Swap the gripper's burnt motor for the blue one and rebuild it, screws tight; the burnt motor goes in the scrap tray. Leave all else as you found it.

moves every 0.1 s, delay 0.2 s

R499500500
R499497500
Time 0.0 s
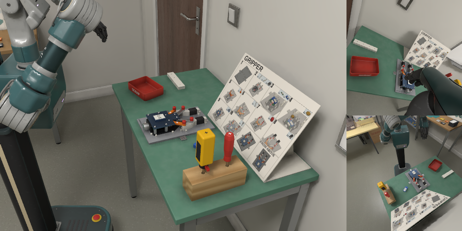C535 R419619550500600500600500498096t515488623i521606624m504606625r487607622l472604602e434573478

R499491499e500491500
R498482499e500482500
R498475499e500476500
R498472500e499476500
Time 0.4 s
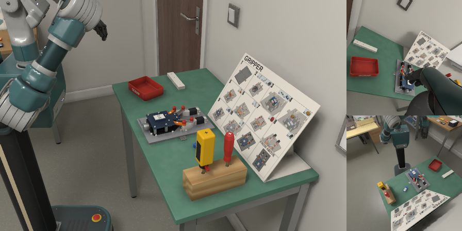C535 R420616550500600500600500498096t515488623i521606624m504606625r487607622l472604602e433570478

R499474500e499476499
R499476500e499477500
R499479500e500478500
R499480500e501479500
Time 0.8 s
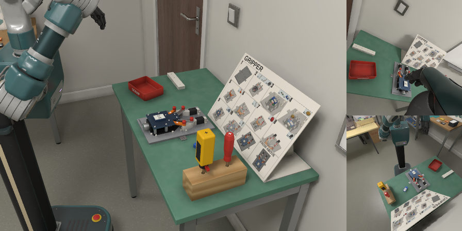C535 R419605550500600500600500498096t515488623i521606624m504606625r487607622l472604602e433560478

R499485500e502480501
hold
hold
R498500499
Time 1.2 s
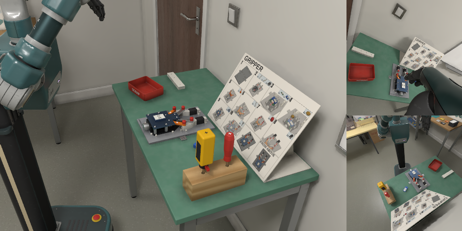C535 R419599550500600500600500498096t515488623i521606624m504606625r487607622l472604602e434553478

hold
hold
R506502491500502500500t500502501i500498501m500497500r500497500l500498501e500495489
R515505482500505500500t500508501i500492501m500492500r500492500l500494503e499489477
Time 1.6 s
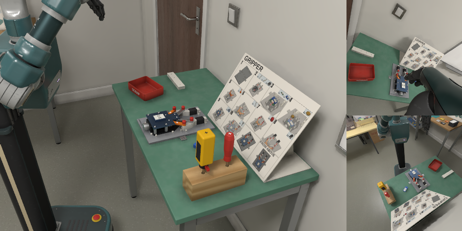C535 R419599550500600500600500498096t515488623i521606624m504606625r487607622l472604602e433553478

R526508470500508500500t500511501i500489501m500488500r500488500l500492504e496482464
R532511463500511500500t500512500i500487500m500488500r500488500e491479457
R535512459500512500500t500503500i500499500m500499500r500494500l500495502e486479455
R535512459500512499500t500512501i500495501m500497500r500494500l501494503e483482457
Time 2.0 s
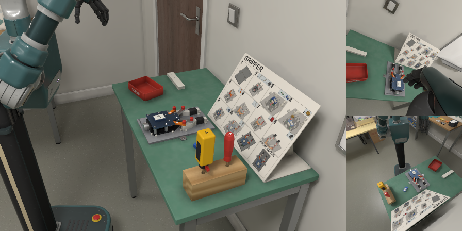C535 R431603537500600500599500485077t515501624i521592625m504593625r488593622l472596606e432547465

R535511459500512499500t500504500i500498500m500497500r500498500e492490462
R535512459500512500500m500495500r500497500e505500465
R536512460500512500500i500498499m500496500e512506467
R537513460499511500500t500509500i500497500e512508468
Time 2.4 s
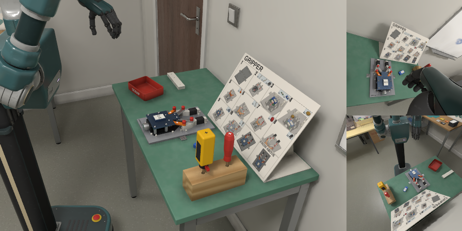C535 R445608520500600501595500469069t515506624i521590626m504590625r488589622l473591609e429542449

R536512460499512499500t501521498i500491500m500494499
R535512460499512499500t500498500i500499500m500499500
R535512460499512499500i500502500m500501500
R535513460500512500500
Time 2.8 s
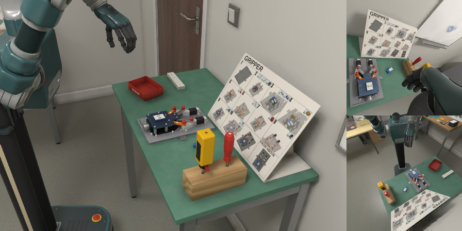C535 R459613505500600500589500455051t516518624i521584626m504586625r488589622l473591609e433546436

R536512460500512500500i500502500
R536512460500512500500
R536512461499511499500e504512476
R535512461499511499500
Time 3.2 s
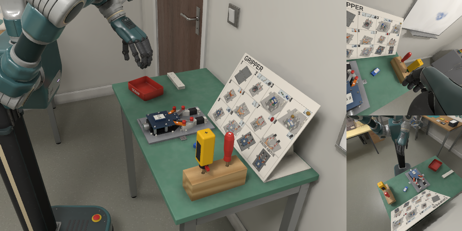C535 R473618488499600501581501441068t515505624i521588626m504588625r488589622l473591609e437552423

R535512461499512499500
R535512460500512499500
R536512460500512499500
R536512461500512500500
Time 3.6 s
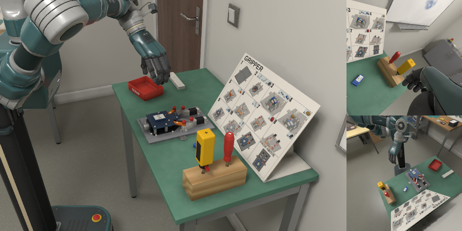C535 R490624468500600501568501427068t515505624i521588626m504588625r488589622l473591609e439558414

R536512461499512500500
R535512461499512499500
R535512460499512499500
R535512460500511499500
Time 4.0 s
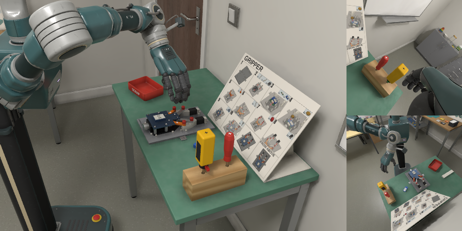C535 R503629454499600500557501418068t515505624i521588626m504588625r488589622l473591609e442565408

R536513460500511500500
R534512462500511499500
R528509469499510499500
R520506478499507499500
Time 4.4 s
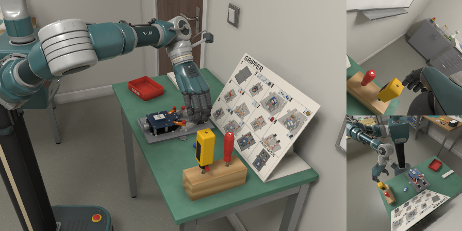C535 R518634437499600501543501410068t515505624i521588626m504588625r488589622l473591609e445572405

R510503489499504499500
hold
R499499501
R499499501500500500500
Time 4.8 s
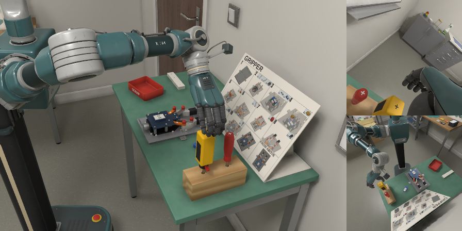C535 R524636430500600500536500407068t515505624i521588626m504588625r488589622l473591609e447575405

R499499501
R498501502e500498502
R496509502
R495520503
R495536502e508520494
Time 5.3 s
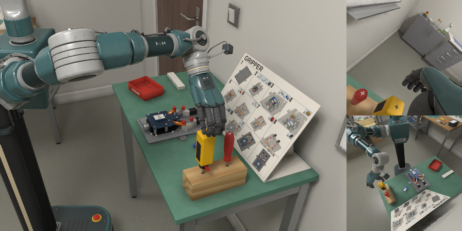C535 R523637430500600500536500407068t515505624i521588626m504588625r488589622l473591609e447574405

R497545501e511528492
R498546501
R499539502
R498529502
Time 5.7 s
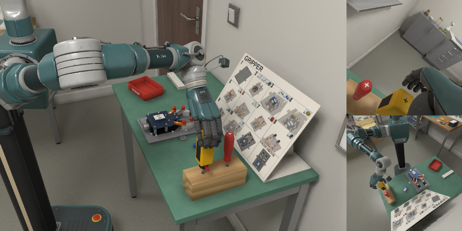C535 R522652430500600500536500407068t515505624i521588626m504588625r488589622l473591609e451583403

R498520501
R499510501e503511498
hold
R499502500
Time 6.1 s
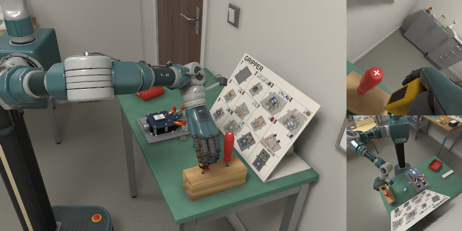C535 R522663431500600500536500407068t515505624i521588626m504588625r488589622l473591609e453588403

hold
hold
Ri500498500m500497500r500497500l500496501
Ri500492500m500492500r500492500l500491501
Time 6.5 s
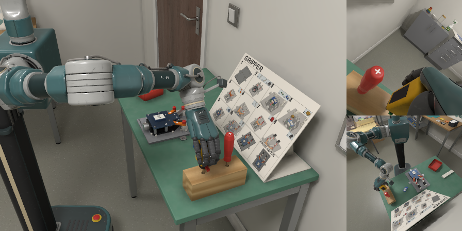C535 R522663431500600500536500407068t515505624i521588626m504588625r488589622l473591609e453589402

Ri500488500m500488500r500488500l500488500
Ri500488500m500488500r500488500l500490500
Ri500488500m500488500r500488500l500490499
Rt500506500i500500499m500502500r500497500l500498500
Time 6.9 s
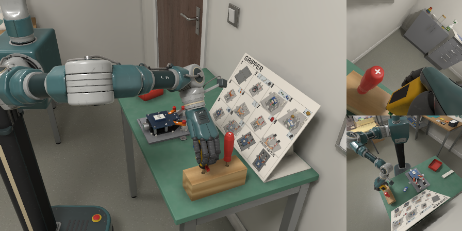C535 R522663431500600500536500407059t515505624i521579626m504579625r488579622l473579609e453589402

Rt501519499i500497499m500502499
Rt502533495i499490497m500498498
Rt503537491i499484496m500493497
Rt502527493i500484496m500494499
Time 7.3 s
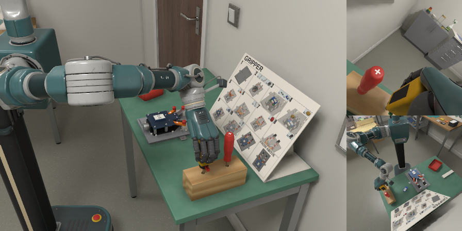C535 R522663431500600500536500407043t516516624i521573625m504576625r488574622l473575609e453589402

Rt503533489i500475493m500486498r500495500l500495500
Rr500491500l500491500
Rt503534488i499475493r500491500
Rr500494498
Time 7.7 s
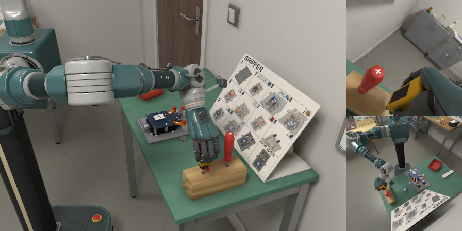C535 R522663431500600500536500407036t516521624i521572625m504572625r488572622l473573609e453589402

Rt502534489r501494498
Rt502531490i499478494m501489497
Rt501528492i499481495m501490497r501497499
Rt501525493i499483496r500497499
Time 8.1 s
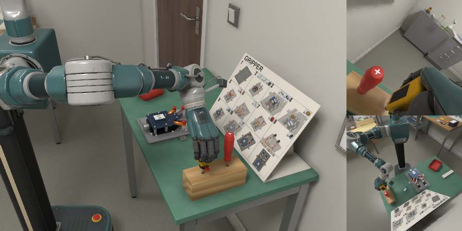C535 R522663430500600499536499407036t516520624i521571625m504571625r487568622l473567609e453589403

Rt500523494i500484496m500491498
Rt500521495i500483496m500492498r500498499
R499499501t500520495i500484496
R499489501t500519496
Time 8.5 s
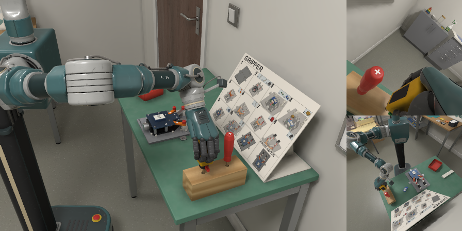C535 R522663430500600499536499407036t516520624i521571625m504572625r487568622l473567609e453589403

R499477502
R498463502t500523494i499483495m500491497
R497455503t501524494i499482495e492482500
R495454506501499500500t501525493i499481495m500490497e491481500
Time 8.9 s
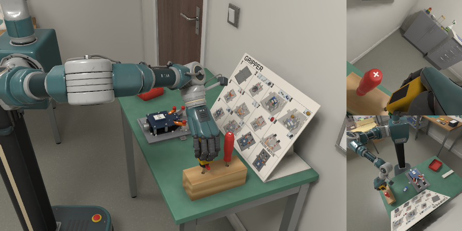C535 R522658430500600499536499407037t516520624i521571625m504572625r487568621l473567609e452586402

R490460513501495500500t501526493e491482500
R478478526500489500500t501527493e491487497
R468494537500483500500e493492497
R462503544500480500500t501526493e495494498
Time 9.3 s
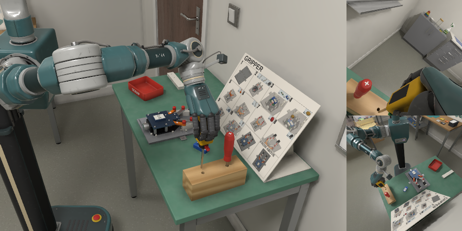C535 R518641436501600500543500410036t516520624i521571626m504571625r487568621l473567609e448578402

R462502545500480500500t501525494i500482495m501491497e497494501
R462503545500480500500t500524494i500483495e499494504
R462503545500480500500t500523494r501499500e501495507
R462503545500479500500e502494510
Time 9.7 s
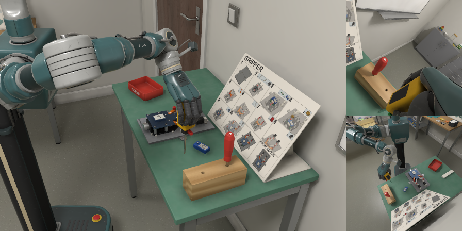C535 R505642451501600500564499423036t515519624i521570626m504571625r487568621l473567609e446575402

R462502545500479500500e504494512
R462503545500480500500e506494516
R462503544500480501500e507494519
R462503544500480501500e508494522
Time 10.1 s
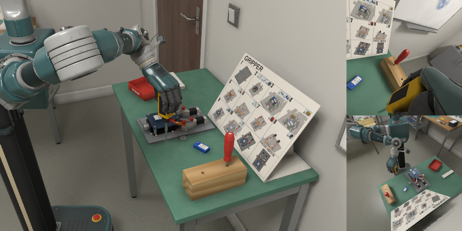C535 R490644470502600500583498445036t515519624i522570625m504571625r488569622l473567609e448572408

R462503545501480500500e508494525
R462504545501480500500e509494528
R462503545500480500500e509495531
R462503544500480500500t502523494e508496533
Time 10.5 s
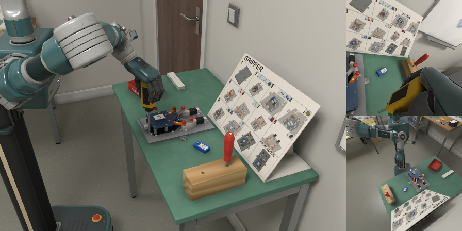C535 R476646488502600500596498470036t515519624i522570625m504571625r488569622l473567609e451569419

R462503544500479500500e507497535
R462503544500479500500e506497537
R462503545500480500500e505498540
R462503544500480500500e504500540
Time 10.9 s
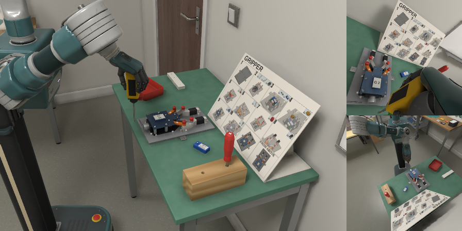C535 R461647506502600500600498499036t515519624i522570625m504571625r488569622l473567609e455567434

R464502542500481500500e502501538
R471502535501484500500
R479501525501489500500e505509521
R488500513501494501500
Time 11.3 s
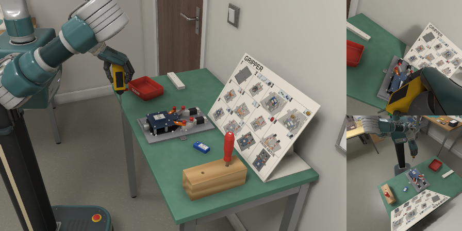C535 R445649525503600500596497529036t515519624i522570625m504571625r488569622l473567609e456568451

hold
Rt502524494r500499500
hold
hold
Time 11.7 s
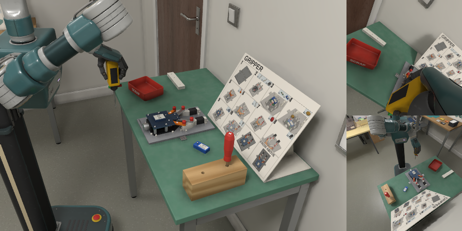C535 R442649529502600501594498534036t515519624i522570625m504571625r488569622l473567609e457570453

hold
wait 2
R499510501e507514505
R499523501e516530509
R499539500e523551513
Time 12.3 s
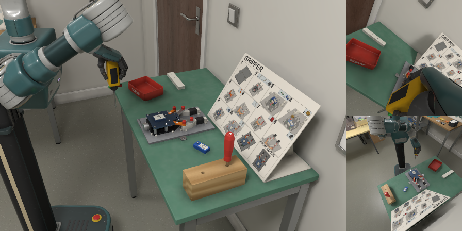C535 R442649528502600502594498534036t516519624i522570625m504571625r488569622l473567609e458571454

R500547500500500499500e525566512
R499553500e523578509
R500554501501501499500e516579505
R499554501e509578501
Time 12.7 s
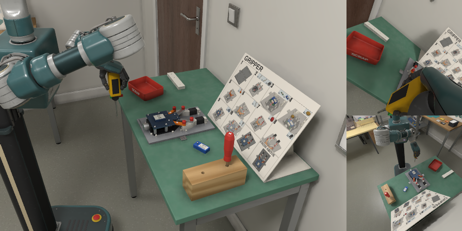C535 R443666529502600501594498534036t516519624i522570625m504571625r488569622l473567609e468597458

R500551501e502575494
R504538502500500499500e499559489
R509522503e497537489
R512509504e498521489
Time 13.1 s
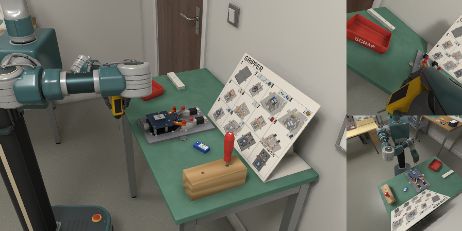C535 R443688529502600502594497533036t516519624i522570625m504571625r488568622l473567609e470626457

R511502504e499512490
R507499503
R502498502t503524494i498483495m500490496
hold
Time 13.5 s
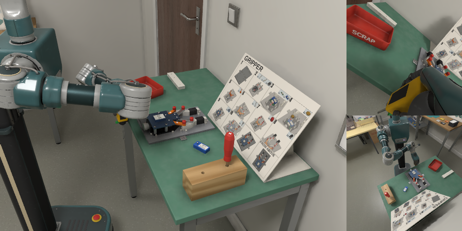C535 R448692530503600502594497533036t516519624i522570625m504571625r488568622l473567609e469632454

hold
R492492498501500498500e499507499
R485484495t502526494r500499500e497515499
R485467495e497514499
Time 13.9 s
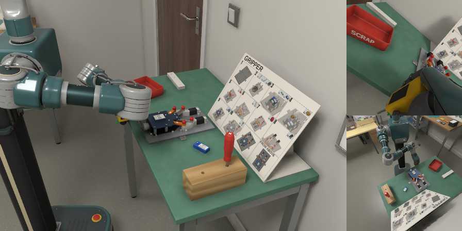C535 R447692530503600502594497533036t517519624i520570625m504570625r488568622l473567609e469633453

R493451498e501493503
R498442500e505473506
R499441501e507452507
R499441500e506434504
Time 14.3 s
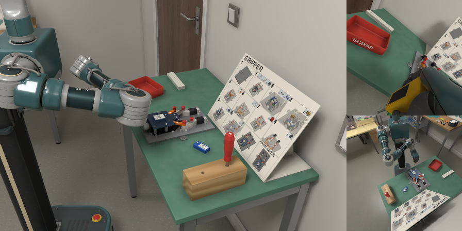C535 R444677529504600503594495533036t517519624i520570625m504570625r488568622l473567609e469632455

R501442499e502424496
R511448494t500525494i500483495r500499500e497425478
R524457488499500500500e492432461
R539472481e491455448
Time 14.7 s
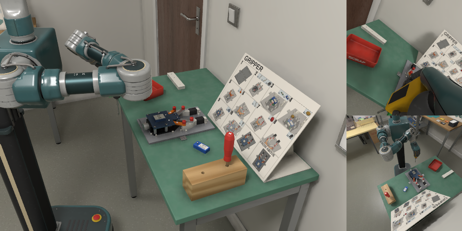C535 R445651528505600502594495533036t517519624i520570625m504570625r488568622l473567609e470604453

R547486477500500500500e493485445
R552495476
R552497476e496519451
R552498476e494519457
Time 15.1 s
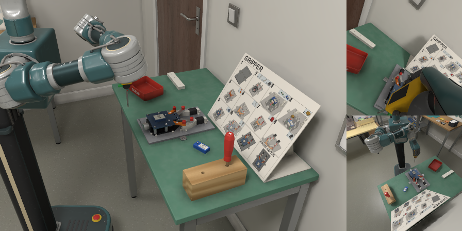C535 R460644520504600502594495533036t516519624i520570625m504570625r488568622l473567609e467594432

R551499476e492515461
R550499477e491511466
R547502478e492512473
R533511485e495512481
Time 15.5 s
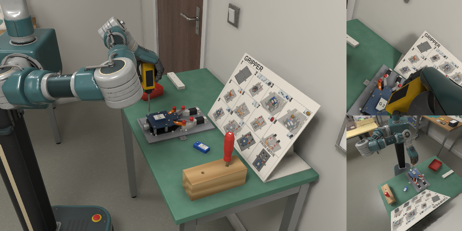C535 R482644510504600502594496534036t516519624i520570625m504570625r488568622l473567609e464600416

R517518493
R504514499
hold
R498499501
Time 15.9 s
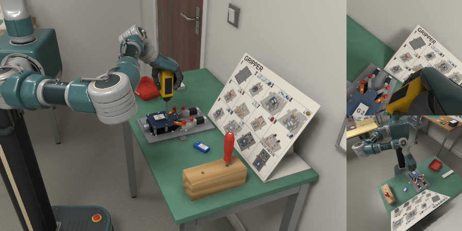C535 R494649504504600502594496534036t516519624i520570625m504570625r488568622l473567609e462605411

hold
Rt499525494i500483495
R497501502500498500500
R494503503500497500500
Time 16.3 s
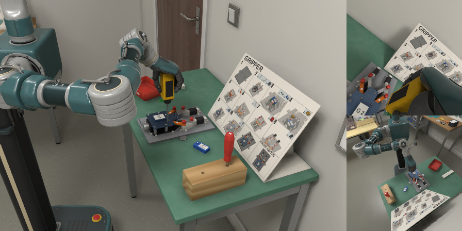C535 R494650504504600502594495534036t516519624i520570625m504570625r488568622l473567609e462605411

R495504503
R497504502499499500500
R499504502
R499503501
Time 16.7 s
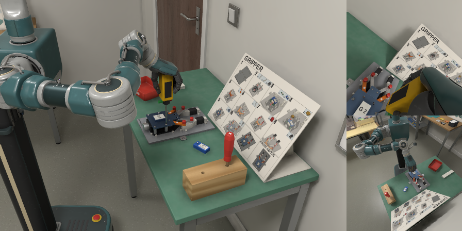C535 R493651504504600502593495536036t515519624i521570625m504570625r488568622l473567609e462606411

R499504501
R499507501
R499509501
R499511500
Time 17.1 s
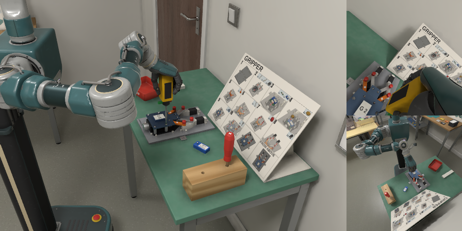C535 R493652504504600502593495536036t515519624i521570625m504570625r488568622l473567609e463607411

R499509500t501526494i500483495r500498500
hold
R499509500t501527493
hold
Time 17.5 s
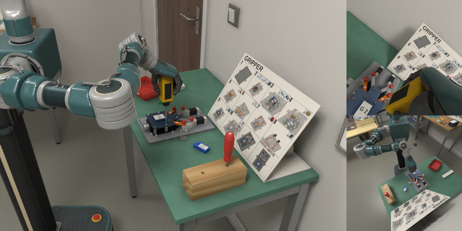C535 R493653504505600502593495536036t515519624i521569625m504570624r487567622l473567609e463607411

hold
hold
Rt502529492m500492498r500494498
hold
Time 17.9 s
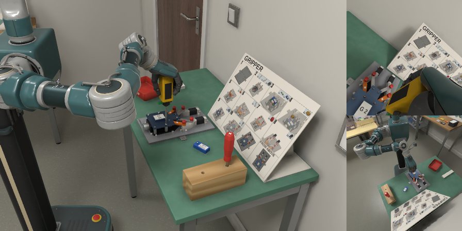C535 R493653504505600502593495536036t515518624i521569625m504570624r487567622l473567609e463607411

hold
hold
hold
hold
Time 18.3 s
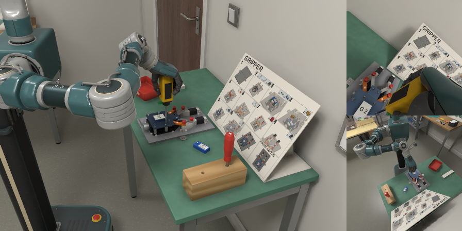C535 R493653504505600502593495536036t516519624i521569625m504570624r487566622l473567609e463607411

hold
R498511500
Rt502528493i499484496
hold
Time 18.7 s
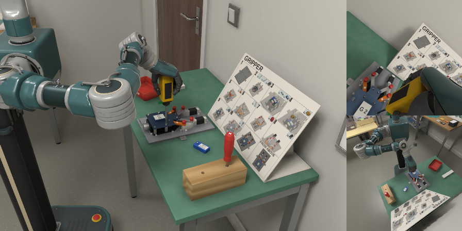C535 R493652504505600502593495536036t516518624i521569625m504570624r487566622l473567609e463607411

hold
hold
hold
hold
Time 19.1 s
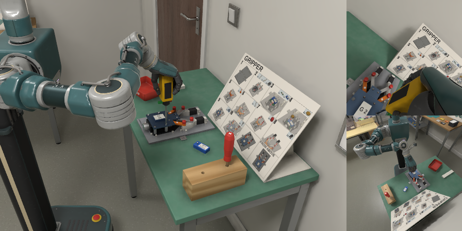C535 R493652505505600502593495536036t516518624i521570625m504570624r487566622l473567609e463607411

hold
hold
hold
hold
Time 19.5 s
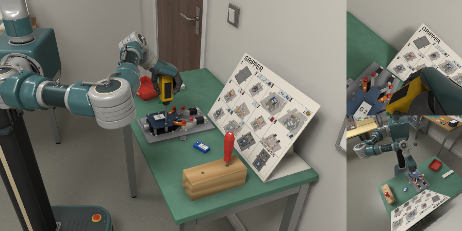C535 R493652505505600502593495536036t516518624i521570625m504570624r487566622l473567609e463607411

hold
hold
hold
hold
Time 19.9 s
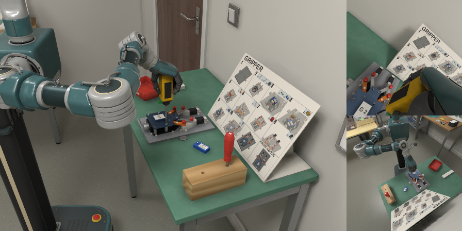C535 R493652505505600502593495536036t516518624i521570625m504570624r487565622l473567609e463607411

hold
hold
R498511500
R498508500
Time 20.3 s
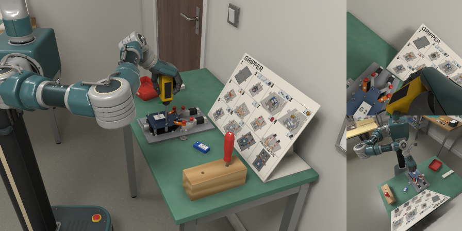C535 R493652505505600502593495536036t516518624i521570625m504570624r487565622l473567609e463607411

R499506500
R499503500
R498495500t501527493i500485496r501496499
R495488499
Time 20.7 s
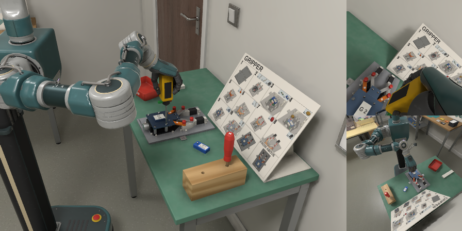C535 R493652504504600502593495536036t516518624i521570625m504570624r487566622l473567609e463607411

R483486495
R471492491t501526494e494493489
R471502490e494497487
R480508494
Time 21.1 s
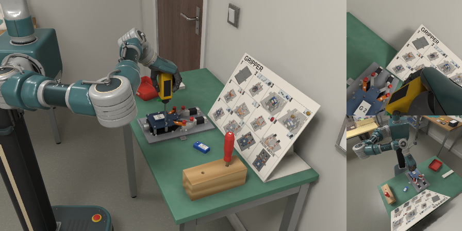C535 R489648503504600502593496536036t516519624i521570625m504570625r487566622l473567609e461605409

R490507498
Rt501524494i499486496m500493498
R499500501
hold
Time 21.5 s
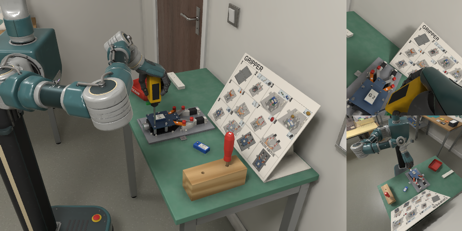C535 R482651500504600502593495536036t516518624i521570625m504570625r487566622l473567609e460605407

hold
R499500501
R500502501
R500503501
R499503501500499499500
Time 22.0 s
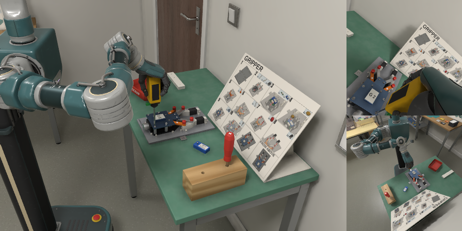C535 R482651500504600502593496536036t516518624i521570625m504570625r487566622l473567609e460606407

R498504501
R499505501
R499507501
R499509501
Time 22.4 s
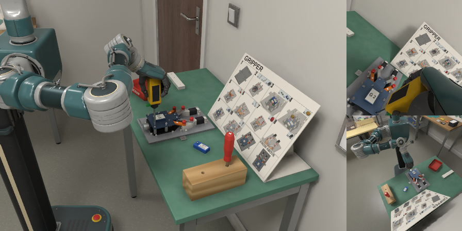C535 R482652500505600502593495537036t517518624i521570625m504570625r487565622l473567609e460606407

R499510501
Rt500527493i500485496m501493498
Rt501528493i500484496
R499509500t501529492m500492498
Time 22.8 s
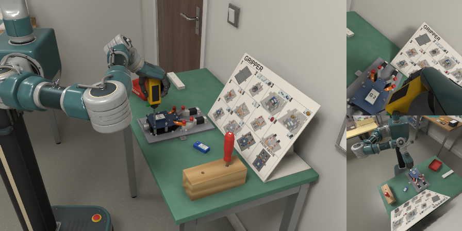C535 R482653501505600502593494537036t517518624i520569625m504569625r487565622l473567609e461607407

hold
hold
hold
hold
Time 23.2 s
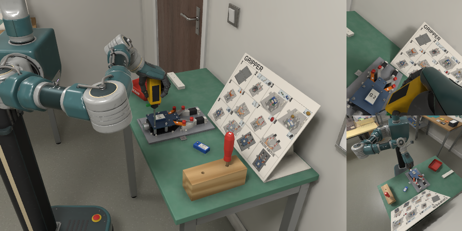C535 R482653501505600502593494537036t517518624i521569625m504569625r487565622l473567609e461607407

Rt501528493m501493498
hold
Rt500526493i500485496
hold
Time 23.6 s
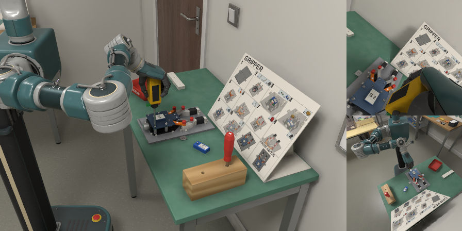C535 R483653501505600502593494537036t517518624i521569625m504569625r487565621l473567609e461607407

hold
hold
hold
Rt501528493i499485496
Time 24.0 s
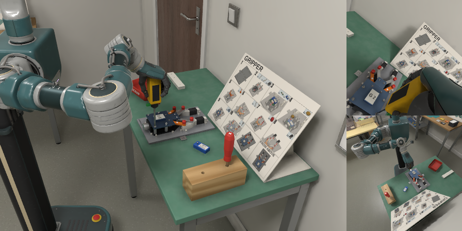C535 R483652501505600502593494537036t517518624i521569625m504569625r487565621l473567609e461607407

hold
hold
hold
hold
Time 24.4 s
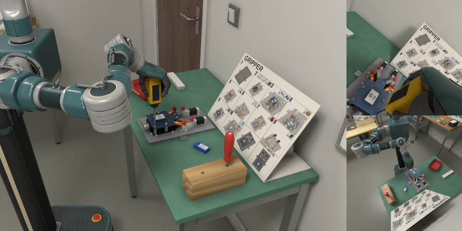C535 R483652501505600502593494537036t517518624i521569625m504569625r487565621l473567609e461607407

hold
hold
hold
hold
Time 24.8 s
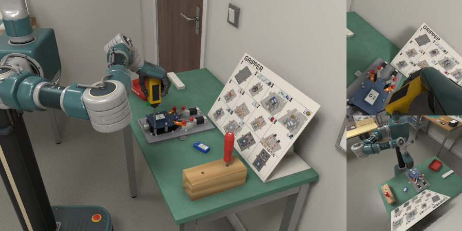C535 R483652501506600502593494537036t517518624i521569625m504569625r487565621l473567609e461607407

hold
hold
hold
hold
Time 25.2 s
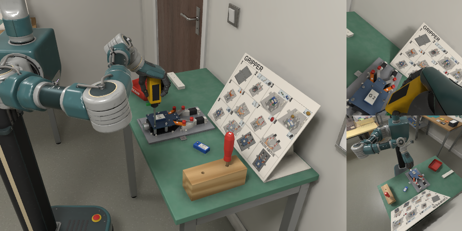C535 R483652501506600502593494537036t517518624i521569625m504569624r487565621l473567609e461607407

hold
hold
R498511500
R498508500
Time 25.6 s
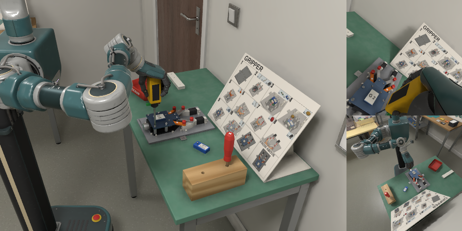C535 R483652501506600502593494537036t517518624i521569625m504569624r487565621l473567609e461607407

R498506500
R498503500
R498495500
R497488503
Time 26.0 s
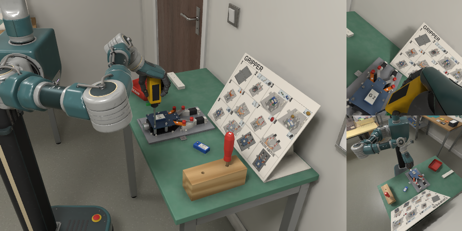C535 R483652501505600502593495537036t517518624i521569625m504569625r487565621l473567609e460606407

R493486516
R487490530t500526494e512489530
R483497542e516492542
R482501544e514493546
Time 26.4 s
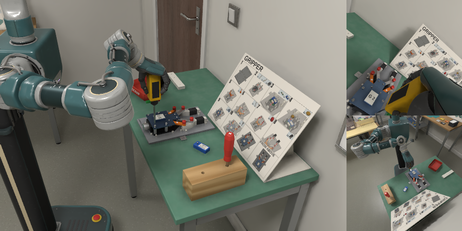C535 R481648504505600502593495537036t517518624i521570625m504570625r487565622l473567609e463603413

R485506534t500524494i499486496m500493498
R490508521
R495506509t500524495
hold
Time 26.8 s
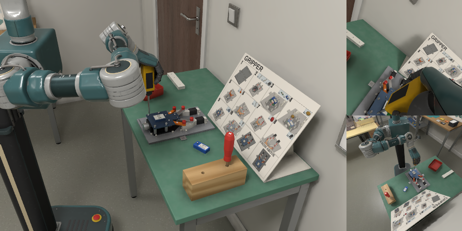C535 R475650520505600501593495537036t517518624i520570625m504570625r487565622l473567609e468602428

R499500501
hold
hold
hold
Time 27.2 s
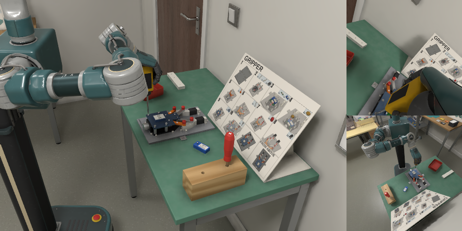C535 R475651521505600502593495537036t517518624i520570625m504570625r487565622l473567609e468603429

R499500501500499500500
R500501501500498500500
R500503501
R499503501
R498504501
R499505501
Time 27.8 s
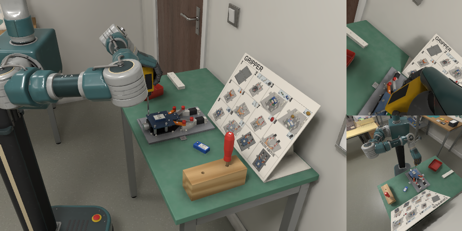C535 R475652521505600502592495539036t517518624i520570625m504570625r487565622l473567609e468604429

R499506501
R500508501
R499509501
R499510500t500525494
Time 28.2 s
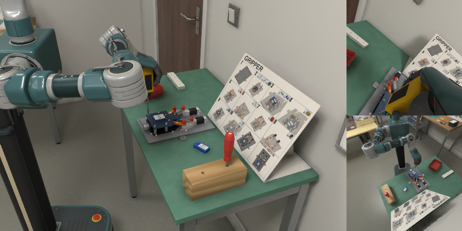C535 R475653521505600502592494539036t517518624i520569625m504569625r487565622l473567609e468604429

Rt500527493
Ri500485496
Rt501529492i500484496m500493498
hold
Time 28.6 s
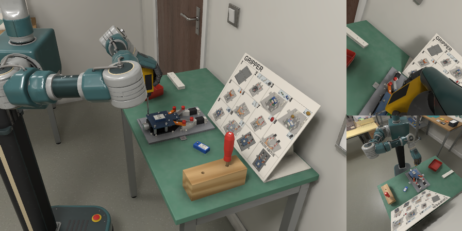C535 R475653521505600502592494539036t517518624i520569625m504569625r487565621l473567609e468604429

hold
hold
hold
Rt500527493i500485496
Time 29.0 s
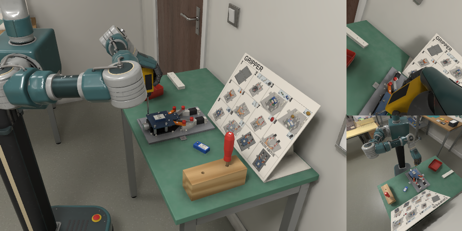C535 R475652521505600502592494539036t517518624i521569625m504569625r487565621l473567609e468604429

hold
hold
Rt500526494i500486496
hold
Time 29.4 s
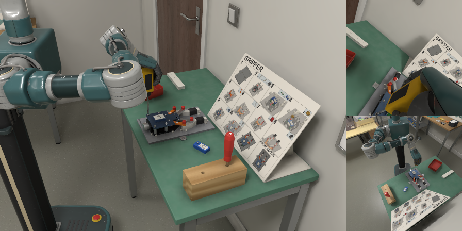C535 R475652521505600502592494539036t517518624i521569625m504569625r487565621l473567609e468604429

hold
hold
hold
hold
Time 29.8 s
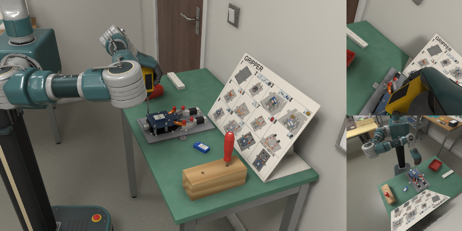C535 R475652521505600502592494539036t517518624i521569625m504569625r487565621l473567609e468604429

R499512500
hold
hold
Rt501527493i499485496
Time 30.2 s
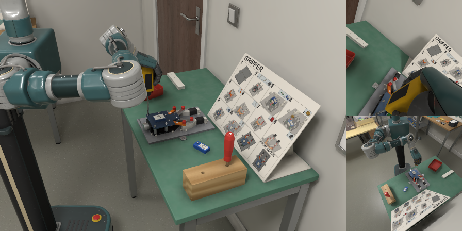C535 R475652521505600502592494539036t517518624i521569625m504569625r487565621l473567609e468604429

hold
hold
Rt501529493
hold
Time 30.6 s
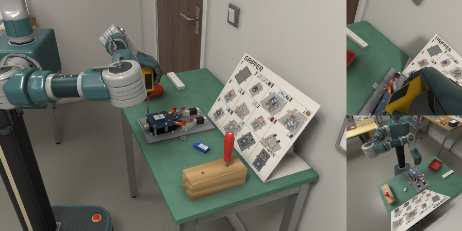C535 R475652521505600502592494539036t517518624i521569625m504569625r487564621l473567609e468604429

hold
hold
hold
hold
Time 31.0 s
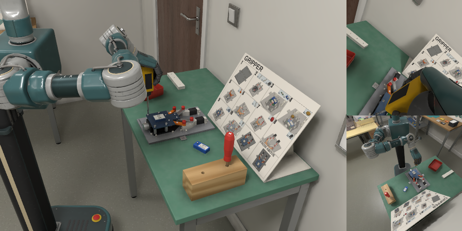C535 R475652521505600502592494539036t517518624i520569625m504569625r487564621l473567609e468604429

hold
hold
hold
R499510500
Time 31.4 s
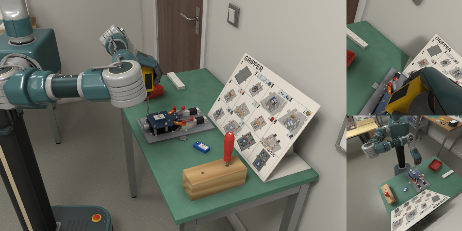C535 R475652521505600502592494539036t517518624i520569625m504569625r487564621l473567609e468604429

R499508500
R499506500
R498502500
R498495500
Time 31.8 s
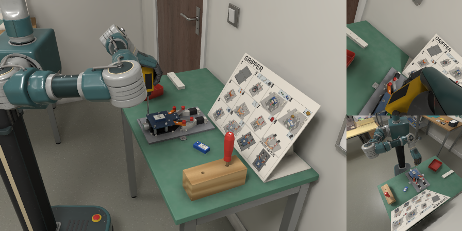C535 R475652521505600502592495539036t517518624i520569625m504569625r487564621l473567609e468604429

R501488502
R513487506t500526493
R525492511t500525494i500485496
R525503511t500524494i500486496m500493498e502504504
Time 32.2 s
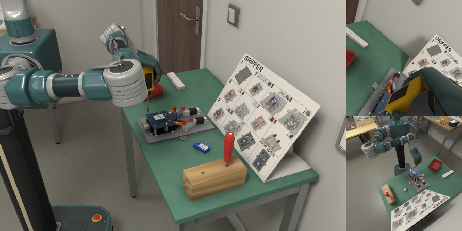C535 R476649521505600502592495539036t517518624i521570625m504569625r487565622l473567609e468602429

R518509509t500523495e502505504
R508507505t500522495i500487497m500494498e501503502
hold
hold
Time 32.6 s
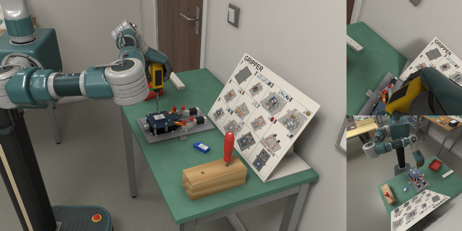C535 R486651525504600502592495539036t517518624i521570625m504569625r487565622l473567609e469604431

hold
R499500500
R499502500
R499503500
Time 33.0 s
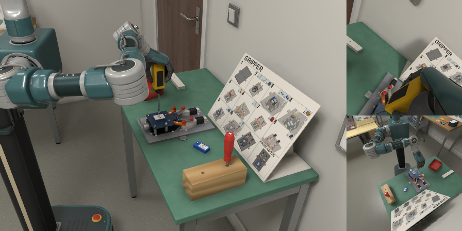C535 R486651525505600502592495539037t517518624i521570625m504570625r487565622l473567609e468604431

R498504500
R499504501
R499505501
R499506501
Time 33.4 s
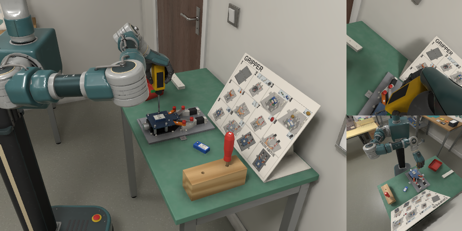C535 R486652524505600502592495539037t517518624i521570625m504570625r487565622l473567609e469605431

R499507501
R499508501
R499509500t500524494i499486496
R499509500
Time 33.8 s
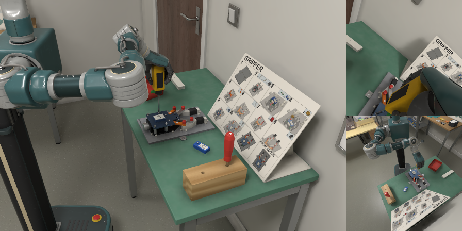C535 R486653525505600502592494539036t517518624i521570625m504569625r487565621l473567609e469605431

Rt500526494i499485496m501493498
Rt500528493i500484496
Rt500530492m500492498
Rm500493498
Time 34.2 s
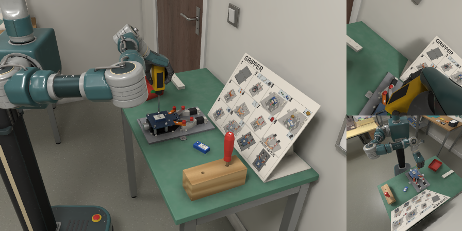C535 R486653525505600502592494539036t517518624i520569625m504569625r487564621l473567609e469605431

hold
Rt500528493
hold
Rt500527493i499485496
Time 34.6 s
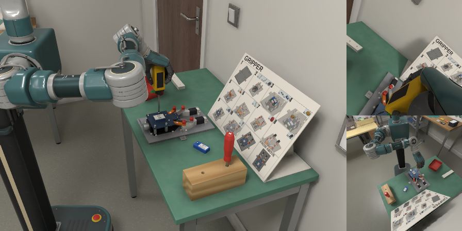C535 R486652525505600502592494539036t517518624i521569625m504569625r487564621l473567609e469605431

Rt500526494i499486496m500494498
hold
hold
hold
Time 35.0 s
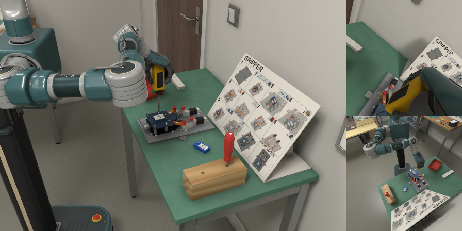C535 R486652525505600502592494539036t517518624i521569625m504569625r487564621l473567609e469605431

hold
hold
hold
hold
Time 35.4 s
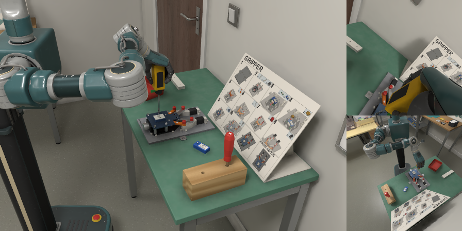C535 R486652525505600503592494539036t517518624i520569625m504569625r487564621l473567609e469605431

hold
hold
hold
hold
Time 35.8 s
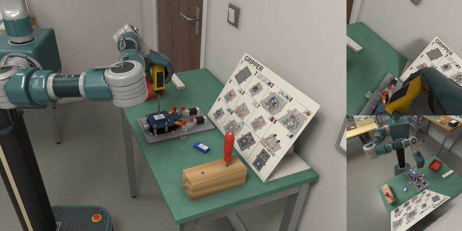C535 R486652525505600503592494539036t517518624i520569625m504569625r487564621l473567609e469605431

hold
hold
hold
hold
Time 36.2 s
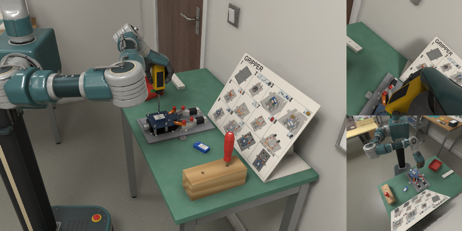C535 R486652525505600503592494539036t517518624i520569625m504569625r487564621l473567609e469605431

hold
hold
hold
hold
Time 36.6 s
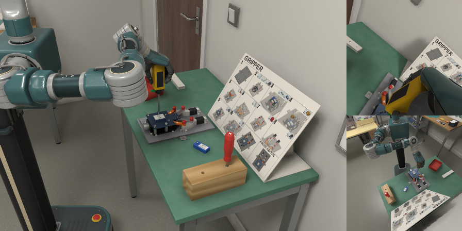C535 R486652525505600503592494539036t517518624i520569625m504569625r487564621l473567609e469605431

hold
hold
hold
R498510500
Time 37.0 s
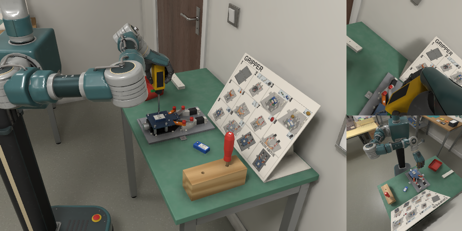C535 R486652525505600503592494539036t517518624i520569625m504569625r487564621l473567609e469605431

R498507500
R498505500
R498501500500499500500
R498491500
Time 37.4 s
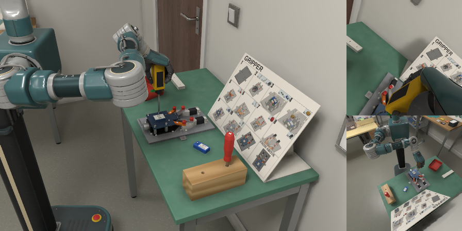C535 R486652525505600502592495539036t517518624i520569625m504569625r487564621l473567609e469605431

R499482498500501500500
R504475488500506500500
R509476475500512499500e494484484
R514485462500518500500e492487477
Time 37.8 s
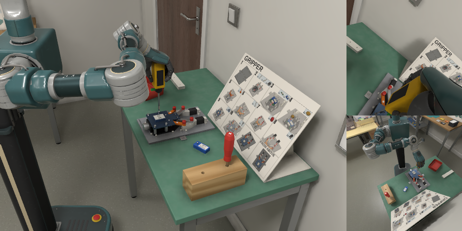C535 R486648524504600502592495538036t517518624i520570625m504569625r487565622l473567609e468602429

R518492453500523500500
R519497449499525500500
R520497449499525500500
R519498451499524500500
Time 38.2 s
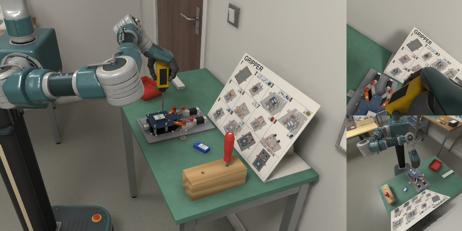C535 R492642507505600501599495512036t517518624i520570625m504569625r487565622l473567609e464599419

R520498450499524500500e490500477
R520497450499525500500e489498476
R520497450500525500500e489499479
R519497450499525500500e490501481
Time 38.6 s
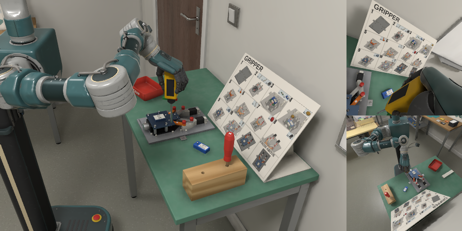C535 R500642486505600499597495477036t517518624i520570625m504569625r487565622l473567609e460599409

R519497450499524500500e490499483
R520497450499524500500e488490484
R520497450499525500500e489490487
R519496450499525500500e490489490
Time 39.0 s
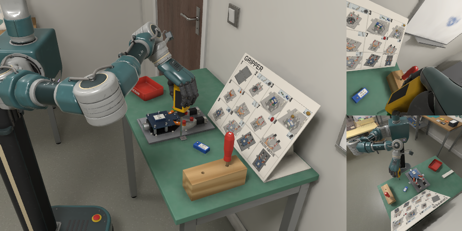C535 R509641464504600498584495445036t517518624i520570625m504569625r487565622l473567609e455598401

R519496451500524500500e491489492
R520496451500524499500t500525494e493491494
R519498453499523499500e495492497
R513505465499517500500e498496499
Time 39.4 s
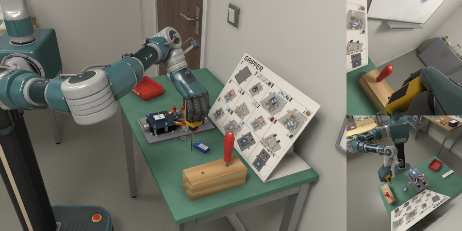C535 R517640443503600497560496420036t517518624i520570625m504569625r487565622l473567609e451593397

R507511480499510500500e501502500
R502510493499505500500e502505500
Re501503500
R499499501
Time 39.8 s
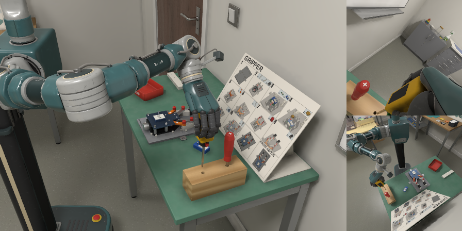C535 R522643430502600495541495409036t517518624i520570625m504569625r487565622l473567609e451593397

hold
R499499501
R498503503
R498507503501499499500
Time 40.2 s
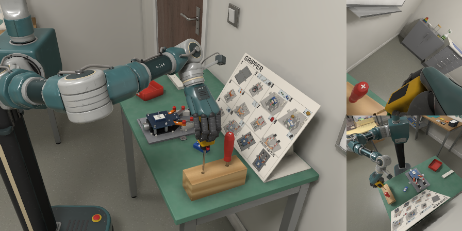C535 R522644429502600495540494409036t517518624i520570625m504569625r487565622l473567609e451593397

R498511503
R499513501
R499517501
R499520501
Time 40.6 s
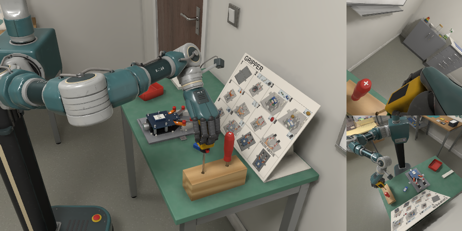C535 R522648430503600496541495409036t517518624i520570625m504569625r487565622l473567609e451596397

R499524501e503509501
R498525501
R499521501
R499514501
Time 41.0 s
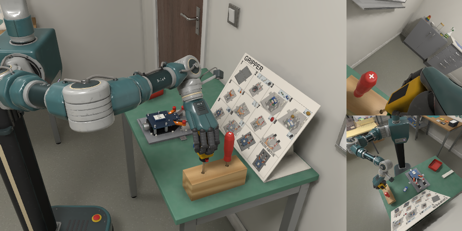C535 R522660430503600496541495409036t517518624i520570625m504569625r487565622l473567609e452599397

R499506501
hold
hold
hold
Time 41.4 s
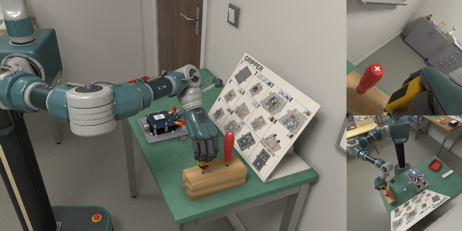C535 R522663430503600496541495409036t517518624i520570625m504569625r487565622l473567609e453601396

hold
hold
R498497502
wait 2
R499499501
hold
Rt500513498i500493499m500496499r500498500
R499499501t500501500i500500501m500499500r500499500
Rt500499500i500501500m500501500r500501500l500501500
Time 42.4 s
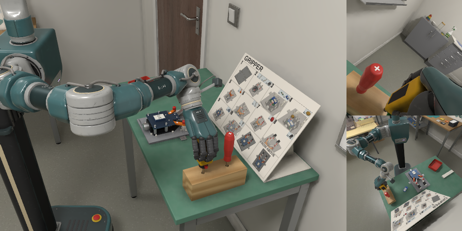C535 R522662430503600496541495409036t517518624i520570625m504569625r487565622l473567609e453601396

Rt500499500i500501500m500502500r500502500l500502500
Rt500499499i500502499m500502499r500503500l500503500
Rt500498500i500502500m500503500r500503500l500504500
Rt499493500i500510500m500509500r500511500l500512500
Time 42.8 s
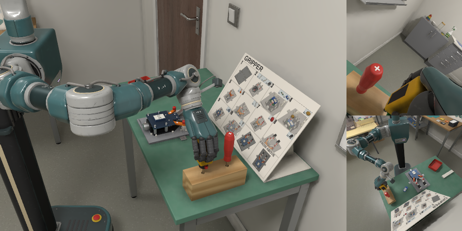C535 R522662430503600496541495409042t517515624i521572625m504572625r487567622l473569609e453601397

Rt498490501i500514500m500514501r500518500l500517500
Rt498493500
Rt499497500r500510499
Rt499500500i500501500l500503500
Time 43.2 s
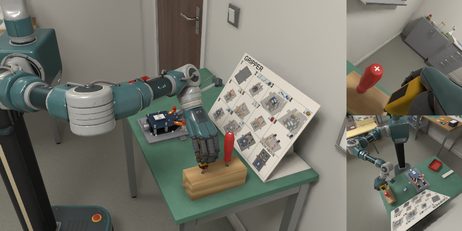C535 R522662430503600496541495409063t516507625i521585626m504584626r487583622l473586610e453601397

hold
R499493501
R499482501t500501500
R499467501
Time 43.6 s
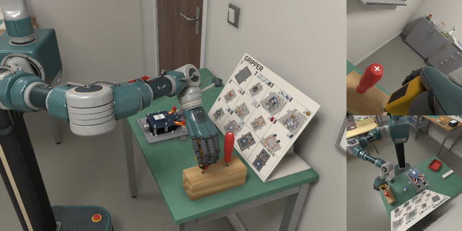C535 R522661430503600496541495409064t515507625i521586625m504586626r487587621l472589609e453601397

R499454501l500501500e496479502
R498448503499499500500e495476503
R496447507500497500500e495477504
R490462519500491501500e496484503
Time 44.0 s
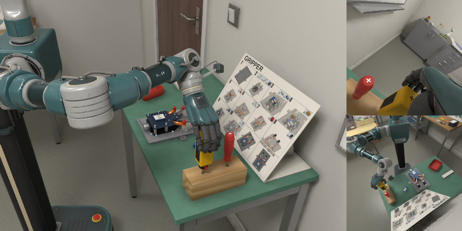C535 R521642431503600495542494409064t515507625i521586625m504586626r487587621l473589609e451594397

R483485535500482501500e497490501
R478503548500475501500
R476509552501473501500
R476511551501473501500
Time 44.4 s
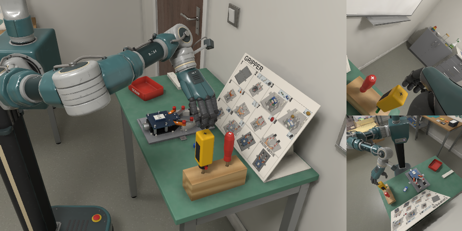C535 R516636443503600496560495420064t515507625i521586625m504586626r487587621l473589609e450589398

R476512550501474501500
R476515549501474501500e507503509
R476518549501474501500e508504510
R477521548501475501500e510507512
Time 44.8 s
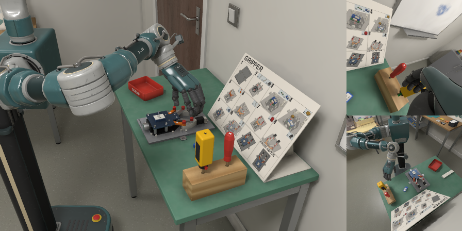C535 R507642463502600498586497448064t515507625i521586625m504586626r487587621l473589609e452590401

R478524547501476500500e512511514
R479527545501477500500e512511515
R479530544500477501500e513513516
R480531543500478501500
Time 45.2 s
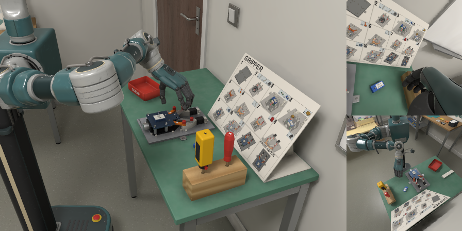C535 R499652483502600499598498481064t515507625i521586625m504586626r487587621l473589609e457593407

R480532542500478501500
R480533541501478501500
R480532541501478501500
R482529537501481500500e510516521
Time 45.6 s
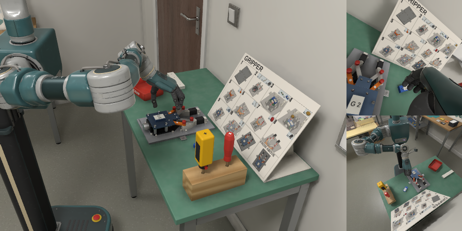C535 R491665500501600499599500512064t515507625i521586625m504586626r487587621l473589609e463600415

R486523530500485500500
R491514519500490500500
R495506509
hold
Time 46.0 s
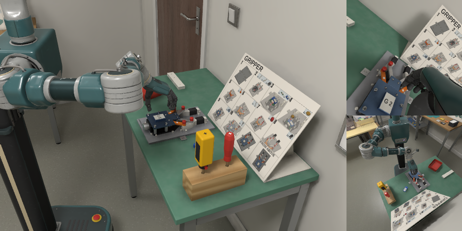C535 R485675512500600499594500534064t515507625i521586625m504586626r487587621l473588609e467606423

hold
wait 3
R500501501
hold
hold
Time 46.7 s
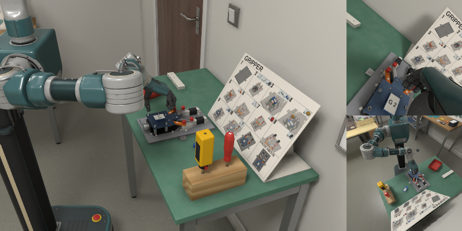C535 R485675513500600500594500535064t515507625i521586625m504586626r487587621l473588609e467606423

hold
Rt500499500i500501500l500502499
Rt500495501i501506501m500503500r500493499l500501500
Rt500489500i502509501m501510500r501471489l502482501
Rt500484499i503516499m502516500r502455466l506457487
Rt500486498i502511499m502516500r503464451l507452462
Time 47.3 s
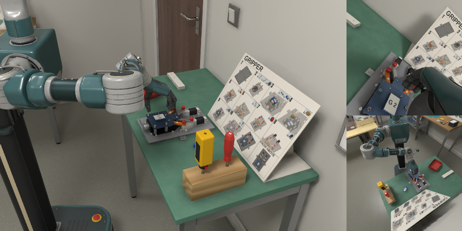C535 R485675513500600500594500535070t515504625i521590626m504588626r487582620l473588610e467606423

Ri501509498r502484459l502473453
Rr501498479l501494467
Rl499502485
Rr500500498l500500495
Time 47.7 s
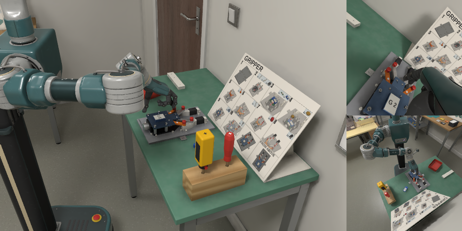C535 R485675513500600500594500535096t515489623i524605625m506605626r490540570l479537568e467606423

R499503501t500505501i500494501m500495499l500500497
R499509501t500510501i500489501m500490499
R499516501t500511501i500488501m500489500
R499522501t500513500i500489500m500487500
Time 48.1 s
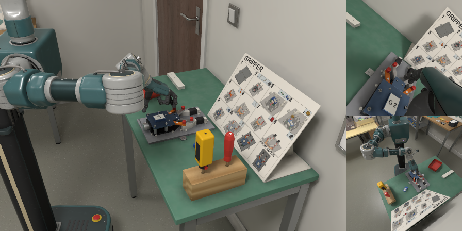C535 R485676513500600500594500535096t515491624i524602625m506603625r490540566l478539560e467607423

R498522501t500512500i500489500m500488500
R498519501t500505500i500498500m500497500
R499512501t501519499i500491500m500491499r500500497l501501498
Rt500502500i500498500m501497500r500500499l501500500
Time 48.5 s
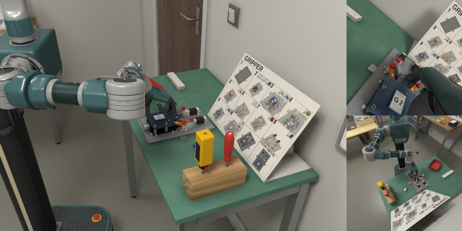C535 R485684513500600500594500535065t515507624i524586626m506587625r490540566l478539560e468613424

Rt500512499i500494499m500493499r500500499l501500499
Rt499493500i500501500m500502501r500500502l500500501
Rt499493500r500500501
Rt500502500i500495500m500496500
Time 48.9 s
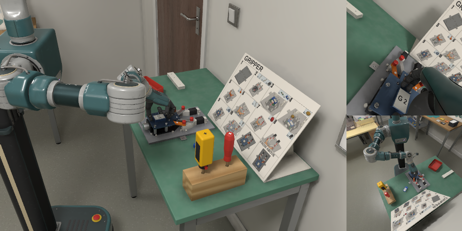C535 R485687513500600500594500535051t515516624i524582625m506582625r490540565l479539559e468614424

R499499501t500512500i500488500m500489500
Rt500512500m500488500
R499499501t500502500i500497500m500496500
Rt501512497i499495498m500496498r500500499l500500499
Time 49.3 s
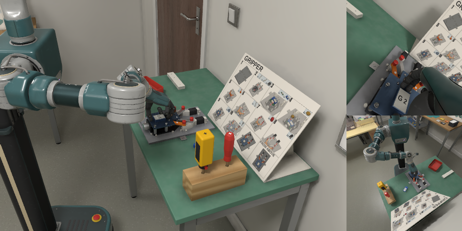C535 R485686513500600500594500535042t515519624i524576626m506576625r490540566l479539559e468614424

Rt503528492i499488497m500490496r500500497l501500497
Rt504538486i498482495m500484494
Rt503535488r500500497l501501497
Rt503537487i498478495m499481494r500500497l501500498
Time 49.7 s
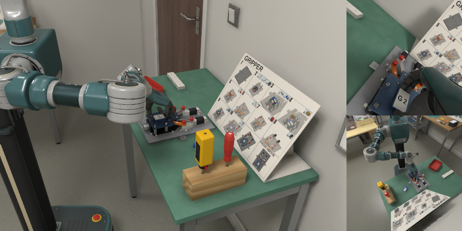C535 R485686513500600500594500535038t515521624i524575625m506575625r490540564l479539557e468614424

Rl500500498
Rr500500497l500500498
R499498501
R499497501t504538486i498480495r500501497l500501498e500496501
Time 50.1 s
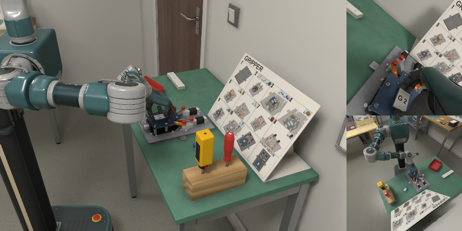C535 R485686513500600500594500535038t515521624i524574625m506574625r490540561l479539555e468614424

R499495501e500493499
R499493501
R499492501t505537487r499501498l500501499
R499490501
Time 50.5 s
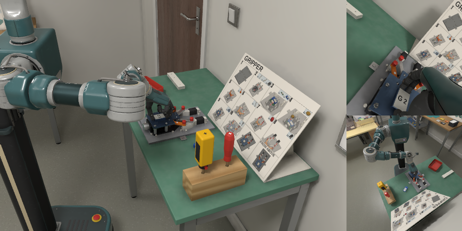C535 R485685513500600500594500535038t514521624i524574625m506574625r490541558l479540552e468612424

R499490501
R499490501t504536487m500483494r500502499l500501499
R499492501
hold
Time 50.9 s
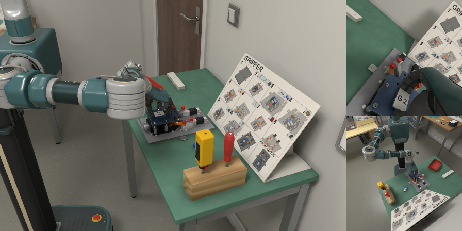C535 R485682513500600500594500535038t515521624i524574625m506574625r490542556l478541551e468610424

hold
hold
R501493507500503500500
R502488515500507500500
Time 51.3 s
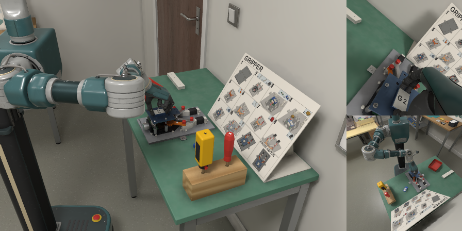C535 R485680513500600500594500535038t515521624i524574625m507574625r490543556l478542551e467610424

R505487529500513500500
R508490541500518500500e507497554
R510491548500521500500
R510490548500521500500e501507562
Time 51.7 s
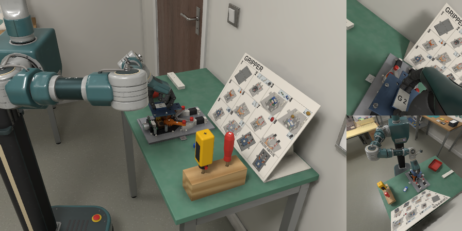C535 R488676523500600500598500519038t515521624i524574625m507574625r490543556l478542551e470609437

R507492538500518500500e499517548
R505495527500513499500t504535487i498481495
R502497514500507499500e498514519
Re500511506
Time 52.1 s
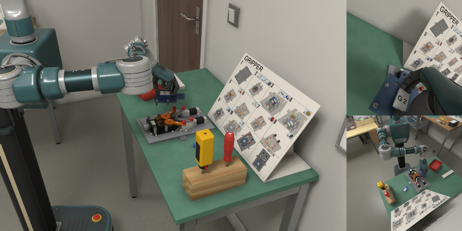C535 R492673539499600500600501494038t515521624i524574625m507574625r490543556l478542551e470613458

hold
R500499499
hold
hold
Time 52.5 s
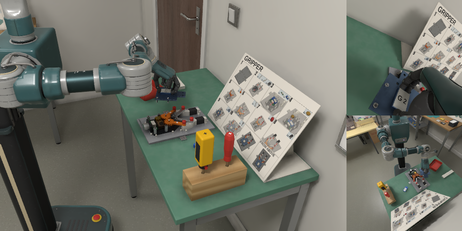C535 R492673540500600500600500491038t515521624i524574625m507574625r490543556l478542551e470615459

R499499499
R500499498 B500500501
R500499497 B500501502
R500499496 B500502503
R500499496500501500500 B500502504
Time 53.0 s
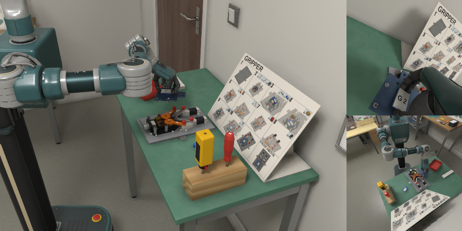C535 R492673540500600500600500491038t515521624i524574625m507574625r490543556l478542551e470615459

R501499495 B500502505
R501499493500501500500 B500502505
R502500491500501500500 B499503506
R502500491500502500500 B499504507
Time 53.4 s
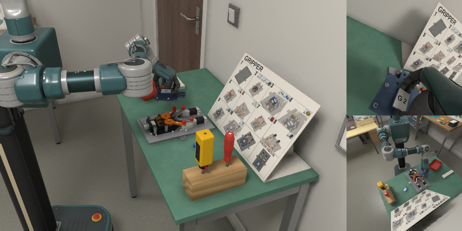C535 R492673540500600500600500492038t515521624i524574625m507574625r490543556l478542551e471615459

R502499490 B499504508
R503499489500502500500 B500504508
R504499487500502500500 B500504509
R503499487500502500500 B500505510
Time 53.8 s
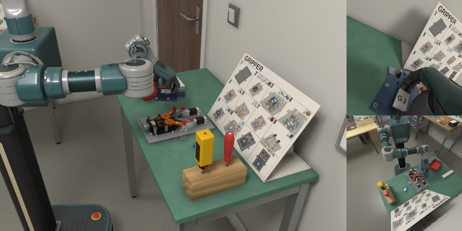C535 R492673540500600500600500492038t515521624i524574625m507574625r490543556l478542551e472616459

R503499486499502499500 B499505511
R504499485499503499500 B499506511
R504499483500503500500 B499506512
R505499482500503500500 B499507513
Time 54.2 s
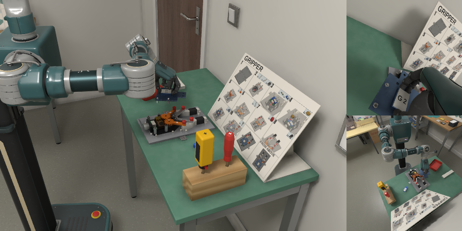C535 R492673539500600500600500492038t515521624i524574625m507574625r490543556l478542551e473616459

R505500482500503500500 B499507514
R505499481 B499507515
R505499480500503500500t505536487m498483494 B499507515
R506499479500503500500 B499507516
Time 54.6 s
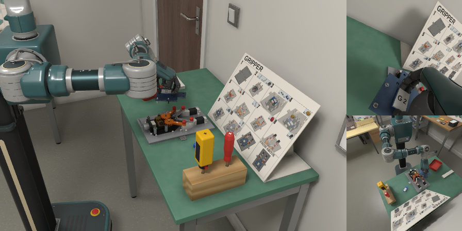C535 R492673539500600500600500491038t515521624i524574625m507574625r490543556l478542551e474616459

R506499478499504500500 B499508516
R506499478499504500500 B499508517
R506499477500504500500 B499509518
R506499476500504500500 B499509519
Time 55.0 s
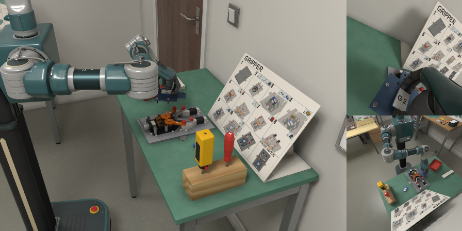C535 R493673539500600500600500491038t516521624i524574625m505574625r490543556l478542551e475616459

R507499474500504500500 B499509519
R507499474500504500500 B499509520
R507499473500504500500t503536487m500483494 B499510520
R507499473499504500500 B499510521
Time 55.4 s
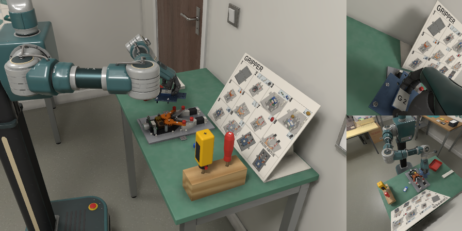C535 R493673538500600500600500491038t516521624i524574625m505574625r490543556l478542551e476617458

R507500473499504500500 B499511521
R507500472500504500500 B499511522
R508499470500505500500 B498511522
R508499470500505499500 B498511523
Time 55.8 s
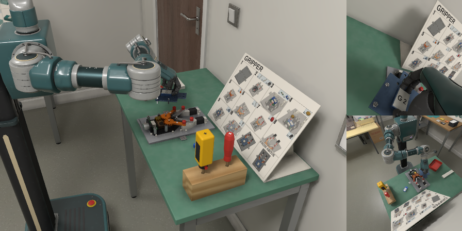C535 R493673538500600500600500491038t516521624i524574625m506574625r490543556l478542551e476618458

R508499469499505499500 B498511523
R508499469499505500500t502536487 B499511524
R508499468500505500500 B499511524
R508499467500505500500 B499512524
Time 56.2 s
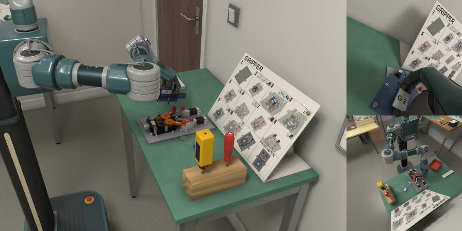C535 R493673538500600500600500490038t516521624i524574625m506574625r490543556l478542551e476618458

R509499467500505500500 B498512524
R509499467499505500500 B498512525
R508499467499505500500 B498512526
R508499466500505500500e490488468 B499513526
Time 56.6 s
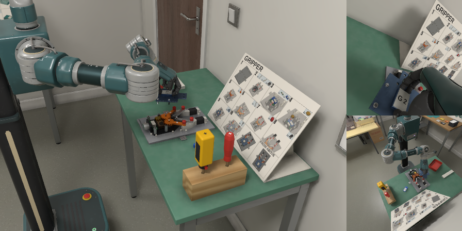C535 R493673538500600500600500490038t515521624i524574625m506574625r490543556l478542551e474618457

R509499466500505500500 B499513526
R509498465500506499500 B499513526
R509499464499506500500 B498513526
R509499464500505500500 B498513526
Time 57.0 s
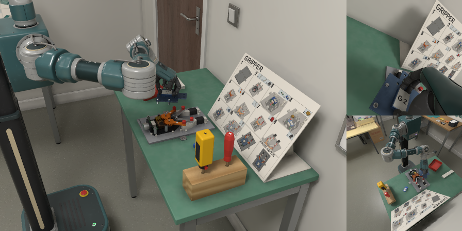C535 R493673538500600500600500491038t515521624i524574625m506574625r490543556l478542551e472616458

R509499464500505500500 B498513527
R509499464500506499500 B498513527
R509499464499506500500 B498513527
R509499464499505500500 B498513527
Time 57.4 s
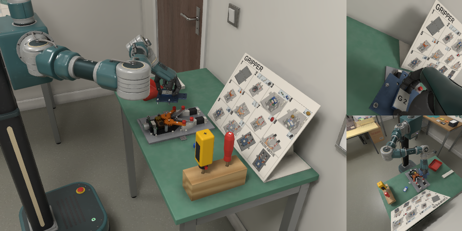C535 R493673537500600500600500490038t515521624i524574625m506574625r490543556l478542551e467616457

R509499464500505500500e482496468 B499513527
R509499464500506499500 B499513527
R509498464500506499500 B498513527
R509499464500506500500 B498513527
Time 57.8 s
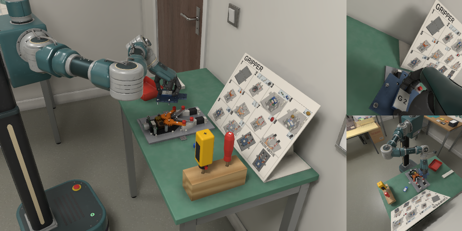C535 R493673537500600500600500490038t515521624i524574625m506574625r490543556l478542551e462615457

R509498463500505500500 B498513527
R509499464500505500500 B498513527
R509499464499506500500 B498513527
R508499464500506500500 B499513527
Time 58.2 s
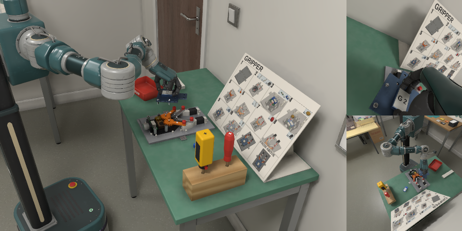C535 R493673537500600500600500490038t515521624i524574625m506574625r490543556l478542551e455616457

R509499464500506499500 B499513526
R509499465500505499500 B498512526
R508498465499505500500e477503476 B498512526
R508498464500505500500e477503478 B498512526
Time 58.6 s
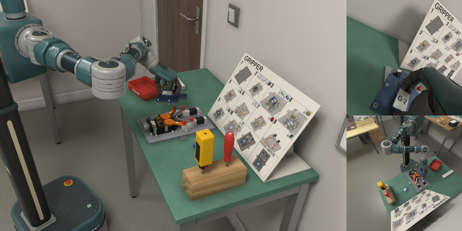C535 R493673537500600500599500489038t515521624i524574625m506574625r490543556l478542551e448616459

R509499465500506500500e477503479 B499513526
R508498466500505499500e478501480 B498513525
R507499467500505499500 B498512525
R508499467500505500500e478501482 B498512525
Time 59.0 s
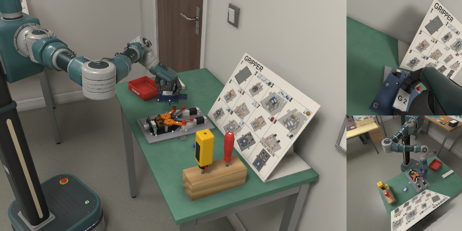C535 R493673536500600500599500489038t515521624i524574625m506574625r490543556l478542551e441617460

R508499466500505500500 B499512525
R508499467500505500500e479505484 B499512524
R507498469499505499500e480509484 B499511523
R508499469500505499500 B498511523
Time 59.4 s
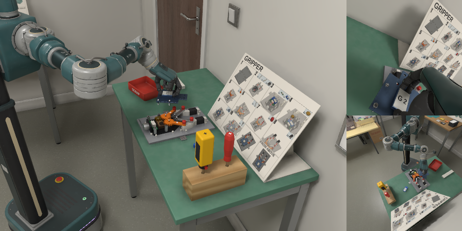C535 R493673536500600500599500490038t515521624i524574625m506574625r490543556l478542551e434618463

R508499469500505500500 B498511523
R507499469500505500500 B499511522
R506498471500504500500 B499510522
R507499472500504500500 B499510521
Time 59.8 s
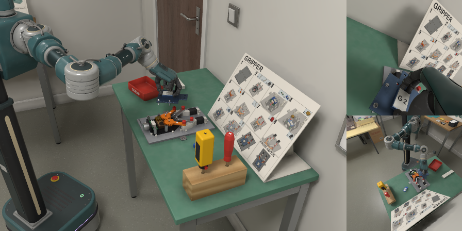C535 R493673536500600500599500489038t515521624i524574625m506574625r490543556l478542551e428620465

R507499472499504500500 B498510521
R506499472499504499500e486505491 B499510520
R506498474500504499500e487505492 B499509519
R506499475500504500500 B499509519
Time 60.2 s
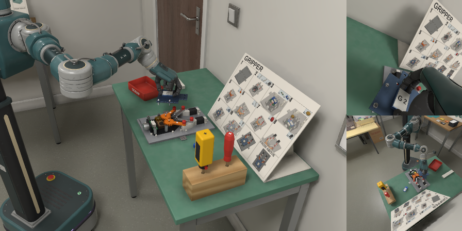C535 R493673536500600500599500489038t515521624i524574625m506574625r490543556l478542551e423620468

R506499476500504500500 B499509518
R505499476500504500500 B499509518
R505498477500504500500 B499508517
R506499478500503500500 B499508517
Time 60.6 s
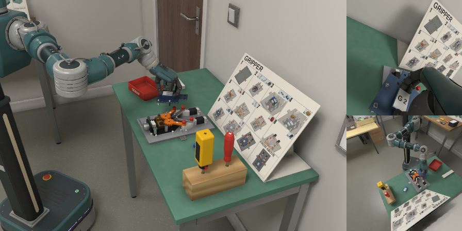C535 R493673536500600500599500489038t515521624i524574625m506574625r490543556l478542551e418621471

R505499479500503499500 B499508516
R505499480500503499500 B499508515
R504498481500503500500 B499507514
R504499482500503500500e494502496 B499506513
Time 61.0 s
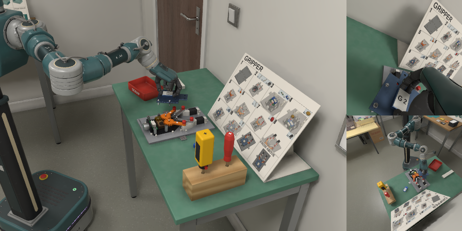C535 R493673536500600500599500489038t515521624i524574625m506574625r490543556l478542551e415621474

R504499484500503500500e494504496 B499506513
R504499484499503500500 B499506512
R503498485 B500506512
R503500486500502499500 B500505511
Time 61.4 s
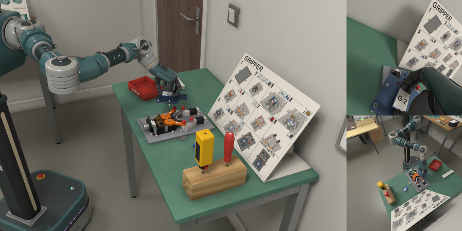C535 R493673535500600500599500489038t515521624i524574625m506574625r490543556l478542551e412621476

R503499487500502499500 B500505510
R503499488500502500500 B499504509
R502499490500502500500 B499504508
R502499491 B499504507
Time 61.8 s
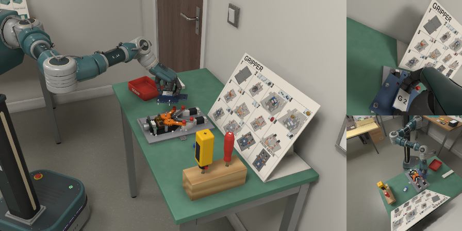C535 R493673535500600500599500489038t515521624i524574625m506574625r490543556l478542551e410621478

R502499492500501500500 B500503507
R501498493500501500500 B500503506
R501499494 B500502505
R501499495500501500500 B500502504
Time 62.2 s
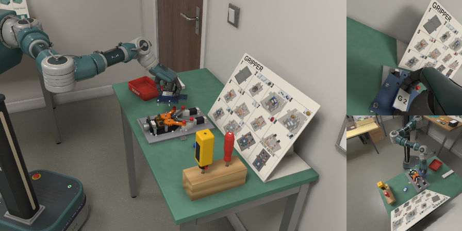C535 R493673535500600500599500489038t515521624i524574625m506574625r490543556l478542551e409621479

R500499496 B500502504
R500499498500501500500
R499499499 B500501502
R500499499
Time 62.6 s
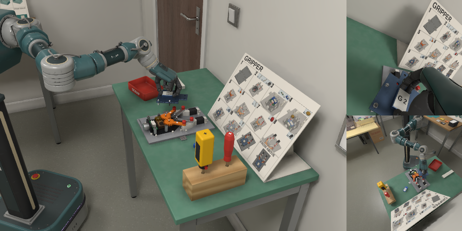C535 R493673535500600500599500489038t515521624i524574625m506574625r490543556l478542551e408621480

hold
hold
hold
R501500512500504500500
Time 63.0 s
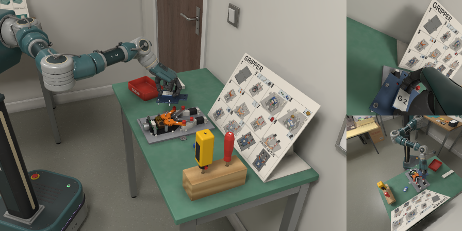C535 R493673535500600500599500489038t515521624i524574625m506574625r490543556l478542551e408621480

R503501525500509500500
R507503541500515500500
R509504551500519500500
R509505557500521499500e547499549
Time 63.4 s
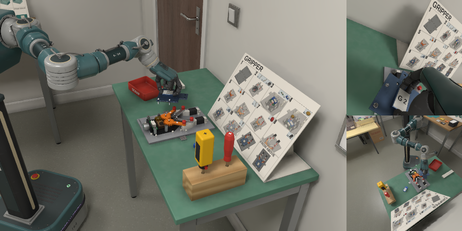C535 R494674541500600501598500481038t515521624i524574625m506574625r490543556l478542551e416620485

R509505557499521499500e546497557
R509504556499521500500e541495561
R509504556500521500500
R509504556500521499500
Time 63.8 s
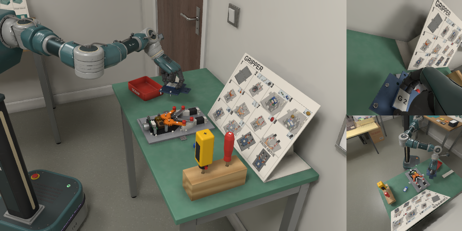C535 R500676567500600500586500450038t515521624i524574625m506574625r490543556l478542551e435619507

R508505555500521499500
R508504555500521500500
R508503553500520500500
R507502544500517499500
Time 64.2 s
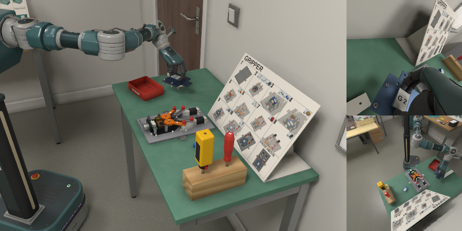C535 R504678587501600500570499429038t515521624i524574625m506574625r490543556l478542551e445616536

R504502532500512499500e500499551
R502500516500507500500
hold
hold
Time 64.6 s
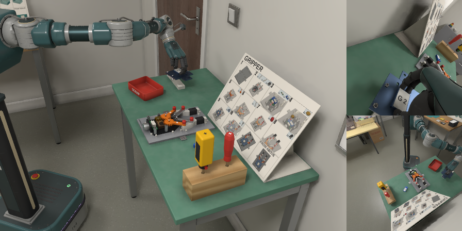C535 R507680603501600499553499415038t515521624i524574625m506574625r490543556l478542551e446616558

R498499498501499499500
hold
hold
hold
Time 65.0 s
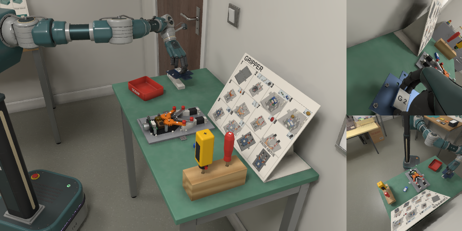C535 R507680604501600500553499415038t515521624i524574625m506574625r490543556l478542551e446616557

hold
hold
R498497499
hold
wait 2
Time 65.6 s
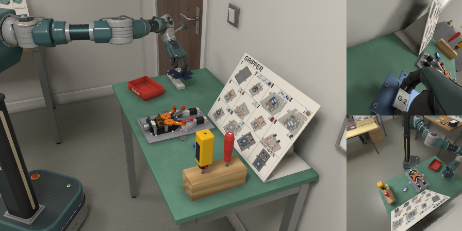C535 R507680604502600500553499415038t515521624i524574625m506574625r490543556l478542551e446616557

R496509498
R493519497501500499500
R494525497
R497524498
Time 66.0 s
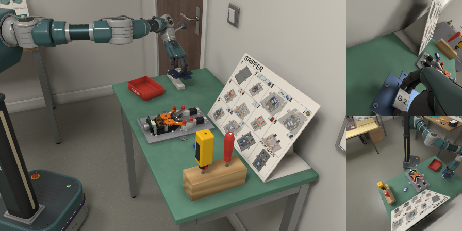C535 R506682603502600500553499415038t515521624i524574625m506574625r490543556l478542551e446617556

R498519499
R498512500
R499505499
hold
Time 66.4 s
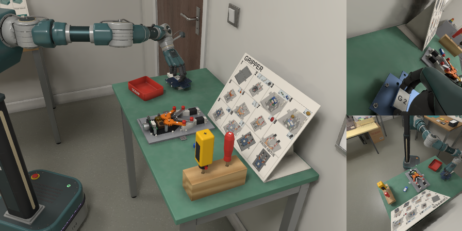C535 R506692603502600501553499415038t515521624i524574625m506574625r490543556l478542551e446619557

hold
Rt502527492i498485496m500487496
Rt501509498i499495499m500496499
R498500499t500499500i500501500m500501500
Rt500499500i500502500
Rt500499500i500502500m500502500
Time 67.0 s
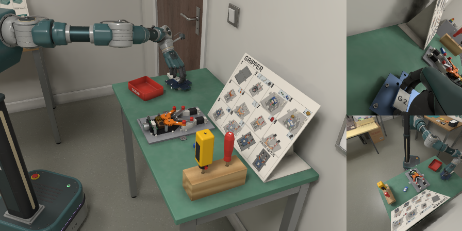C535 R506692603502600501553499415039t514520624i523574625m506574625r490543556l478542551e446620558

Rt500499500i500502500m500502500
Rt500494500i500505500m500506500r500499501l500499501
Rt500488500i500509500m500513500r500499502l501497503
Rt500487500i500507500m500514500r500498506l501497504
Rt500492500m500512500r500499504l501499505
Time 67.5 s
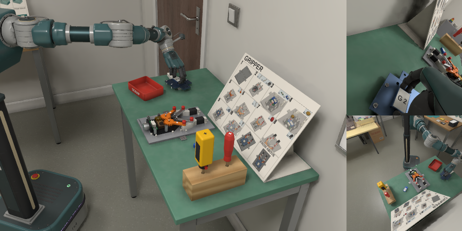C535 R506693603502600501553499415048t515516624i523579625m506579625r490543556l478542551e446620558

R499498499t501500500r500497504l500500504
R499488499t500503500m501504501r500499505l500500502
R499476498t500503500m501499501l500500502
R497464492m500494500r500501503
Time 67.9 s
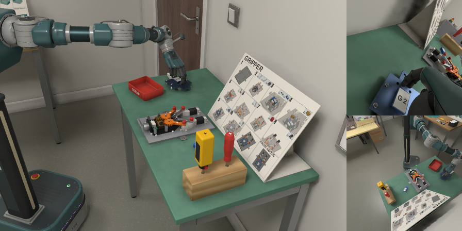C535 R506692603502600501553499415067t515507624i523585625m506592625r490540562l478539557e446619557

R494461483m500492500l500500502
R491472467
R488489454m500497500l501500501
R486500446500501501500
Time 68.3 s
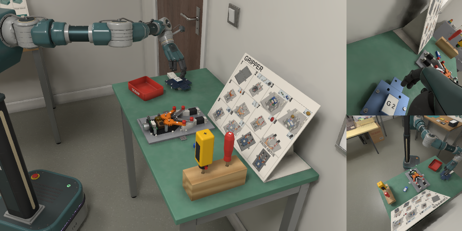C535 R504679599502600501553500415062t515509624i523585625m506586625r490540566l478539559e447616547

R485502445
R485501446499501501500e487504450
R486502446
R486502447500501501500
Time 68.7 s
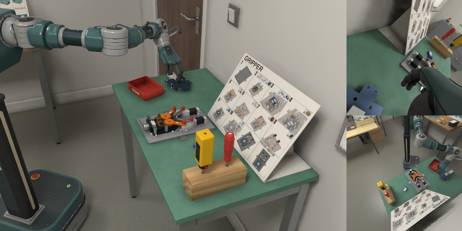C535 R499678577502600501552500415061t515509624i523585625m506585625r490540566l479539559e442616524

R486501446
R486501446500501500500
R485502446499501500500
R485502447499501501500
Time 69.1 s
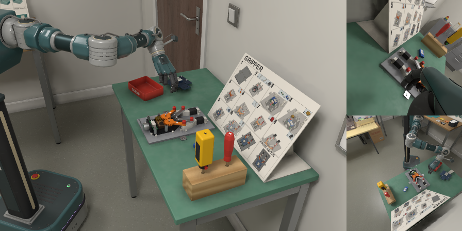C535 R492679552501600501551500414061t515509624i523585625m506585625r490540566l479539559e433616505

R486502447
R487502447500501501500
R487502449
R488501458500501500500
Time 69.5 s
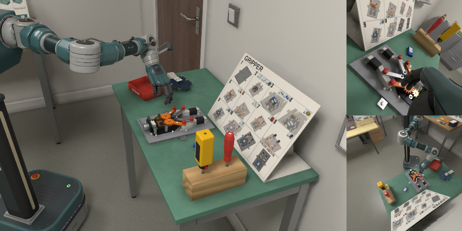C535 R487680533501600500550500414061t515509624i523585625m506585625r490540566l479539559e421613490

R491501470499501500500
R495500485
R498500495
hold
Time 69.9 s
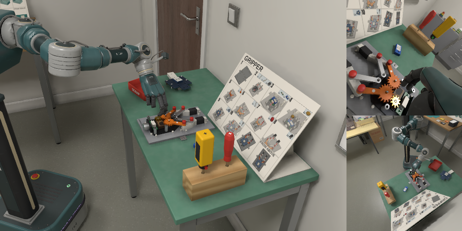C535 R483681517500600500549500413061t515509624i523585625m506585625r490540566l479539559e412611483

hold
hold
hold
R500500503
hold
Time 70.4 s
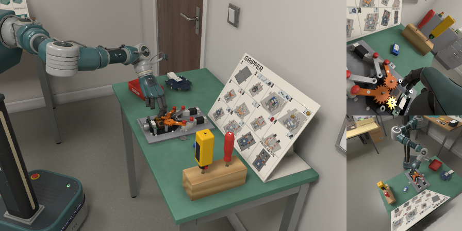C535 R483681517500600500549500413061t515509624i523585625m506585625r490540566l479539559e412611483

R500500502
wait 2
Ri500501500m500499500
Rt500495501i498506501m499489498
Rt500488501i495514501m498468479
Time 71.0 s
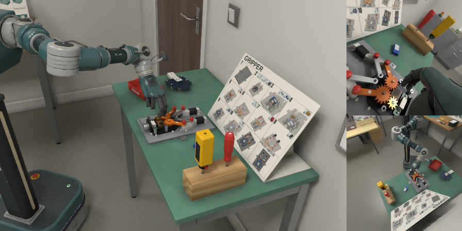C535 R483681517500600500549500413061t515509624i523585625m506585625r490540566l479539559e413611483

Rt500482499i494515499m499462461
Rt501484498i494513497m501474456
Rt500491498
Rt500496499m501499489
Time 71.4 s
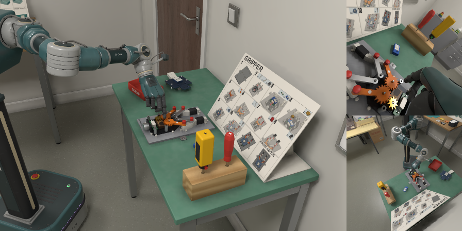C535 R483681517500600500549500413066t515491624i517600626m505545588r490540566l479539559e413611483

Rm501500496
hold
hold
R499503501t500505502i499494501
R500507501t500511502i499489501
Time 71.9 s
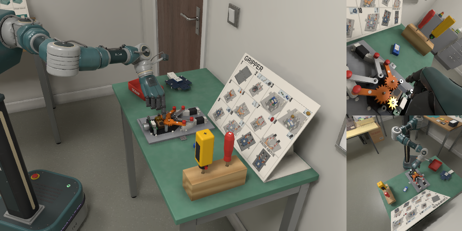C535 R483681517500600500549500413071t515487623i516603625m507544575r490540566l479539559e413611483

R500509501t500512501i500490500
R500509500t500512500
R499511500i500494491
R499513501t500504497i500489484
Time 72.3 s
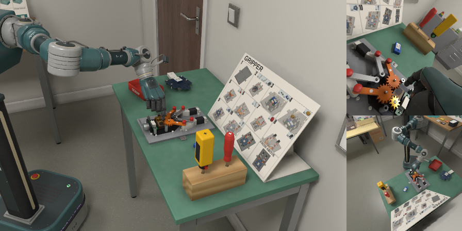C535 R483685517500600500549500413051t515501626i515590626m507544575r490540566l479539559e414611484

R499516501t500506492i501489483
R499518501t501511484i501496491
R499516501t501510485i501497497
R499511501t500507493i500500499
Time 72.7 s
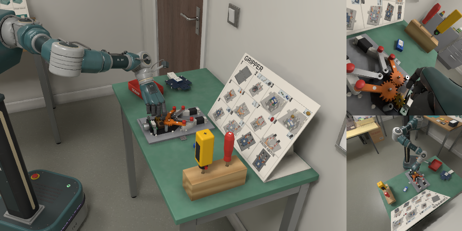C535 R483691517500600500549500413035t516511617i516578608m507544575r490540566l479539559e415612485

R499505500t499504503i501493498m500500498r500500499l500500499
Rt500500499i500499500m500499500r500499500l500499500
Rt499500499i500497499r500499500
Rt500509495i501492497m500500498r500500498l500500499
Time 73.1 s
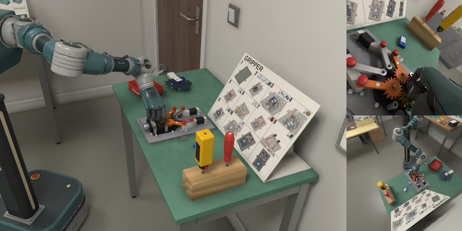C535 R483694517500600500549500413026t516518611i517573607m507544574r490540565l479539559e416613485

Rt500498498i500498500m499500500r500501500l500500501
Rt501500498i500496502l500500501
Rt501502499i500497502
Rt501504499r500500501
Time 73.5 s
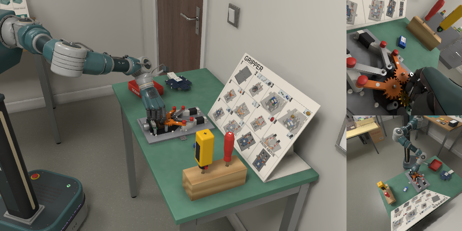C535 R483694517500600500549500413023t516519607i517570607m506543574r490540565l479539560e416613485

Rt501504500i501495500
Rt501505500i501495500
Ri501495500
Rt500504500i499501500
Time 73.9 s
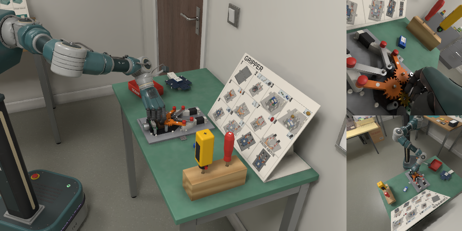C535 R483694517500600500549500413015t517524607i518565608m506543574r490540566l479539560e416613485

Rt500500499i500498499
Rt500502499i501496498m501500498r500500498l500501498
Ri501494498m501500497r500500497l501500497
Rt500503499m500500497l501500497
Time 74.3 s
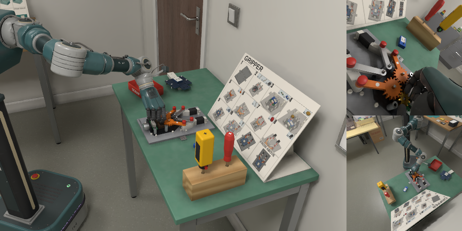C535 R483694517500600500549500413013t517526606i518564608m506543574r490540566l478539559e416613485

Ri501494498m500500497r500500497l501501497
Rt499501499i500495498m500500497r500500497l500500497
Rm500500497r500500497l500501498
Rm500501498r500501498
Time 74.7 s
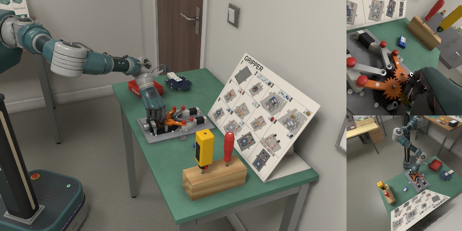C535 R483694517500600500549500413012t518526607i518564608m506543570r490540562l479540555e416613485

R499496501
R499491501
R499484501
R498479503e496501497
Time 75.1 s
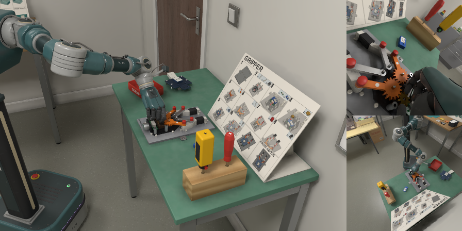C535 R483693517500600500549500413013t517526607i517564608m506544568r491541560l479540554e416612485

R494476512500501500500
R490476525
R484484540
R480495551
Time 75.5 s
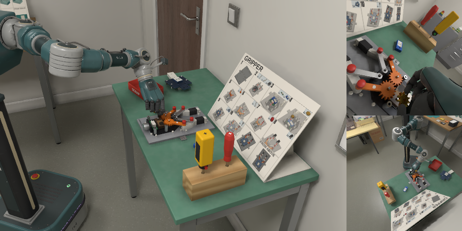C535 R481684522500600500548500412013t517526607i517564608m506544568r491541560l479540554e415612485

R478504554i501495498
R479512551t499502499
R485528534t499501499i501496498
R493542517
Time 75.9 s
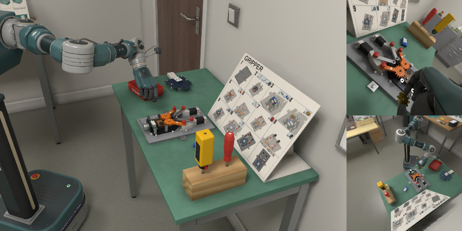C535 R473684542500600500548499412013t517526607i518564608m506544568r491541560l479540554e425614494

R497541504
R498529501
R499517500501500500500
R499511500t500502499i501495498
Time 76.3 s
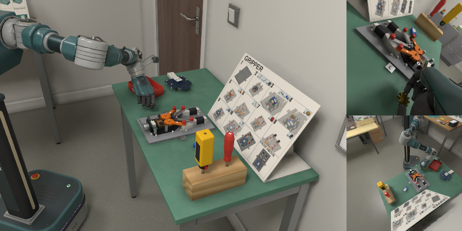C535 R472699547500600499548499412013t517526607i518564608m506544568r491541560l479540554e431614501

Ri501496498
hold
Rt499501499
hold
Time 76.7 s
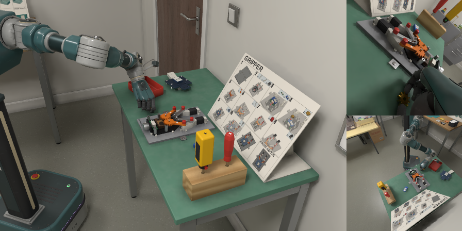C535 R472702547500600500548500413013t517526606i518564608m506544568r491541560l479540554e431614502

R499501499i500496499
Rt500501500i500499500
Rt500500501i500501500
Rt500499500i500502500
Rt500497500i500502500
Rt500497500i500503501
Rt499494500i499509500m500500501r500500501l500500501
Rt497493501i498512500m500500504r500500502l500500502
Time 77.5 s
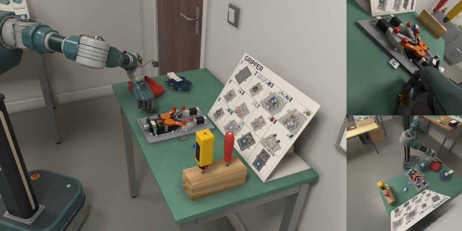C535 R472703547500600500548500413016t517524607i518565607m506544568r491541560l479540554e431614502

Rt499495500i498511500m500499505l500500503
Rt499498500i498508500m500500504r500500502l500500502
R499498500m500500503r499500502l500500502
R499489500t501502499i500499500r499499504l500499502
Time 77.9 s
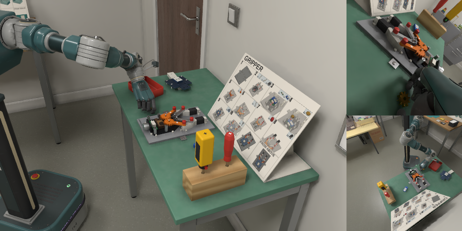C535 R472702547500600500548500412028t516518607i516577607m506543572r491541562l479540557e431614502

R499478500t501507499i501492499m500500499r500499501l501499501
R500464499t501512497i502487497m500500497r500500498l501500498
R501455495501501499500t500499500i500499500m500500501r500500501l500500501
R505456482502503496500i499503502
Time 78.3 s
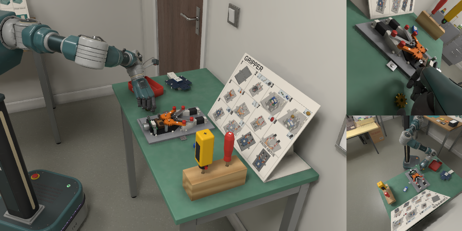C535 R472697547500600500548500413022t516522606i517574607m506544573r490540565l479539559e429613499

R509464468503504494500i499505502r500500502l500500502e473497470
R512475457504505492500r500500501e468498468
R514485453504506491500
R515496451504507490500
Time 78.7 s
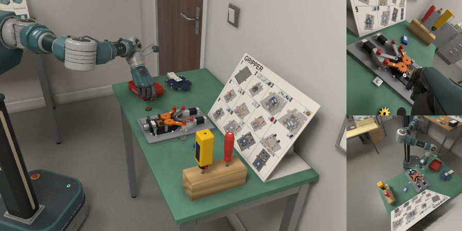C535 R475680538506600503545500411024t516520606i516574608m506544574r490540566l478539560e418612488

R514503453504506490500
R511506461503505491500
R508506472502504493500
R505503486
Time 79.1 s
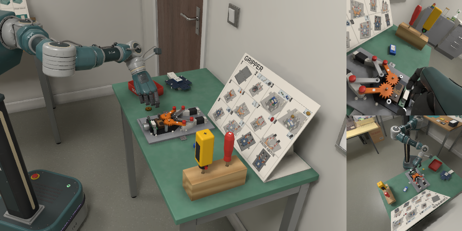C535 R481679518520598508537500407025t516519606i516574607m506544574r490540566l479539560e406610479

hold
hold
hold
hold
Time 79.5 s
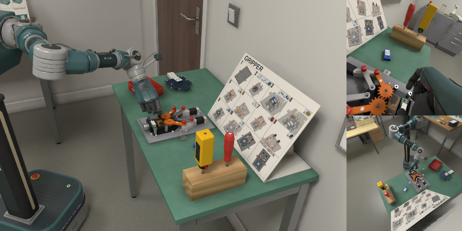C535 R483680512524597509534500406025t516519606i516574607m506544574r490540566l479539560e404611478

R499500501t500499504i499503506
Rt502491512i498513514
Rt500480517i498524516
Rt499473513i500525509
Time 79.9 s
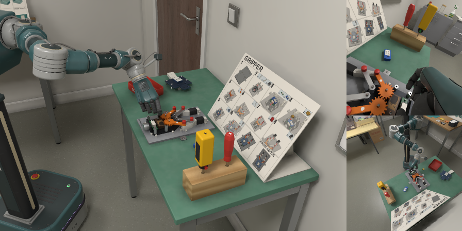C535 R483681513524597509534500406030t517517611i515580615m506544574r490540566l479539560e404611478

Rt500478505
Rt499489500i501506499
Rt499496499
hold
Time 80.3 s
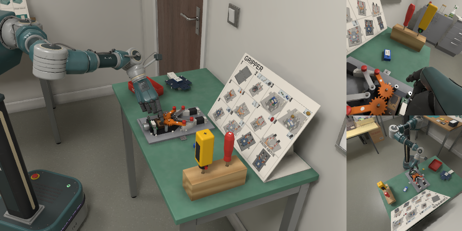C535 R483681513524597509534500406071t516488623i515605624m506544574r490540566l479539560e404611478

R499500501t499503501i500497501
R499505501t499509501i500492502
R500510502t499512501i500489501e503507501
R500514502t500512500i500488500
R500516502t500503501i500495501m500500499
R499518502t501518500i501481500m500500497r500500498l500500498
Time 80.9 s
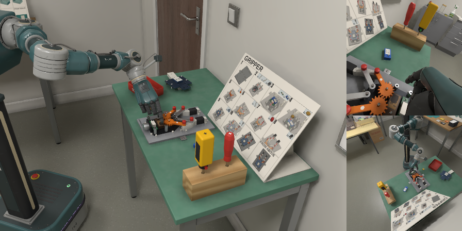C535 R483683513524597509534500406055t515499625i515595626m506544574r490540566l479539560e405613478

R499518502t500502500i500498500m500499500r500500501l500499500
R499516501t501515499i501486499m500500499r500500499l500500499
R499511500t500494499i500507499m500500502r500500501l501500501
R499506501i500506499
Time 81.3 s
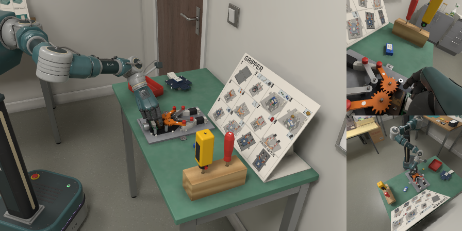C535 R483691513524597509534500406039t515509625i515583626m506543573r490540566l478539559e407614479

Rt499492499i499509499
Ri500504500
Rt500499500i500501500
Rt500505500i500495500
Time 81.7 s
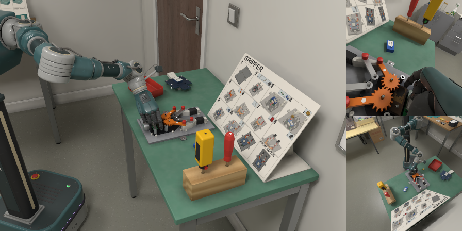C535 R483693513524597509534500406047t515505624i515590625m506544574r490540566l479539559e408614479

Rt500511500i500490500
Rt500503500i500497500
Rt500508500i500492500m500500498r500500499l500500499
Rt500503500i500499500m500500499r500501500l500499500
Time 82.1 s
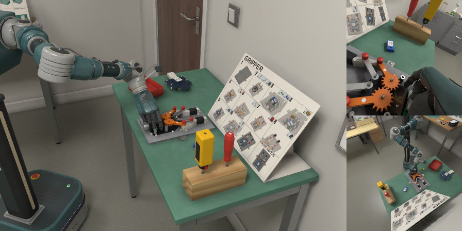C535 R483693513524597509534500406038t515511624i515584625m506544575r490540566l479539559e408614479

Rm500500501r500500501l500500501
Rt500503500i500494500m500500501r499500500l500500501
Rt501509499i501487499m500500497r500500497l500501498
Rt501516498i502481498l501500497
Rr500500497l501500497
Rt501518498i502481498m500500497r500500497l501501498
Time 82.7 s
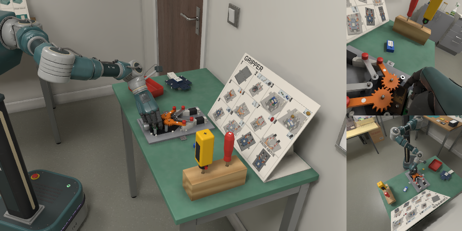C535 R483693513524597509534500406034t515513624i515581625m506544572r490540564l479539558e408614479

Rm500500497l501500498
Rm500500497r500500497l500500498
Ri501481497m500500497r500500497l500500498
hold
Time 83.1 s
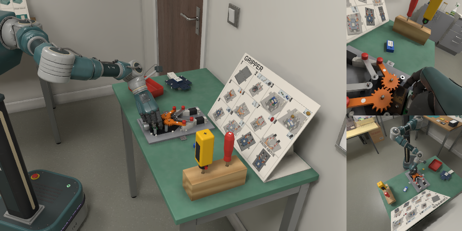C535 R483693513524597509534500406034t515513624i516581626m506544568r490540561l479540555e408614479

R500499501m500500497r500501497l500501498
R500498501499500503500
R501498502498500506500
R502497502497500509500m500501498r500501499l500501498
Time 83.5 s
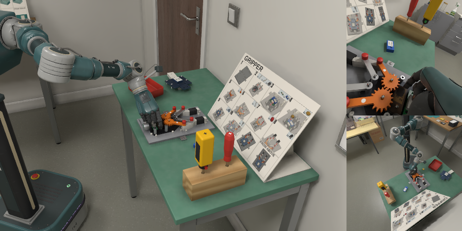C535 R483693513523597508534500406034t515513624i515581625m506544565r490541558l478541553e408614480

R502497502496500511500
R501497502495500512500
R500496502494500513500r499501499
R500496502494500514500
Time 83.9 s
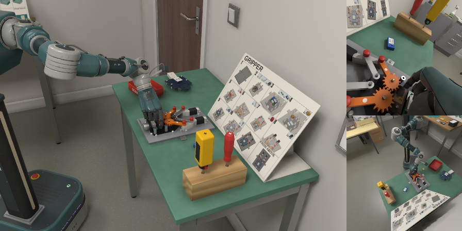C535 R484692513508600503534500406034t515513624i515580625m506545563r490542557l478541551e413613483

R501497502495500514500
R502498502495500514500
R502497502495500514500
R502497502494500514500
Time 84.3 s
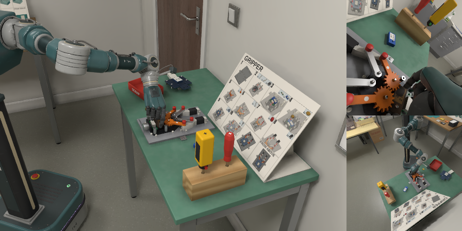C535 R484691513488599496534500406034t515513624i515581625m506545563r490542556l478542551e420612489

R502498502494500513500
R502498502495500513500
R502498502495500513500
R502498502495500514500
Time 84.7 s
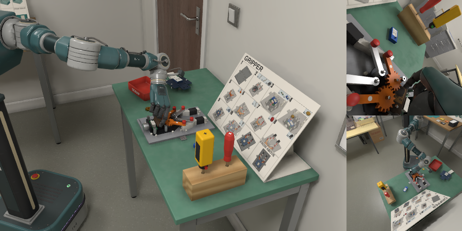C535 R484690513467594489534500406034t515513624i515580625m506545563r490542556l478542551e427613497

R502499502494499514500
R501499502495499513500
R500498501495500511500
R497496500497500507500
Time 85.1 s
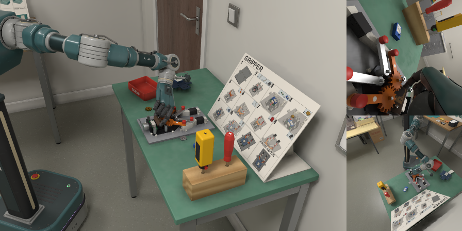C535 R485690514452586482535500406034t516513625i515581625m506545563r490542556l478542551e433614505

R496494499
R495490499
R495487499500500500500
R496486498
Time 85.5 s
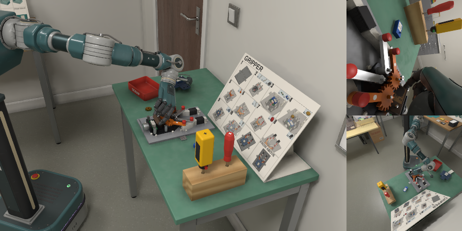C535 R484687513446582480535500406034t516513625i515580625m506545563r490542556l478542551e434614507

R497487499
R498491500
Rt499518497
R499499500
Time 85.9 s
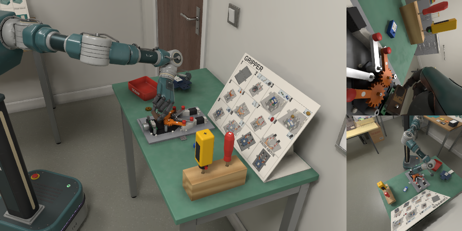C535 R483683513446582480534500406034t516513625i515580625m506545563r490542556l478542551e433613505

hold
hold
hold
hold
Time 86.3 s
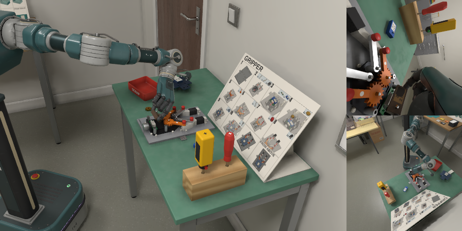C535 R483683513446582480534500406034t514513624i515580625m506545563r490542556l478542551e433613505

R499499500
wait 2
R495489503501499499500
R491479509502497497500e494490492
R488478526505494492500e494483493
R486485544507490487500e496478498
R486490555509487485500e498479502
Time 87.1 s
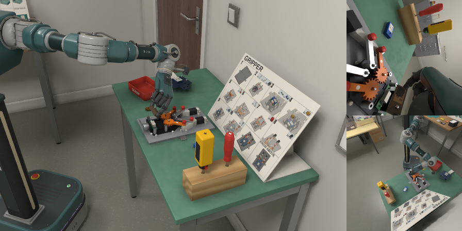C535 R481677517452585481538501408034t514513624i515580625m506545563r490542556l478542551e431609502

R486492556509487485500
R486494556510487485500
R487496555511487485500
R487499555512487486500t502518497
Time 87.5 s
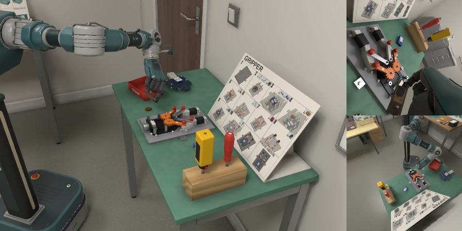C535 R476674540475596485555501417034t514513624i515580625m506545563r490542556l478542551e430604502

R486502555513487486500
R486505555513487487500
R487507553514487488500
R487509552514487488500
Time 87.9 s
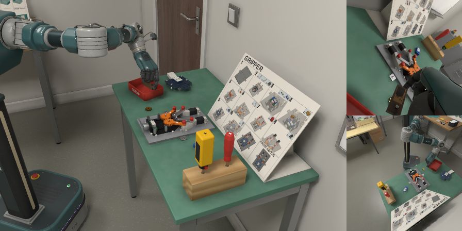C535 R473675563497600499570501429034t515513624i515580625m506545563r490542556l478542551e432606505

R487510550514488488500
R489509542511490490500
R492506531508492493500
R495503516505495496500
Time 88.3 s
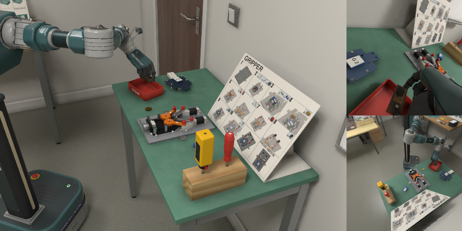C535 R469679584512598517581500442034t515513624i515580625m506545563r490542556l478542551e437610511

hold
R499499500
hold
R499500500e501494502
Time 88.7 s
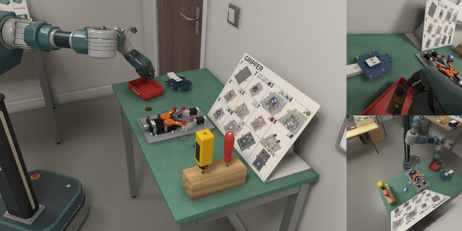C535 R468680589514597522584500446034t515513624i515580625m506545563r490542556l478542551e437611513

R498507498
R498515497
R498525496500501500500
R498527497
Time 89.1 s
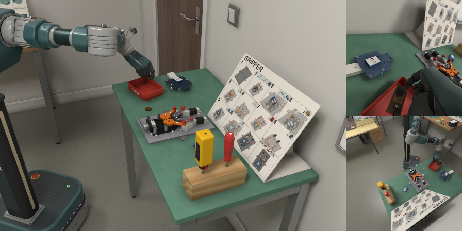C535 R468683588514597522584500446034t515513624i515580625m506545563r490542556l478542551e438609514

R498525499
R499520499
R499514500
R499510499
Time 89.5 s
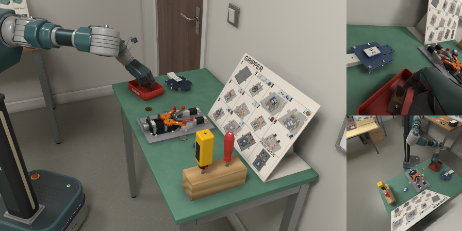C535 R468693588514597522583500445034t515513624i515580625m506545563r490542556l478542551e440611517

hold
hold
R498500500
hold
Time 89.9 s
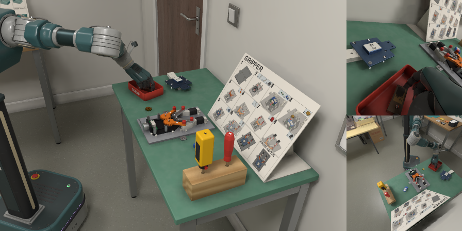C535 R468696588515597522583500445034t515513624i515580625m506545563r490542556l478542551e440612518

Rt501514499i501486499
Rt500505500i500495500
Rt500499500i500501500
Rt500499500i500501500
Rt500498500i500501500
Rt500498500i500502500
Rt500494500i500505500m500500502r500499501l500499501
Rt500493500i500507500m500499506r501497503
Rt500495500i500505500r500498506l501498505
Rm500500506l501499504
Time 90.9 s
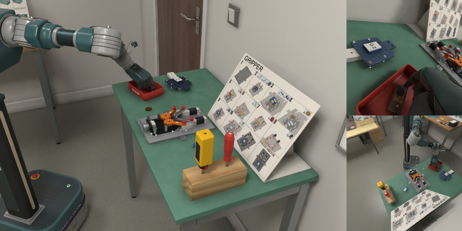C535 R468696588514597522583500445043t515508624i515586626m506545564r490542557l478541551e440612518

R499497500m500500506r500500503
R499488500r500500502l500500502
R500475499r500500502
R501460496m500500501r500500502l500500502
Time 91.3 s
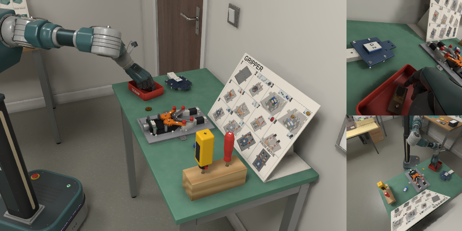C535 R468696588514597522584500445048t515504624i515590625m506544572r490540562l478540555e440612518

R503453491r500500502
R511463476500501500500r500500502l501500502
R520479461500502500500
R525490452500502500500e474481465
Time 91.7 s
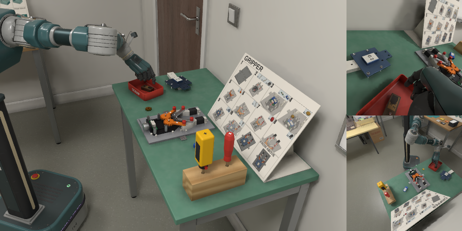C535 R469680586514597522583500445047t515504624i515590625m506544574r490540565l478540558e435606509

R525495450500502500500l500500501
R526496450500502500500
R526497449500502500500
R526497450500502499500
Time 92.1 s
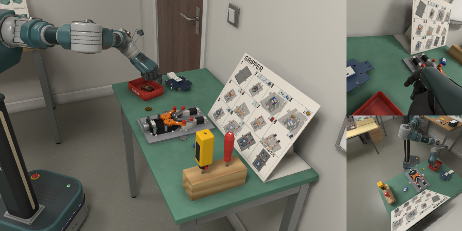C535 R480676563515597521582500442048t515504624i515590625m506544574r490540566l479539559e424598496

R525498450500502499500
R525500450500503500500
R526501450e487497489
R526502451499502499500
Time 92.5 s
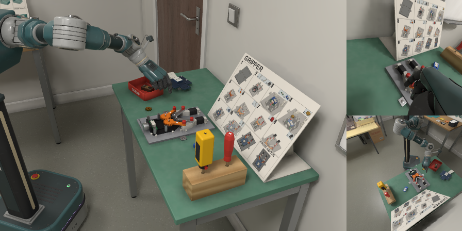C535 R490676545515597521580500440048t515504624i515590625m506544574r490540566l479539559e416593489

R526502451499502499500
R525504451500503500500
R526504451500503500500
R526506452
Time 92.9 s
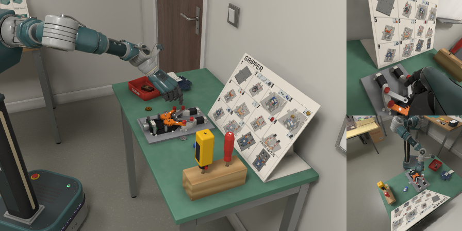C535 R500677524516597520578500438048t515504624i515590625m506544574r490540566l479539559e412592487

R526507452499502499500
R525508452499503499500
R525507452500503499500
R525507452500502499500e512522504
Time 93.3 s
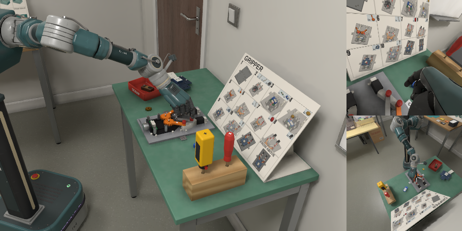C535 R511680504516597520576500435048t515504624i515590625m506544574r490540566l479539559e414594487

R524507453499502499500e513528504
R520506462e514527506
R514504473500502500500
R507501487
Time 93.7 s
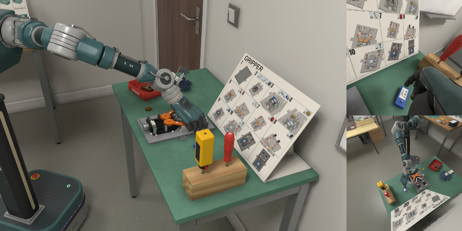C535 R521683484517597519574500433048t515504624i515590625m506544574r490540566l479539559e418603488

R502500497
R499499501
hold
R498501501
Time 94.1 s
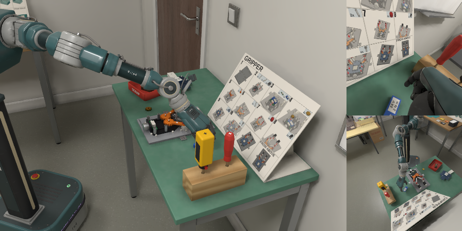C535 R524684478517597520574501432048t515504624i515590625m506544574r490540566l479539559e419606489

R496510502
R494519504499501500500
R494524504
R496524503
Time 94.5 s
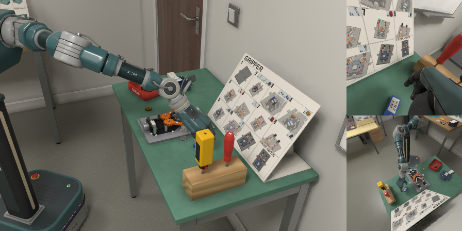C535 R524687478517597520573501432048t515504624i515590625m506544574r490540566l479539559e420607489

R498519502
R498512502
R498505502
R498501502
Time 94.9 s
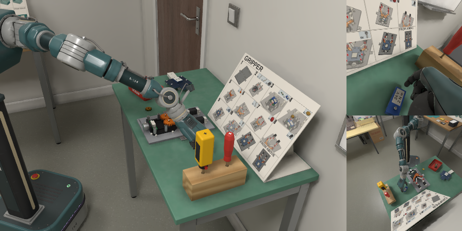C535 R523696478517597519573500432048t515504624i515590625m506544574r490540566l479539559e422610491

hold
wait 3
R498499503
hold
hold
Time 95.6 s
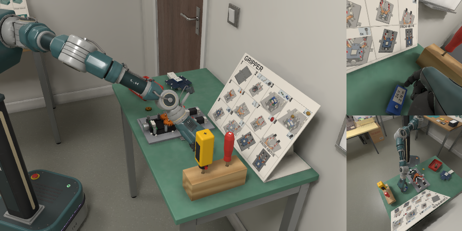C535 R523697479517597519573500432048t515504624i515590625m506544574r490540566l479539559e422610491

hold
Rt500506500i500495500
Rt500511500i500490500
Rt500512500i500489500
Rt501503500i501498500
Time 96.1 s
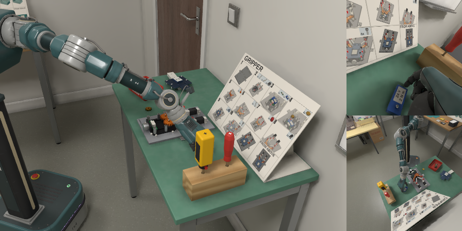C535 R523697479517597519573500432040t515509624i515585626m506544574r490540566l479539559e422610491

Rt501507500i501494500m500500498r500500499l500500499
Rt501513499i501487499m500500497r500500497l501500497
Rt501516498i501483498m500500497
Rt501518497i502482497m500500497r500500497l501501497
Ri502481497m500500497r500500497l501500498
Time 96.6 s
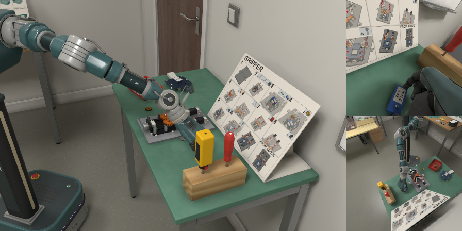C535 R523697479517597519573500432034t515513625i515581626m506544571r490540563l479539557e422610491

Rm500500497l500500498
Ri501482498m500500497r500500497l500500498
hold
Rt501518498m500500497r500501497l500501498
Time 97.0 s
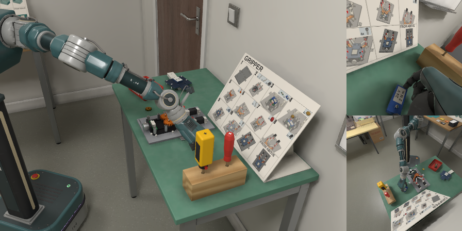C535 R523697479517597519573500432034t515513624i515581625m506544567r490540560l479540554e422610491

R498494501
R498486501m500500497r500501498l500501498
R498474502
R497462502
R491458507498502503500m500501499r500501499l500501499
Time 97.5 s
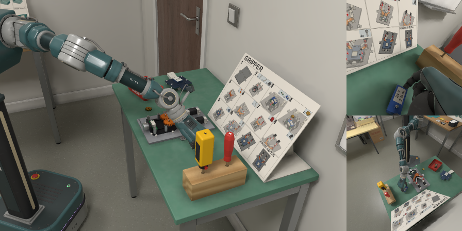C535 R523693479517597519573500432034t515513624i515581626m506544564r490541557l478541552e421607490

R481463516494506509500
R471475527490509515500
R465488534487511519500r499502499
R461497537486513521500
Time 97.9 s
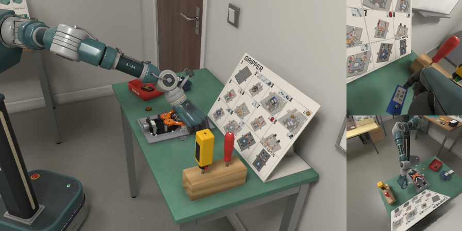C535 R516677484508599510567502426034t515513624i515581626m506545563r490542556l478542551e418595491

R460501537486513522500
R459502536486514523500
R459502536485513523500
R459503535485513523500
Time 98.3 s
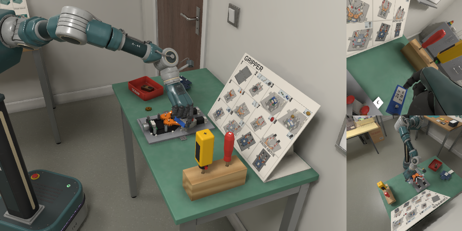C535 R502676496483598494554504416034t515513624i515581626m506545563r490543556l478542551e425589500

R460505535486513523500
R469511529489511519500
R484518518493507511500
R495518508497503505500
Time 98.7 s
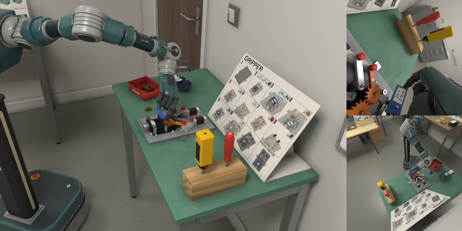C535 R484678511450584481536500407034t515513624i515581626m506545563r490543556l478542551e433595510

R498510502499501502500
hold
hold
hold
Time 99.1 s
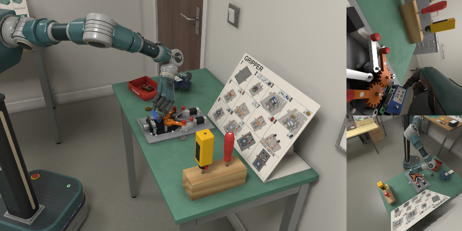C535 R483682513445581480533499406034t515513624i515581626m506545563r490543556l478542551e436600513

hold
hold
R500500499
hold
hold
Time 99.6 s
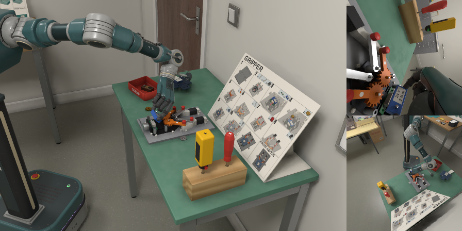C535 R483682513445581480533499406034t515513624i515581626m506545563r490543556l478542551e436600513

hold
R499501500501498500500
R500504500503495501500
R500507500505494501500
R501509500505495501500
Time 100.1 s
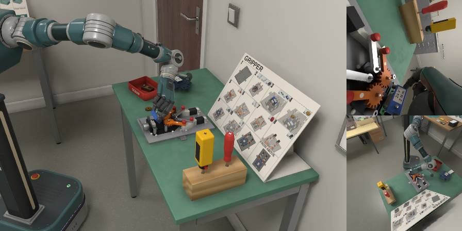C535 R483683513445581480535500406034t515513624i515581626m506545563r490543556l478542551e436600513

R501509500504497501500
R501507501503498501500
R501505501
R501503501
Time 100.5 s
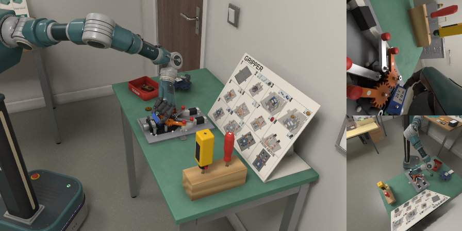C535 R484687513445582482541507409034t515513624i515581626m506545563r490543556l478542551e436600513

R500502500
R500501499
hold
R500499499
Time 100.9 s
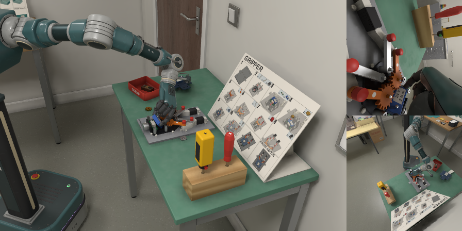C535 R485689513445582482541508409034t515513624i515581626m506545563r490543556l478542551e437601513

R499500499498501499500
R499501500497503497500
R499501502497505494500
R498500502497505490500
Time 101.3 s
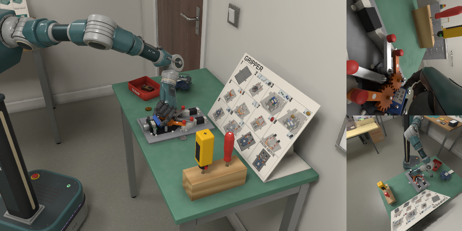C535 R485689512445582481540506409034t515513624i515580626m506545563r490543556l478542551e437601514

R497500502500504488500
R496500501503502487500
R496500500505500487500
R496500499505500487500
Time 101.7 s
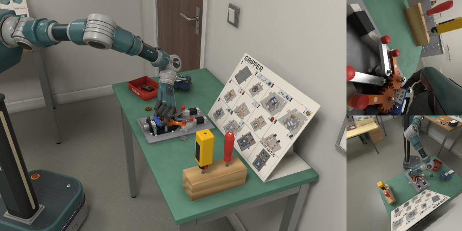C535 R485690513456588483535499406034t515513624i515580626m506545563r490543556l478542551e435598512

R497500500506500487500
R497500500506500486500t503519497e490492487
R497501500505500486500
R497501499505500486500
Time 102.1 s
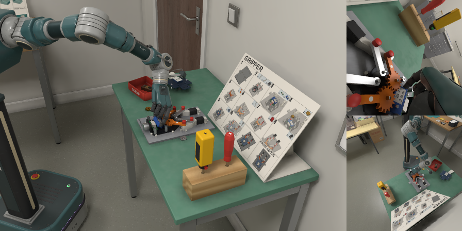C535 R484690513474596490535499406034t514513624i515581626m506545563r490543556l478542551e430592506

R498501499505500486500
R498501500506500486500
R498502500506500487500
R497502500505500487500
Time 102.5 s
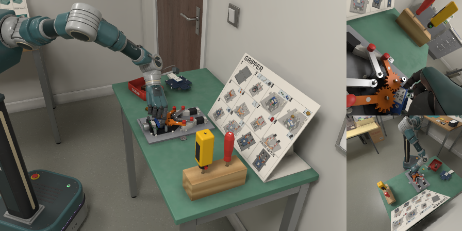C535 R485691513494600496535499406034t515514624i515581626m506545563r490543556l478542551e426588502

R497502500505500487500
R497502500504500488500
R497502500504500491500
R497502500503500493500
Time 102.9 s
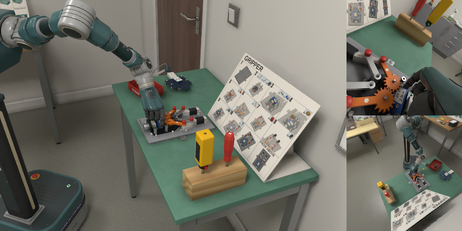C535 R484692513512599504535499406034t515514624i515581626m506545563r490543556l478542551e422586499

R497501500502500494500
R497501500502501495500
R497501500501501497500
R497500500
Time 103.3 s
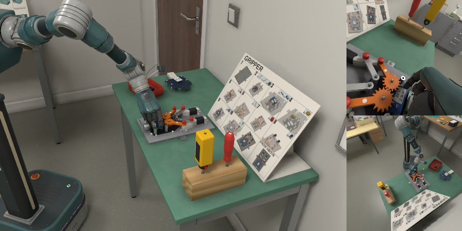C535 R484693513522597507535499406034t515514624i515581626m506545563r490543556l478542551e421585498

Rt501518497
hold
hold
R499500500t500509499i501491499
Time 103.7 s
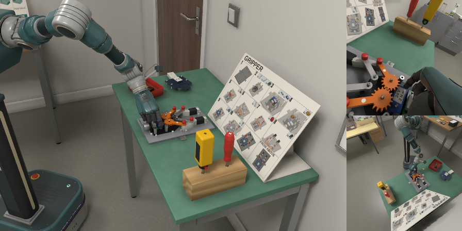C535 R483693513524597508534499406036t516512625i515582626m506545563r490543556l478542551e420585498

Rt500500501i499500500
Rt500499500i500501500
Rt500499500i500502500
Rt500499500i500502500
Rt500498500i500503500
Rt500493500i500505500m500499504r500498504l500498503
Rt499495500m500499506l500499503
Rm500500506r500498507l500499503
Rm500500506l501498504
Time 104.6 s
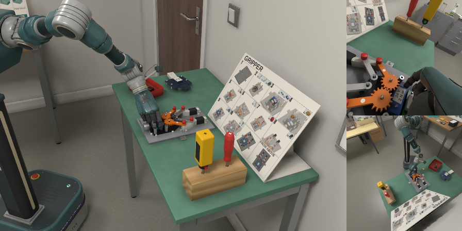C535 R483693512524597508534499406043t516507625i515587626m506544565r490542558l478541552e420585498

Rm500500506r500500503
Rr500500502l501499503
Rr500500502
Rr500500502l501500502
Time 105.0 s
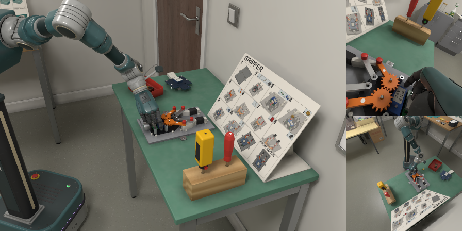C535 R483693512524597508534499406046t515505625i515588626m506544573r490541563l478539557e420585498

Rr500500502l500500502
R499497501
R499492501l500500501
R499481501
R499470501500499500500
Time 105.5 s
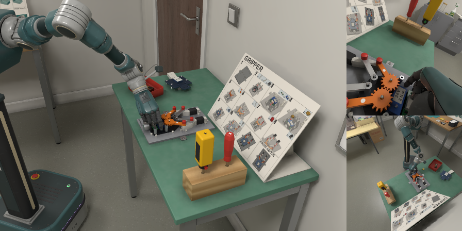C535 R483692513524597508534499406046t515505625i515588626m506544574r490541566l478539559e420584497

R496469510499498502500
R490479527498496505500
R486494542496494508500
R485507550496493509500
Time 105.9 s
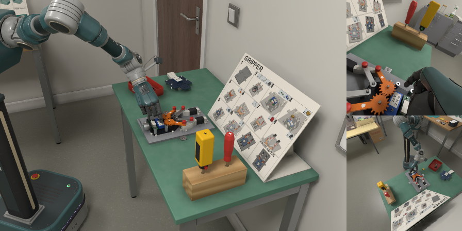C535 R482681515522597508536499407046t515505625i515588626m506544574r490541566l478539559e416579497

R484515551496493510500
R483517551496493510500
R485515544496493508500
R488511535497495506500
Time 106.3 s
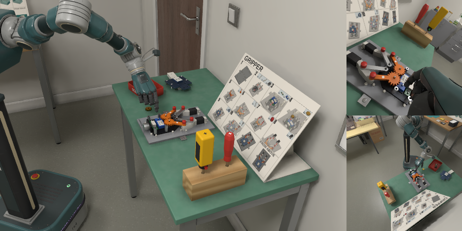C535 R476685535509600504545499411046t515505625i515588626m506544574r490541566l478539559e426586504

R492507522498497504500
R496503510
R498500502
hold
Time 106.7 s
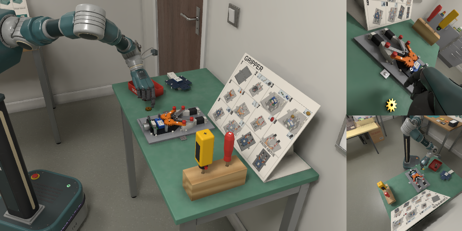C535 R472689547500600500550500414046t515505625i515588626m506544574r490541566l478539559e432592509

hold
Ri500501500
Rt500496500i500505500
Rt500490500i500511500
Rt500485499i500515498
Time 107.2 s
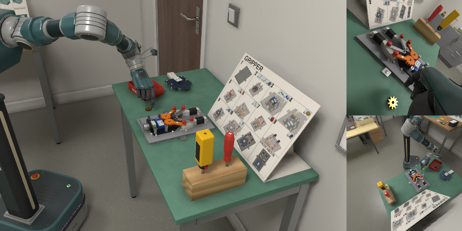C535 R472689547500600500550500414047t515504625i515590626m506544574r490541566l478539559e431592509

Rt500487498i500511498
hold
hold
hold
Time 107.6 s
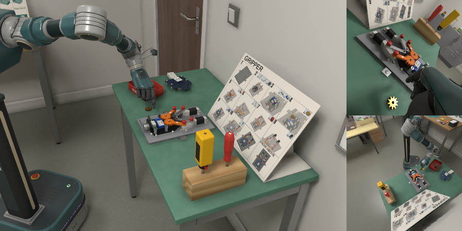C535 R472689547500600500550500414069t515490623i515605624m506544574r490541566l478539559e431592509

hold
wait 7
R499504500t500510501i500496501
R499507500t500515502i500491502
R500509500t500515498i500489501
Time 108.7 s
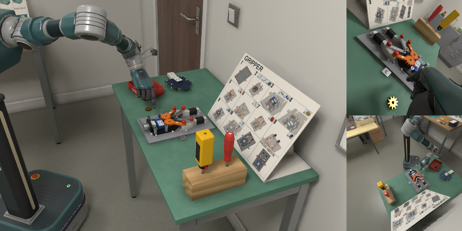C535 R472689547500600500550500414069t515490623i515604624m506544574r490541566l478539559e432592509

R500509499t500513492i500487496
R500511499t501512485i500489493
R499513500t501510486i500489486
R499517501t500505491i501489486
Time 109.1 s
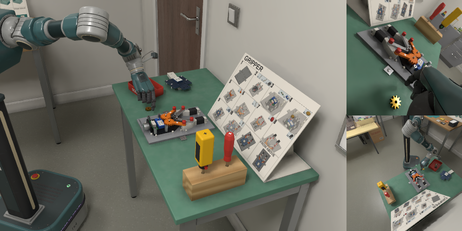C535 R472694547500600500550500414040t515510616i515587622m506544574r490541566l478539559e433594510

R499519500t500505495i501494493
R499516500t500506497i500500503m500500499r500500499l500500499
R499510500t500500499i500502500m500500501r500499500l501500500
R499505500t500501500i500500498m500500501
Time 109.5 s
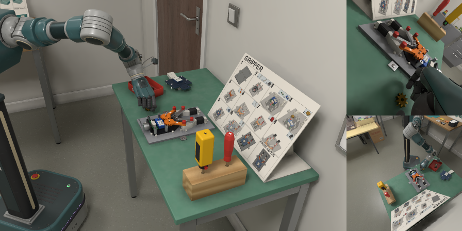C535 R472701547501600500550500414027t516519606i515578612m506544574r490540566l478539559e435597513

R498504500t501504499i501496497m500500498r500500498l500501499
Rt501509498i501492498r500500497l500500497
Rt501509498i501491498m500500497r500500497l501500497
Rt500498501i500498499m500500502r500500502l500500502
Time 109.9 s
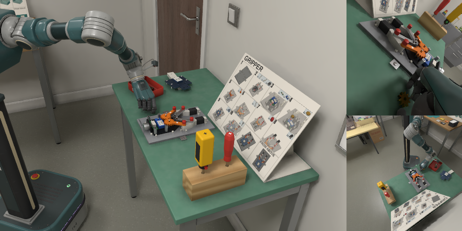C535 R472702547501600500550499414022t516523605i516575608m506544572r490540564l479539558e436598513

Rt500498502i500496500l500500503
Rt500498502i500496501
Rt501503500
Rt501505500i501495500
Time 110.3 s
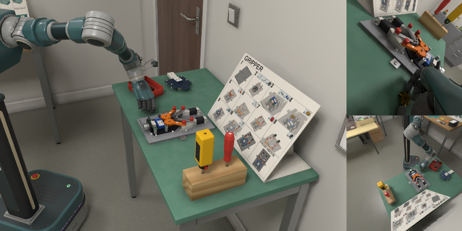C535 R472702547500600500550500414017t517524607i517568608m506544574r490540566l479539560e436598513

Ri501495500
Rt500503500i501495500
Rt500500499i500498499m500500499r500500499
Rt500502498i501496497m500500497r500500497l501500497
hold
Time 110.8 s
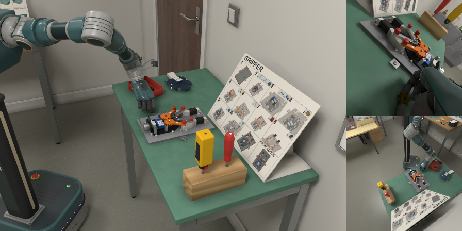C535 R472702547500600500550500414013t517526607i518565609m506544574r490540566l479539560e436598513

Rt500504499i501495498m500500497r500500497
Rm500500497r500500497l500500497
Rm500500497
Rm500500497r500500497
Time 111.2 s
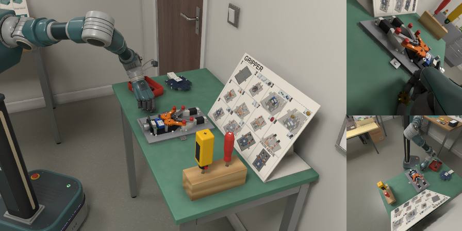C535 R472702547500600500550500414012t518527606i518565608m506544570r490540562l479539556e436598513

Rt499502499i500496499m500500497r500501498l500501499
R499499500m500500499
R499496500
R499492500m500500501r500501500
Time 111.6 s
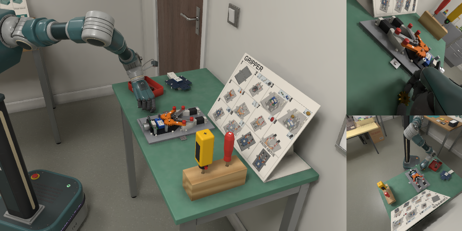C535 R472702547500600500550500414012t518527607i517565608m506544567r490541560l478540554e436598513

R499488500
R499484499
R500476497
R503469492e488485486
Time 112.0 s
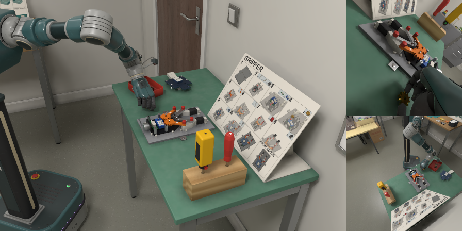C535 R472698547500600500550500414012t517527607i517565609m506544568r490541560l478540554e434596512

R508468479500501500500
R512472466501501500500
R516480456
R517488453501501499500
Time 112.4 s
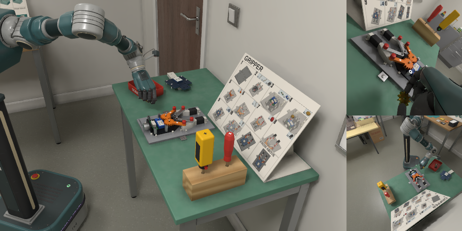C535 R475686539500600500550500413012t517527607i517565609m506544568r490541560l478540554e428587505

R518500453
R516510458
R510518472
R504520486
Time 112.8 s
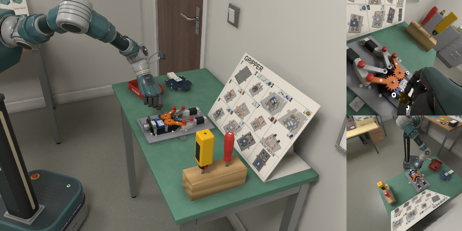C535 R482685520501600502549501413012t517527607i517565609m506544568r490541560l478540554e422582501

R500514497500500499500i501495497
Rt500501499
Ri501495498
hold
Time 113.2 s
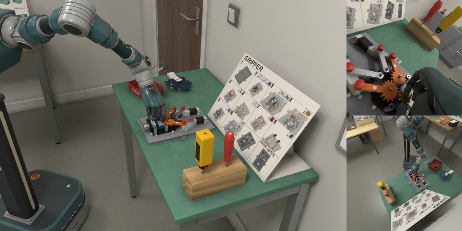C535 R483691517501600502549501413012t518527607i517565608m506544568r490541560l478540554e423584501

hold
R500501501500501500500
R500501501500502500500
R499502501500502500500
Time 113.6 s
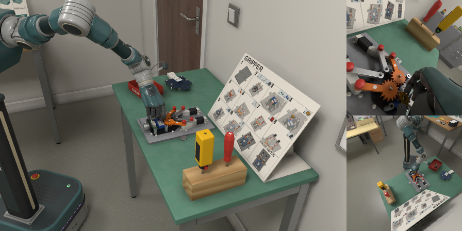C535 R483691517502600502548501412012t518527607i517565609m506544568r490541560l478540554e423584502

hold
R499501500
hold
R499501499
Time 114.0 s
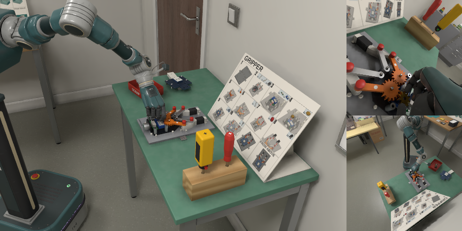C535 R484692517501600502547501412012t518527607i517565609m506544568r490541560l478540554e424585502

R499501499500499500500
R499501500500496500500
R499500500500494500500
R499501501500502500500
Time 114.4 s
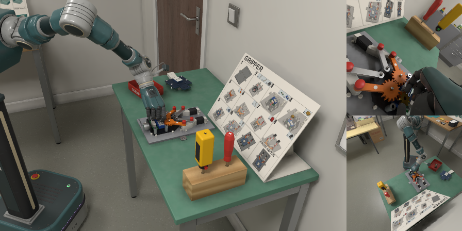C535 R484692517501600502550501413012t518527606i517565608m506544568r490541560l478540554e424585502

R498501501500512500500
R499501502500508500500
R499501501500498500500
R499502500500494500500
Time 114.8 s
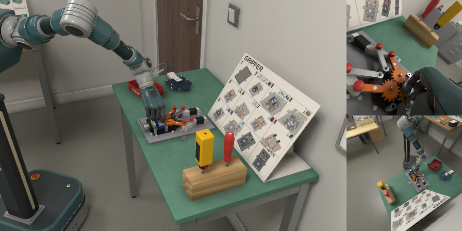C535 R483693517502600502542501409012t518527606i518565608m506544568r490541560l478540554e425586502

R499502500
R499502500
R499502501
hold
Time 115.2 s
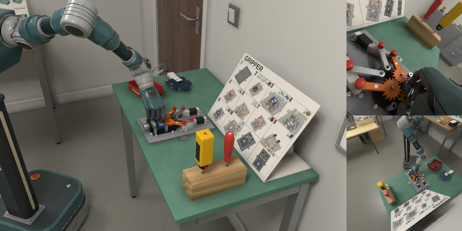C535 R483694517501600502547501412012t518527606i518565608m506544568r490541560l478540554e425585502

hold
hold
Rt499501500i500498499
Rt500501500i500499500
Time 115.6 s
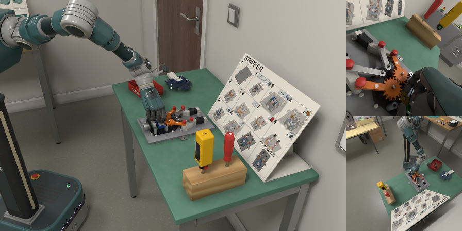C535 R483694517501600502547501412012t518527607i518565608m506544568r490541560l478540554e425586503

Rt500499500i500501500
Rt500498500i500502500
R500500500t500497500i500503500
Rt500496500i500503500
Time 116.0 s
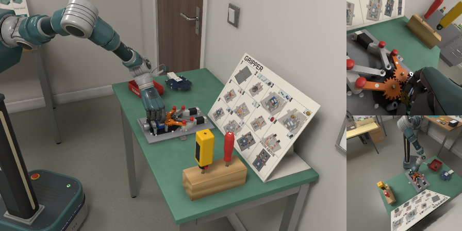C535 R483694517501600502547501412014t518526607i517566609m506544568r490541560l478540554e425586503

Rt499494500i499508499m500500503r500500502l500500502
Rt499496499i499508499m500500504l501499503
Rt499498500i499507499m500500505l501498503
Ri499502500r500500502l501499503
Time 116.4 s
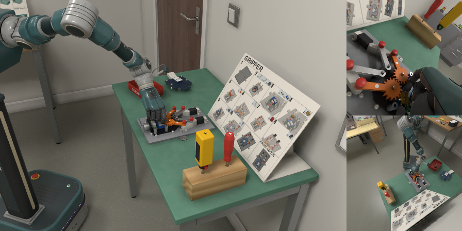C535 R484694517501600502547501412023t517520607i517573608m506544570r490541561l478540556e425586503

R499495501i500499500m500500502r500500502l500500502
R499486501i500498500m500500501r500500502
R499473502i500498500m500500501r500500502l500500501e490492493
R499461504l500500501e485488490
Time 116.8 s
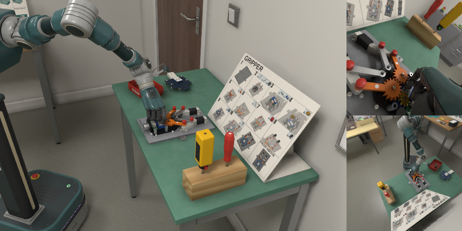C535 R484692517501600502547501412024t517520607i516575607m506544573r490541564l479539559e424585502

R502462516
R507475535r500499501
R512491551499499501500
R514500557499498501500
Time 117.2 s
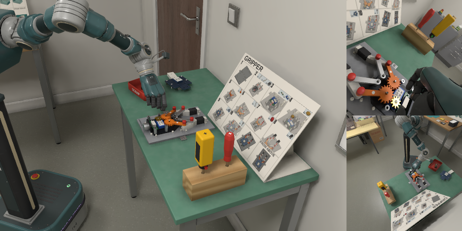C535 R485678523502600502547501412023t517520607i516574607m506544574r490541565l479539560e421581500

R513502557
R512502556500499500500
R512501556500499500500
R512502556
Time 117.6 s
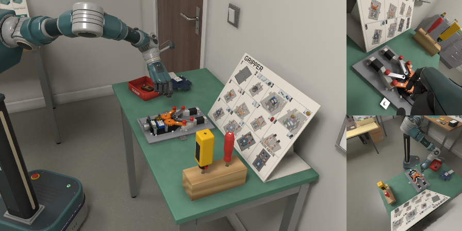C535 R491679546500600501549501413023t517520607i516573607m506544574r490540566l479539560e432592510

R512502556500499500500
R512502555500498500500
R512502555
R512501555500498499500
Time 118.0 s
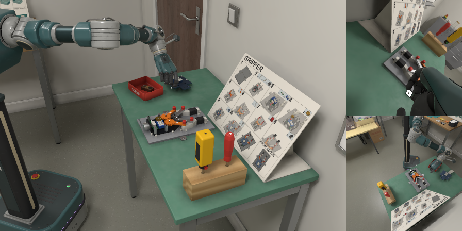C535 R497679569500600501550501414023t517520607i516573607m506544574r490540566l479539560e442610522

R512501555
R512501555e503539558
R511502549500499499500e500526556
R509500539500498499500
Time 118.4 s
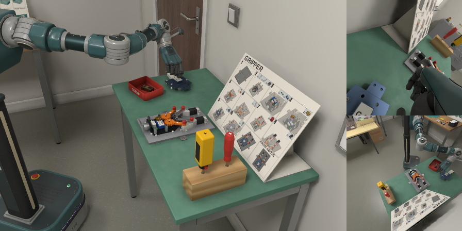C535 R503680592499600500551501414023t517520607i516573607m506544574r490540566l479539560e445630543

R505499524
R502499510
hold
hold
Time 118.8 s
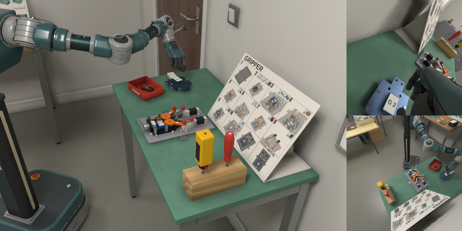C535 R506681604499600500553501415023t517520607i516573607m506544574r490540566l479539560e445634556

hold
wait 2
R498498499
hold
hold
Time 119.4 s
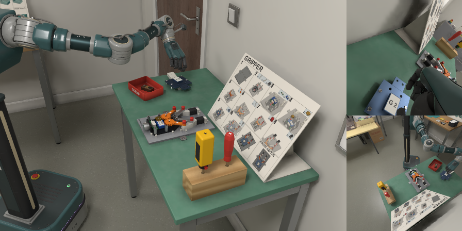C535 R506681604500600500553500415023t517520607i516573607m506544574r490540566l479539560e445634556

hold
Rt500500501i500501502m500500501
Rt501495508i500508511m499501512
Rt501485516i501520517m498514535
Rt500474515i505527513m499537546
Rt499475508i507521505m501557536
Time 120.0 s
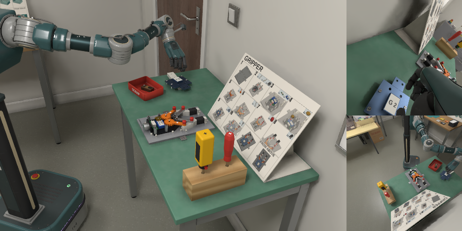C535 R506680604500600500553500415029t517517612i516579616m506544582r490540566l479539560e445634556

Ri506510500m502548516
Rt498493499i503503499m501527502
Rt498497499m500510499
hold
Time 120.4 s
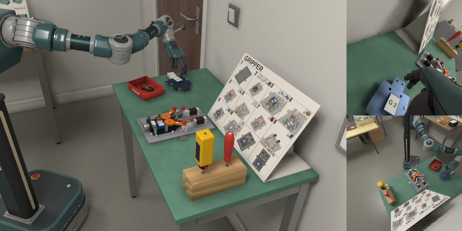C535 R506680604500600500553500415096t516490624i523605625m506603626r490540566l479539560e445633556

hold
R498504499t500506501i500490501m500493500
R498509498t500511501i500484501m500488500
R498514498t500512501i500485501m500488500
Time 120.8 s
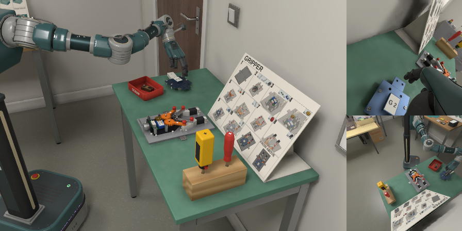C535 R506681603500600500553500415096t515489623i523603624m506604625r490540566l479539560e445634556

R498515499t500513500i500494500m500488500
R498518499499500500500t500511500i500494500m500489500
R498518499t500509500i500493500m500495500l500500499
R498516499t500502500i500498500l501500500
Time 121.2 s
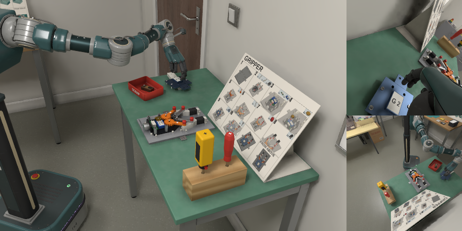C535 R506689603500600500553500415065t515507624i523587625m506586625r490540566l479539560e444636556

R499511499t500505500i500497500m500497500
R499505499t500501500i500501500m500498500l500500501
hold
R498502500t500499500
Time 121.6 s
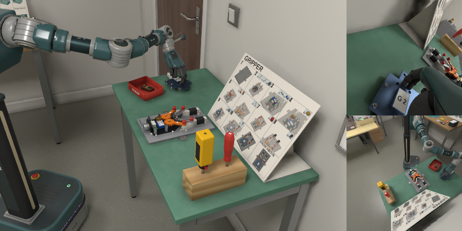C535 R506692603500600499553499415059t515511624i523584625m506585625r490540566l479539560e444638557

Rt500498500
Rt500502500i500497500m501497500
R498500500t500508500i500491500m500492500
R498499500t500512500i500488500m500488500
Ri500488500m500488500
Ri500497500m500494500
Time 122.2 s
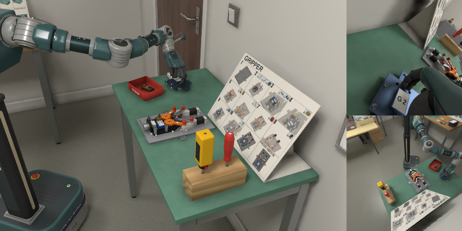C535 R506692603500600499553500415047t515515624i523577625m506578625r490540566l478539560e444638557

Rt501512498i500495499m500496499r500500499l501500498
R498499500t502527492i499488497m500490496r500500497l501500497
Rt503538487i498482495m499484494
Rt503536487r500500497l501500497
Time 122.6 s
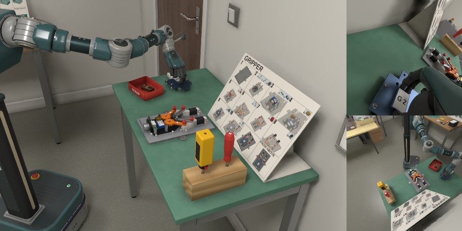C535 R506692603500600500553500415040t515519624i524574625m506574625r490540565l479539559e444638557

Rt504538486i498478494m499480493r500500497
Rl501500497
R499498499r500500497
R499492499
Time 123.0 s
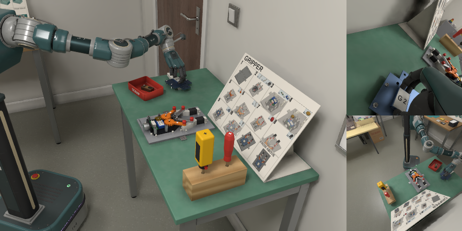C535 R506692603500600499553500415038t515521624i524573625m506574625r491540561l480539555e444638557

R499484499r500501497l500501498
R498473499
R498464499t503537487i498480495m500482494
R498456500t503536487r499501499l500501499
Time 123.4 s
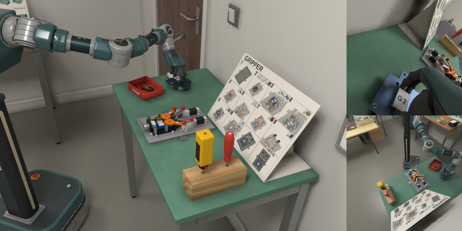C535 R506689603500600499553500415038t515521624i524573625m506573625r491540558l479540553e444636556

R499452500
R499458500t504535488i498481495r499501499
R499468499t504534488m499482494r500501499l500501499
R498483499t504533489
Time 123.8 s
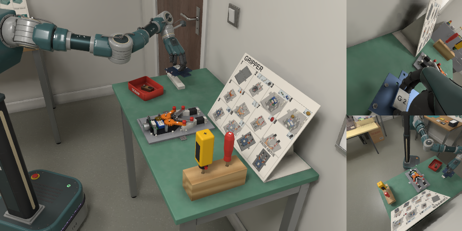C535 R506671603500600500553500415038t515521624i524573625m507574625r490541557l479541552e445631556

Ri497482495m499483494r500501499
Rr500501499
hold
hold
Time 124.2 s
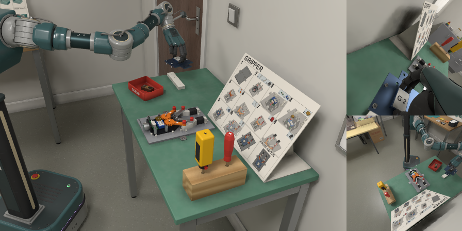C535 R506665603500600500553500415038t515520624i524573625m507573625r490542556l478542551e445630557

B500500499
B499498491
B498496476
B496493458
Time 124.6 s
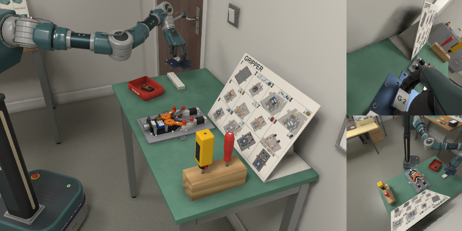C535 R506665602500600499552500415038t516520624i523573625m507573625r490543556l478542551e445630556

B495490443
B494487433
B493487428
B493487428
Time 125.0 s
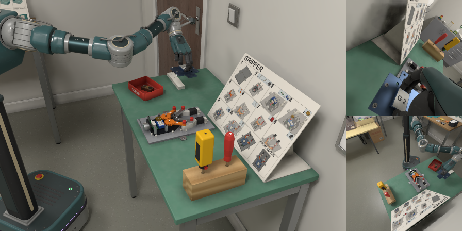C535 R514665570500600499539500408038t516520624i523573625m507573625r490543556l478542551e448630534

B494488433
B495490443
B496493457
B497495473
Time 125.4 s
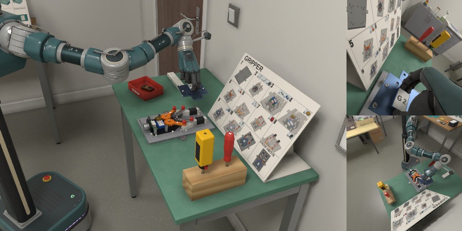C535 R518665528500600500521500402038t516520624i523573625m507573625r490543556l478542551e446630505

hold
hold
hold
hold
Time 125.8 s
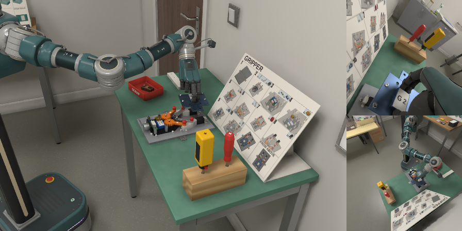C535 R518665518500600500516500401038t516520624i523573625m507573625r490543556l478542551e445630498

hold
R498499499
hold
hold
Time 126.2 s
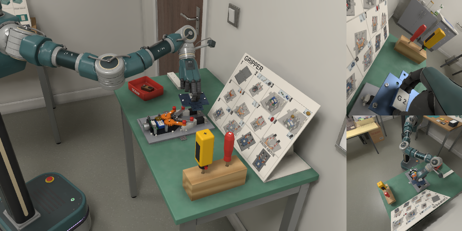C535 R518665518500600500516500401038t516520624i523573625m507573625r490543556l478542551e445630498

hold
R494499499500492500500
R489500498500484500500
R484502496500474499500
R480503496501468500500
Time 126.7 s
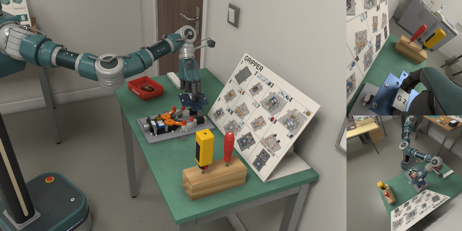C535 R516666518500600499527499404038t516520624i523573625m507573625r490543556l478542551e443629493

R478503496501464500500
R477502496501464500500
R477503496500463500500
R477503497501463501500
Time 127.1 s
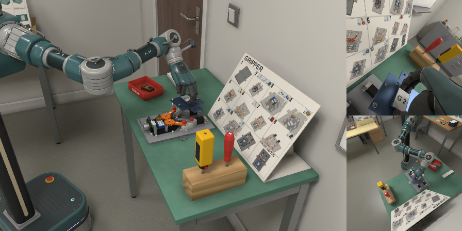C535 R510668516500600499563500423038t516520624i523573625m507573625r490543556l478542551e433618474

R477504497501463501500e469457472
R478503496501464500500e469462477
R478503495501464500500e470468481
R478503495501463500500
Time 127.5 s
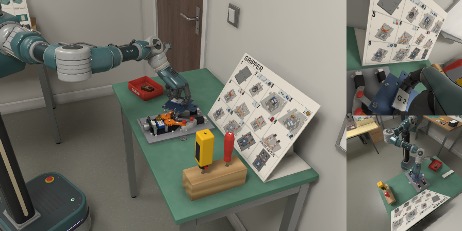C535 R500670515499600499593501464038t516520624i523573625m507573625r490543556l478542551e421601462

R479504496501463500500
R481506496501465500500
R488512496501474499500
R496518496501485499500
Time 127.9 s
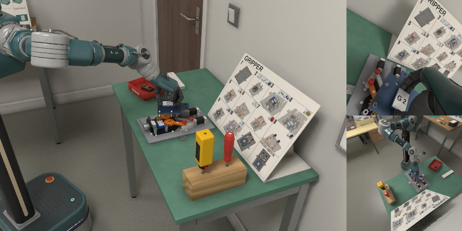C535 R492672513498600499599502515038t516520624i523573625m507573625r490543556l478542551e411591457

R500515497501493499500
hold
R499499501500500500500
hold
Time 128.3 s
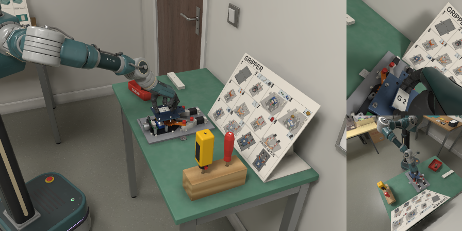C535 R490678512499600500594500535038t516520624i523573625m507573625r490543556l478542551e410591457

hold
hold
hold
hold
R499500502
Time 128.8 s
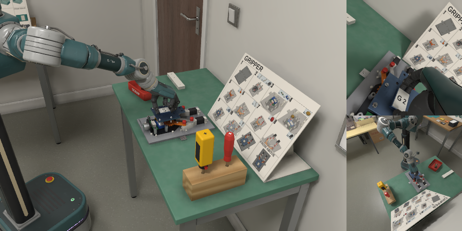C535 R490678512499600500594501534038t516520624i523573625m507573625r490543556l478542551e411591457

hold
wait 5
R494501498501499500500
R489503497
R487503499
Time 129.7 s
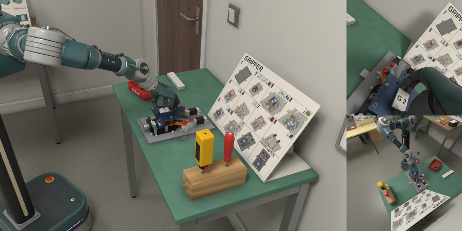C535 R490679512499600500594501535038t516520624i523573625m507573625r490543556l478542551e411591457

R488502502500500499500t503534489i499482496m498483494
R491502503
R494503502
hold
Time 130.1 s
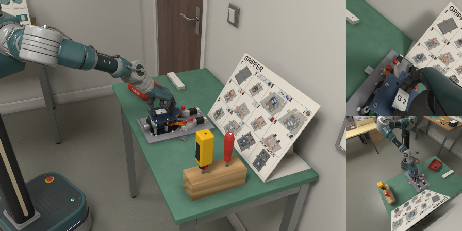C535 R486680512500600501594500535038t516520624i524573625m506573625r490543556l478542551e409590457

R498500501
Rt503532490i499483496
hold
hold
R499500501
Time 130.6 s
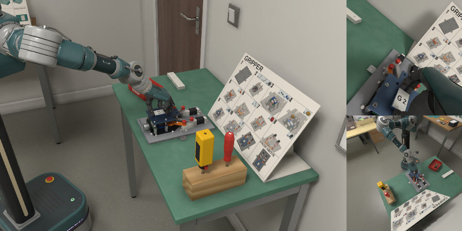C535 R485681512500600501594500535038t516520624i524573625m505573625r490543556l478542551e409590456

R499502501t502532490m500484495
hold
R498501500
Rt502531490
hold
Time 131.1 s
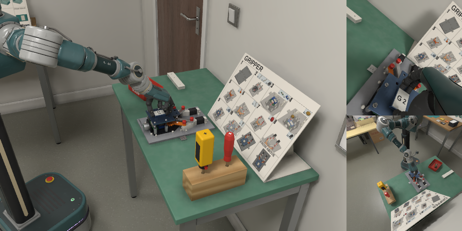C535 R485682512500600501594500535038t515520624i524573625m506573625r490543556l478542551e409590457

Rt503531490
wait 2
R499500501500501499500
hold
R499501501500501499500
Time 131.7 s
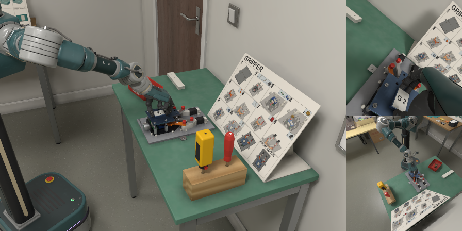C535 R485682512500600501594500535038t515520624i524573625m506573625r490543556l478542551e409590456

hold
R498501500
hold
R498501501
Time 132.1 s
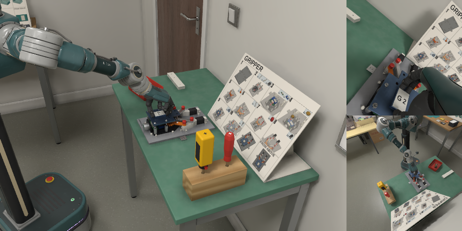C535 R485682512501600501594499534038t515520624i524573625m506573625r490543556l478542551e409591456

R499501501
hold
R499501500
hold
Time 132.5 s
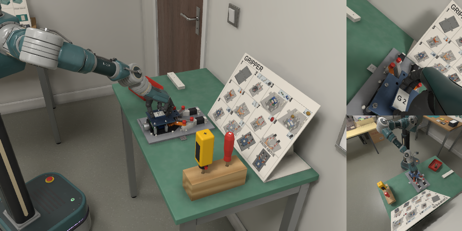C535 R485683512501600501594499534038t515520624i524573625m506573625r490543556l478542551e409592456

R499502501
hold
R499501500
R498500500
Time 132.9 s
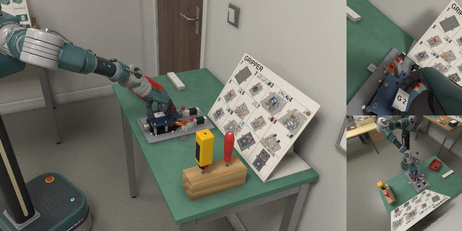C535 R485684513501600501594499534038t515520624i524573625m506573625r490543556l478542551e410592456

hold
hold
hold
hold
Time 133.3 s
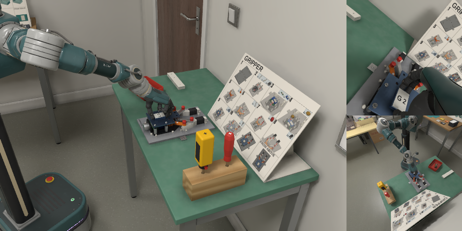C535 R485684512501600501594499534038t515520624i524573625m506573625r490543556l478542551e410592456

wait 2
R500500500
R500501500500501500500
R499502500
R498502501t504532490m499483494
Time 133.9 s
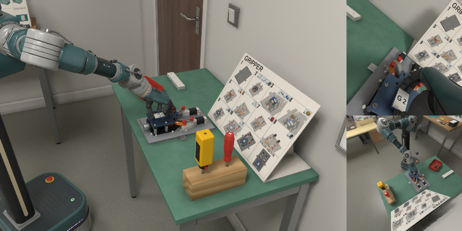C535 R486685512501600501594499534038t515520624i524573625m506573625r490543556l478542551e410592456

R498502501
R499502501
hold
R499501500
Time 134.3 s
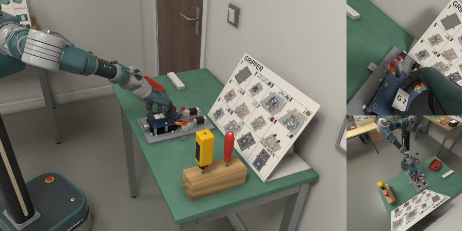C535 R485686512501600501594499533038t516520624i524573625m506573625r490543556l478542551e411593456

hold
hold
R499501500t502524494i498487497m500488496
Rt501508499i499495499m500496499
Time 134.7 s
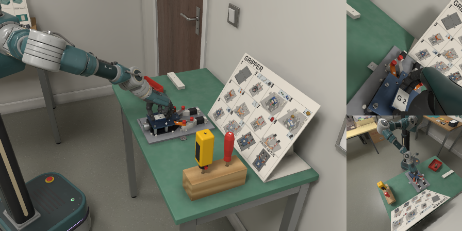C535 R485686512501600501594499533038t516520624i524573625m506573625r490543556l478542551e411593456

Rt500499500i500501500m500501500
Rt500499500i501501500
Rt500499500i500502500m500502500
Rt500498500i500502500m500502500
Rt500493500i500506500m500506500r500499501l500499501
Rt499487500i500510500m500510500r500497503
Rt499486500r500498506l500498505
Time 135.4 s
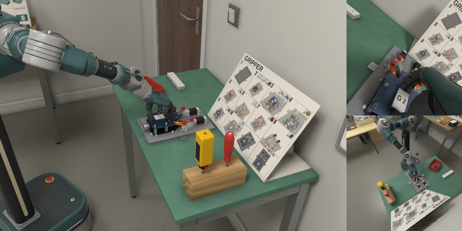C535 R485686512501600501594499533044t516518624i524576626m506576625r490543556l478542551e411593457

Rt499488499i499504500m500504500r500499504l500499504
Rt499496500r500500503
Rt500502500m500501500r500501504l501499503
R498498501t500505500
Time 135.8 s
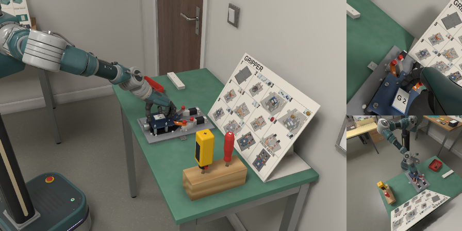C535 R485687512501600501594499533066t515504624i524585626m506584625r490540561l478540555e411594456

R499492501t500504500m500502500l501499503
R500484500t500505500i500497500m500498500r500499502l500500502
R505476499t500501500i501500500m500500501r500499501
R509471498i500501500r500499501
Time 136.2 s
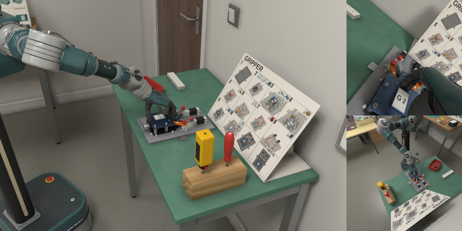C535 R486685512501600501594499533063t515508624i524585626m506586625r490541565l479539558e410592456

R512474497m500501500
R510481497
R506490499
hold
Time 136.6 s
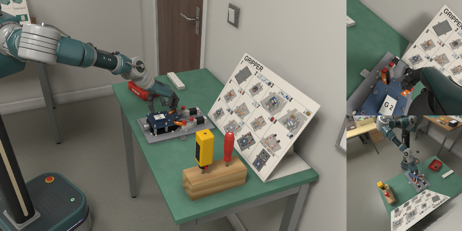C535 R490674511501600501594499533062t515508624i524585626m506585626r490540566l479539559e408588457

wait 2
Rt500499500i500501500
Rt500495501i500506501m500503501r500499505l500500501
Rt500488501i498510501m499510501r499503527l501498514
Rt500483499i498516499m498517500r497527550l499510538
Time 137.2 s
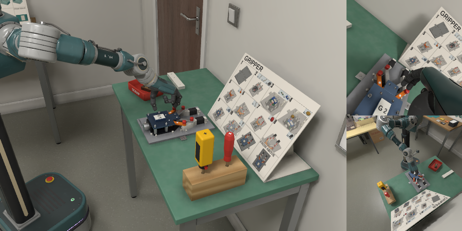C535 R491673511501600501594499533063t515508624i524586626m506585625r490540566l479539559e408588457

Rt500485498i498514498m498517499r497555549l494542547
Rr497562526l492562529
Rr500536506l495551505
Rr501517498
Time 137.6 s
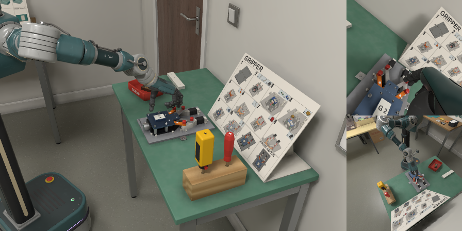C535 R491673511501600501594499533096t515490624i522605625m504604626r487577622l475562607e408588457

Rr501507499l500509496
R500499498499503499500r500506499l500505498
R501499493498510497500l500504498
R503499487497519495500l500502499
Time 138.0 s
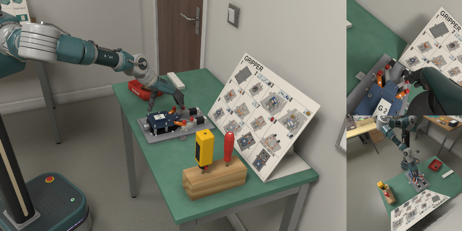C535 R491673511501600501594499533096t515488623i521604625m504606625r488605622l472602604e408588457

R506499481496527494500
R508498478496532492500
R509498477495534491500
R509498477495534491500
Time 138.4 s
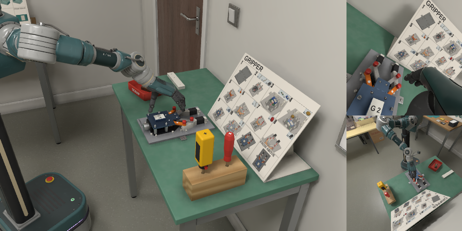C535 R493673504507600495600493504096t515488623i521604625m504606625r487607622l472604602e409590456

R509498477495534492500
R509498477495534492500
R509499477495535492500
R509499477494535492500
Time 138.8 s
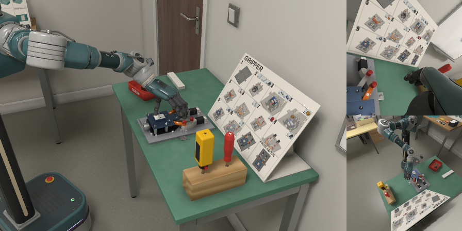C535 R497671494514598483589480459096t515488623i521604625m504606625r487607622l472604602e415596459

R509499477494534493500
R510500477495534493500
R510500475495535492500
R512505471495531493500
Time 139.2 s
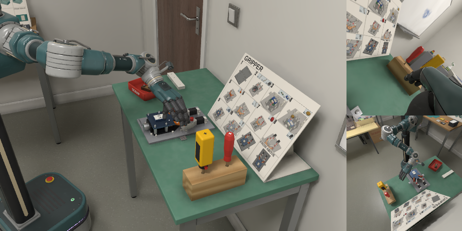C535 R502671484514594469557467425096t515488623i521604625m504606625r487607622l472604602e424607464

R514514464496525494500
R514520463497517496500
R511519469
R506513480
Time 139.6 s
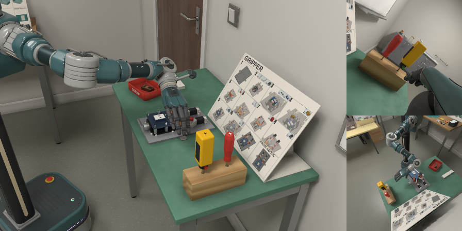C535 R507674470508591459519459411096t515488623i521604625m504606625r487607622l472604602e431616471

R502506491500500500500
R499501498
hold
hold
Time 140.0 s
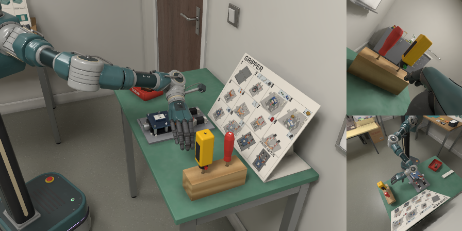C535 R510679463507591458515458411096t515488623i521604625m504606625r487607622l472604602e431618472

R501499491
R505499482
R507499475500501500500
R507499475
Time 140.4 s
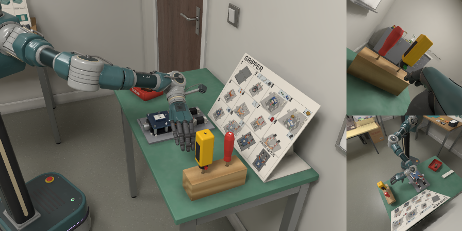C535 R511679460507591458516458411096t515488623i521604625m504606625r487607622l472604602e431617471

R506498478
R505498483
R502499490
Ri500506498
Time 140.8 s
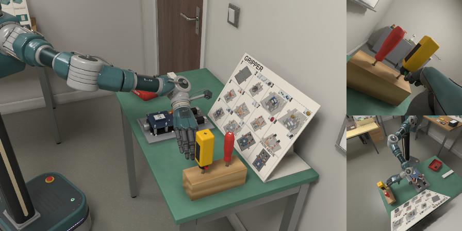C535 R514679451506591459515458410096t515488623i521601626m504606625r487607622l472604602e431617471

Ri500506498
Ri500507498
Ri501507498
hold
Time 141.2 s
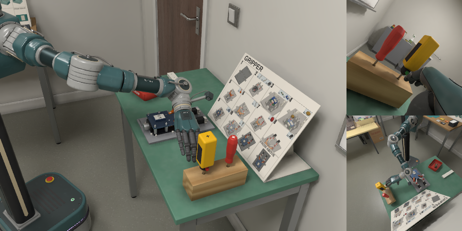C535 R514679450506591458515458411096t515488623i521603625m504606625r487607622l472604602e431617471

R498497500t500502501i500501500m500498500r500498500l500499501
R497489504t500507502i500492501m500492500r500492500l500494503
R495478509t500512501i500486501m500488500r500488500l500492504
R494462507504498500500t500513501i500488500m500488500r500488500
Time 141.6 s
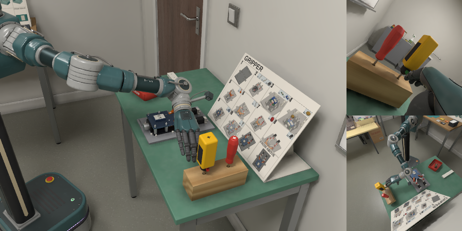C535 R514677451506591458515458411092t515492624i521597626m504601625r487601622l472600604e431617471

R495450501508496501500i500498499m500495500r500490500l500495502
R496443494510496502500i500497500m500495500r500495500l500494503
R498443492511495503500m500496500r500497500e486487487
R502445485513494503500t500497499i500499500m500499500
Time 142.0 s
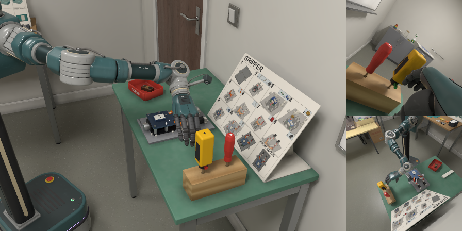C535 R513660452507594467519466408072t515504626i521591625m504592625r487590622l472594607e426608465

R507449476514493504500t500504500i500494500m500496500
R513461467513492504500t500499500i500499500m500499500
R518472462513492503500t500502499
R517483466510494502500t500505500i500498500m500498500
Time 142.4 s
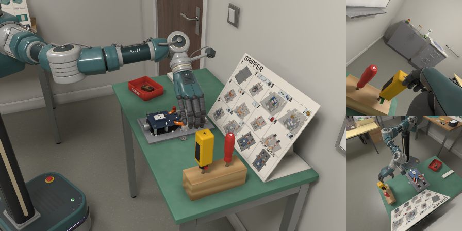C535 R515640443504599486529485405067t515505625i521586626m504588625r487589622l472591609e423606463

R510493477506496502500t501517500i500491500m500495500
R506497484503498501500t500502500i499500500m500499500
R504497486502499500500t500495500i500505500m500502500
R502499494502498501500
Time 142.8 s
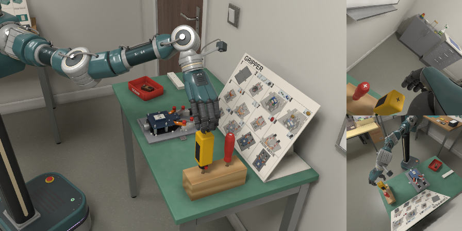C535 R521635432502600498535498406054t515514625i521581626m504585625r487589622l472591609e433614473

R500499500500498502500
hold
hold
hold
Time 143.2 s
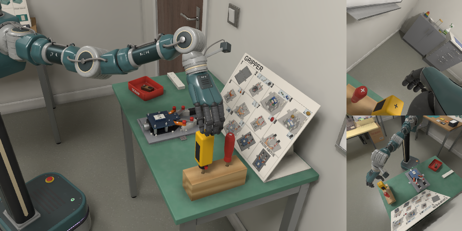C535 R522635430499600501537501407068t515505625i521588626m504588625r487589622l472591609e438613481

hold
R494502502499501498500t500497500i500503500m500504500r500503500l500503499
R492503507t500491500i500509500m500509500r500508500l500507497
R491501509498501499500t500486499i500510500m500514500r500513500l500510496
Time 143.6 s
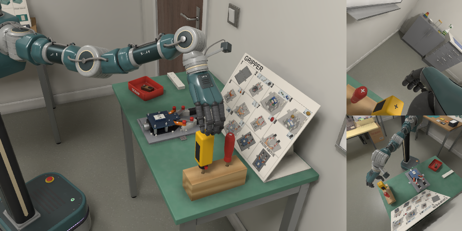C535 R522635431500600500537500407069t515505625i521589626m504589625r487590622l472591608e437614480

R491499511498501499500t500486498i500513499m500514500l501508496
R491500514498501499500r500508500l500508496
R488502520497501498500i500505499r500506500
R485505527496502498500
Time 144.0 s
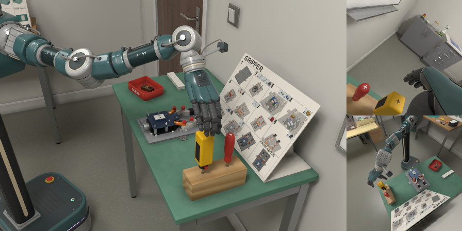C535 R521635434501600496536496407096t515489623i521604625m504605625r487603622l472602604e430612470

R481508530496504499500e483476487
R481510537495504498500i500501500e489486492
R478513543492505497500
R480523542490505497500
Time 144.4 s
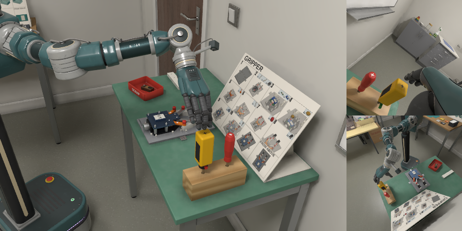C535 R515638446503599488531488406096t515488623i521605624m504606625r487607622l472604602e422601463

R486537532489506497500
R494549520489506497500
R499555511489505497500
R500555505489505498500
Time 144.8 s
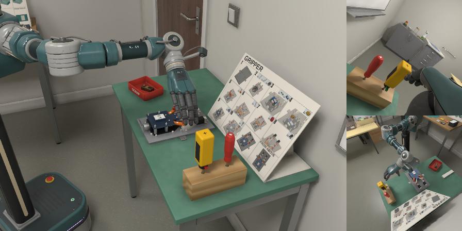C535 R510652459507596472523472407096t515488623i521604625m504606625r487607622l472604602e423603464

R501554501490505498500
R502547497493504498500
R503535493
R501520492
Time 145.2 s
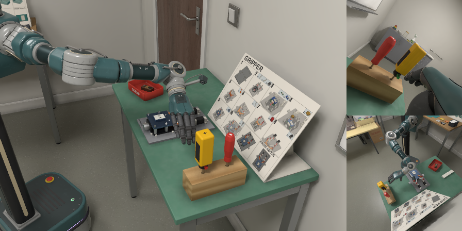C535 R511676459507591459516458411096t515488623i521604625m504606625r487607622l472604602e430614470

hold
hold
hold
R499499500
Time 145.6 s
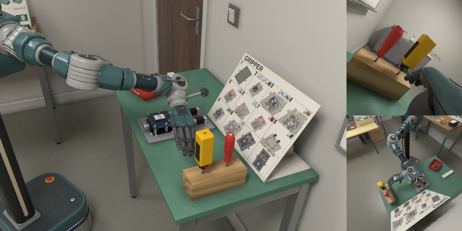C535 R511679457507591459515458411096t515488623i521604625m504606625r487607622l472604602e431616471

hold
hold
R499499500
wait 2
R499499498
R500498493
R502498487
R502498486
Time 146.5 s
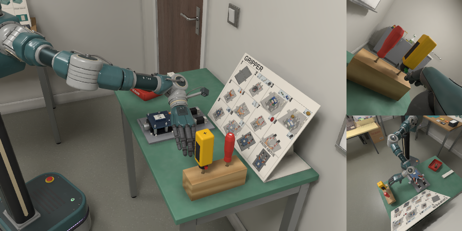C535 R512679457507591459516458411096t515488623i521604625m504606625r487607622l472604602e431616471

R503498488500499500500
R503498489
R502498490
R501499493i501506498
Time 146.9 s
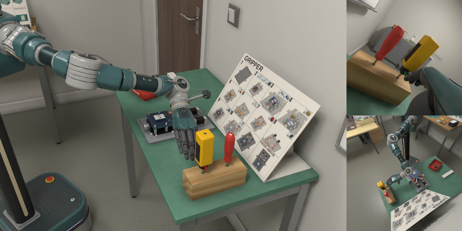C535 R513679452507591459516458411096t515488623i521601626m504606625r487607622l472604602e431616470

Ri501507498
Ri500507498
Ri500506498
hold
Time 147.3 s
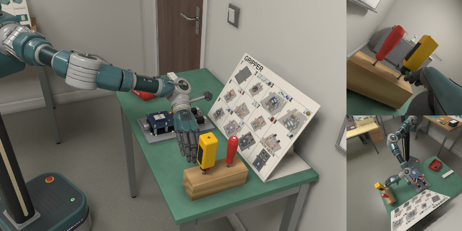C535 R514679449507591459516458411096t515488623i521604625m504606625r487607622l472604602e431616470

hold
hold
R497498501
R497498504
R496499505
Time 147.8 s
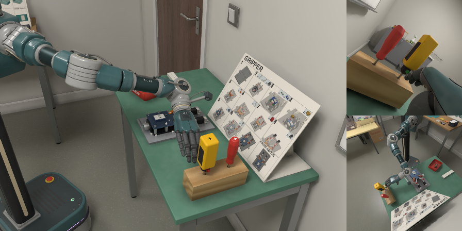C535 R514679450507591459516458411096t515488623i521606624m504606625r487607622l472604602e431615470

R497499505
R496499505
R496497505i501504498
R496495506
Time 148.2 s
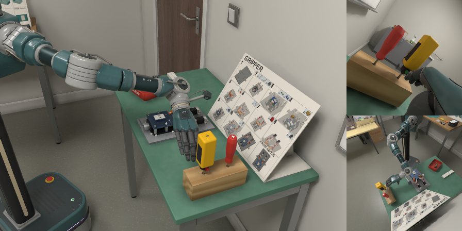C535 R513679452507591459516458411096t515488623i521606624m504606625r487607622l472604602e431615470

R496489506
R495478506501499500500
R495465505503498501500i500500501
R496453501507497502500i500497502
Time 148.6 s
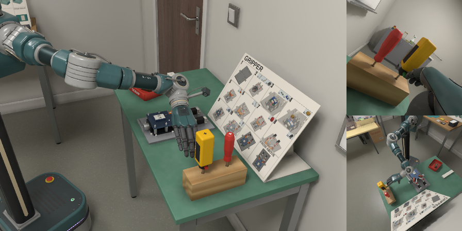C535 R512675454508591459517459411096t515488623i522609622m504606625r487607622l472604602e430613469

R497447496510496502500
R498445491511496502500
R500446488511495503500
R506451480512494503500
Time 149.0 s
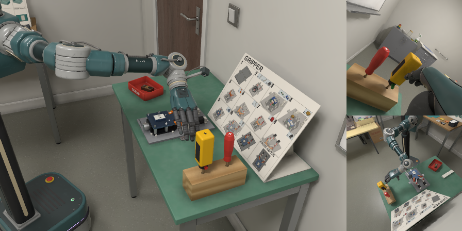C535 R511655453507595471522470407096t515488623i522605624m504606625r487607622l472604602e424602464

R511458472512494503500
R512471470510495503500
R512484474508496503500
R512489477506496502500e518523513
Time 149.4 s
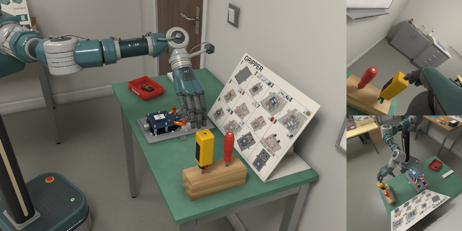C535 R516637443503599489531488406096t515488623i522605624m504606625r487607622l472604602e422600463

R511490478505496501500e522531518
R508492481503497500500e523534522
R503496486502499500500e523532526
R500501492502500501500e522525527
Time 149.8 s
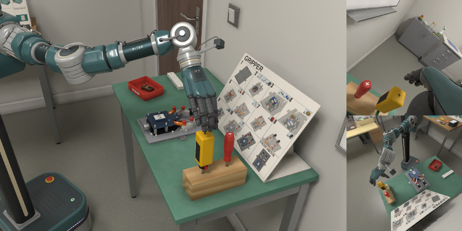C535 R520634435502600496536496407096t515488623i522605624m504606625r487607622l472604602e429610469

R500503493502500501500
R501500494501500501500
R501495496500499501500
hold
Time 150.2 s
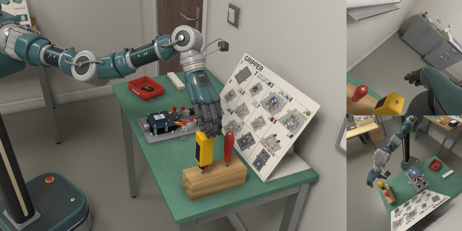C535 R521635431500600500536500407096t515488623i522605624m504606625r487607622l472604602e437615479

R497497501
hold
hold
hold
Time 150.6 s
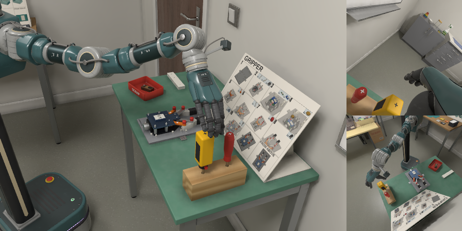C535 R522633431500600500537500407096t515488623i522605624m504606625r487607622l472604602e439614482

hold
R497499503
R498499506500499500500 B500499498
R499500510 B500499495
R500500513500498500500 B500498492
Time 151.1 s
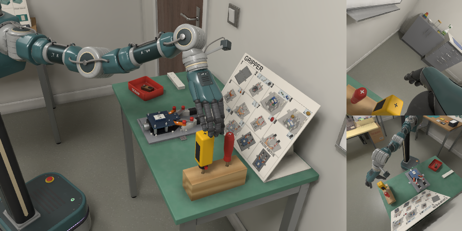C535 R522633431500600500537500407096t515488623i522605624m504606625r487607622l472604602e439614482

R501500517 B499497490
R502500521500497499500 B499496488
R504501524501497499500 B499496486
R504500526501497500500 B499495483
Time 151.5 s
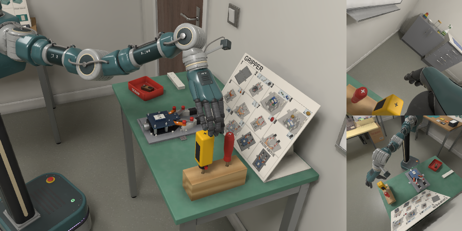C535 R522633432500600500537500407096t515488623i522605624m504606625r487607622l472604602e438616479

R506499531501496500500 B499494482
R507500532500496500500 B499494480
R508501534500496500500 B499494479
R508500536500496500500 B499494477
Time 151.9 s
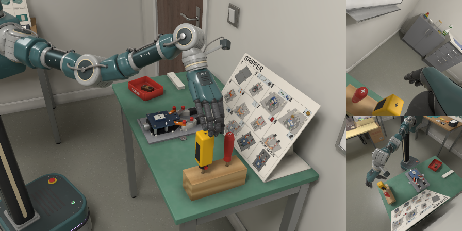C535 R522633431500600500537500407096t515488623i522605624m504606625r487607622l472604602e438618474

R508499538500495500500 B499493477
R509499539500495500500 B499493476
R510500541500495500500 B498492475
R510499541500495500500 B498493474
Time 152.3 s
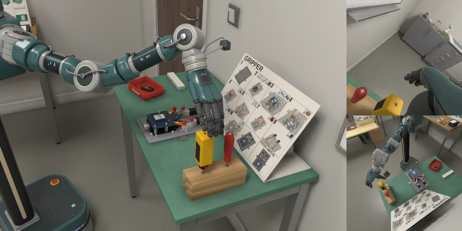C535 R522633431500600500537500407096t515488623i522605624m504606625r487607622l472604602e438621469

R510499540501495500500 B499493475
R510499540501495500500 B499493475
R510499540500495500500 B499492476
R510500538500495500500 B499493476
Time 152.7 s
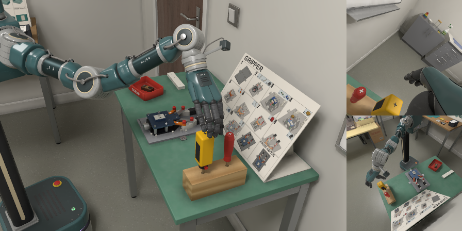C535 R522633431500600500537500407096t515488623i522605624m504606625r487607622l472604602e439623465

R509499536500496499500 B499493477
R508499535500496500500 B498494478
R508499533500496500500 B498494480
R507499529501496500500 B499495481
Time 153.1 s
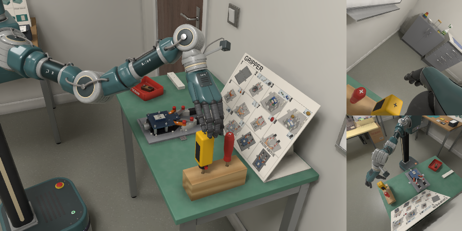C535 R522633431500600500537500407096t515488623i522605624m504606625r487607622l472604602e439625462

R507499527500496500500 B500495483
R506500524500497500500 B500495485
R505500522500498500500 B499496488
R503499517500498500500 B499497489
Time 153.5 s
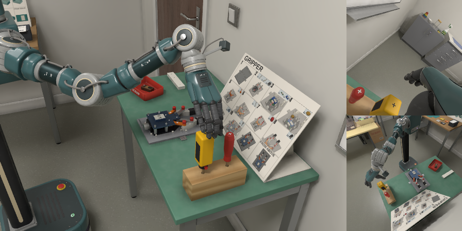C535 R522633430500600500537500407096t515488623i522605624m504606625r487607622l472604602e439626460

R502498513 B499498491
R500498509500499499500 B500498494
R500500506 B500499497
hold
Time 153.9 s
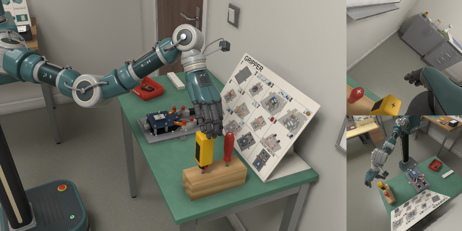C535 R521633430500600500536500407096t515488623i522605624m504606625r487607622l472604602e439626459

hold
hold
hold
hold
R498510502500499500500t500504501i499495501m500496500r500495500l500497502
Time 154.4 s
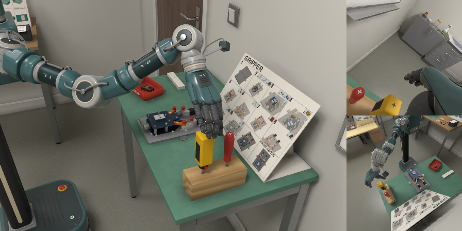C535 R521633430500600500536500407096t515488623i522605624m504606625r487607622l472604602e439626459

R499523503t500509501i499490501m500490500r500489500l500493504
R499539503500499500500t500512501i500489500m500488500r500489500l500491505
R499547502t500513500i500493499m500488500r500489500l500491504
R498548501t500502500i500502499m500499500r500495500l500496502
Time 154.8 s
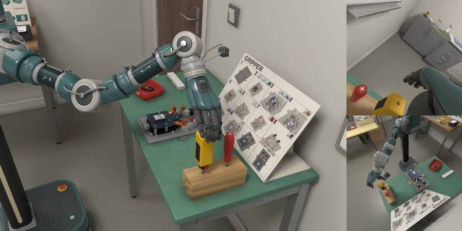C535 R522642431500600500538500407084t515497624i521594626m504597625r487597622l472598606e437632457

R498543501t500512501i500496501m500496500r500494500l501496502
R498533501t500503500i500497500r500499500
R498522501m500495500r500497500
R498510500i500498499
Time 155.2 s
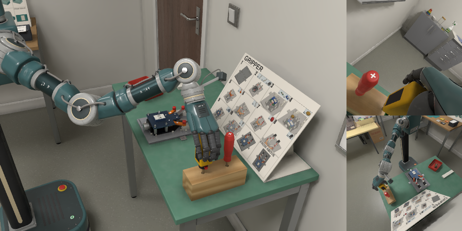C535 R522660431500600500538500407068t515507625i521590626m504591625r487590622l473591608e433641455

R498503500t500511500i500496501m500497500r500495500l500497501
Rt500499500i500499500m500499500r500500499l499500500
Rr500501500
Rt500493500m500501500r500502500l500501500
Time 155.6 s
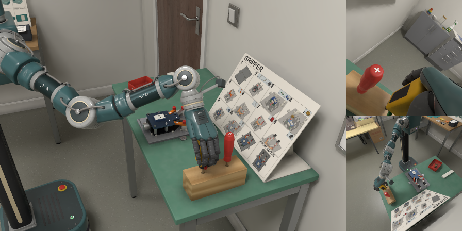C535 R522663431501600500538499407063t515509625i521587626m504587625r487588621l472590609e432643455

Rt500496500
Ri500498500m500498500r500498500l501496501
Ri500492500m500492500r500492500l500491500
Rt500499500i500488500m500488500r500488500l500489500
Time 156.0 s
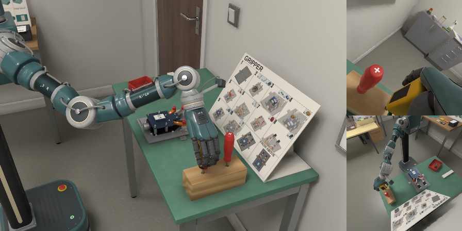C535 R522663431501600500538499407068t515504625i521587625m504587625r487588622l473588610e432643455

Ri500488500m500488500r500488500l500490499
Ri500488500m500488500r500488500l500490500
Rt500513500i500497499m500500499r500497500l500498500
Rt501529497i500492498m500499498
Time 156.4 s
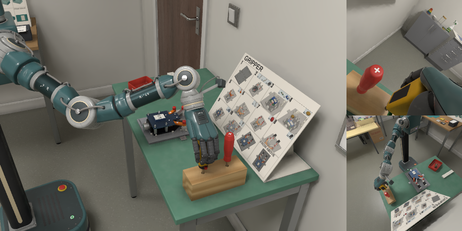C535 R522663431501600500538499407055t515503625i521574626m504573626r487574622l473575609e432643455

Rt503541492i500485495m500496497
Rt502528494i499483495
Rt503532490i499472492m500485498r500497500l500497500
Rr500491500l500491500
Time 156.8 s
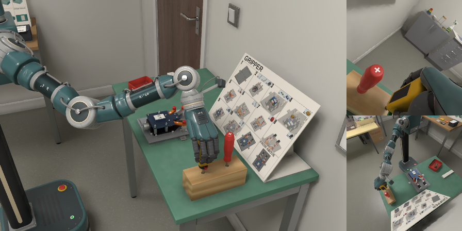C535 R522663431501600500538499407037t515520624i521572624m504572624r487575622l473576609e432643455

Ri500472491m500486497r500489500l500489500
hold
Rt502530491i499479494r501494498
Rt501528492i498481495m501489497r501494498
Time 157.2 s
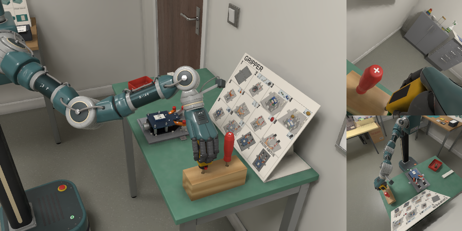C535 R522662430501600499538499407036t516519624i522570625m504570625r487567622l472566609e432643455

Rt500524494i498483496m501490497r501495498
Rt500522495i499484496r500497499
R498500502t500519496i500486497m500491498
R498490502t499517497i500487497m500492498
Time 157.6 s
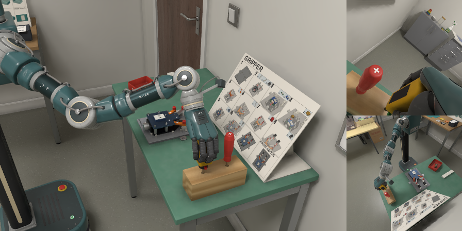C535 R522662430501600499538499407036t516519624i521570626m505570625r487566622l472565609e432643455

R498477502t499516497i500486497
R498462502t499515497i499483495r501498499
R497453501i499483495
R496452496
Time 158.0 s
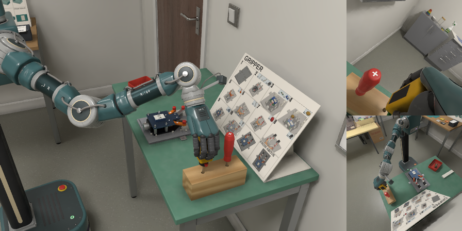C535 R522655430500600499538499407037t516518624i521570626m504570625r487567622l472565609e434639456

R494456488t499517497m500492497
R490473470500499500500t500520496i500483495
R486490453499499500500t500521496
R483500443498499500500m500492497
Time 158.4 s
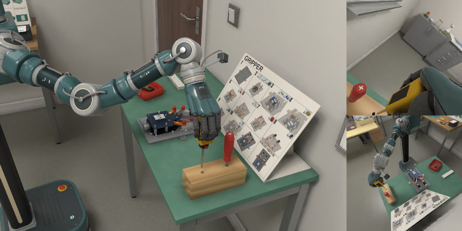C535 R520639426500600499538499408037t515517624i521569625m504569625r488566622l472565609e436630455

R483502443
R484505446498499500500
R486510451
R490518467e488499487
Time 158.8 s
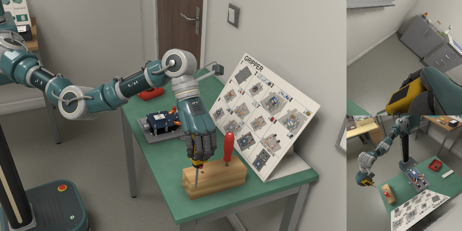C535 R513642399499600497540498408037t515517624i522569625m504569625r488566622l472565609e430628446

R495522483499500499500
R497516496
hold
hold
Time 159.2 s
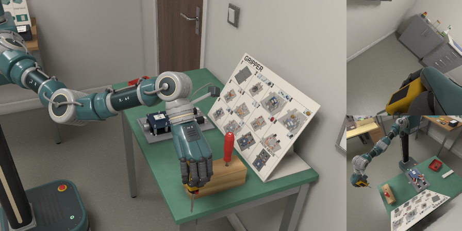C535 R512649392500600496540497408037t515517624i522569625m504569625r488566622l472565609e426629441

hold
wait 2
R497499501t502521496r500499500
R496499501
R495498501
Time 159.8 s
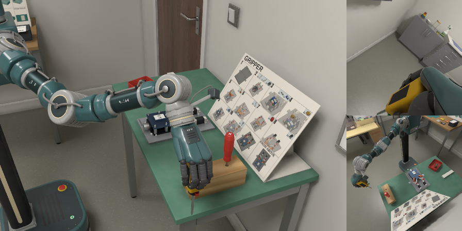C535 R512649392500600496540497408037t515517624i522569625m504569625r488566622l472565609e426629441

hold
hold
hold
R497510501
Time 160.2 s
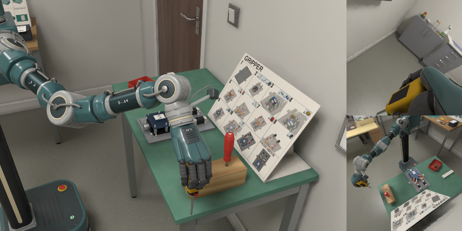C535 R511649392500600496540496408037t515517624i522569625m504569625r487567622l472565609e426630441

R497523501
R497538500
R497547500499501499500
R496554501
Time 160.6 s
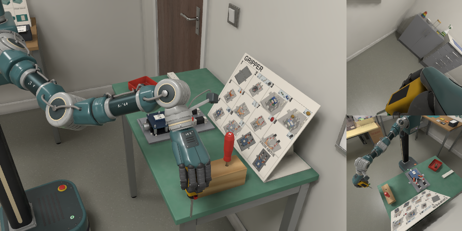C535 R511658392500600496540496408037t515517624i522569625m504569625r487567622l472565609e423634440

R495554501i498484495m500491496r500498499
R496553501500501499500
R496550502
R494537506499500499500
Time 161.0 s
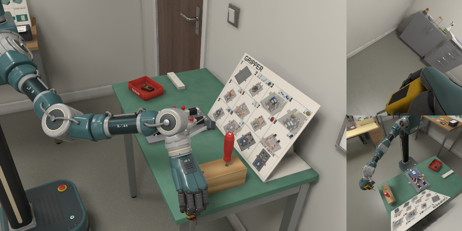C535 R511681392501600495539495408037t515517624i520569625m504568625r487566622l472565609e419643439

R493521511t501523495i500483495m501491496r501499500
R492507513
R493501513
R495498508
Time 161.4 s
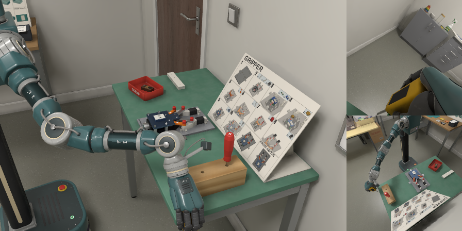C535 R510692395502600494539494408036t515517624i520569625m504568625r487566622l472565609e416649439

hold
hold
hold
hold
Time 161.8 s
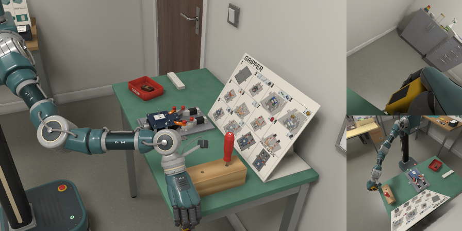C535 R509692397502600494539494408036t515517624i521569625m504568625r488566622l472565609e415650439

hold
R498496500
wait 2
R498498501
hold
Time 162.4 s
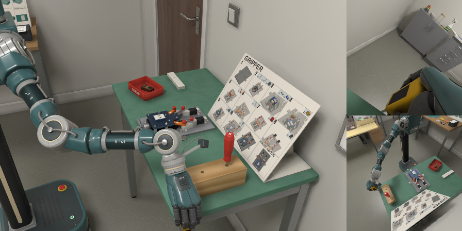C535 R509692397502600494539494408036t515517624i521569625m504568625r488566622l472565609e415650439

R499497500
R502493492
R504484485
R503465487
R500449495
R498438499
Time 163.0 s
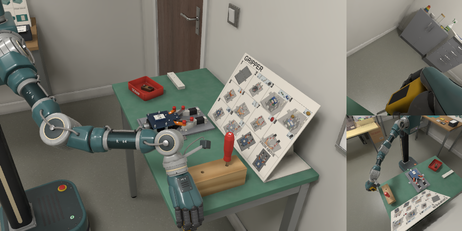C535 R511688393501600495539495408036t515517624i521569625m504568625r488566622l472565609e418646440

R497438501500499500500m500490496
R498438500
R498439501
R496441507500498500500
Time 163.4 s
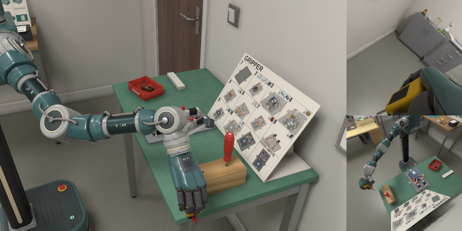C535 R511665392501600494540494408036t515517624i521569625m504568625r488566622l472565609e421637438

R493446515500495500500e502482499
R488462528500490499500e490495489
R483480540500485500500e482510486
R480493550500482500500e480521488
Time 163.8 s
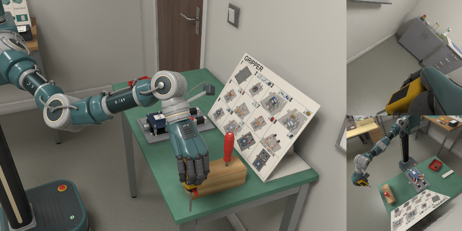C535 R510642396502600495544494410036t515517624i521569625m504568625r488566622l472565609e422630437

R480498554501480500500
R479501557501479500500
R478502557501479501500
R478502557501479501500
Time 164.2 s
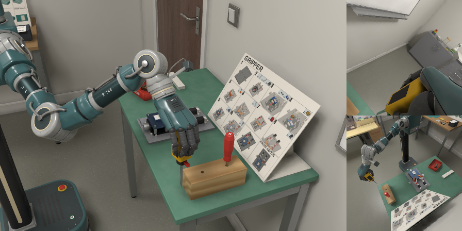C535 R502640419504600495568493427036t515517624i521569625m504568625r488566622l472565609e414640433

R480502557501479501500
R483502558501478500500
R485501558501477500500
R488502559501476501500e501509506
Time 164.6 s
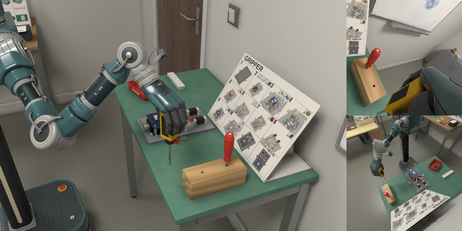C535 R496640439505600496584494447036t515517624i520569625m504568625r488566622l472565609e412649436

R491501560501476501500t500523495m500489495r500499500e503502504
R494501560501475500500e504498502
R495501560501474500500
R498502561501474500500
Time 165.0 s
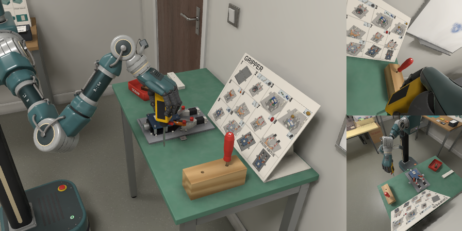C535 R492641463505600498597494477036t515517624i520569625m504568624r488566622l472565609e414650438

R500501561501474500500
R501502561501474500500
R501502560501474500500
R500508548502479500500
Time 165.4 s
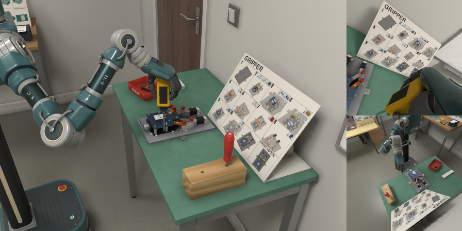C535 R492643487505600499599495514036t515517624i520568625m504568624r488566622l472565609e420649443

R500516531502487500500
R499516514501494500500
R499508505
hold
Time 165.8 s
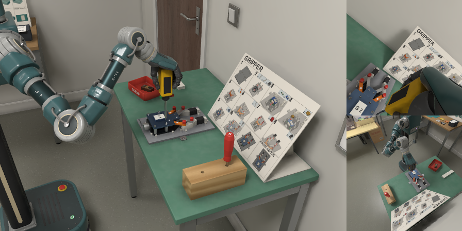C535 R493648504505600501592495538036t515517624i520568625m504568624r488566622l472565609e423653449

hold
hold
hold
hold
R499499501
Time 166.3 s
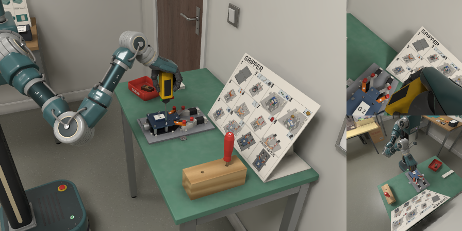C535 R493649505505600501592495539036t515517624i520568625m504568624r488566622l472565609e423653449

hold
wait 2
R499500501501499499500
R499502501
R499503501
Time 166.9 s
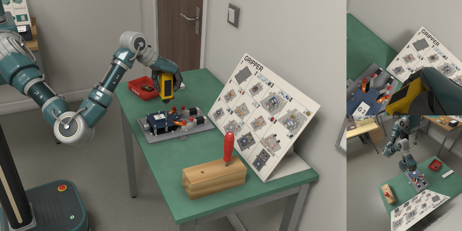C535 R493649505505600502592494539036t515517624i520568625m504568624r488566622l472565609e422653449

R498503500
R498503500
R498502500
R499503501
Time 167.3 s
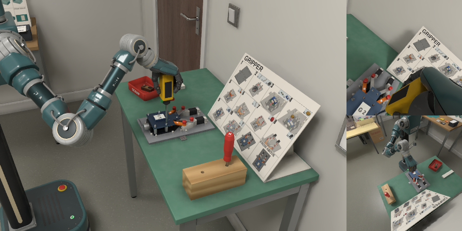C535 R493651505506600503592494539036t515517624i520568625m504568624r488566622l472565609e421654448

R499506501t500524495r500498499
R499508501
R499511500t500525495i500483495
R499513500r500499500
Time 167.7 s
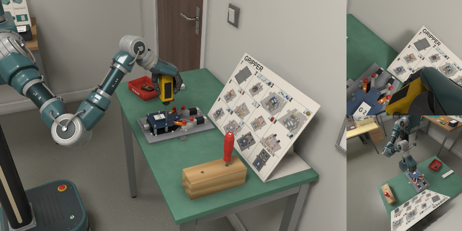C535 R493652505506600503592493539036t515517624i520568625m504568624r488566622l472565609e421655448

Rt502527494i500486496m501493499r500497499
R500513501
hold
hold
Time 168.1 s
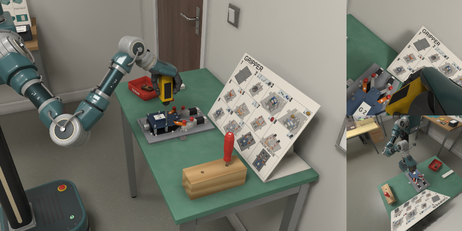C535 R493652505507600503592492539036t515517624i521568625m504568625r487565621l472565609e420655448

hold
hold
hold
hold
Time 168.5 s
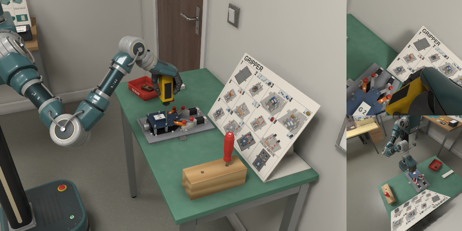C535 R493652505507600503592493539036t515517624i521568625m505568625r487565621l472565609e421655448

Rt502525494
hold
hold
hold
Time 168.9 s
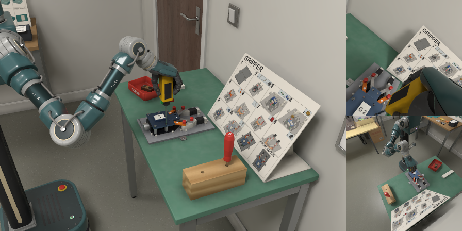C535 R493652505507600503592493539036t515517624i521568625m505568625r487565621l472565609e421655448

hold
hold
hold
hold
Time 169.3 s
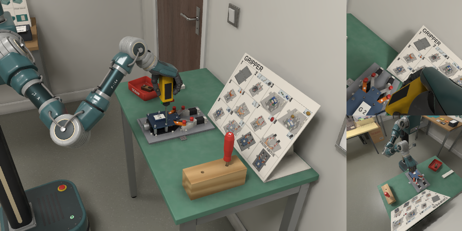C535 R493652505507600503592493539036t515517624i521568625m505568625r487565621l472565609e420655448

hold
hold
hold
hold
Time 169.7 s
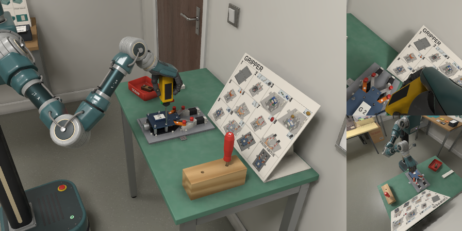C535 R493653505507600503592493539036t515517624i521568625m505568625r487565621l472565609e420655448

hold
hold
hold
Rt506526494i499487496
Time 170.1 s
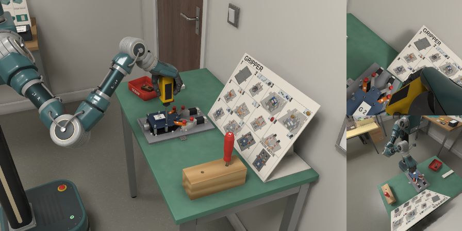C535 R493653505507600503591493540036t512517624i521568625m505569625r487566621l472565609e420656448

hold
Rt510525495m499490497
hold
Rt512526495
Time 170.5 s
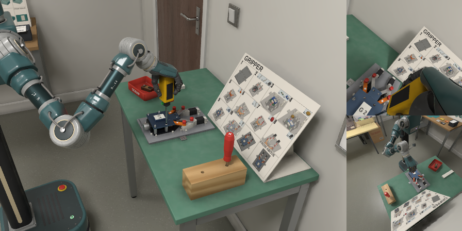C535 R493653505507600504591492541036t509517623i522567625m505570625r487567622l472565609e420656448

hold
Rt516525495m499488497
hold
R499509500498501502500t517525495i498488497
R499509500498496502500
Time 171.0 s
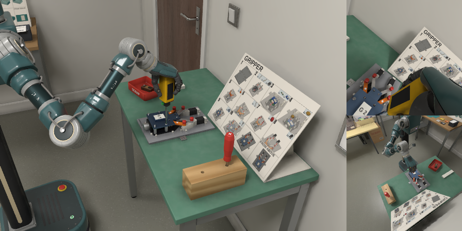C535 R493653505507600504591492541036t508518623i522567625m505571625r487566621l472565609e420656448

R499509500499489501500t518525495
R498509501499485501500
R498509501499484501500
R498509502499483501500t513524495i499488497m499491497
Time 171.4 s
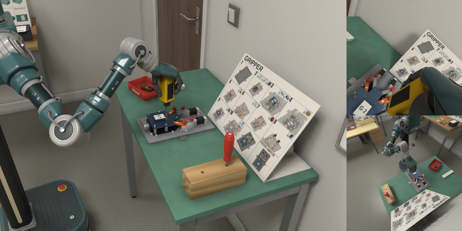C535 R493653505506600504584492554037t514517624i521568625m504569625r487564621l472565609e420655447

R498509502500483501500
R497509502500483501500t507523495r500501501
R497509501500484501500t504523495m501495498
R498509501500489501500t502524495r500499500
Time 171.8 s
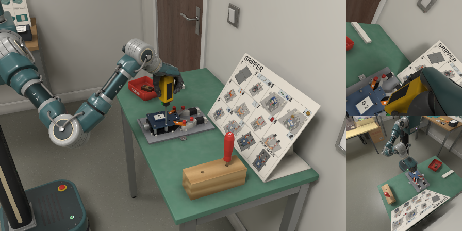C535 R493653505505600505571493571036t521516624i520568625m503567624r487563621l472565609e421654447

Rt500525495i500487496r501497499
hold
Rt499526494i500486496
Rt498527494i500485496m500494499
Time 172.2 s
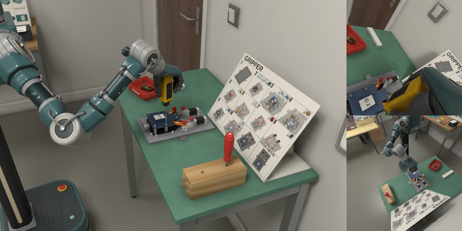C535 R492653505505600505561493579036t521517624i520569625m504567624r488562621l472565609e421653447

R499508502t498529493i500484496m500494498
R499504502
R499500501t497528494
R499493501t497527494i500485496
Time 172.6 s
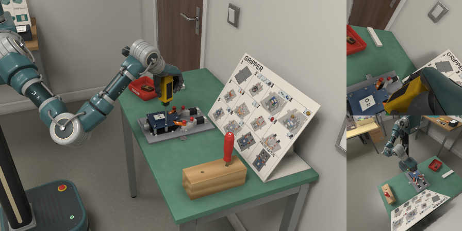C535 R492653505504600505561493579036t520517624i520569625m504567624r488562621l472565609e421653447

R497487501500501500500t497525494i500486496m501494498
R491483498500509499500t497522495i501487496m501494498
R484486495500518499500t497520496i501488497m500495499e492500491
R479492492500526500500t496519496e486504488
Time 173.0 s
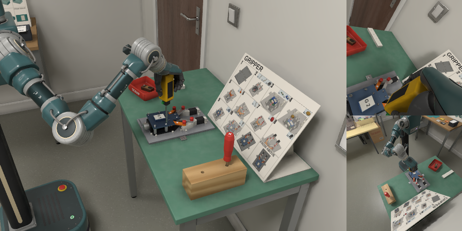C535 R492650505503600505563494578036t519517624i520569625m504567625r488563621l472565609e422652447

R478497492500530500500i500489497r500498499e485505488
R482503493500526500500t497518497
R487507496500518500500i499490498
R493506498500509501500t498519497m501494498
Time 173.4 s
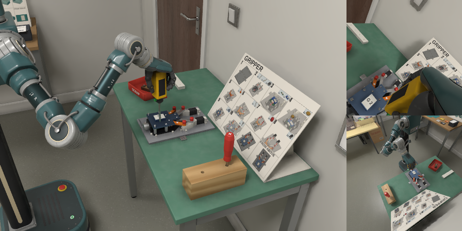C535 R485648502506600503586493550037t516517624i521569625m504568625r488564621l472565609e416653442

Rt498520496i499489497
hold
R498498501499500500500t498519496
Ri500490498
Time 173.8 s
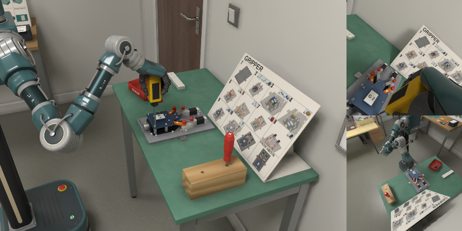C535 R483650501505600503592494539037t515516624i521569626m504568625r487564621l472565609e415655442

hold
Rt499520496i500489497
R499500500502501500500
R499502500504501500500
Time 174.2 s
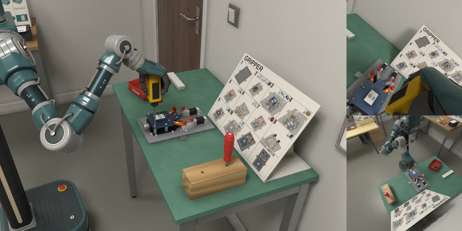C535 R482650501505600502592494539037t515516624i521569626m504568625r487564621l472565609e415654442

R499503500
R499503500
R499504501
R499506501
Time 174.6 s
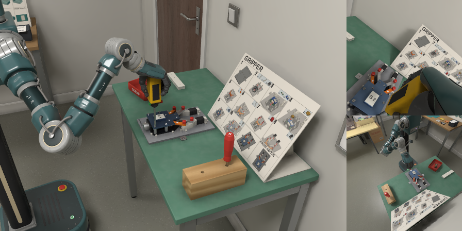C535 R483651501505600506592493538037t515516624i521568625m504568625r487564621l472565609e414656442

R499509501
R499513501t499523496
R499514501t500524495i500488497m500493498
R499514501t502526494i499487496r500498500
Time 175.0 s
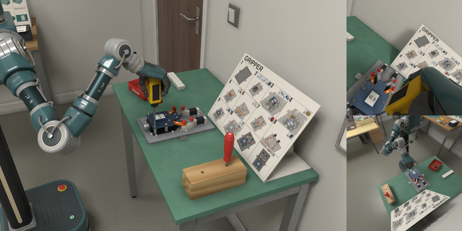C535 R482652501507600506592492538037t515516624i521568625m505568625r487564621l472565609e413657442

R500514501
hold
Rr500497499
Rt502527494
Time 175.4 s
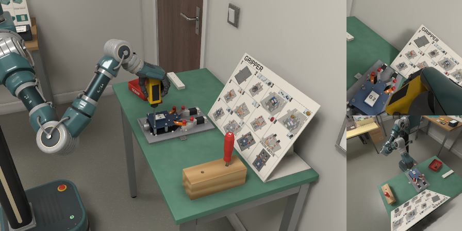C535 R482652501507600506592491538036t515516624i521568625m504568625r487564621l472565609e413657442

Ri500486496
hold
hold
hold
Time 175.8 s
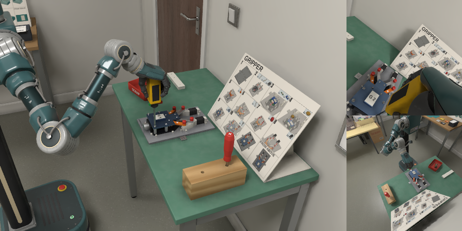C535 R482652501506600506592492538036t515516624i521568625m504568625r487564621l472565609e413657442

hold
hold
hold
hold
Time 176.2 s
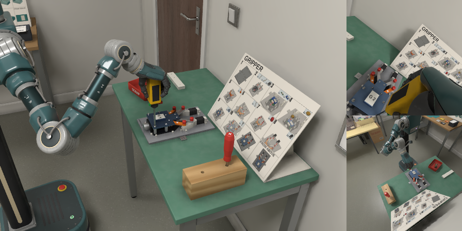C535 R483652501506600506592492538036t515516624i521568625m504568625r487564621l472565609e413657442

hold
hold
Rt502526494i499487496
hold
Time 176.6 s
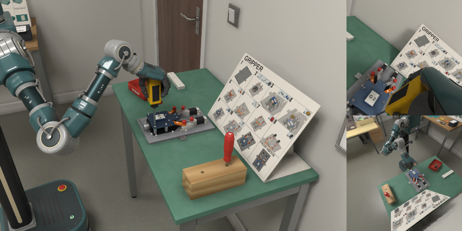C535 R483652501506600506592492538036t515516624i521568625m504568625r487564621l472565609e413657442

hold
hold
hold
hold
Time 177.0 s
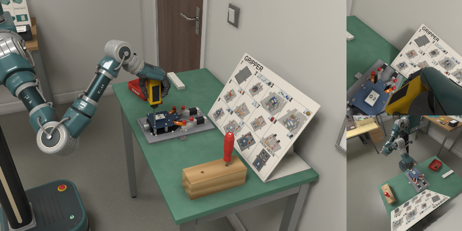C535 R483653501506600506592492538036t516517624i521568625m504568625r487564621l472565609e413658442

hold
hold
hold
hold
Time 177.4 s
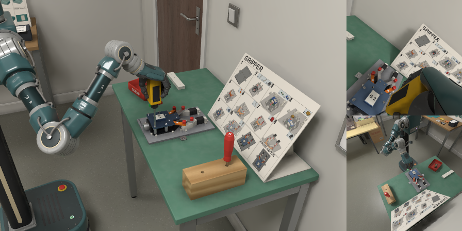C535 R482653501506600506592492539036t512517624i521567625m505569625r487565621l472565609e412658442

Rt509526495m499490497
hold
Rt513525495m499488496
Rt514525495i499488497m499489496
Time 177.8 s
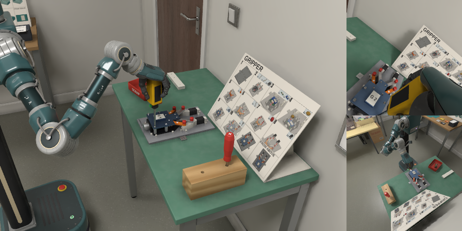C535 R482653501506600507591491540036t508517623i522567625m505570626r487564621l472565609e412658442

hold
Rt515525495
Rt516524495
R500509501499496501500
R499509501499490501500t517524495i498489497
R499509501499486501500
R499509502499484501500
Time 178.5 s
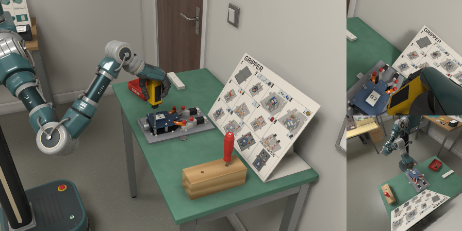C535 R482653501506600507589492545037t511517624i522567625m504570625r487563621l472565609e412658441

R498509503499484501500t512526494i499487496m500491497r500500501
R498509503500484501500
R498509503500483501500t507527494i499485496r500503501
R498509502500483501500t504527494r500507502
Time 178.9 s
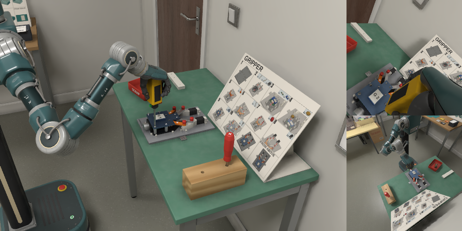C535 R482653501504600507577493564036t519517624i521569625m504568625r487559620l472565609e413656441

R498509502500489501500
Rt500525495m500494499r501498499
Rt499524495i500486497m500495499
Rt498523496i500487497
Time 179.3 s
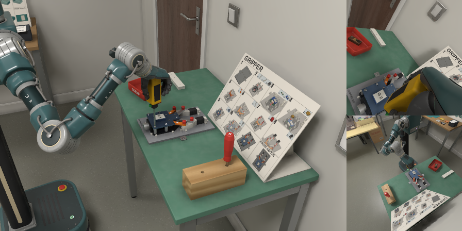C535 R482653501503600507564493577036t522517624i520569625m504567624r487564622l472565609e414655441

R499508502t498521496i500488497r500499500
R499505502t498520496m501496499
R499500501t497519496
R499494501t497520496
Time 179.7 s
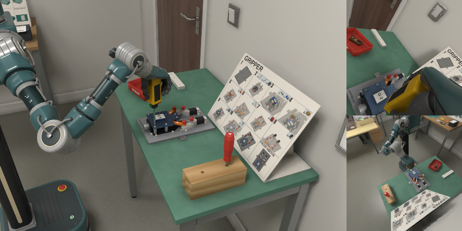C535 R482653501502600507564493576036t521517624i520569625m503567625r488562621l472565609e414655441

R497487503500501500500t497521496i500487497m500495498
R493484513500508499500
R488485526500517499500
R485492538500525500500e512500512
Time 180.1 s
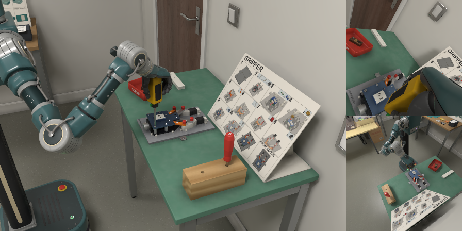C535 R482650502502600507565494576036t519517624i520569625m504568625r488563621l472565609e415653441

R484497543500529500500t497520496i500488497r500498499e517503520
R486503537501525500500e515505521
R490506525501518500500
R494505512501509500500
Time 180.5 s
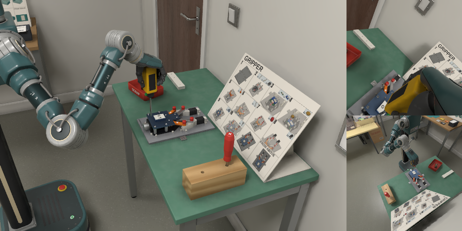C535 R477648517504600506587493549037t518517624i520569626m504568625r487563621l472565609e422654448

hold
Rt497520496
hold
hold
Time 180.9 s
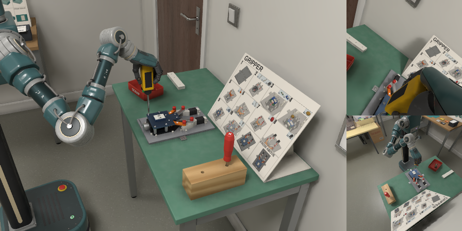C535 R475650521505600506592493538037t517517624i520569626m504568625r487563621l472565609e423655450

hold
R499499500500499500500
R499500499501498500500
R498502499501498500500t497520496m501494498
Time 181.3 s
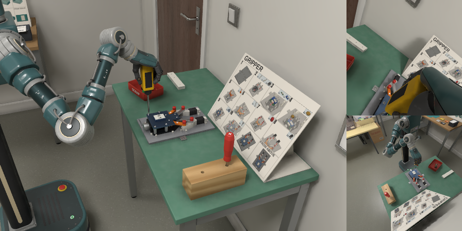C535 R475650521505600506592493538037t516517624i520569626m504568625r487563621l472565609e423655450

R498503500
R498503501
R499505501
R499507500
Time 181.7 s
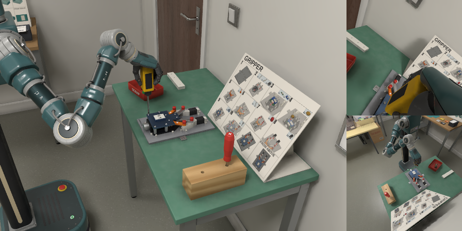C535 R475651521505600508591492540037t516516624i521568626m504568625r487563621l472565609e421656449

R499510500
R499511500
R499512501499500501500t498522496
Rt502524495i500488496
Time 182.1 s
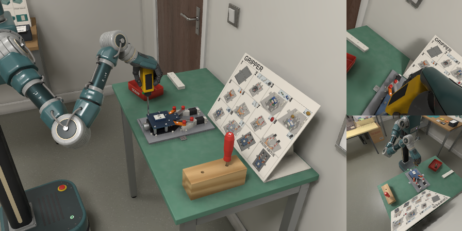C535 R475652521506600508591491540037t515516624i521568625m504568625r487563621l472565609e420656449

hold
Rt502525495i500487496m500493498
Rt501527494
Rt501528493i499485496m500492498
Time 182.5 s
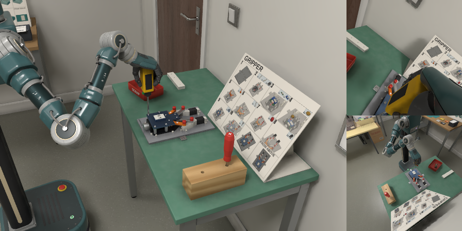C535 R475652521506600508591492540036t516516624i521568625m504568625r487563621l472565609e420656449

Rt501529493
hold
hold
Rt501527494i500486496m500493498
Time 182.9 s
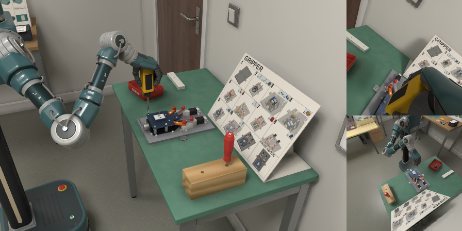C535 R475652521506600508591492540036t516517624i521568625m504568625r487563621l472565609e420656449

Rt501525495i500487497
Rt501524495
Rt501523495i499488497m500494498
Rt501522496
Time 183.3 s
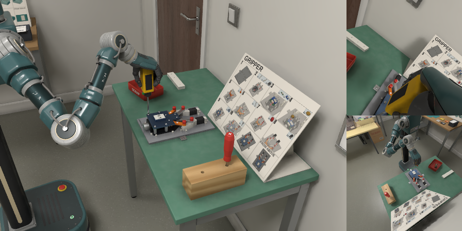C535 R475653521505600508591492540036t516517624i521568625m504568625r487563621l472565609e420656449

Rt501521496i500489497r501498500
hold
hold
hold
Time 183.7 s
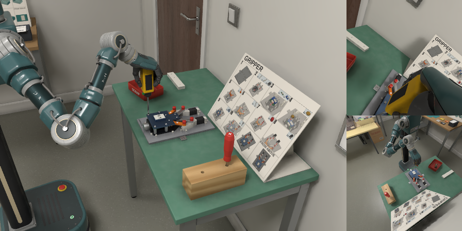C535 R475653521505600508591492540037t516516624i521568625m504568625r488563621l472565609e420656449

Rt501524495i499488497r500497499
hold
hold
hold
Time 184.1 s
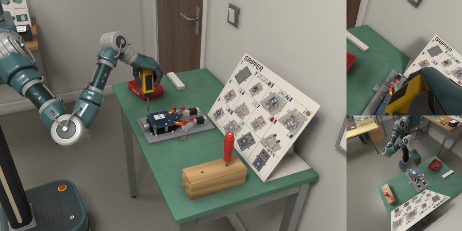C535 R475653521505600508591492540037t516516624i521568625m504568625r488563622l472565609e420656449

hold
Rm500493498
Rt509523496m500490498
hold
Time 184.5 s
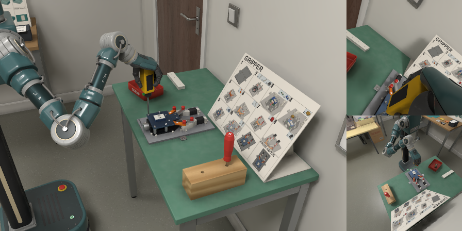C535 R475653521506600508591492541037t510517624i522567625m505570625r487563622l472565609e420657448

Rt511523496m499490497
R500508500t512522496i499490497
hold
Rt513522496m500491497
Rt513522496
R499508500499501501500t514523496
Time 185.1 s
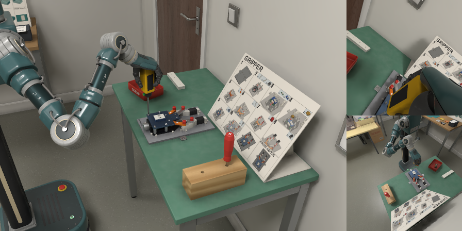C535 R475653521505600508590492542037t511517624i522567625m505570626r487563621l472565609e420657448

R499508500499496501500
R499508501499490501500
R499508501499486501500t514524495i498489497m499490497
R498507502500484501500
R498507502500484500500t509524494i499487496r500501500
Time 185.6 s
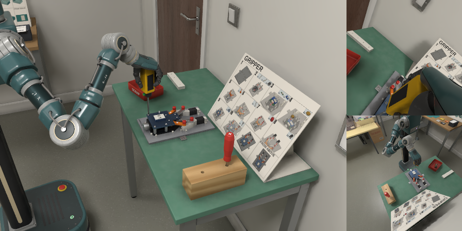C535 R475653521504600508585492551037t515517624i522568625m505569625r488561621l472565609e419656447

R498507502500484500500t507525494m500492497
R498507502500484501500t504525494i500486496r500504501
R498507502500484501500t501524495m500494498r500501501
R498507502500489501500r500498500
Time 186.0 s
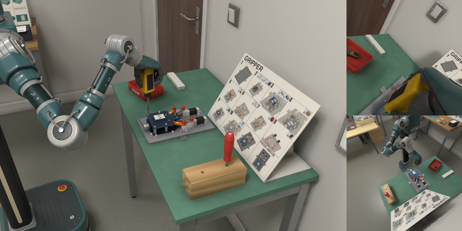C535 R475653521503600509571492570036t522517624i521569625m504567625r488561621l472565609e419655446

R498507501
Rt499523495r500499500
Ri499487497r500501500
Rt498522496m501495499
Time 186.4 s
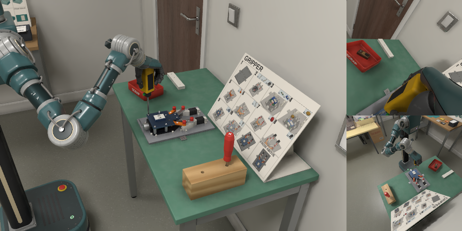C535 R475653521501600509563492578036t521517624i521569625m503567625r487561621l472565609e419655446

R498503501
R498498501t498521496i500488497r500498499
R498492502t498520496
R499486502500501500500t498519496
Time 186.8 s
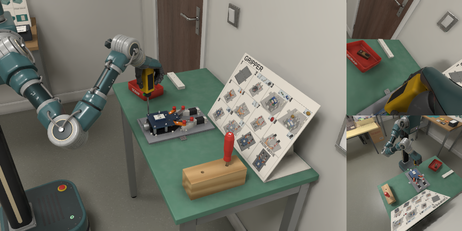C535 R475653521501600509563493578036t520517624i520569625m504568625r487562621l472565609e419655446

R504482503500508499500t498518497i500489497
R510484505500516499500m500495498
R518492507500525500500t498517497r501499500
R522498508500529500500t498518497
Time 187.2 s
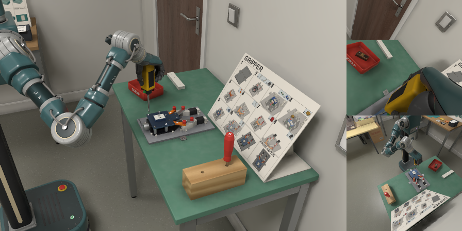C535 R477648522502600508568493573037t519517624i521569625m504568625r487562621l472565609e423652448

R519504507500525500500
R512507505500517500500t498519496
R505505502500509499500
hold
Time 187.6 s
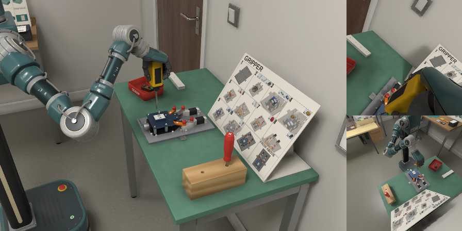C535 R485649525504600508590493543037t518516624i521569625m504568625r488563621l472565609e427652454

R498499501t497520496m500494498r500498499
Rt497521496i500488497
Rr500497499
hold
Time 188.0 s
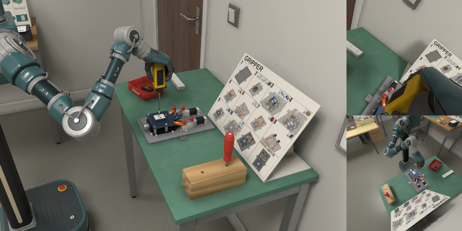C535 R486650525505600507591492540037t517517624i521569625m504568625r488563621l472565609e427653454

R499499500
R499500499501501501500
R499502498
R498502499
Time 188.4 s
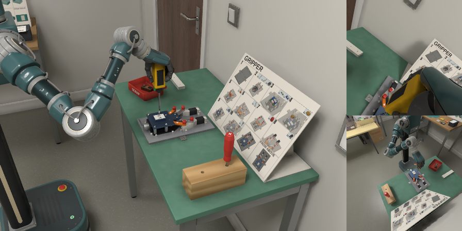C535 R486650525505600508591493540037t517517624i521569625m504568625r487563621l472565609e427653454

R498503500t497520496i500489497
R499503501
R499505501
R499509500
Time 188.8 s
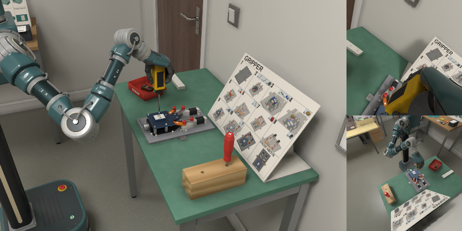C535 R486652524504600508592493539037t517517624i521569625m504568625r487562621l472565609e426653453

R499511500
R499512500
R499512501t498522495i499488497
Rt500524495
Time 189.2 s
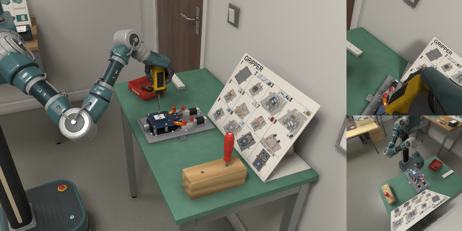C535 R486652524505599509592492539037t516516624i521568625m504568625r487562621l472565609e425654453

Rt501525495i499487497m500493498
Rt501526494i499486496
hold
Rm501493498
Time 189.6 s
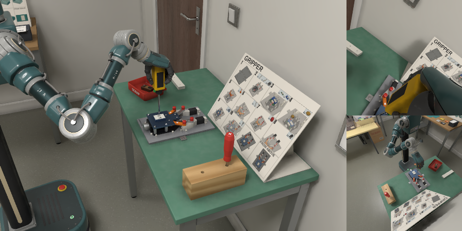C535 R486652524505599509592492539036t517517624i521568625m504568625r487562621l472565609e425654453

hold
hold
Rt500524495i500487497
hold
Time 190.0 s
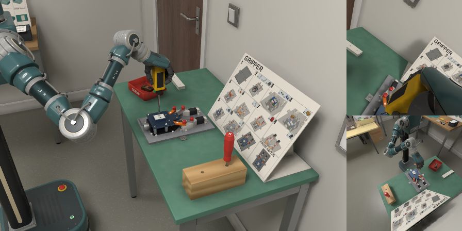C535 R486652524505599509592492539036t517517624i520568625m504568625r487562621l472565609e425654453

Rt500523495i500488497m500494498
Rt500522496
Rt500521496i500489497r500498500
hold
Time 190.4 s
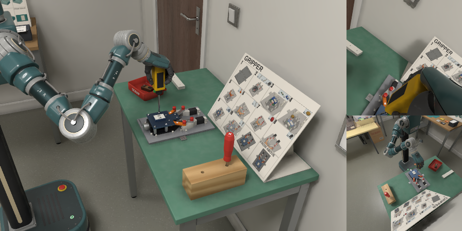C535 R486652524505599509592492539036t517517624i521568625m504568625r487562621l472565609e425654453

Rt499520496m500495498
Rr500499500
Rt500521496i499489497m500494498
Rt500523495i499488497r501500500
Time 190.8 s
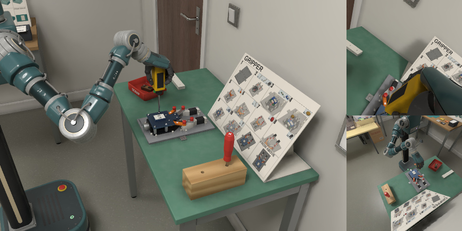C535 R486653524505599509592492539037t517516624i521568625m504568625r487562622l472565609e425654453

Rt500525494i499487496m500493498
hold
Rr500498499
hold
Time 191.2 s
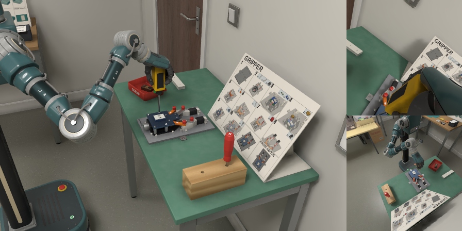C535 R486653524505599509592492539036t517517624i521568625m504568625r488563622l472565609e425654453

hold
hold
hold
Rt503525495r500496499
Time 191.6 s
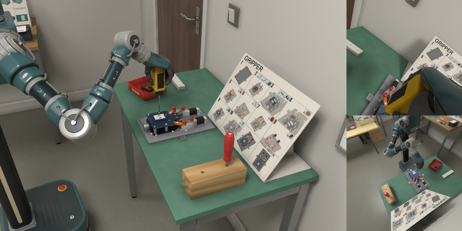C535 R486653524505599509591492540037t515516624i521568625m504568625r487563621l472565609e425654453

Rt507525495i499488497m500491497
Rt510525495r500498499
Rt511524495i499489497m500490497r500501500
hold
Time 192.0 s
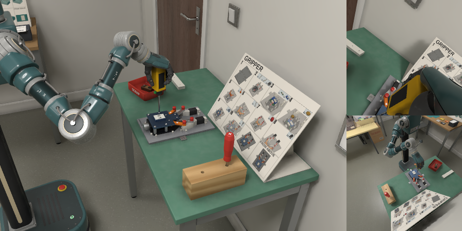C535 R486653525505599509591492541037t511517624i521567625m504570626r487561621l472565609e425654453

Rt512523496
R500507500499499501500i499490497r501499500
R499507500499491500500
R499507501499485500500t513522496m499491497
R499507501499482501500r500501500
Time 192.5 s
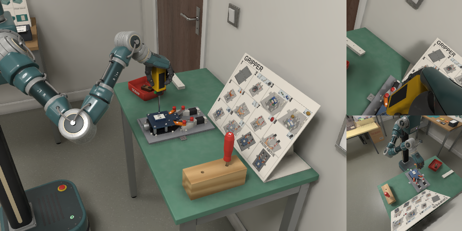C535 R486653524505599509588492547037t514517624i522568625m505570626r488561621l472565609e425654452

R498507502499481501500
R498507502500480500500t506524495i499486497r499503501
R497507502500484500500t503525494i499485496
Rt501525494r500501500
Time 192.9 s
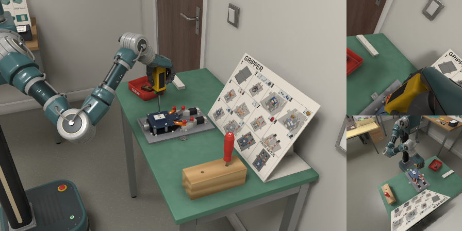C535 R486653525502600509572492569036t521517624i521569625m504568625r488561621l472565609e425653451

R498507501500497501500t500524495i499486496r501499500
hold
Rt500523495i499487496m501494498r500498500
hold
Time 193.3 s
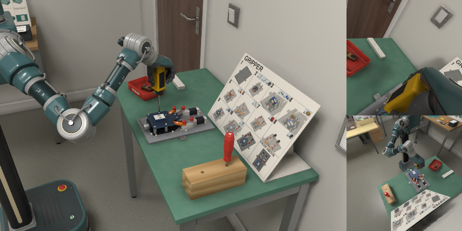C535 R486653525502600510567492574036t521517624i521569625m504567625r488562621l472565609e425652451

R498504501t499521496i500488497r500500499
R498500501r500501500
R498494501t499522495i500487497
R498487501r500498500
R499478497500502500500
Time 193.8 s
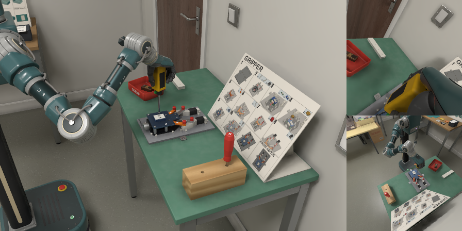C535 R486653525500600509567493574036t519517624i521569625m504568625r488562621l472565609e425652451

R501471490500506500500t499521496i500488497m500494498r500498499e507490501
R507474477500514500500r500500499
R513484462500524500500t498520496
R517494450500530500500r501499500
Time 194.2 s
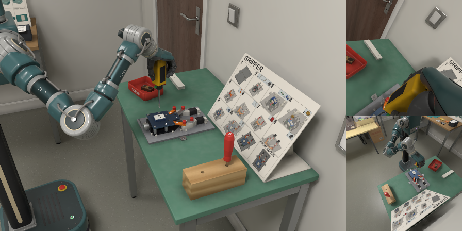C535 R487644520501600509574493567037t519517624i521569625m504568625r487562621l472565609e427648451

R518497446500532500500t499519496i499489497
R519497447499532500500
R519496448499532500500
R519496448499532500500
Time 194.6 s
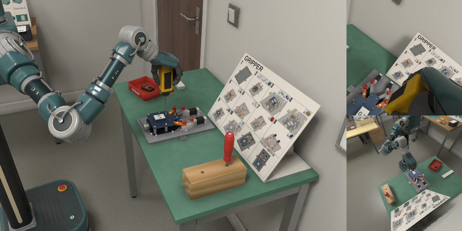C535 R495642499505600508595493529037t518517624i521569625m504568625r488562621l472565609e421644441

R519497447499532500500
R519497447499532500500t499520496i500488497
R519497447499533500500
R519497448499533500500
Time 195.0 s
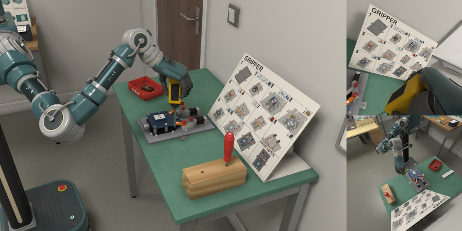C535 R503641477508600505599493485037t518517624i521569625m504568625r488562621l472565609e419640437

R520496448499532500500
R520496448499532500500
R519496448499532500500
R519497448499532500500
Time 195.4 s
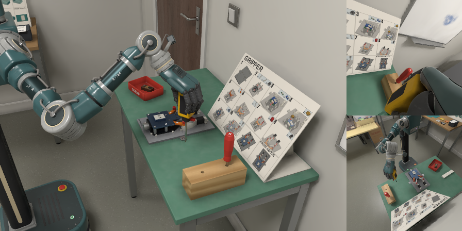C535 R512640455509600501582493443037t518517624i521569625m504568625r488562621l472565609e422637439

R520497448499532500500
R516501457499528500500
R510509472499519499500
R504511486499510499500t498520496r500498499
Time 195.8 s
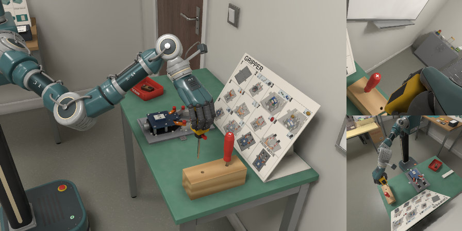C535 R520640434508600497550494413037t518517624i521569625m504568625r488562621l472565609e430633447

R501506495
R499500500499501500500
hold
hold
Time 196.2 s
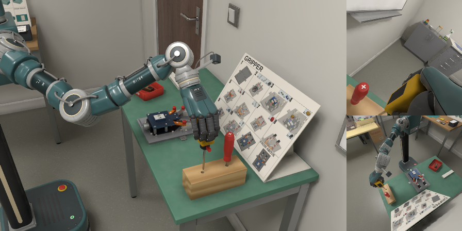C535 R521643430508600496541493409037t517517624i521569625m504568625r488562621l472565609e431634449

R497502502500502500500
R497507504500503500500
R497510504
R498512502500501500500
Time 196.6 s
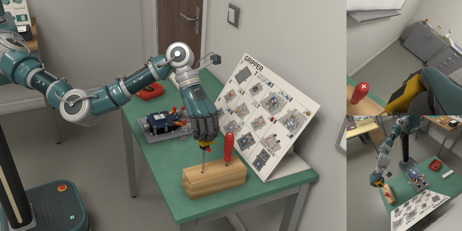C535 R521645430508600495539493408037t517517624i521569625m504568625r488562621l472565609e431634449

R498516500
R498520501
R498524501
R498526501
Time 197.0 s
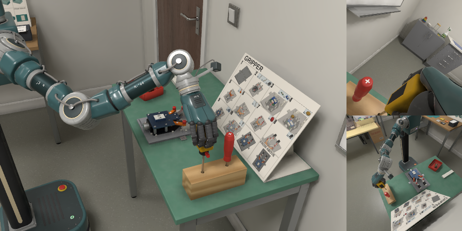C535 R521652431508600495538493408037t517517624i521569625m504568625r488562621l472565609e430638448

R497522500
R497514501
R498505500
hold
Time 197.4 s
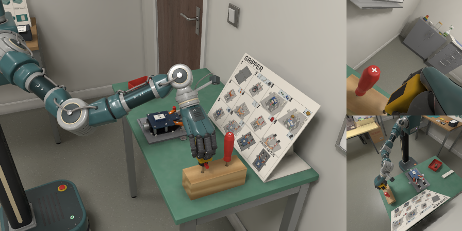C535 R521662431508600495539493408037t517517624i521569625m504568625r488562621l472565609e427642447

R498498500
hold
R498499501t499515498i499492498m500495498
Rt500505499i500497499m500498499r500499500
Rt500499500i500501500m500501500r500501500l500501500
Rt500499500i500501500m500501500r500502500l500502500
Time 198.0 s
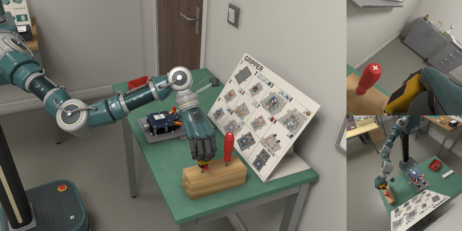C535 R521662431508600495539493408037t517516624i521569625m504568625r488562621l472565609e427642447

Rt500499500i500502500m500502500r500502500l500503500
Rt500498500i500502500m500502500r500503500l500503500
Rt499495500i500507500m500507500r500507500l500507500
Rt498490500i500515500m500513500r500514500l500517500
Rt498491500i500514500m500514500r500519500l500518500
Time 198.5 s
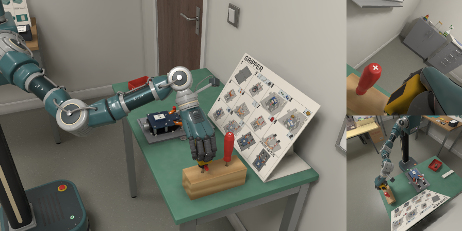C535 R521662431508600495539493408045t517513624i521573626m504573625r488566621l472569609e427642447

Rt499495500i500508500r500516500
Rt499501500
Rl500502500
R498497500
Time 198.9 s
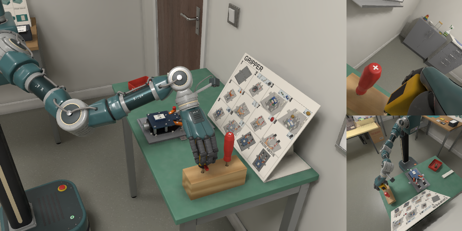C535 R521662431508600495539493408066t516505624i521586626m504586625r488586621l472587609e427642447

R498487500
R498473500
R498457501
R497448501
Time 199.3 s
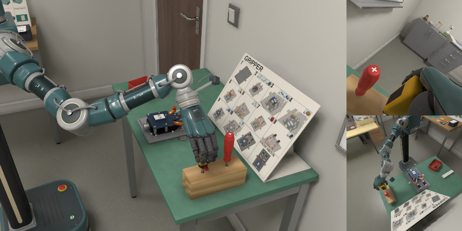C535 R521657431508600495539493408065t515507624i521586626m504586625r488587621l472589609e428640448

R493445499e510475504
R485449496
R469464488
R455480484
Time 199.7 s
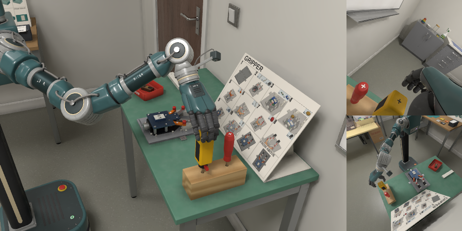C535 R518636430508600495538493408065t515507624i521586626m504586625r488587621l472589609e432631449

R457490485
R467492489e474490471
R475495493e474483473
R475495492e472479473
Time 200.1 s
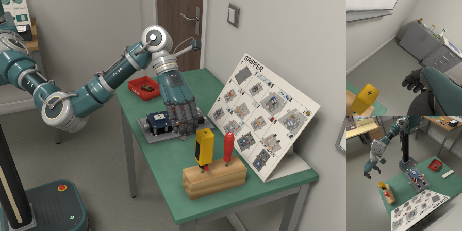C535 R503631424508600495538492408065t515507624i521586626m504586625r488587621l472589609e420629436

R476495493
R478495494
R481495496e490506494
R483497495
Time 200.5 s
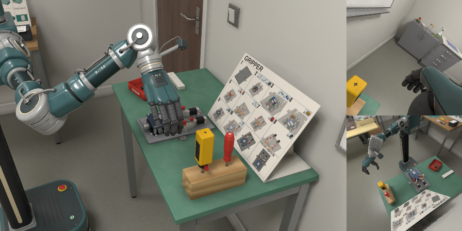C535 R494629422508600495539492408065t515507624i521586626m504586625r488587621l472589609e410623427

R489497496
hold
hold
R498499500
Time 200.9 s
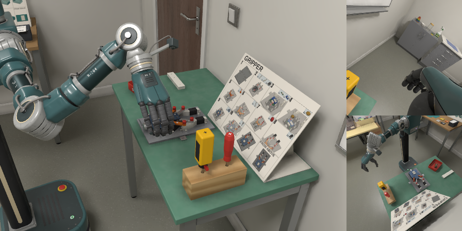C535 R490628420508600495539493408064t515507624i521586626m504586625r488587621l472589609e409628427

hold
hold
hold
hold
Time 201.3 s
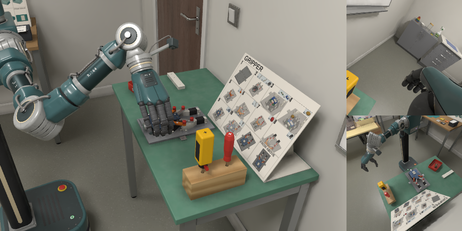C535 R490628420508600495539493408064t515507624i521586626m504586625r488587621l472589609e409628427

hold
hold
hold
hold
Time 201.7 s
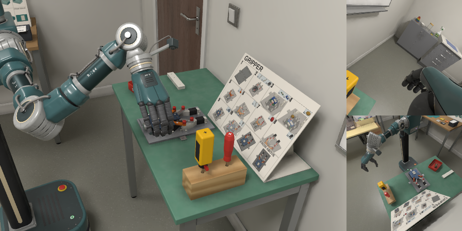C535 R490628420508600495539493408064t515507624i521586626m504586625r488587621l472589609e409628427

done
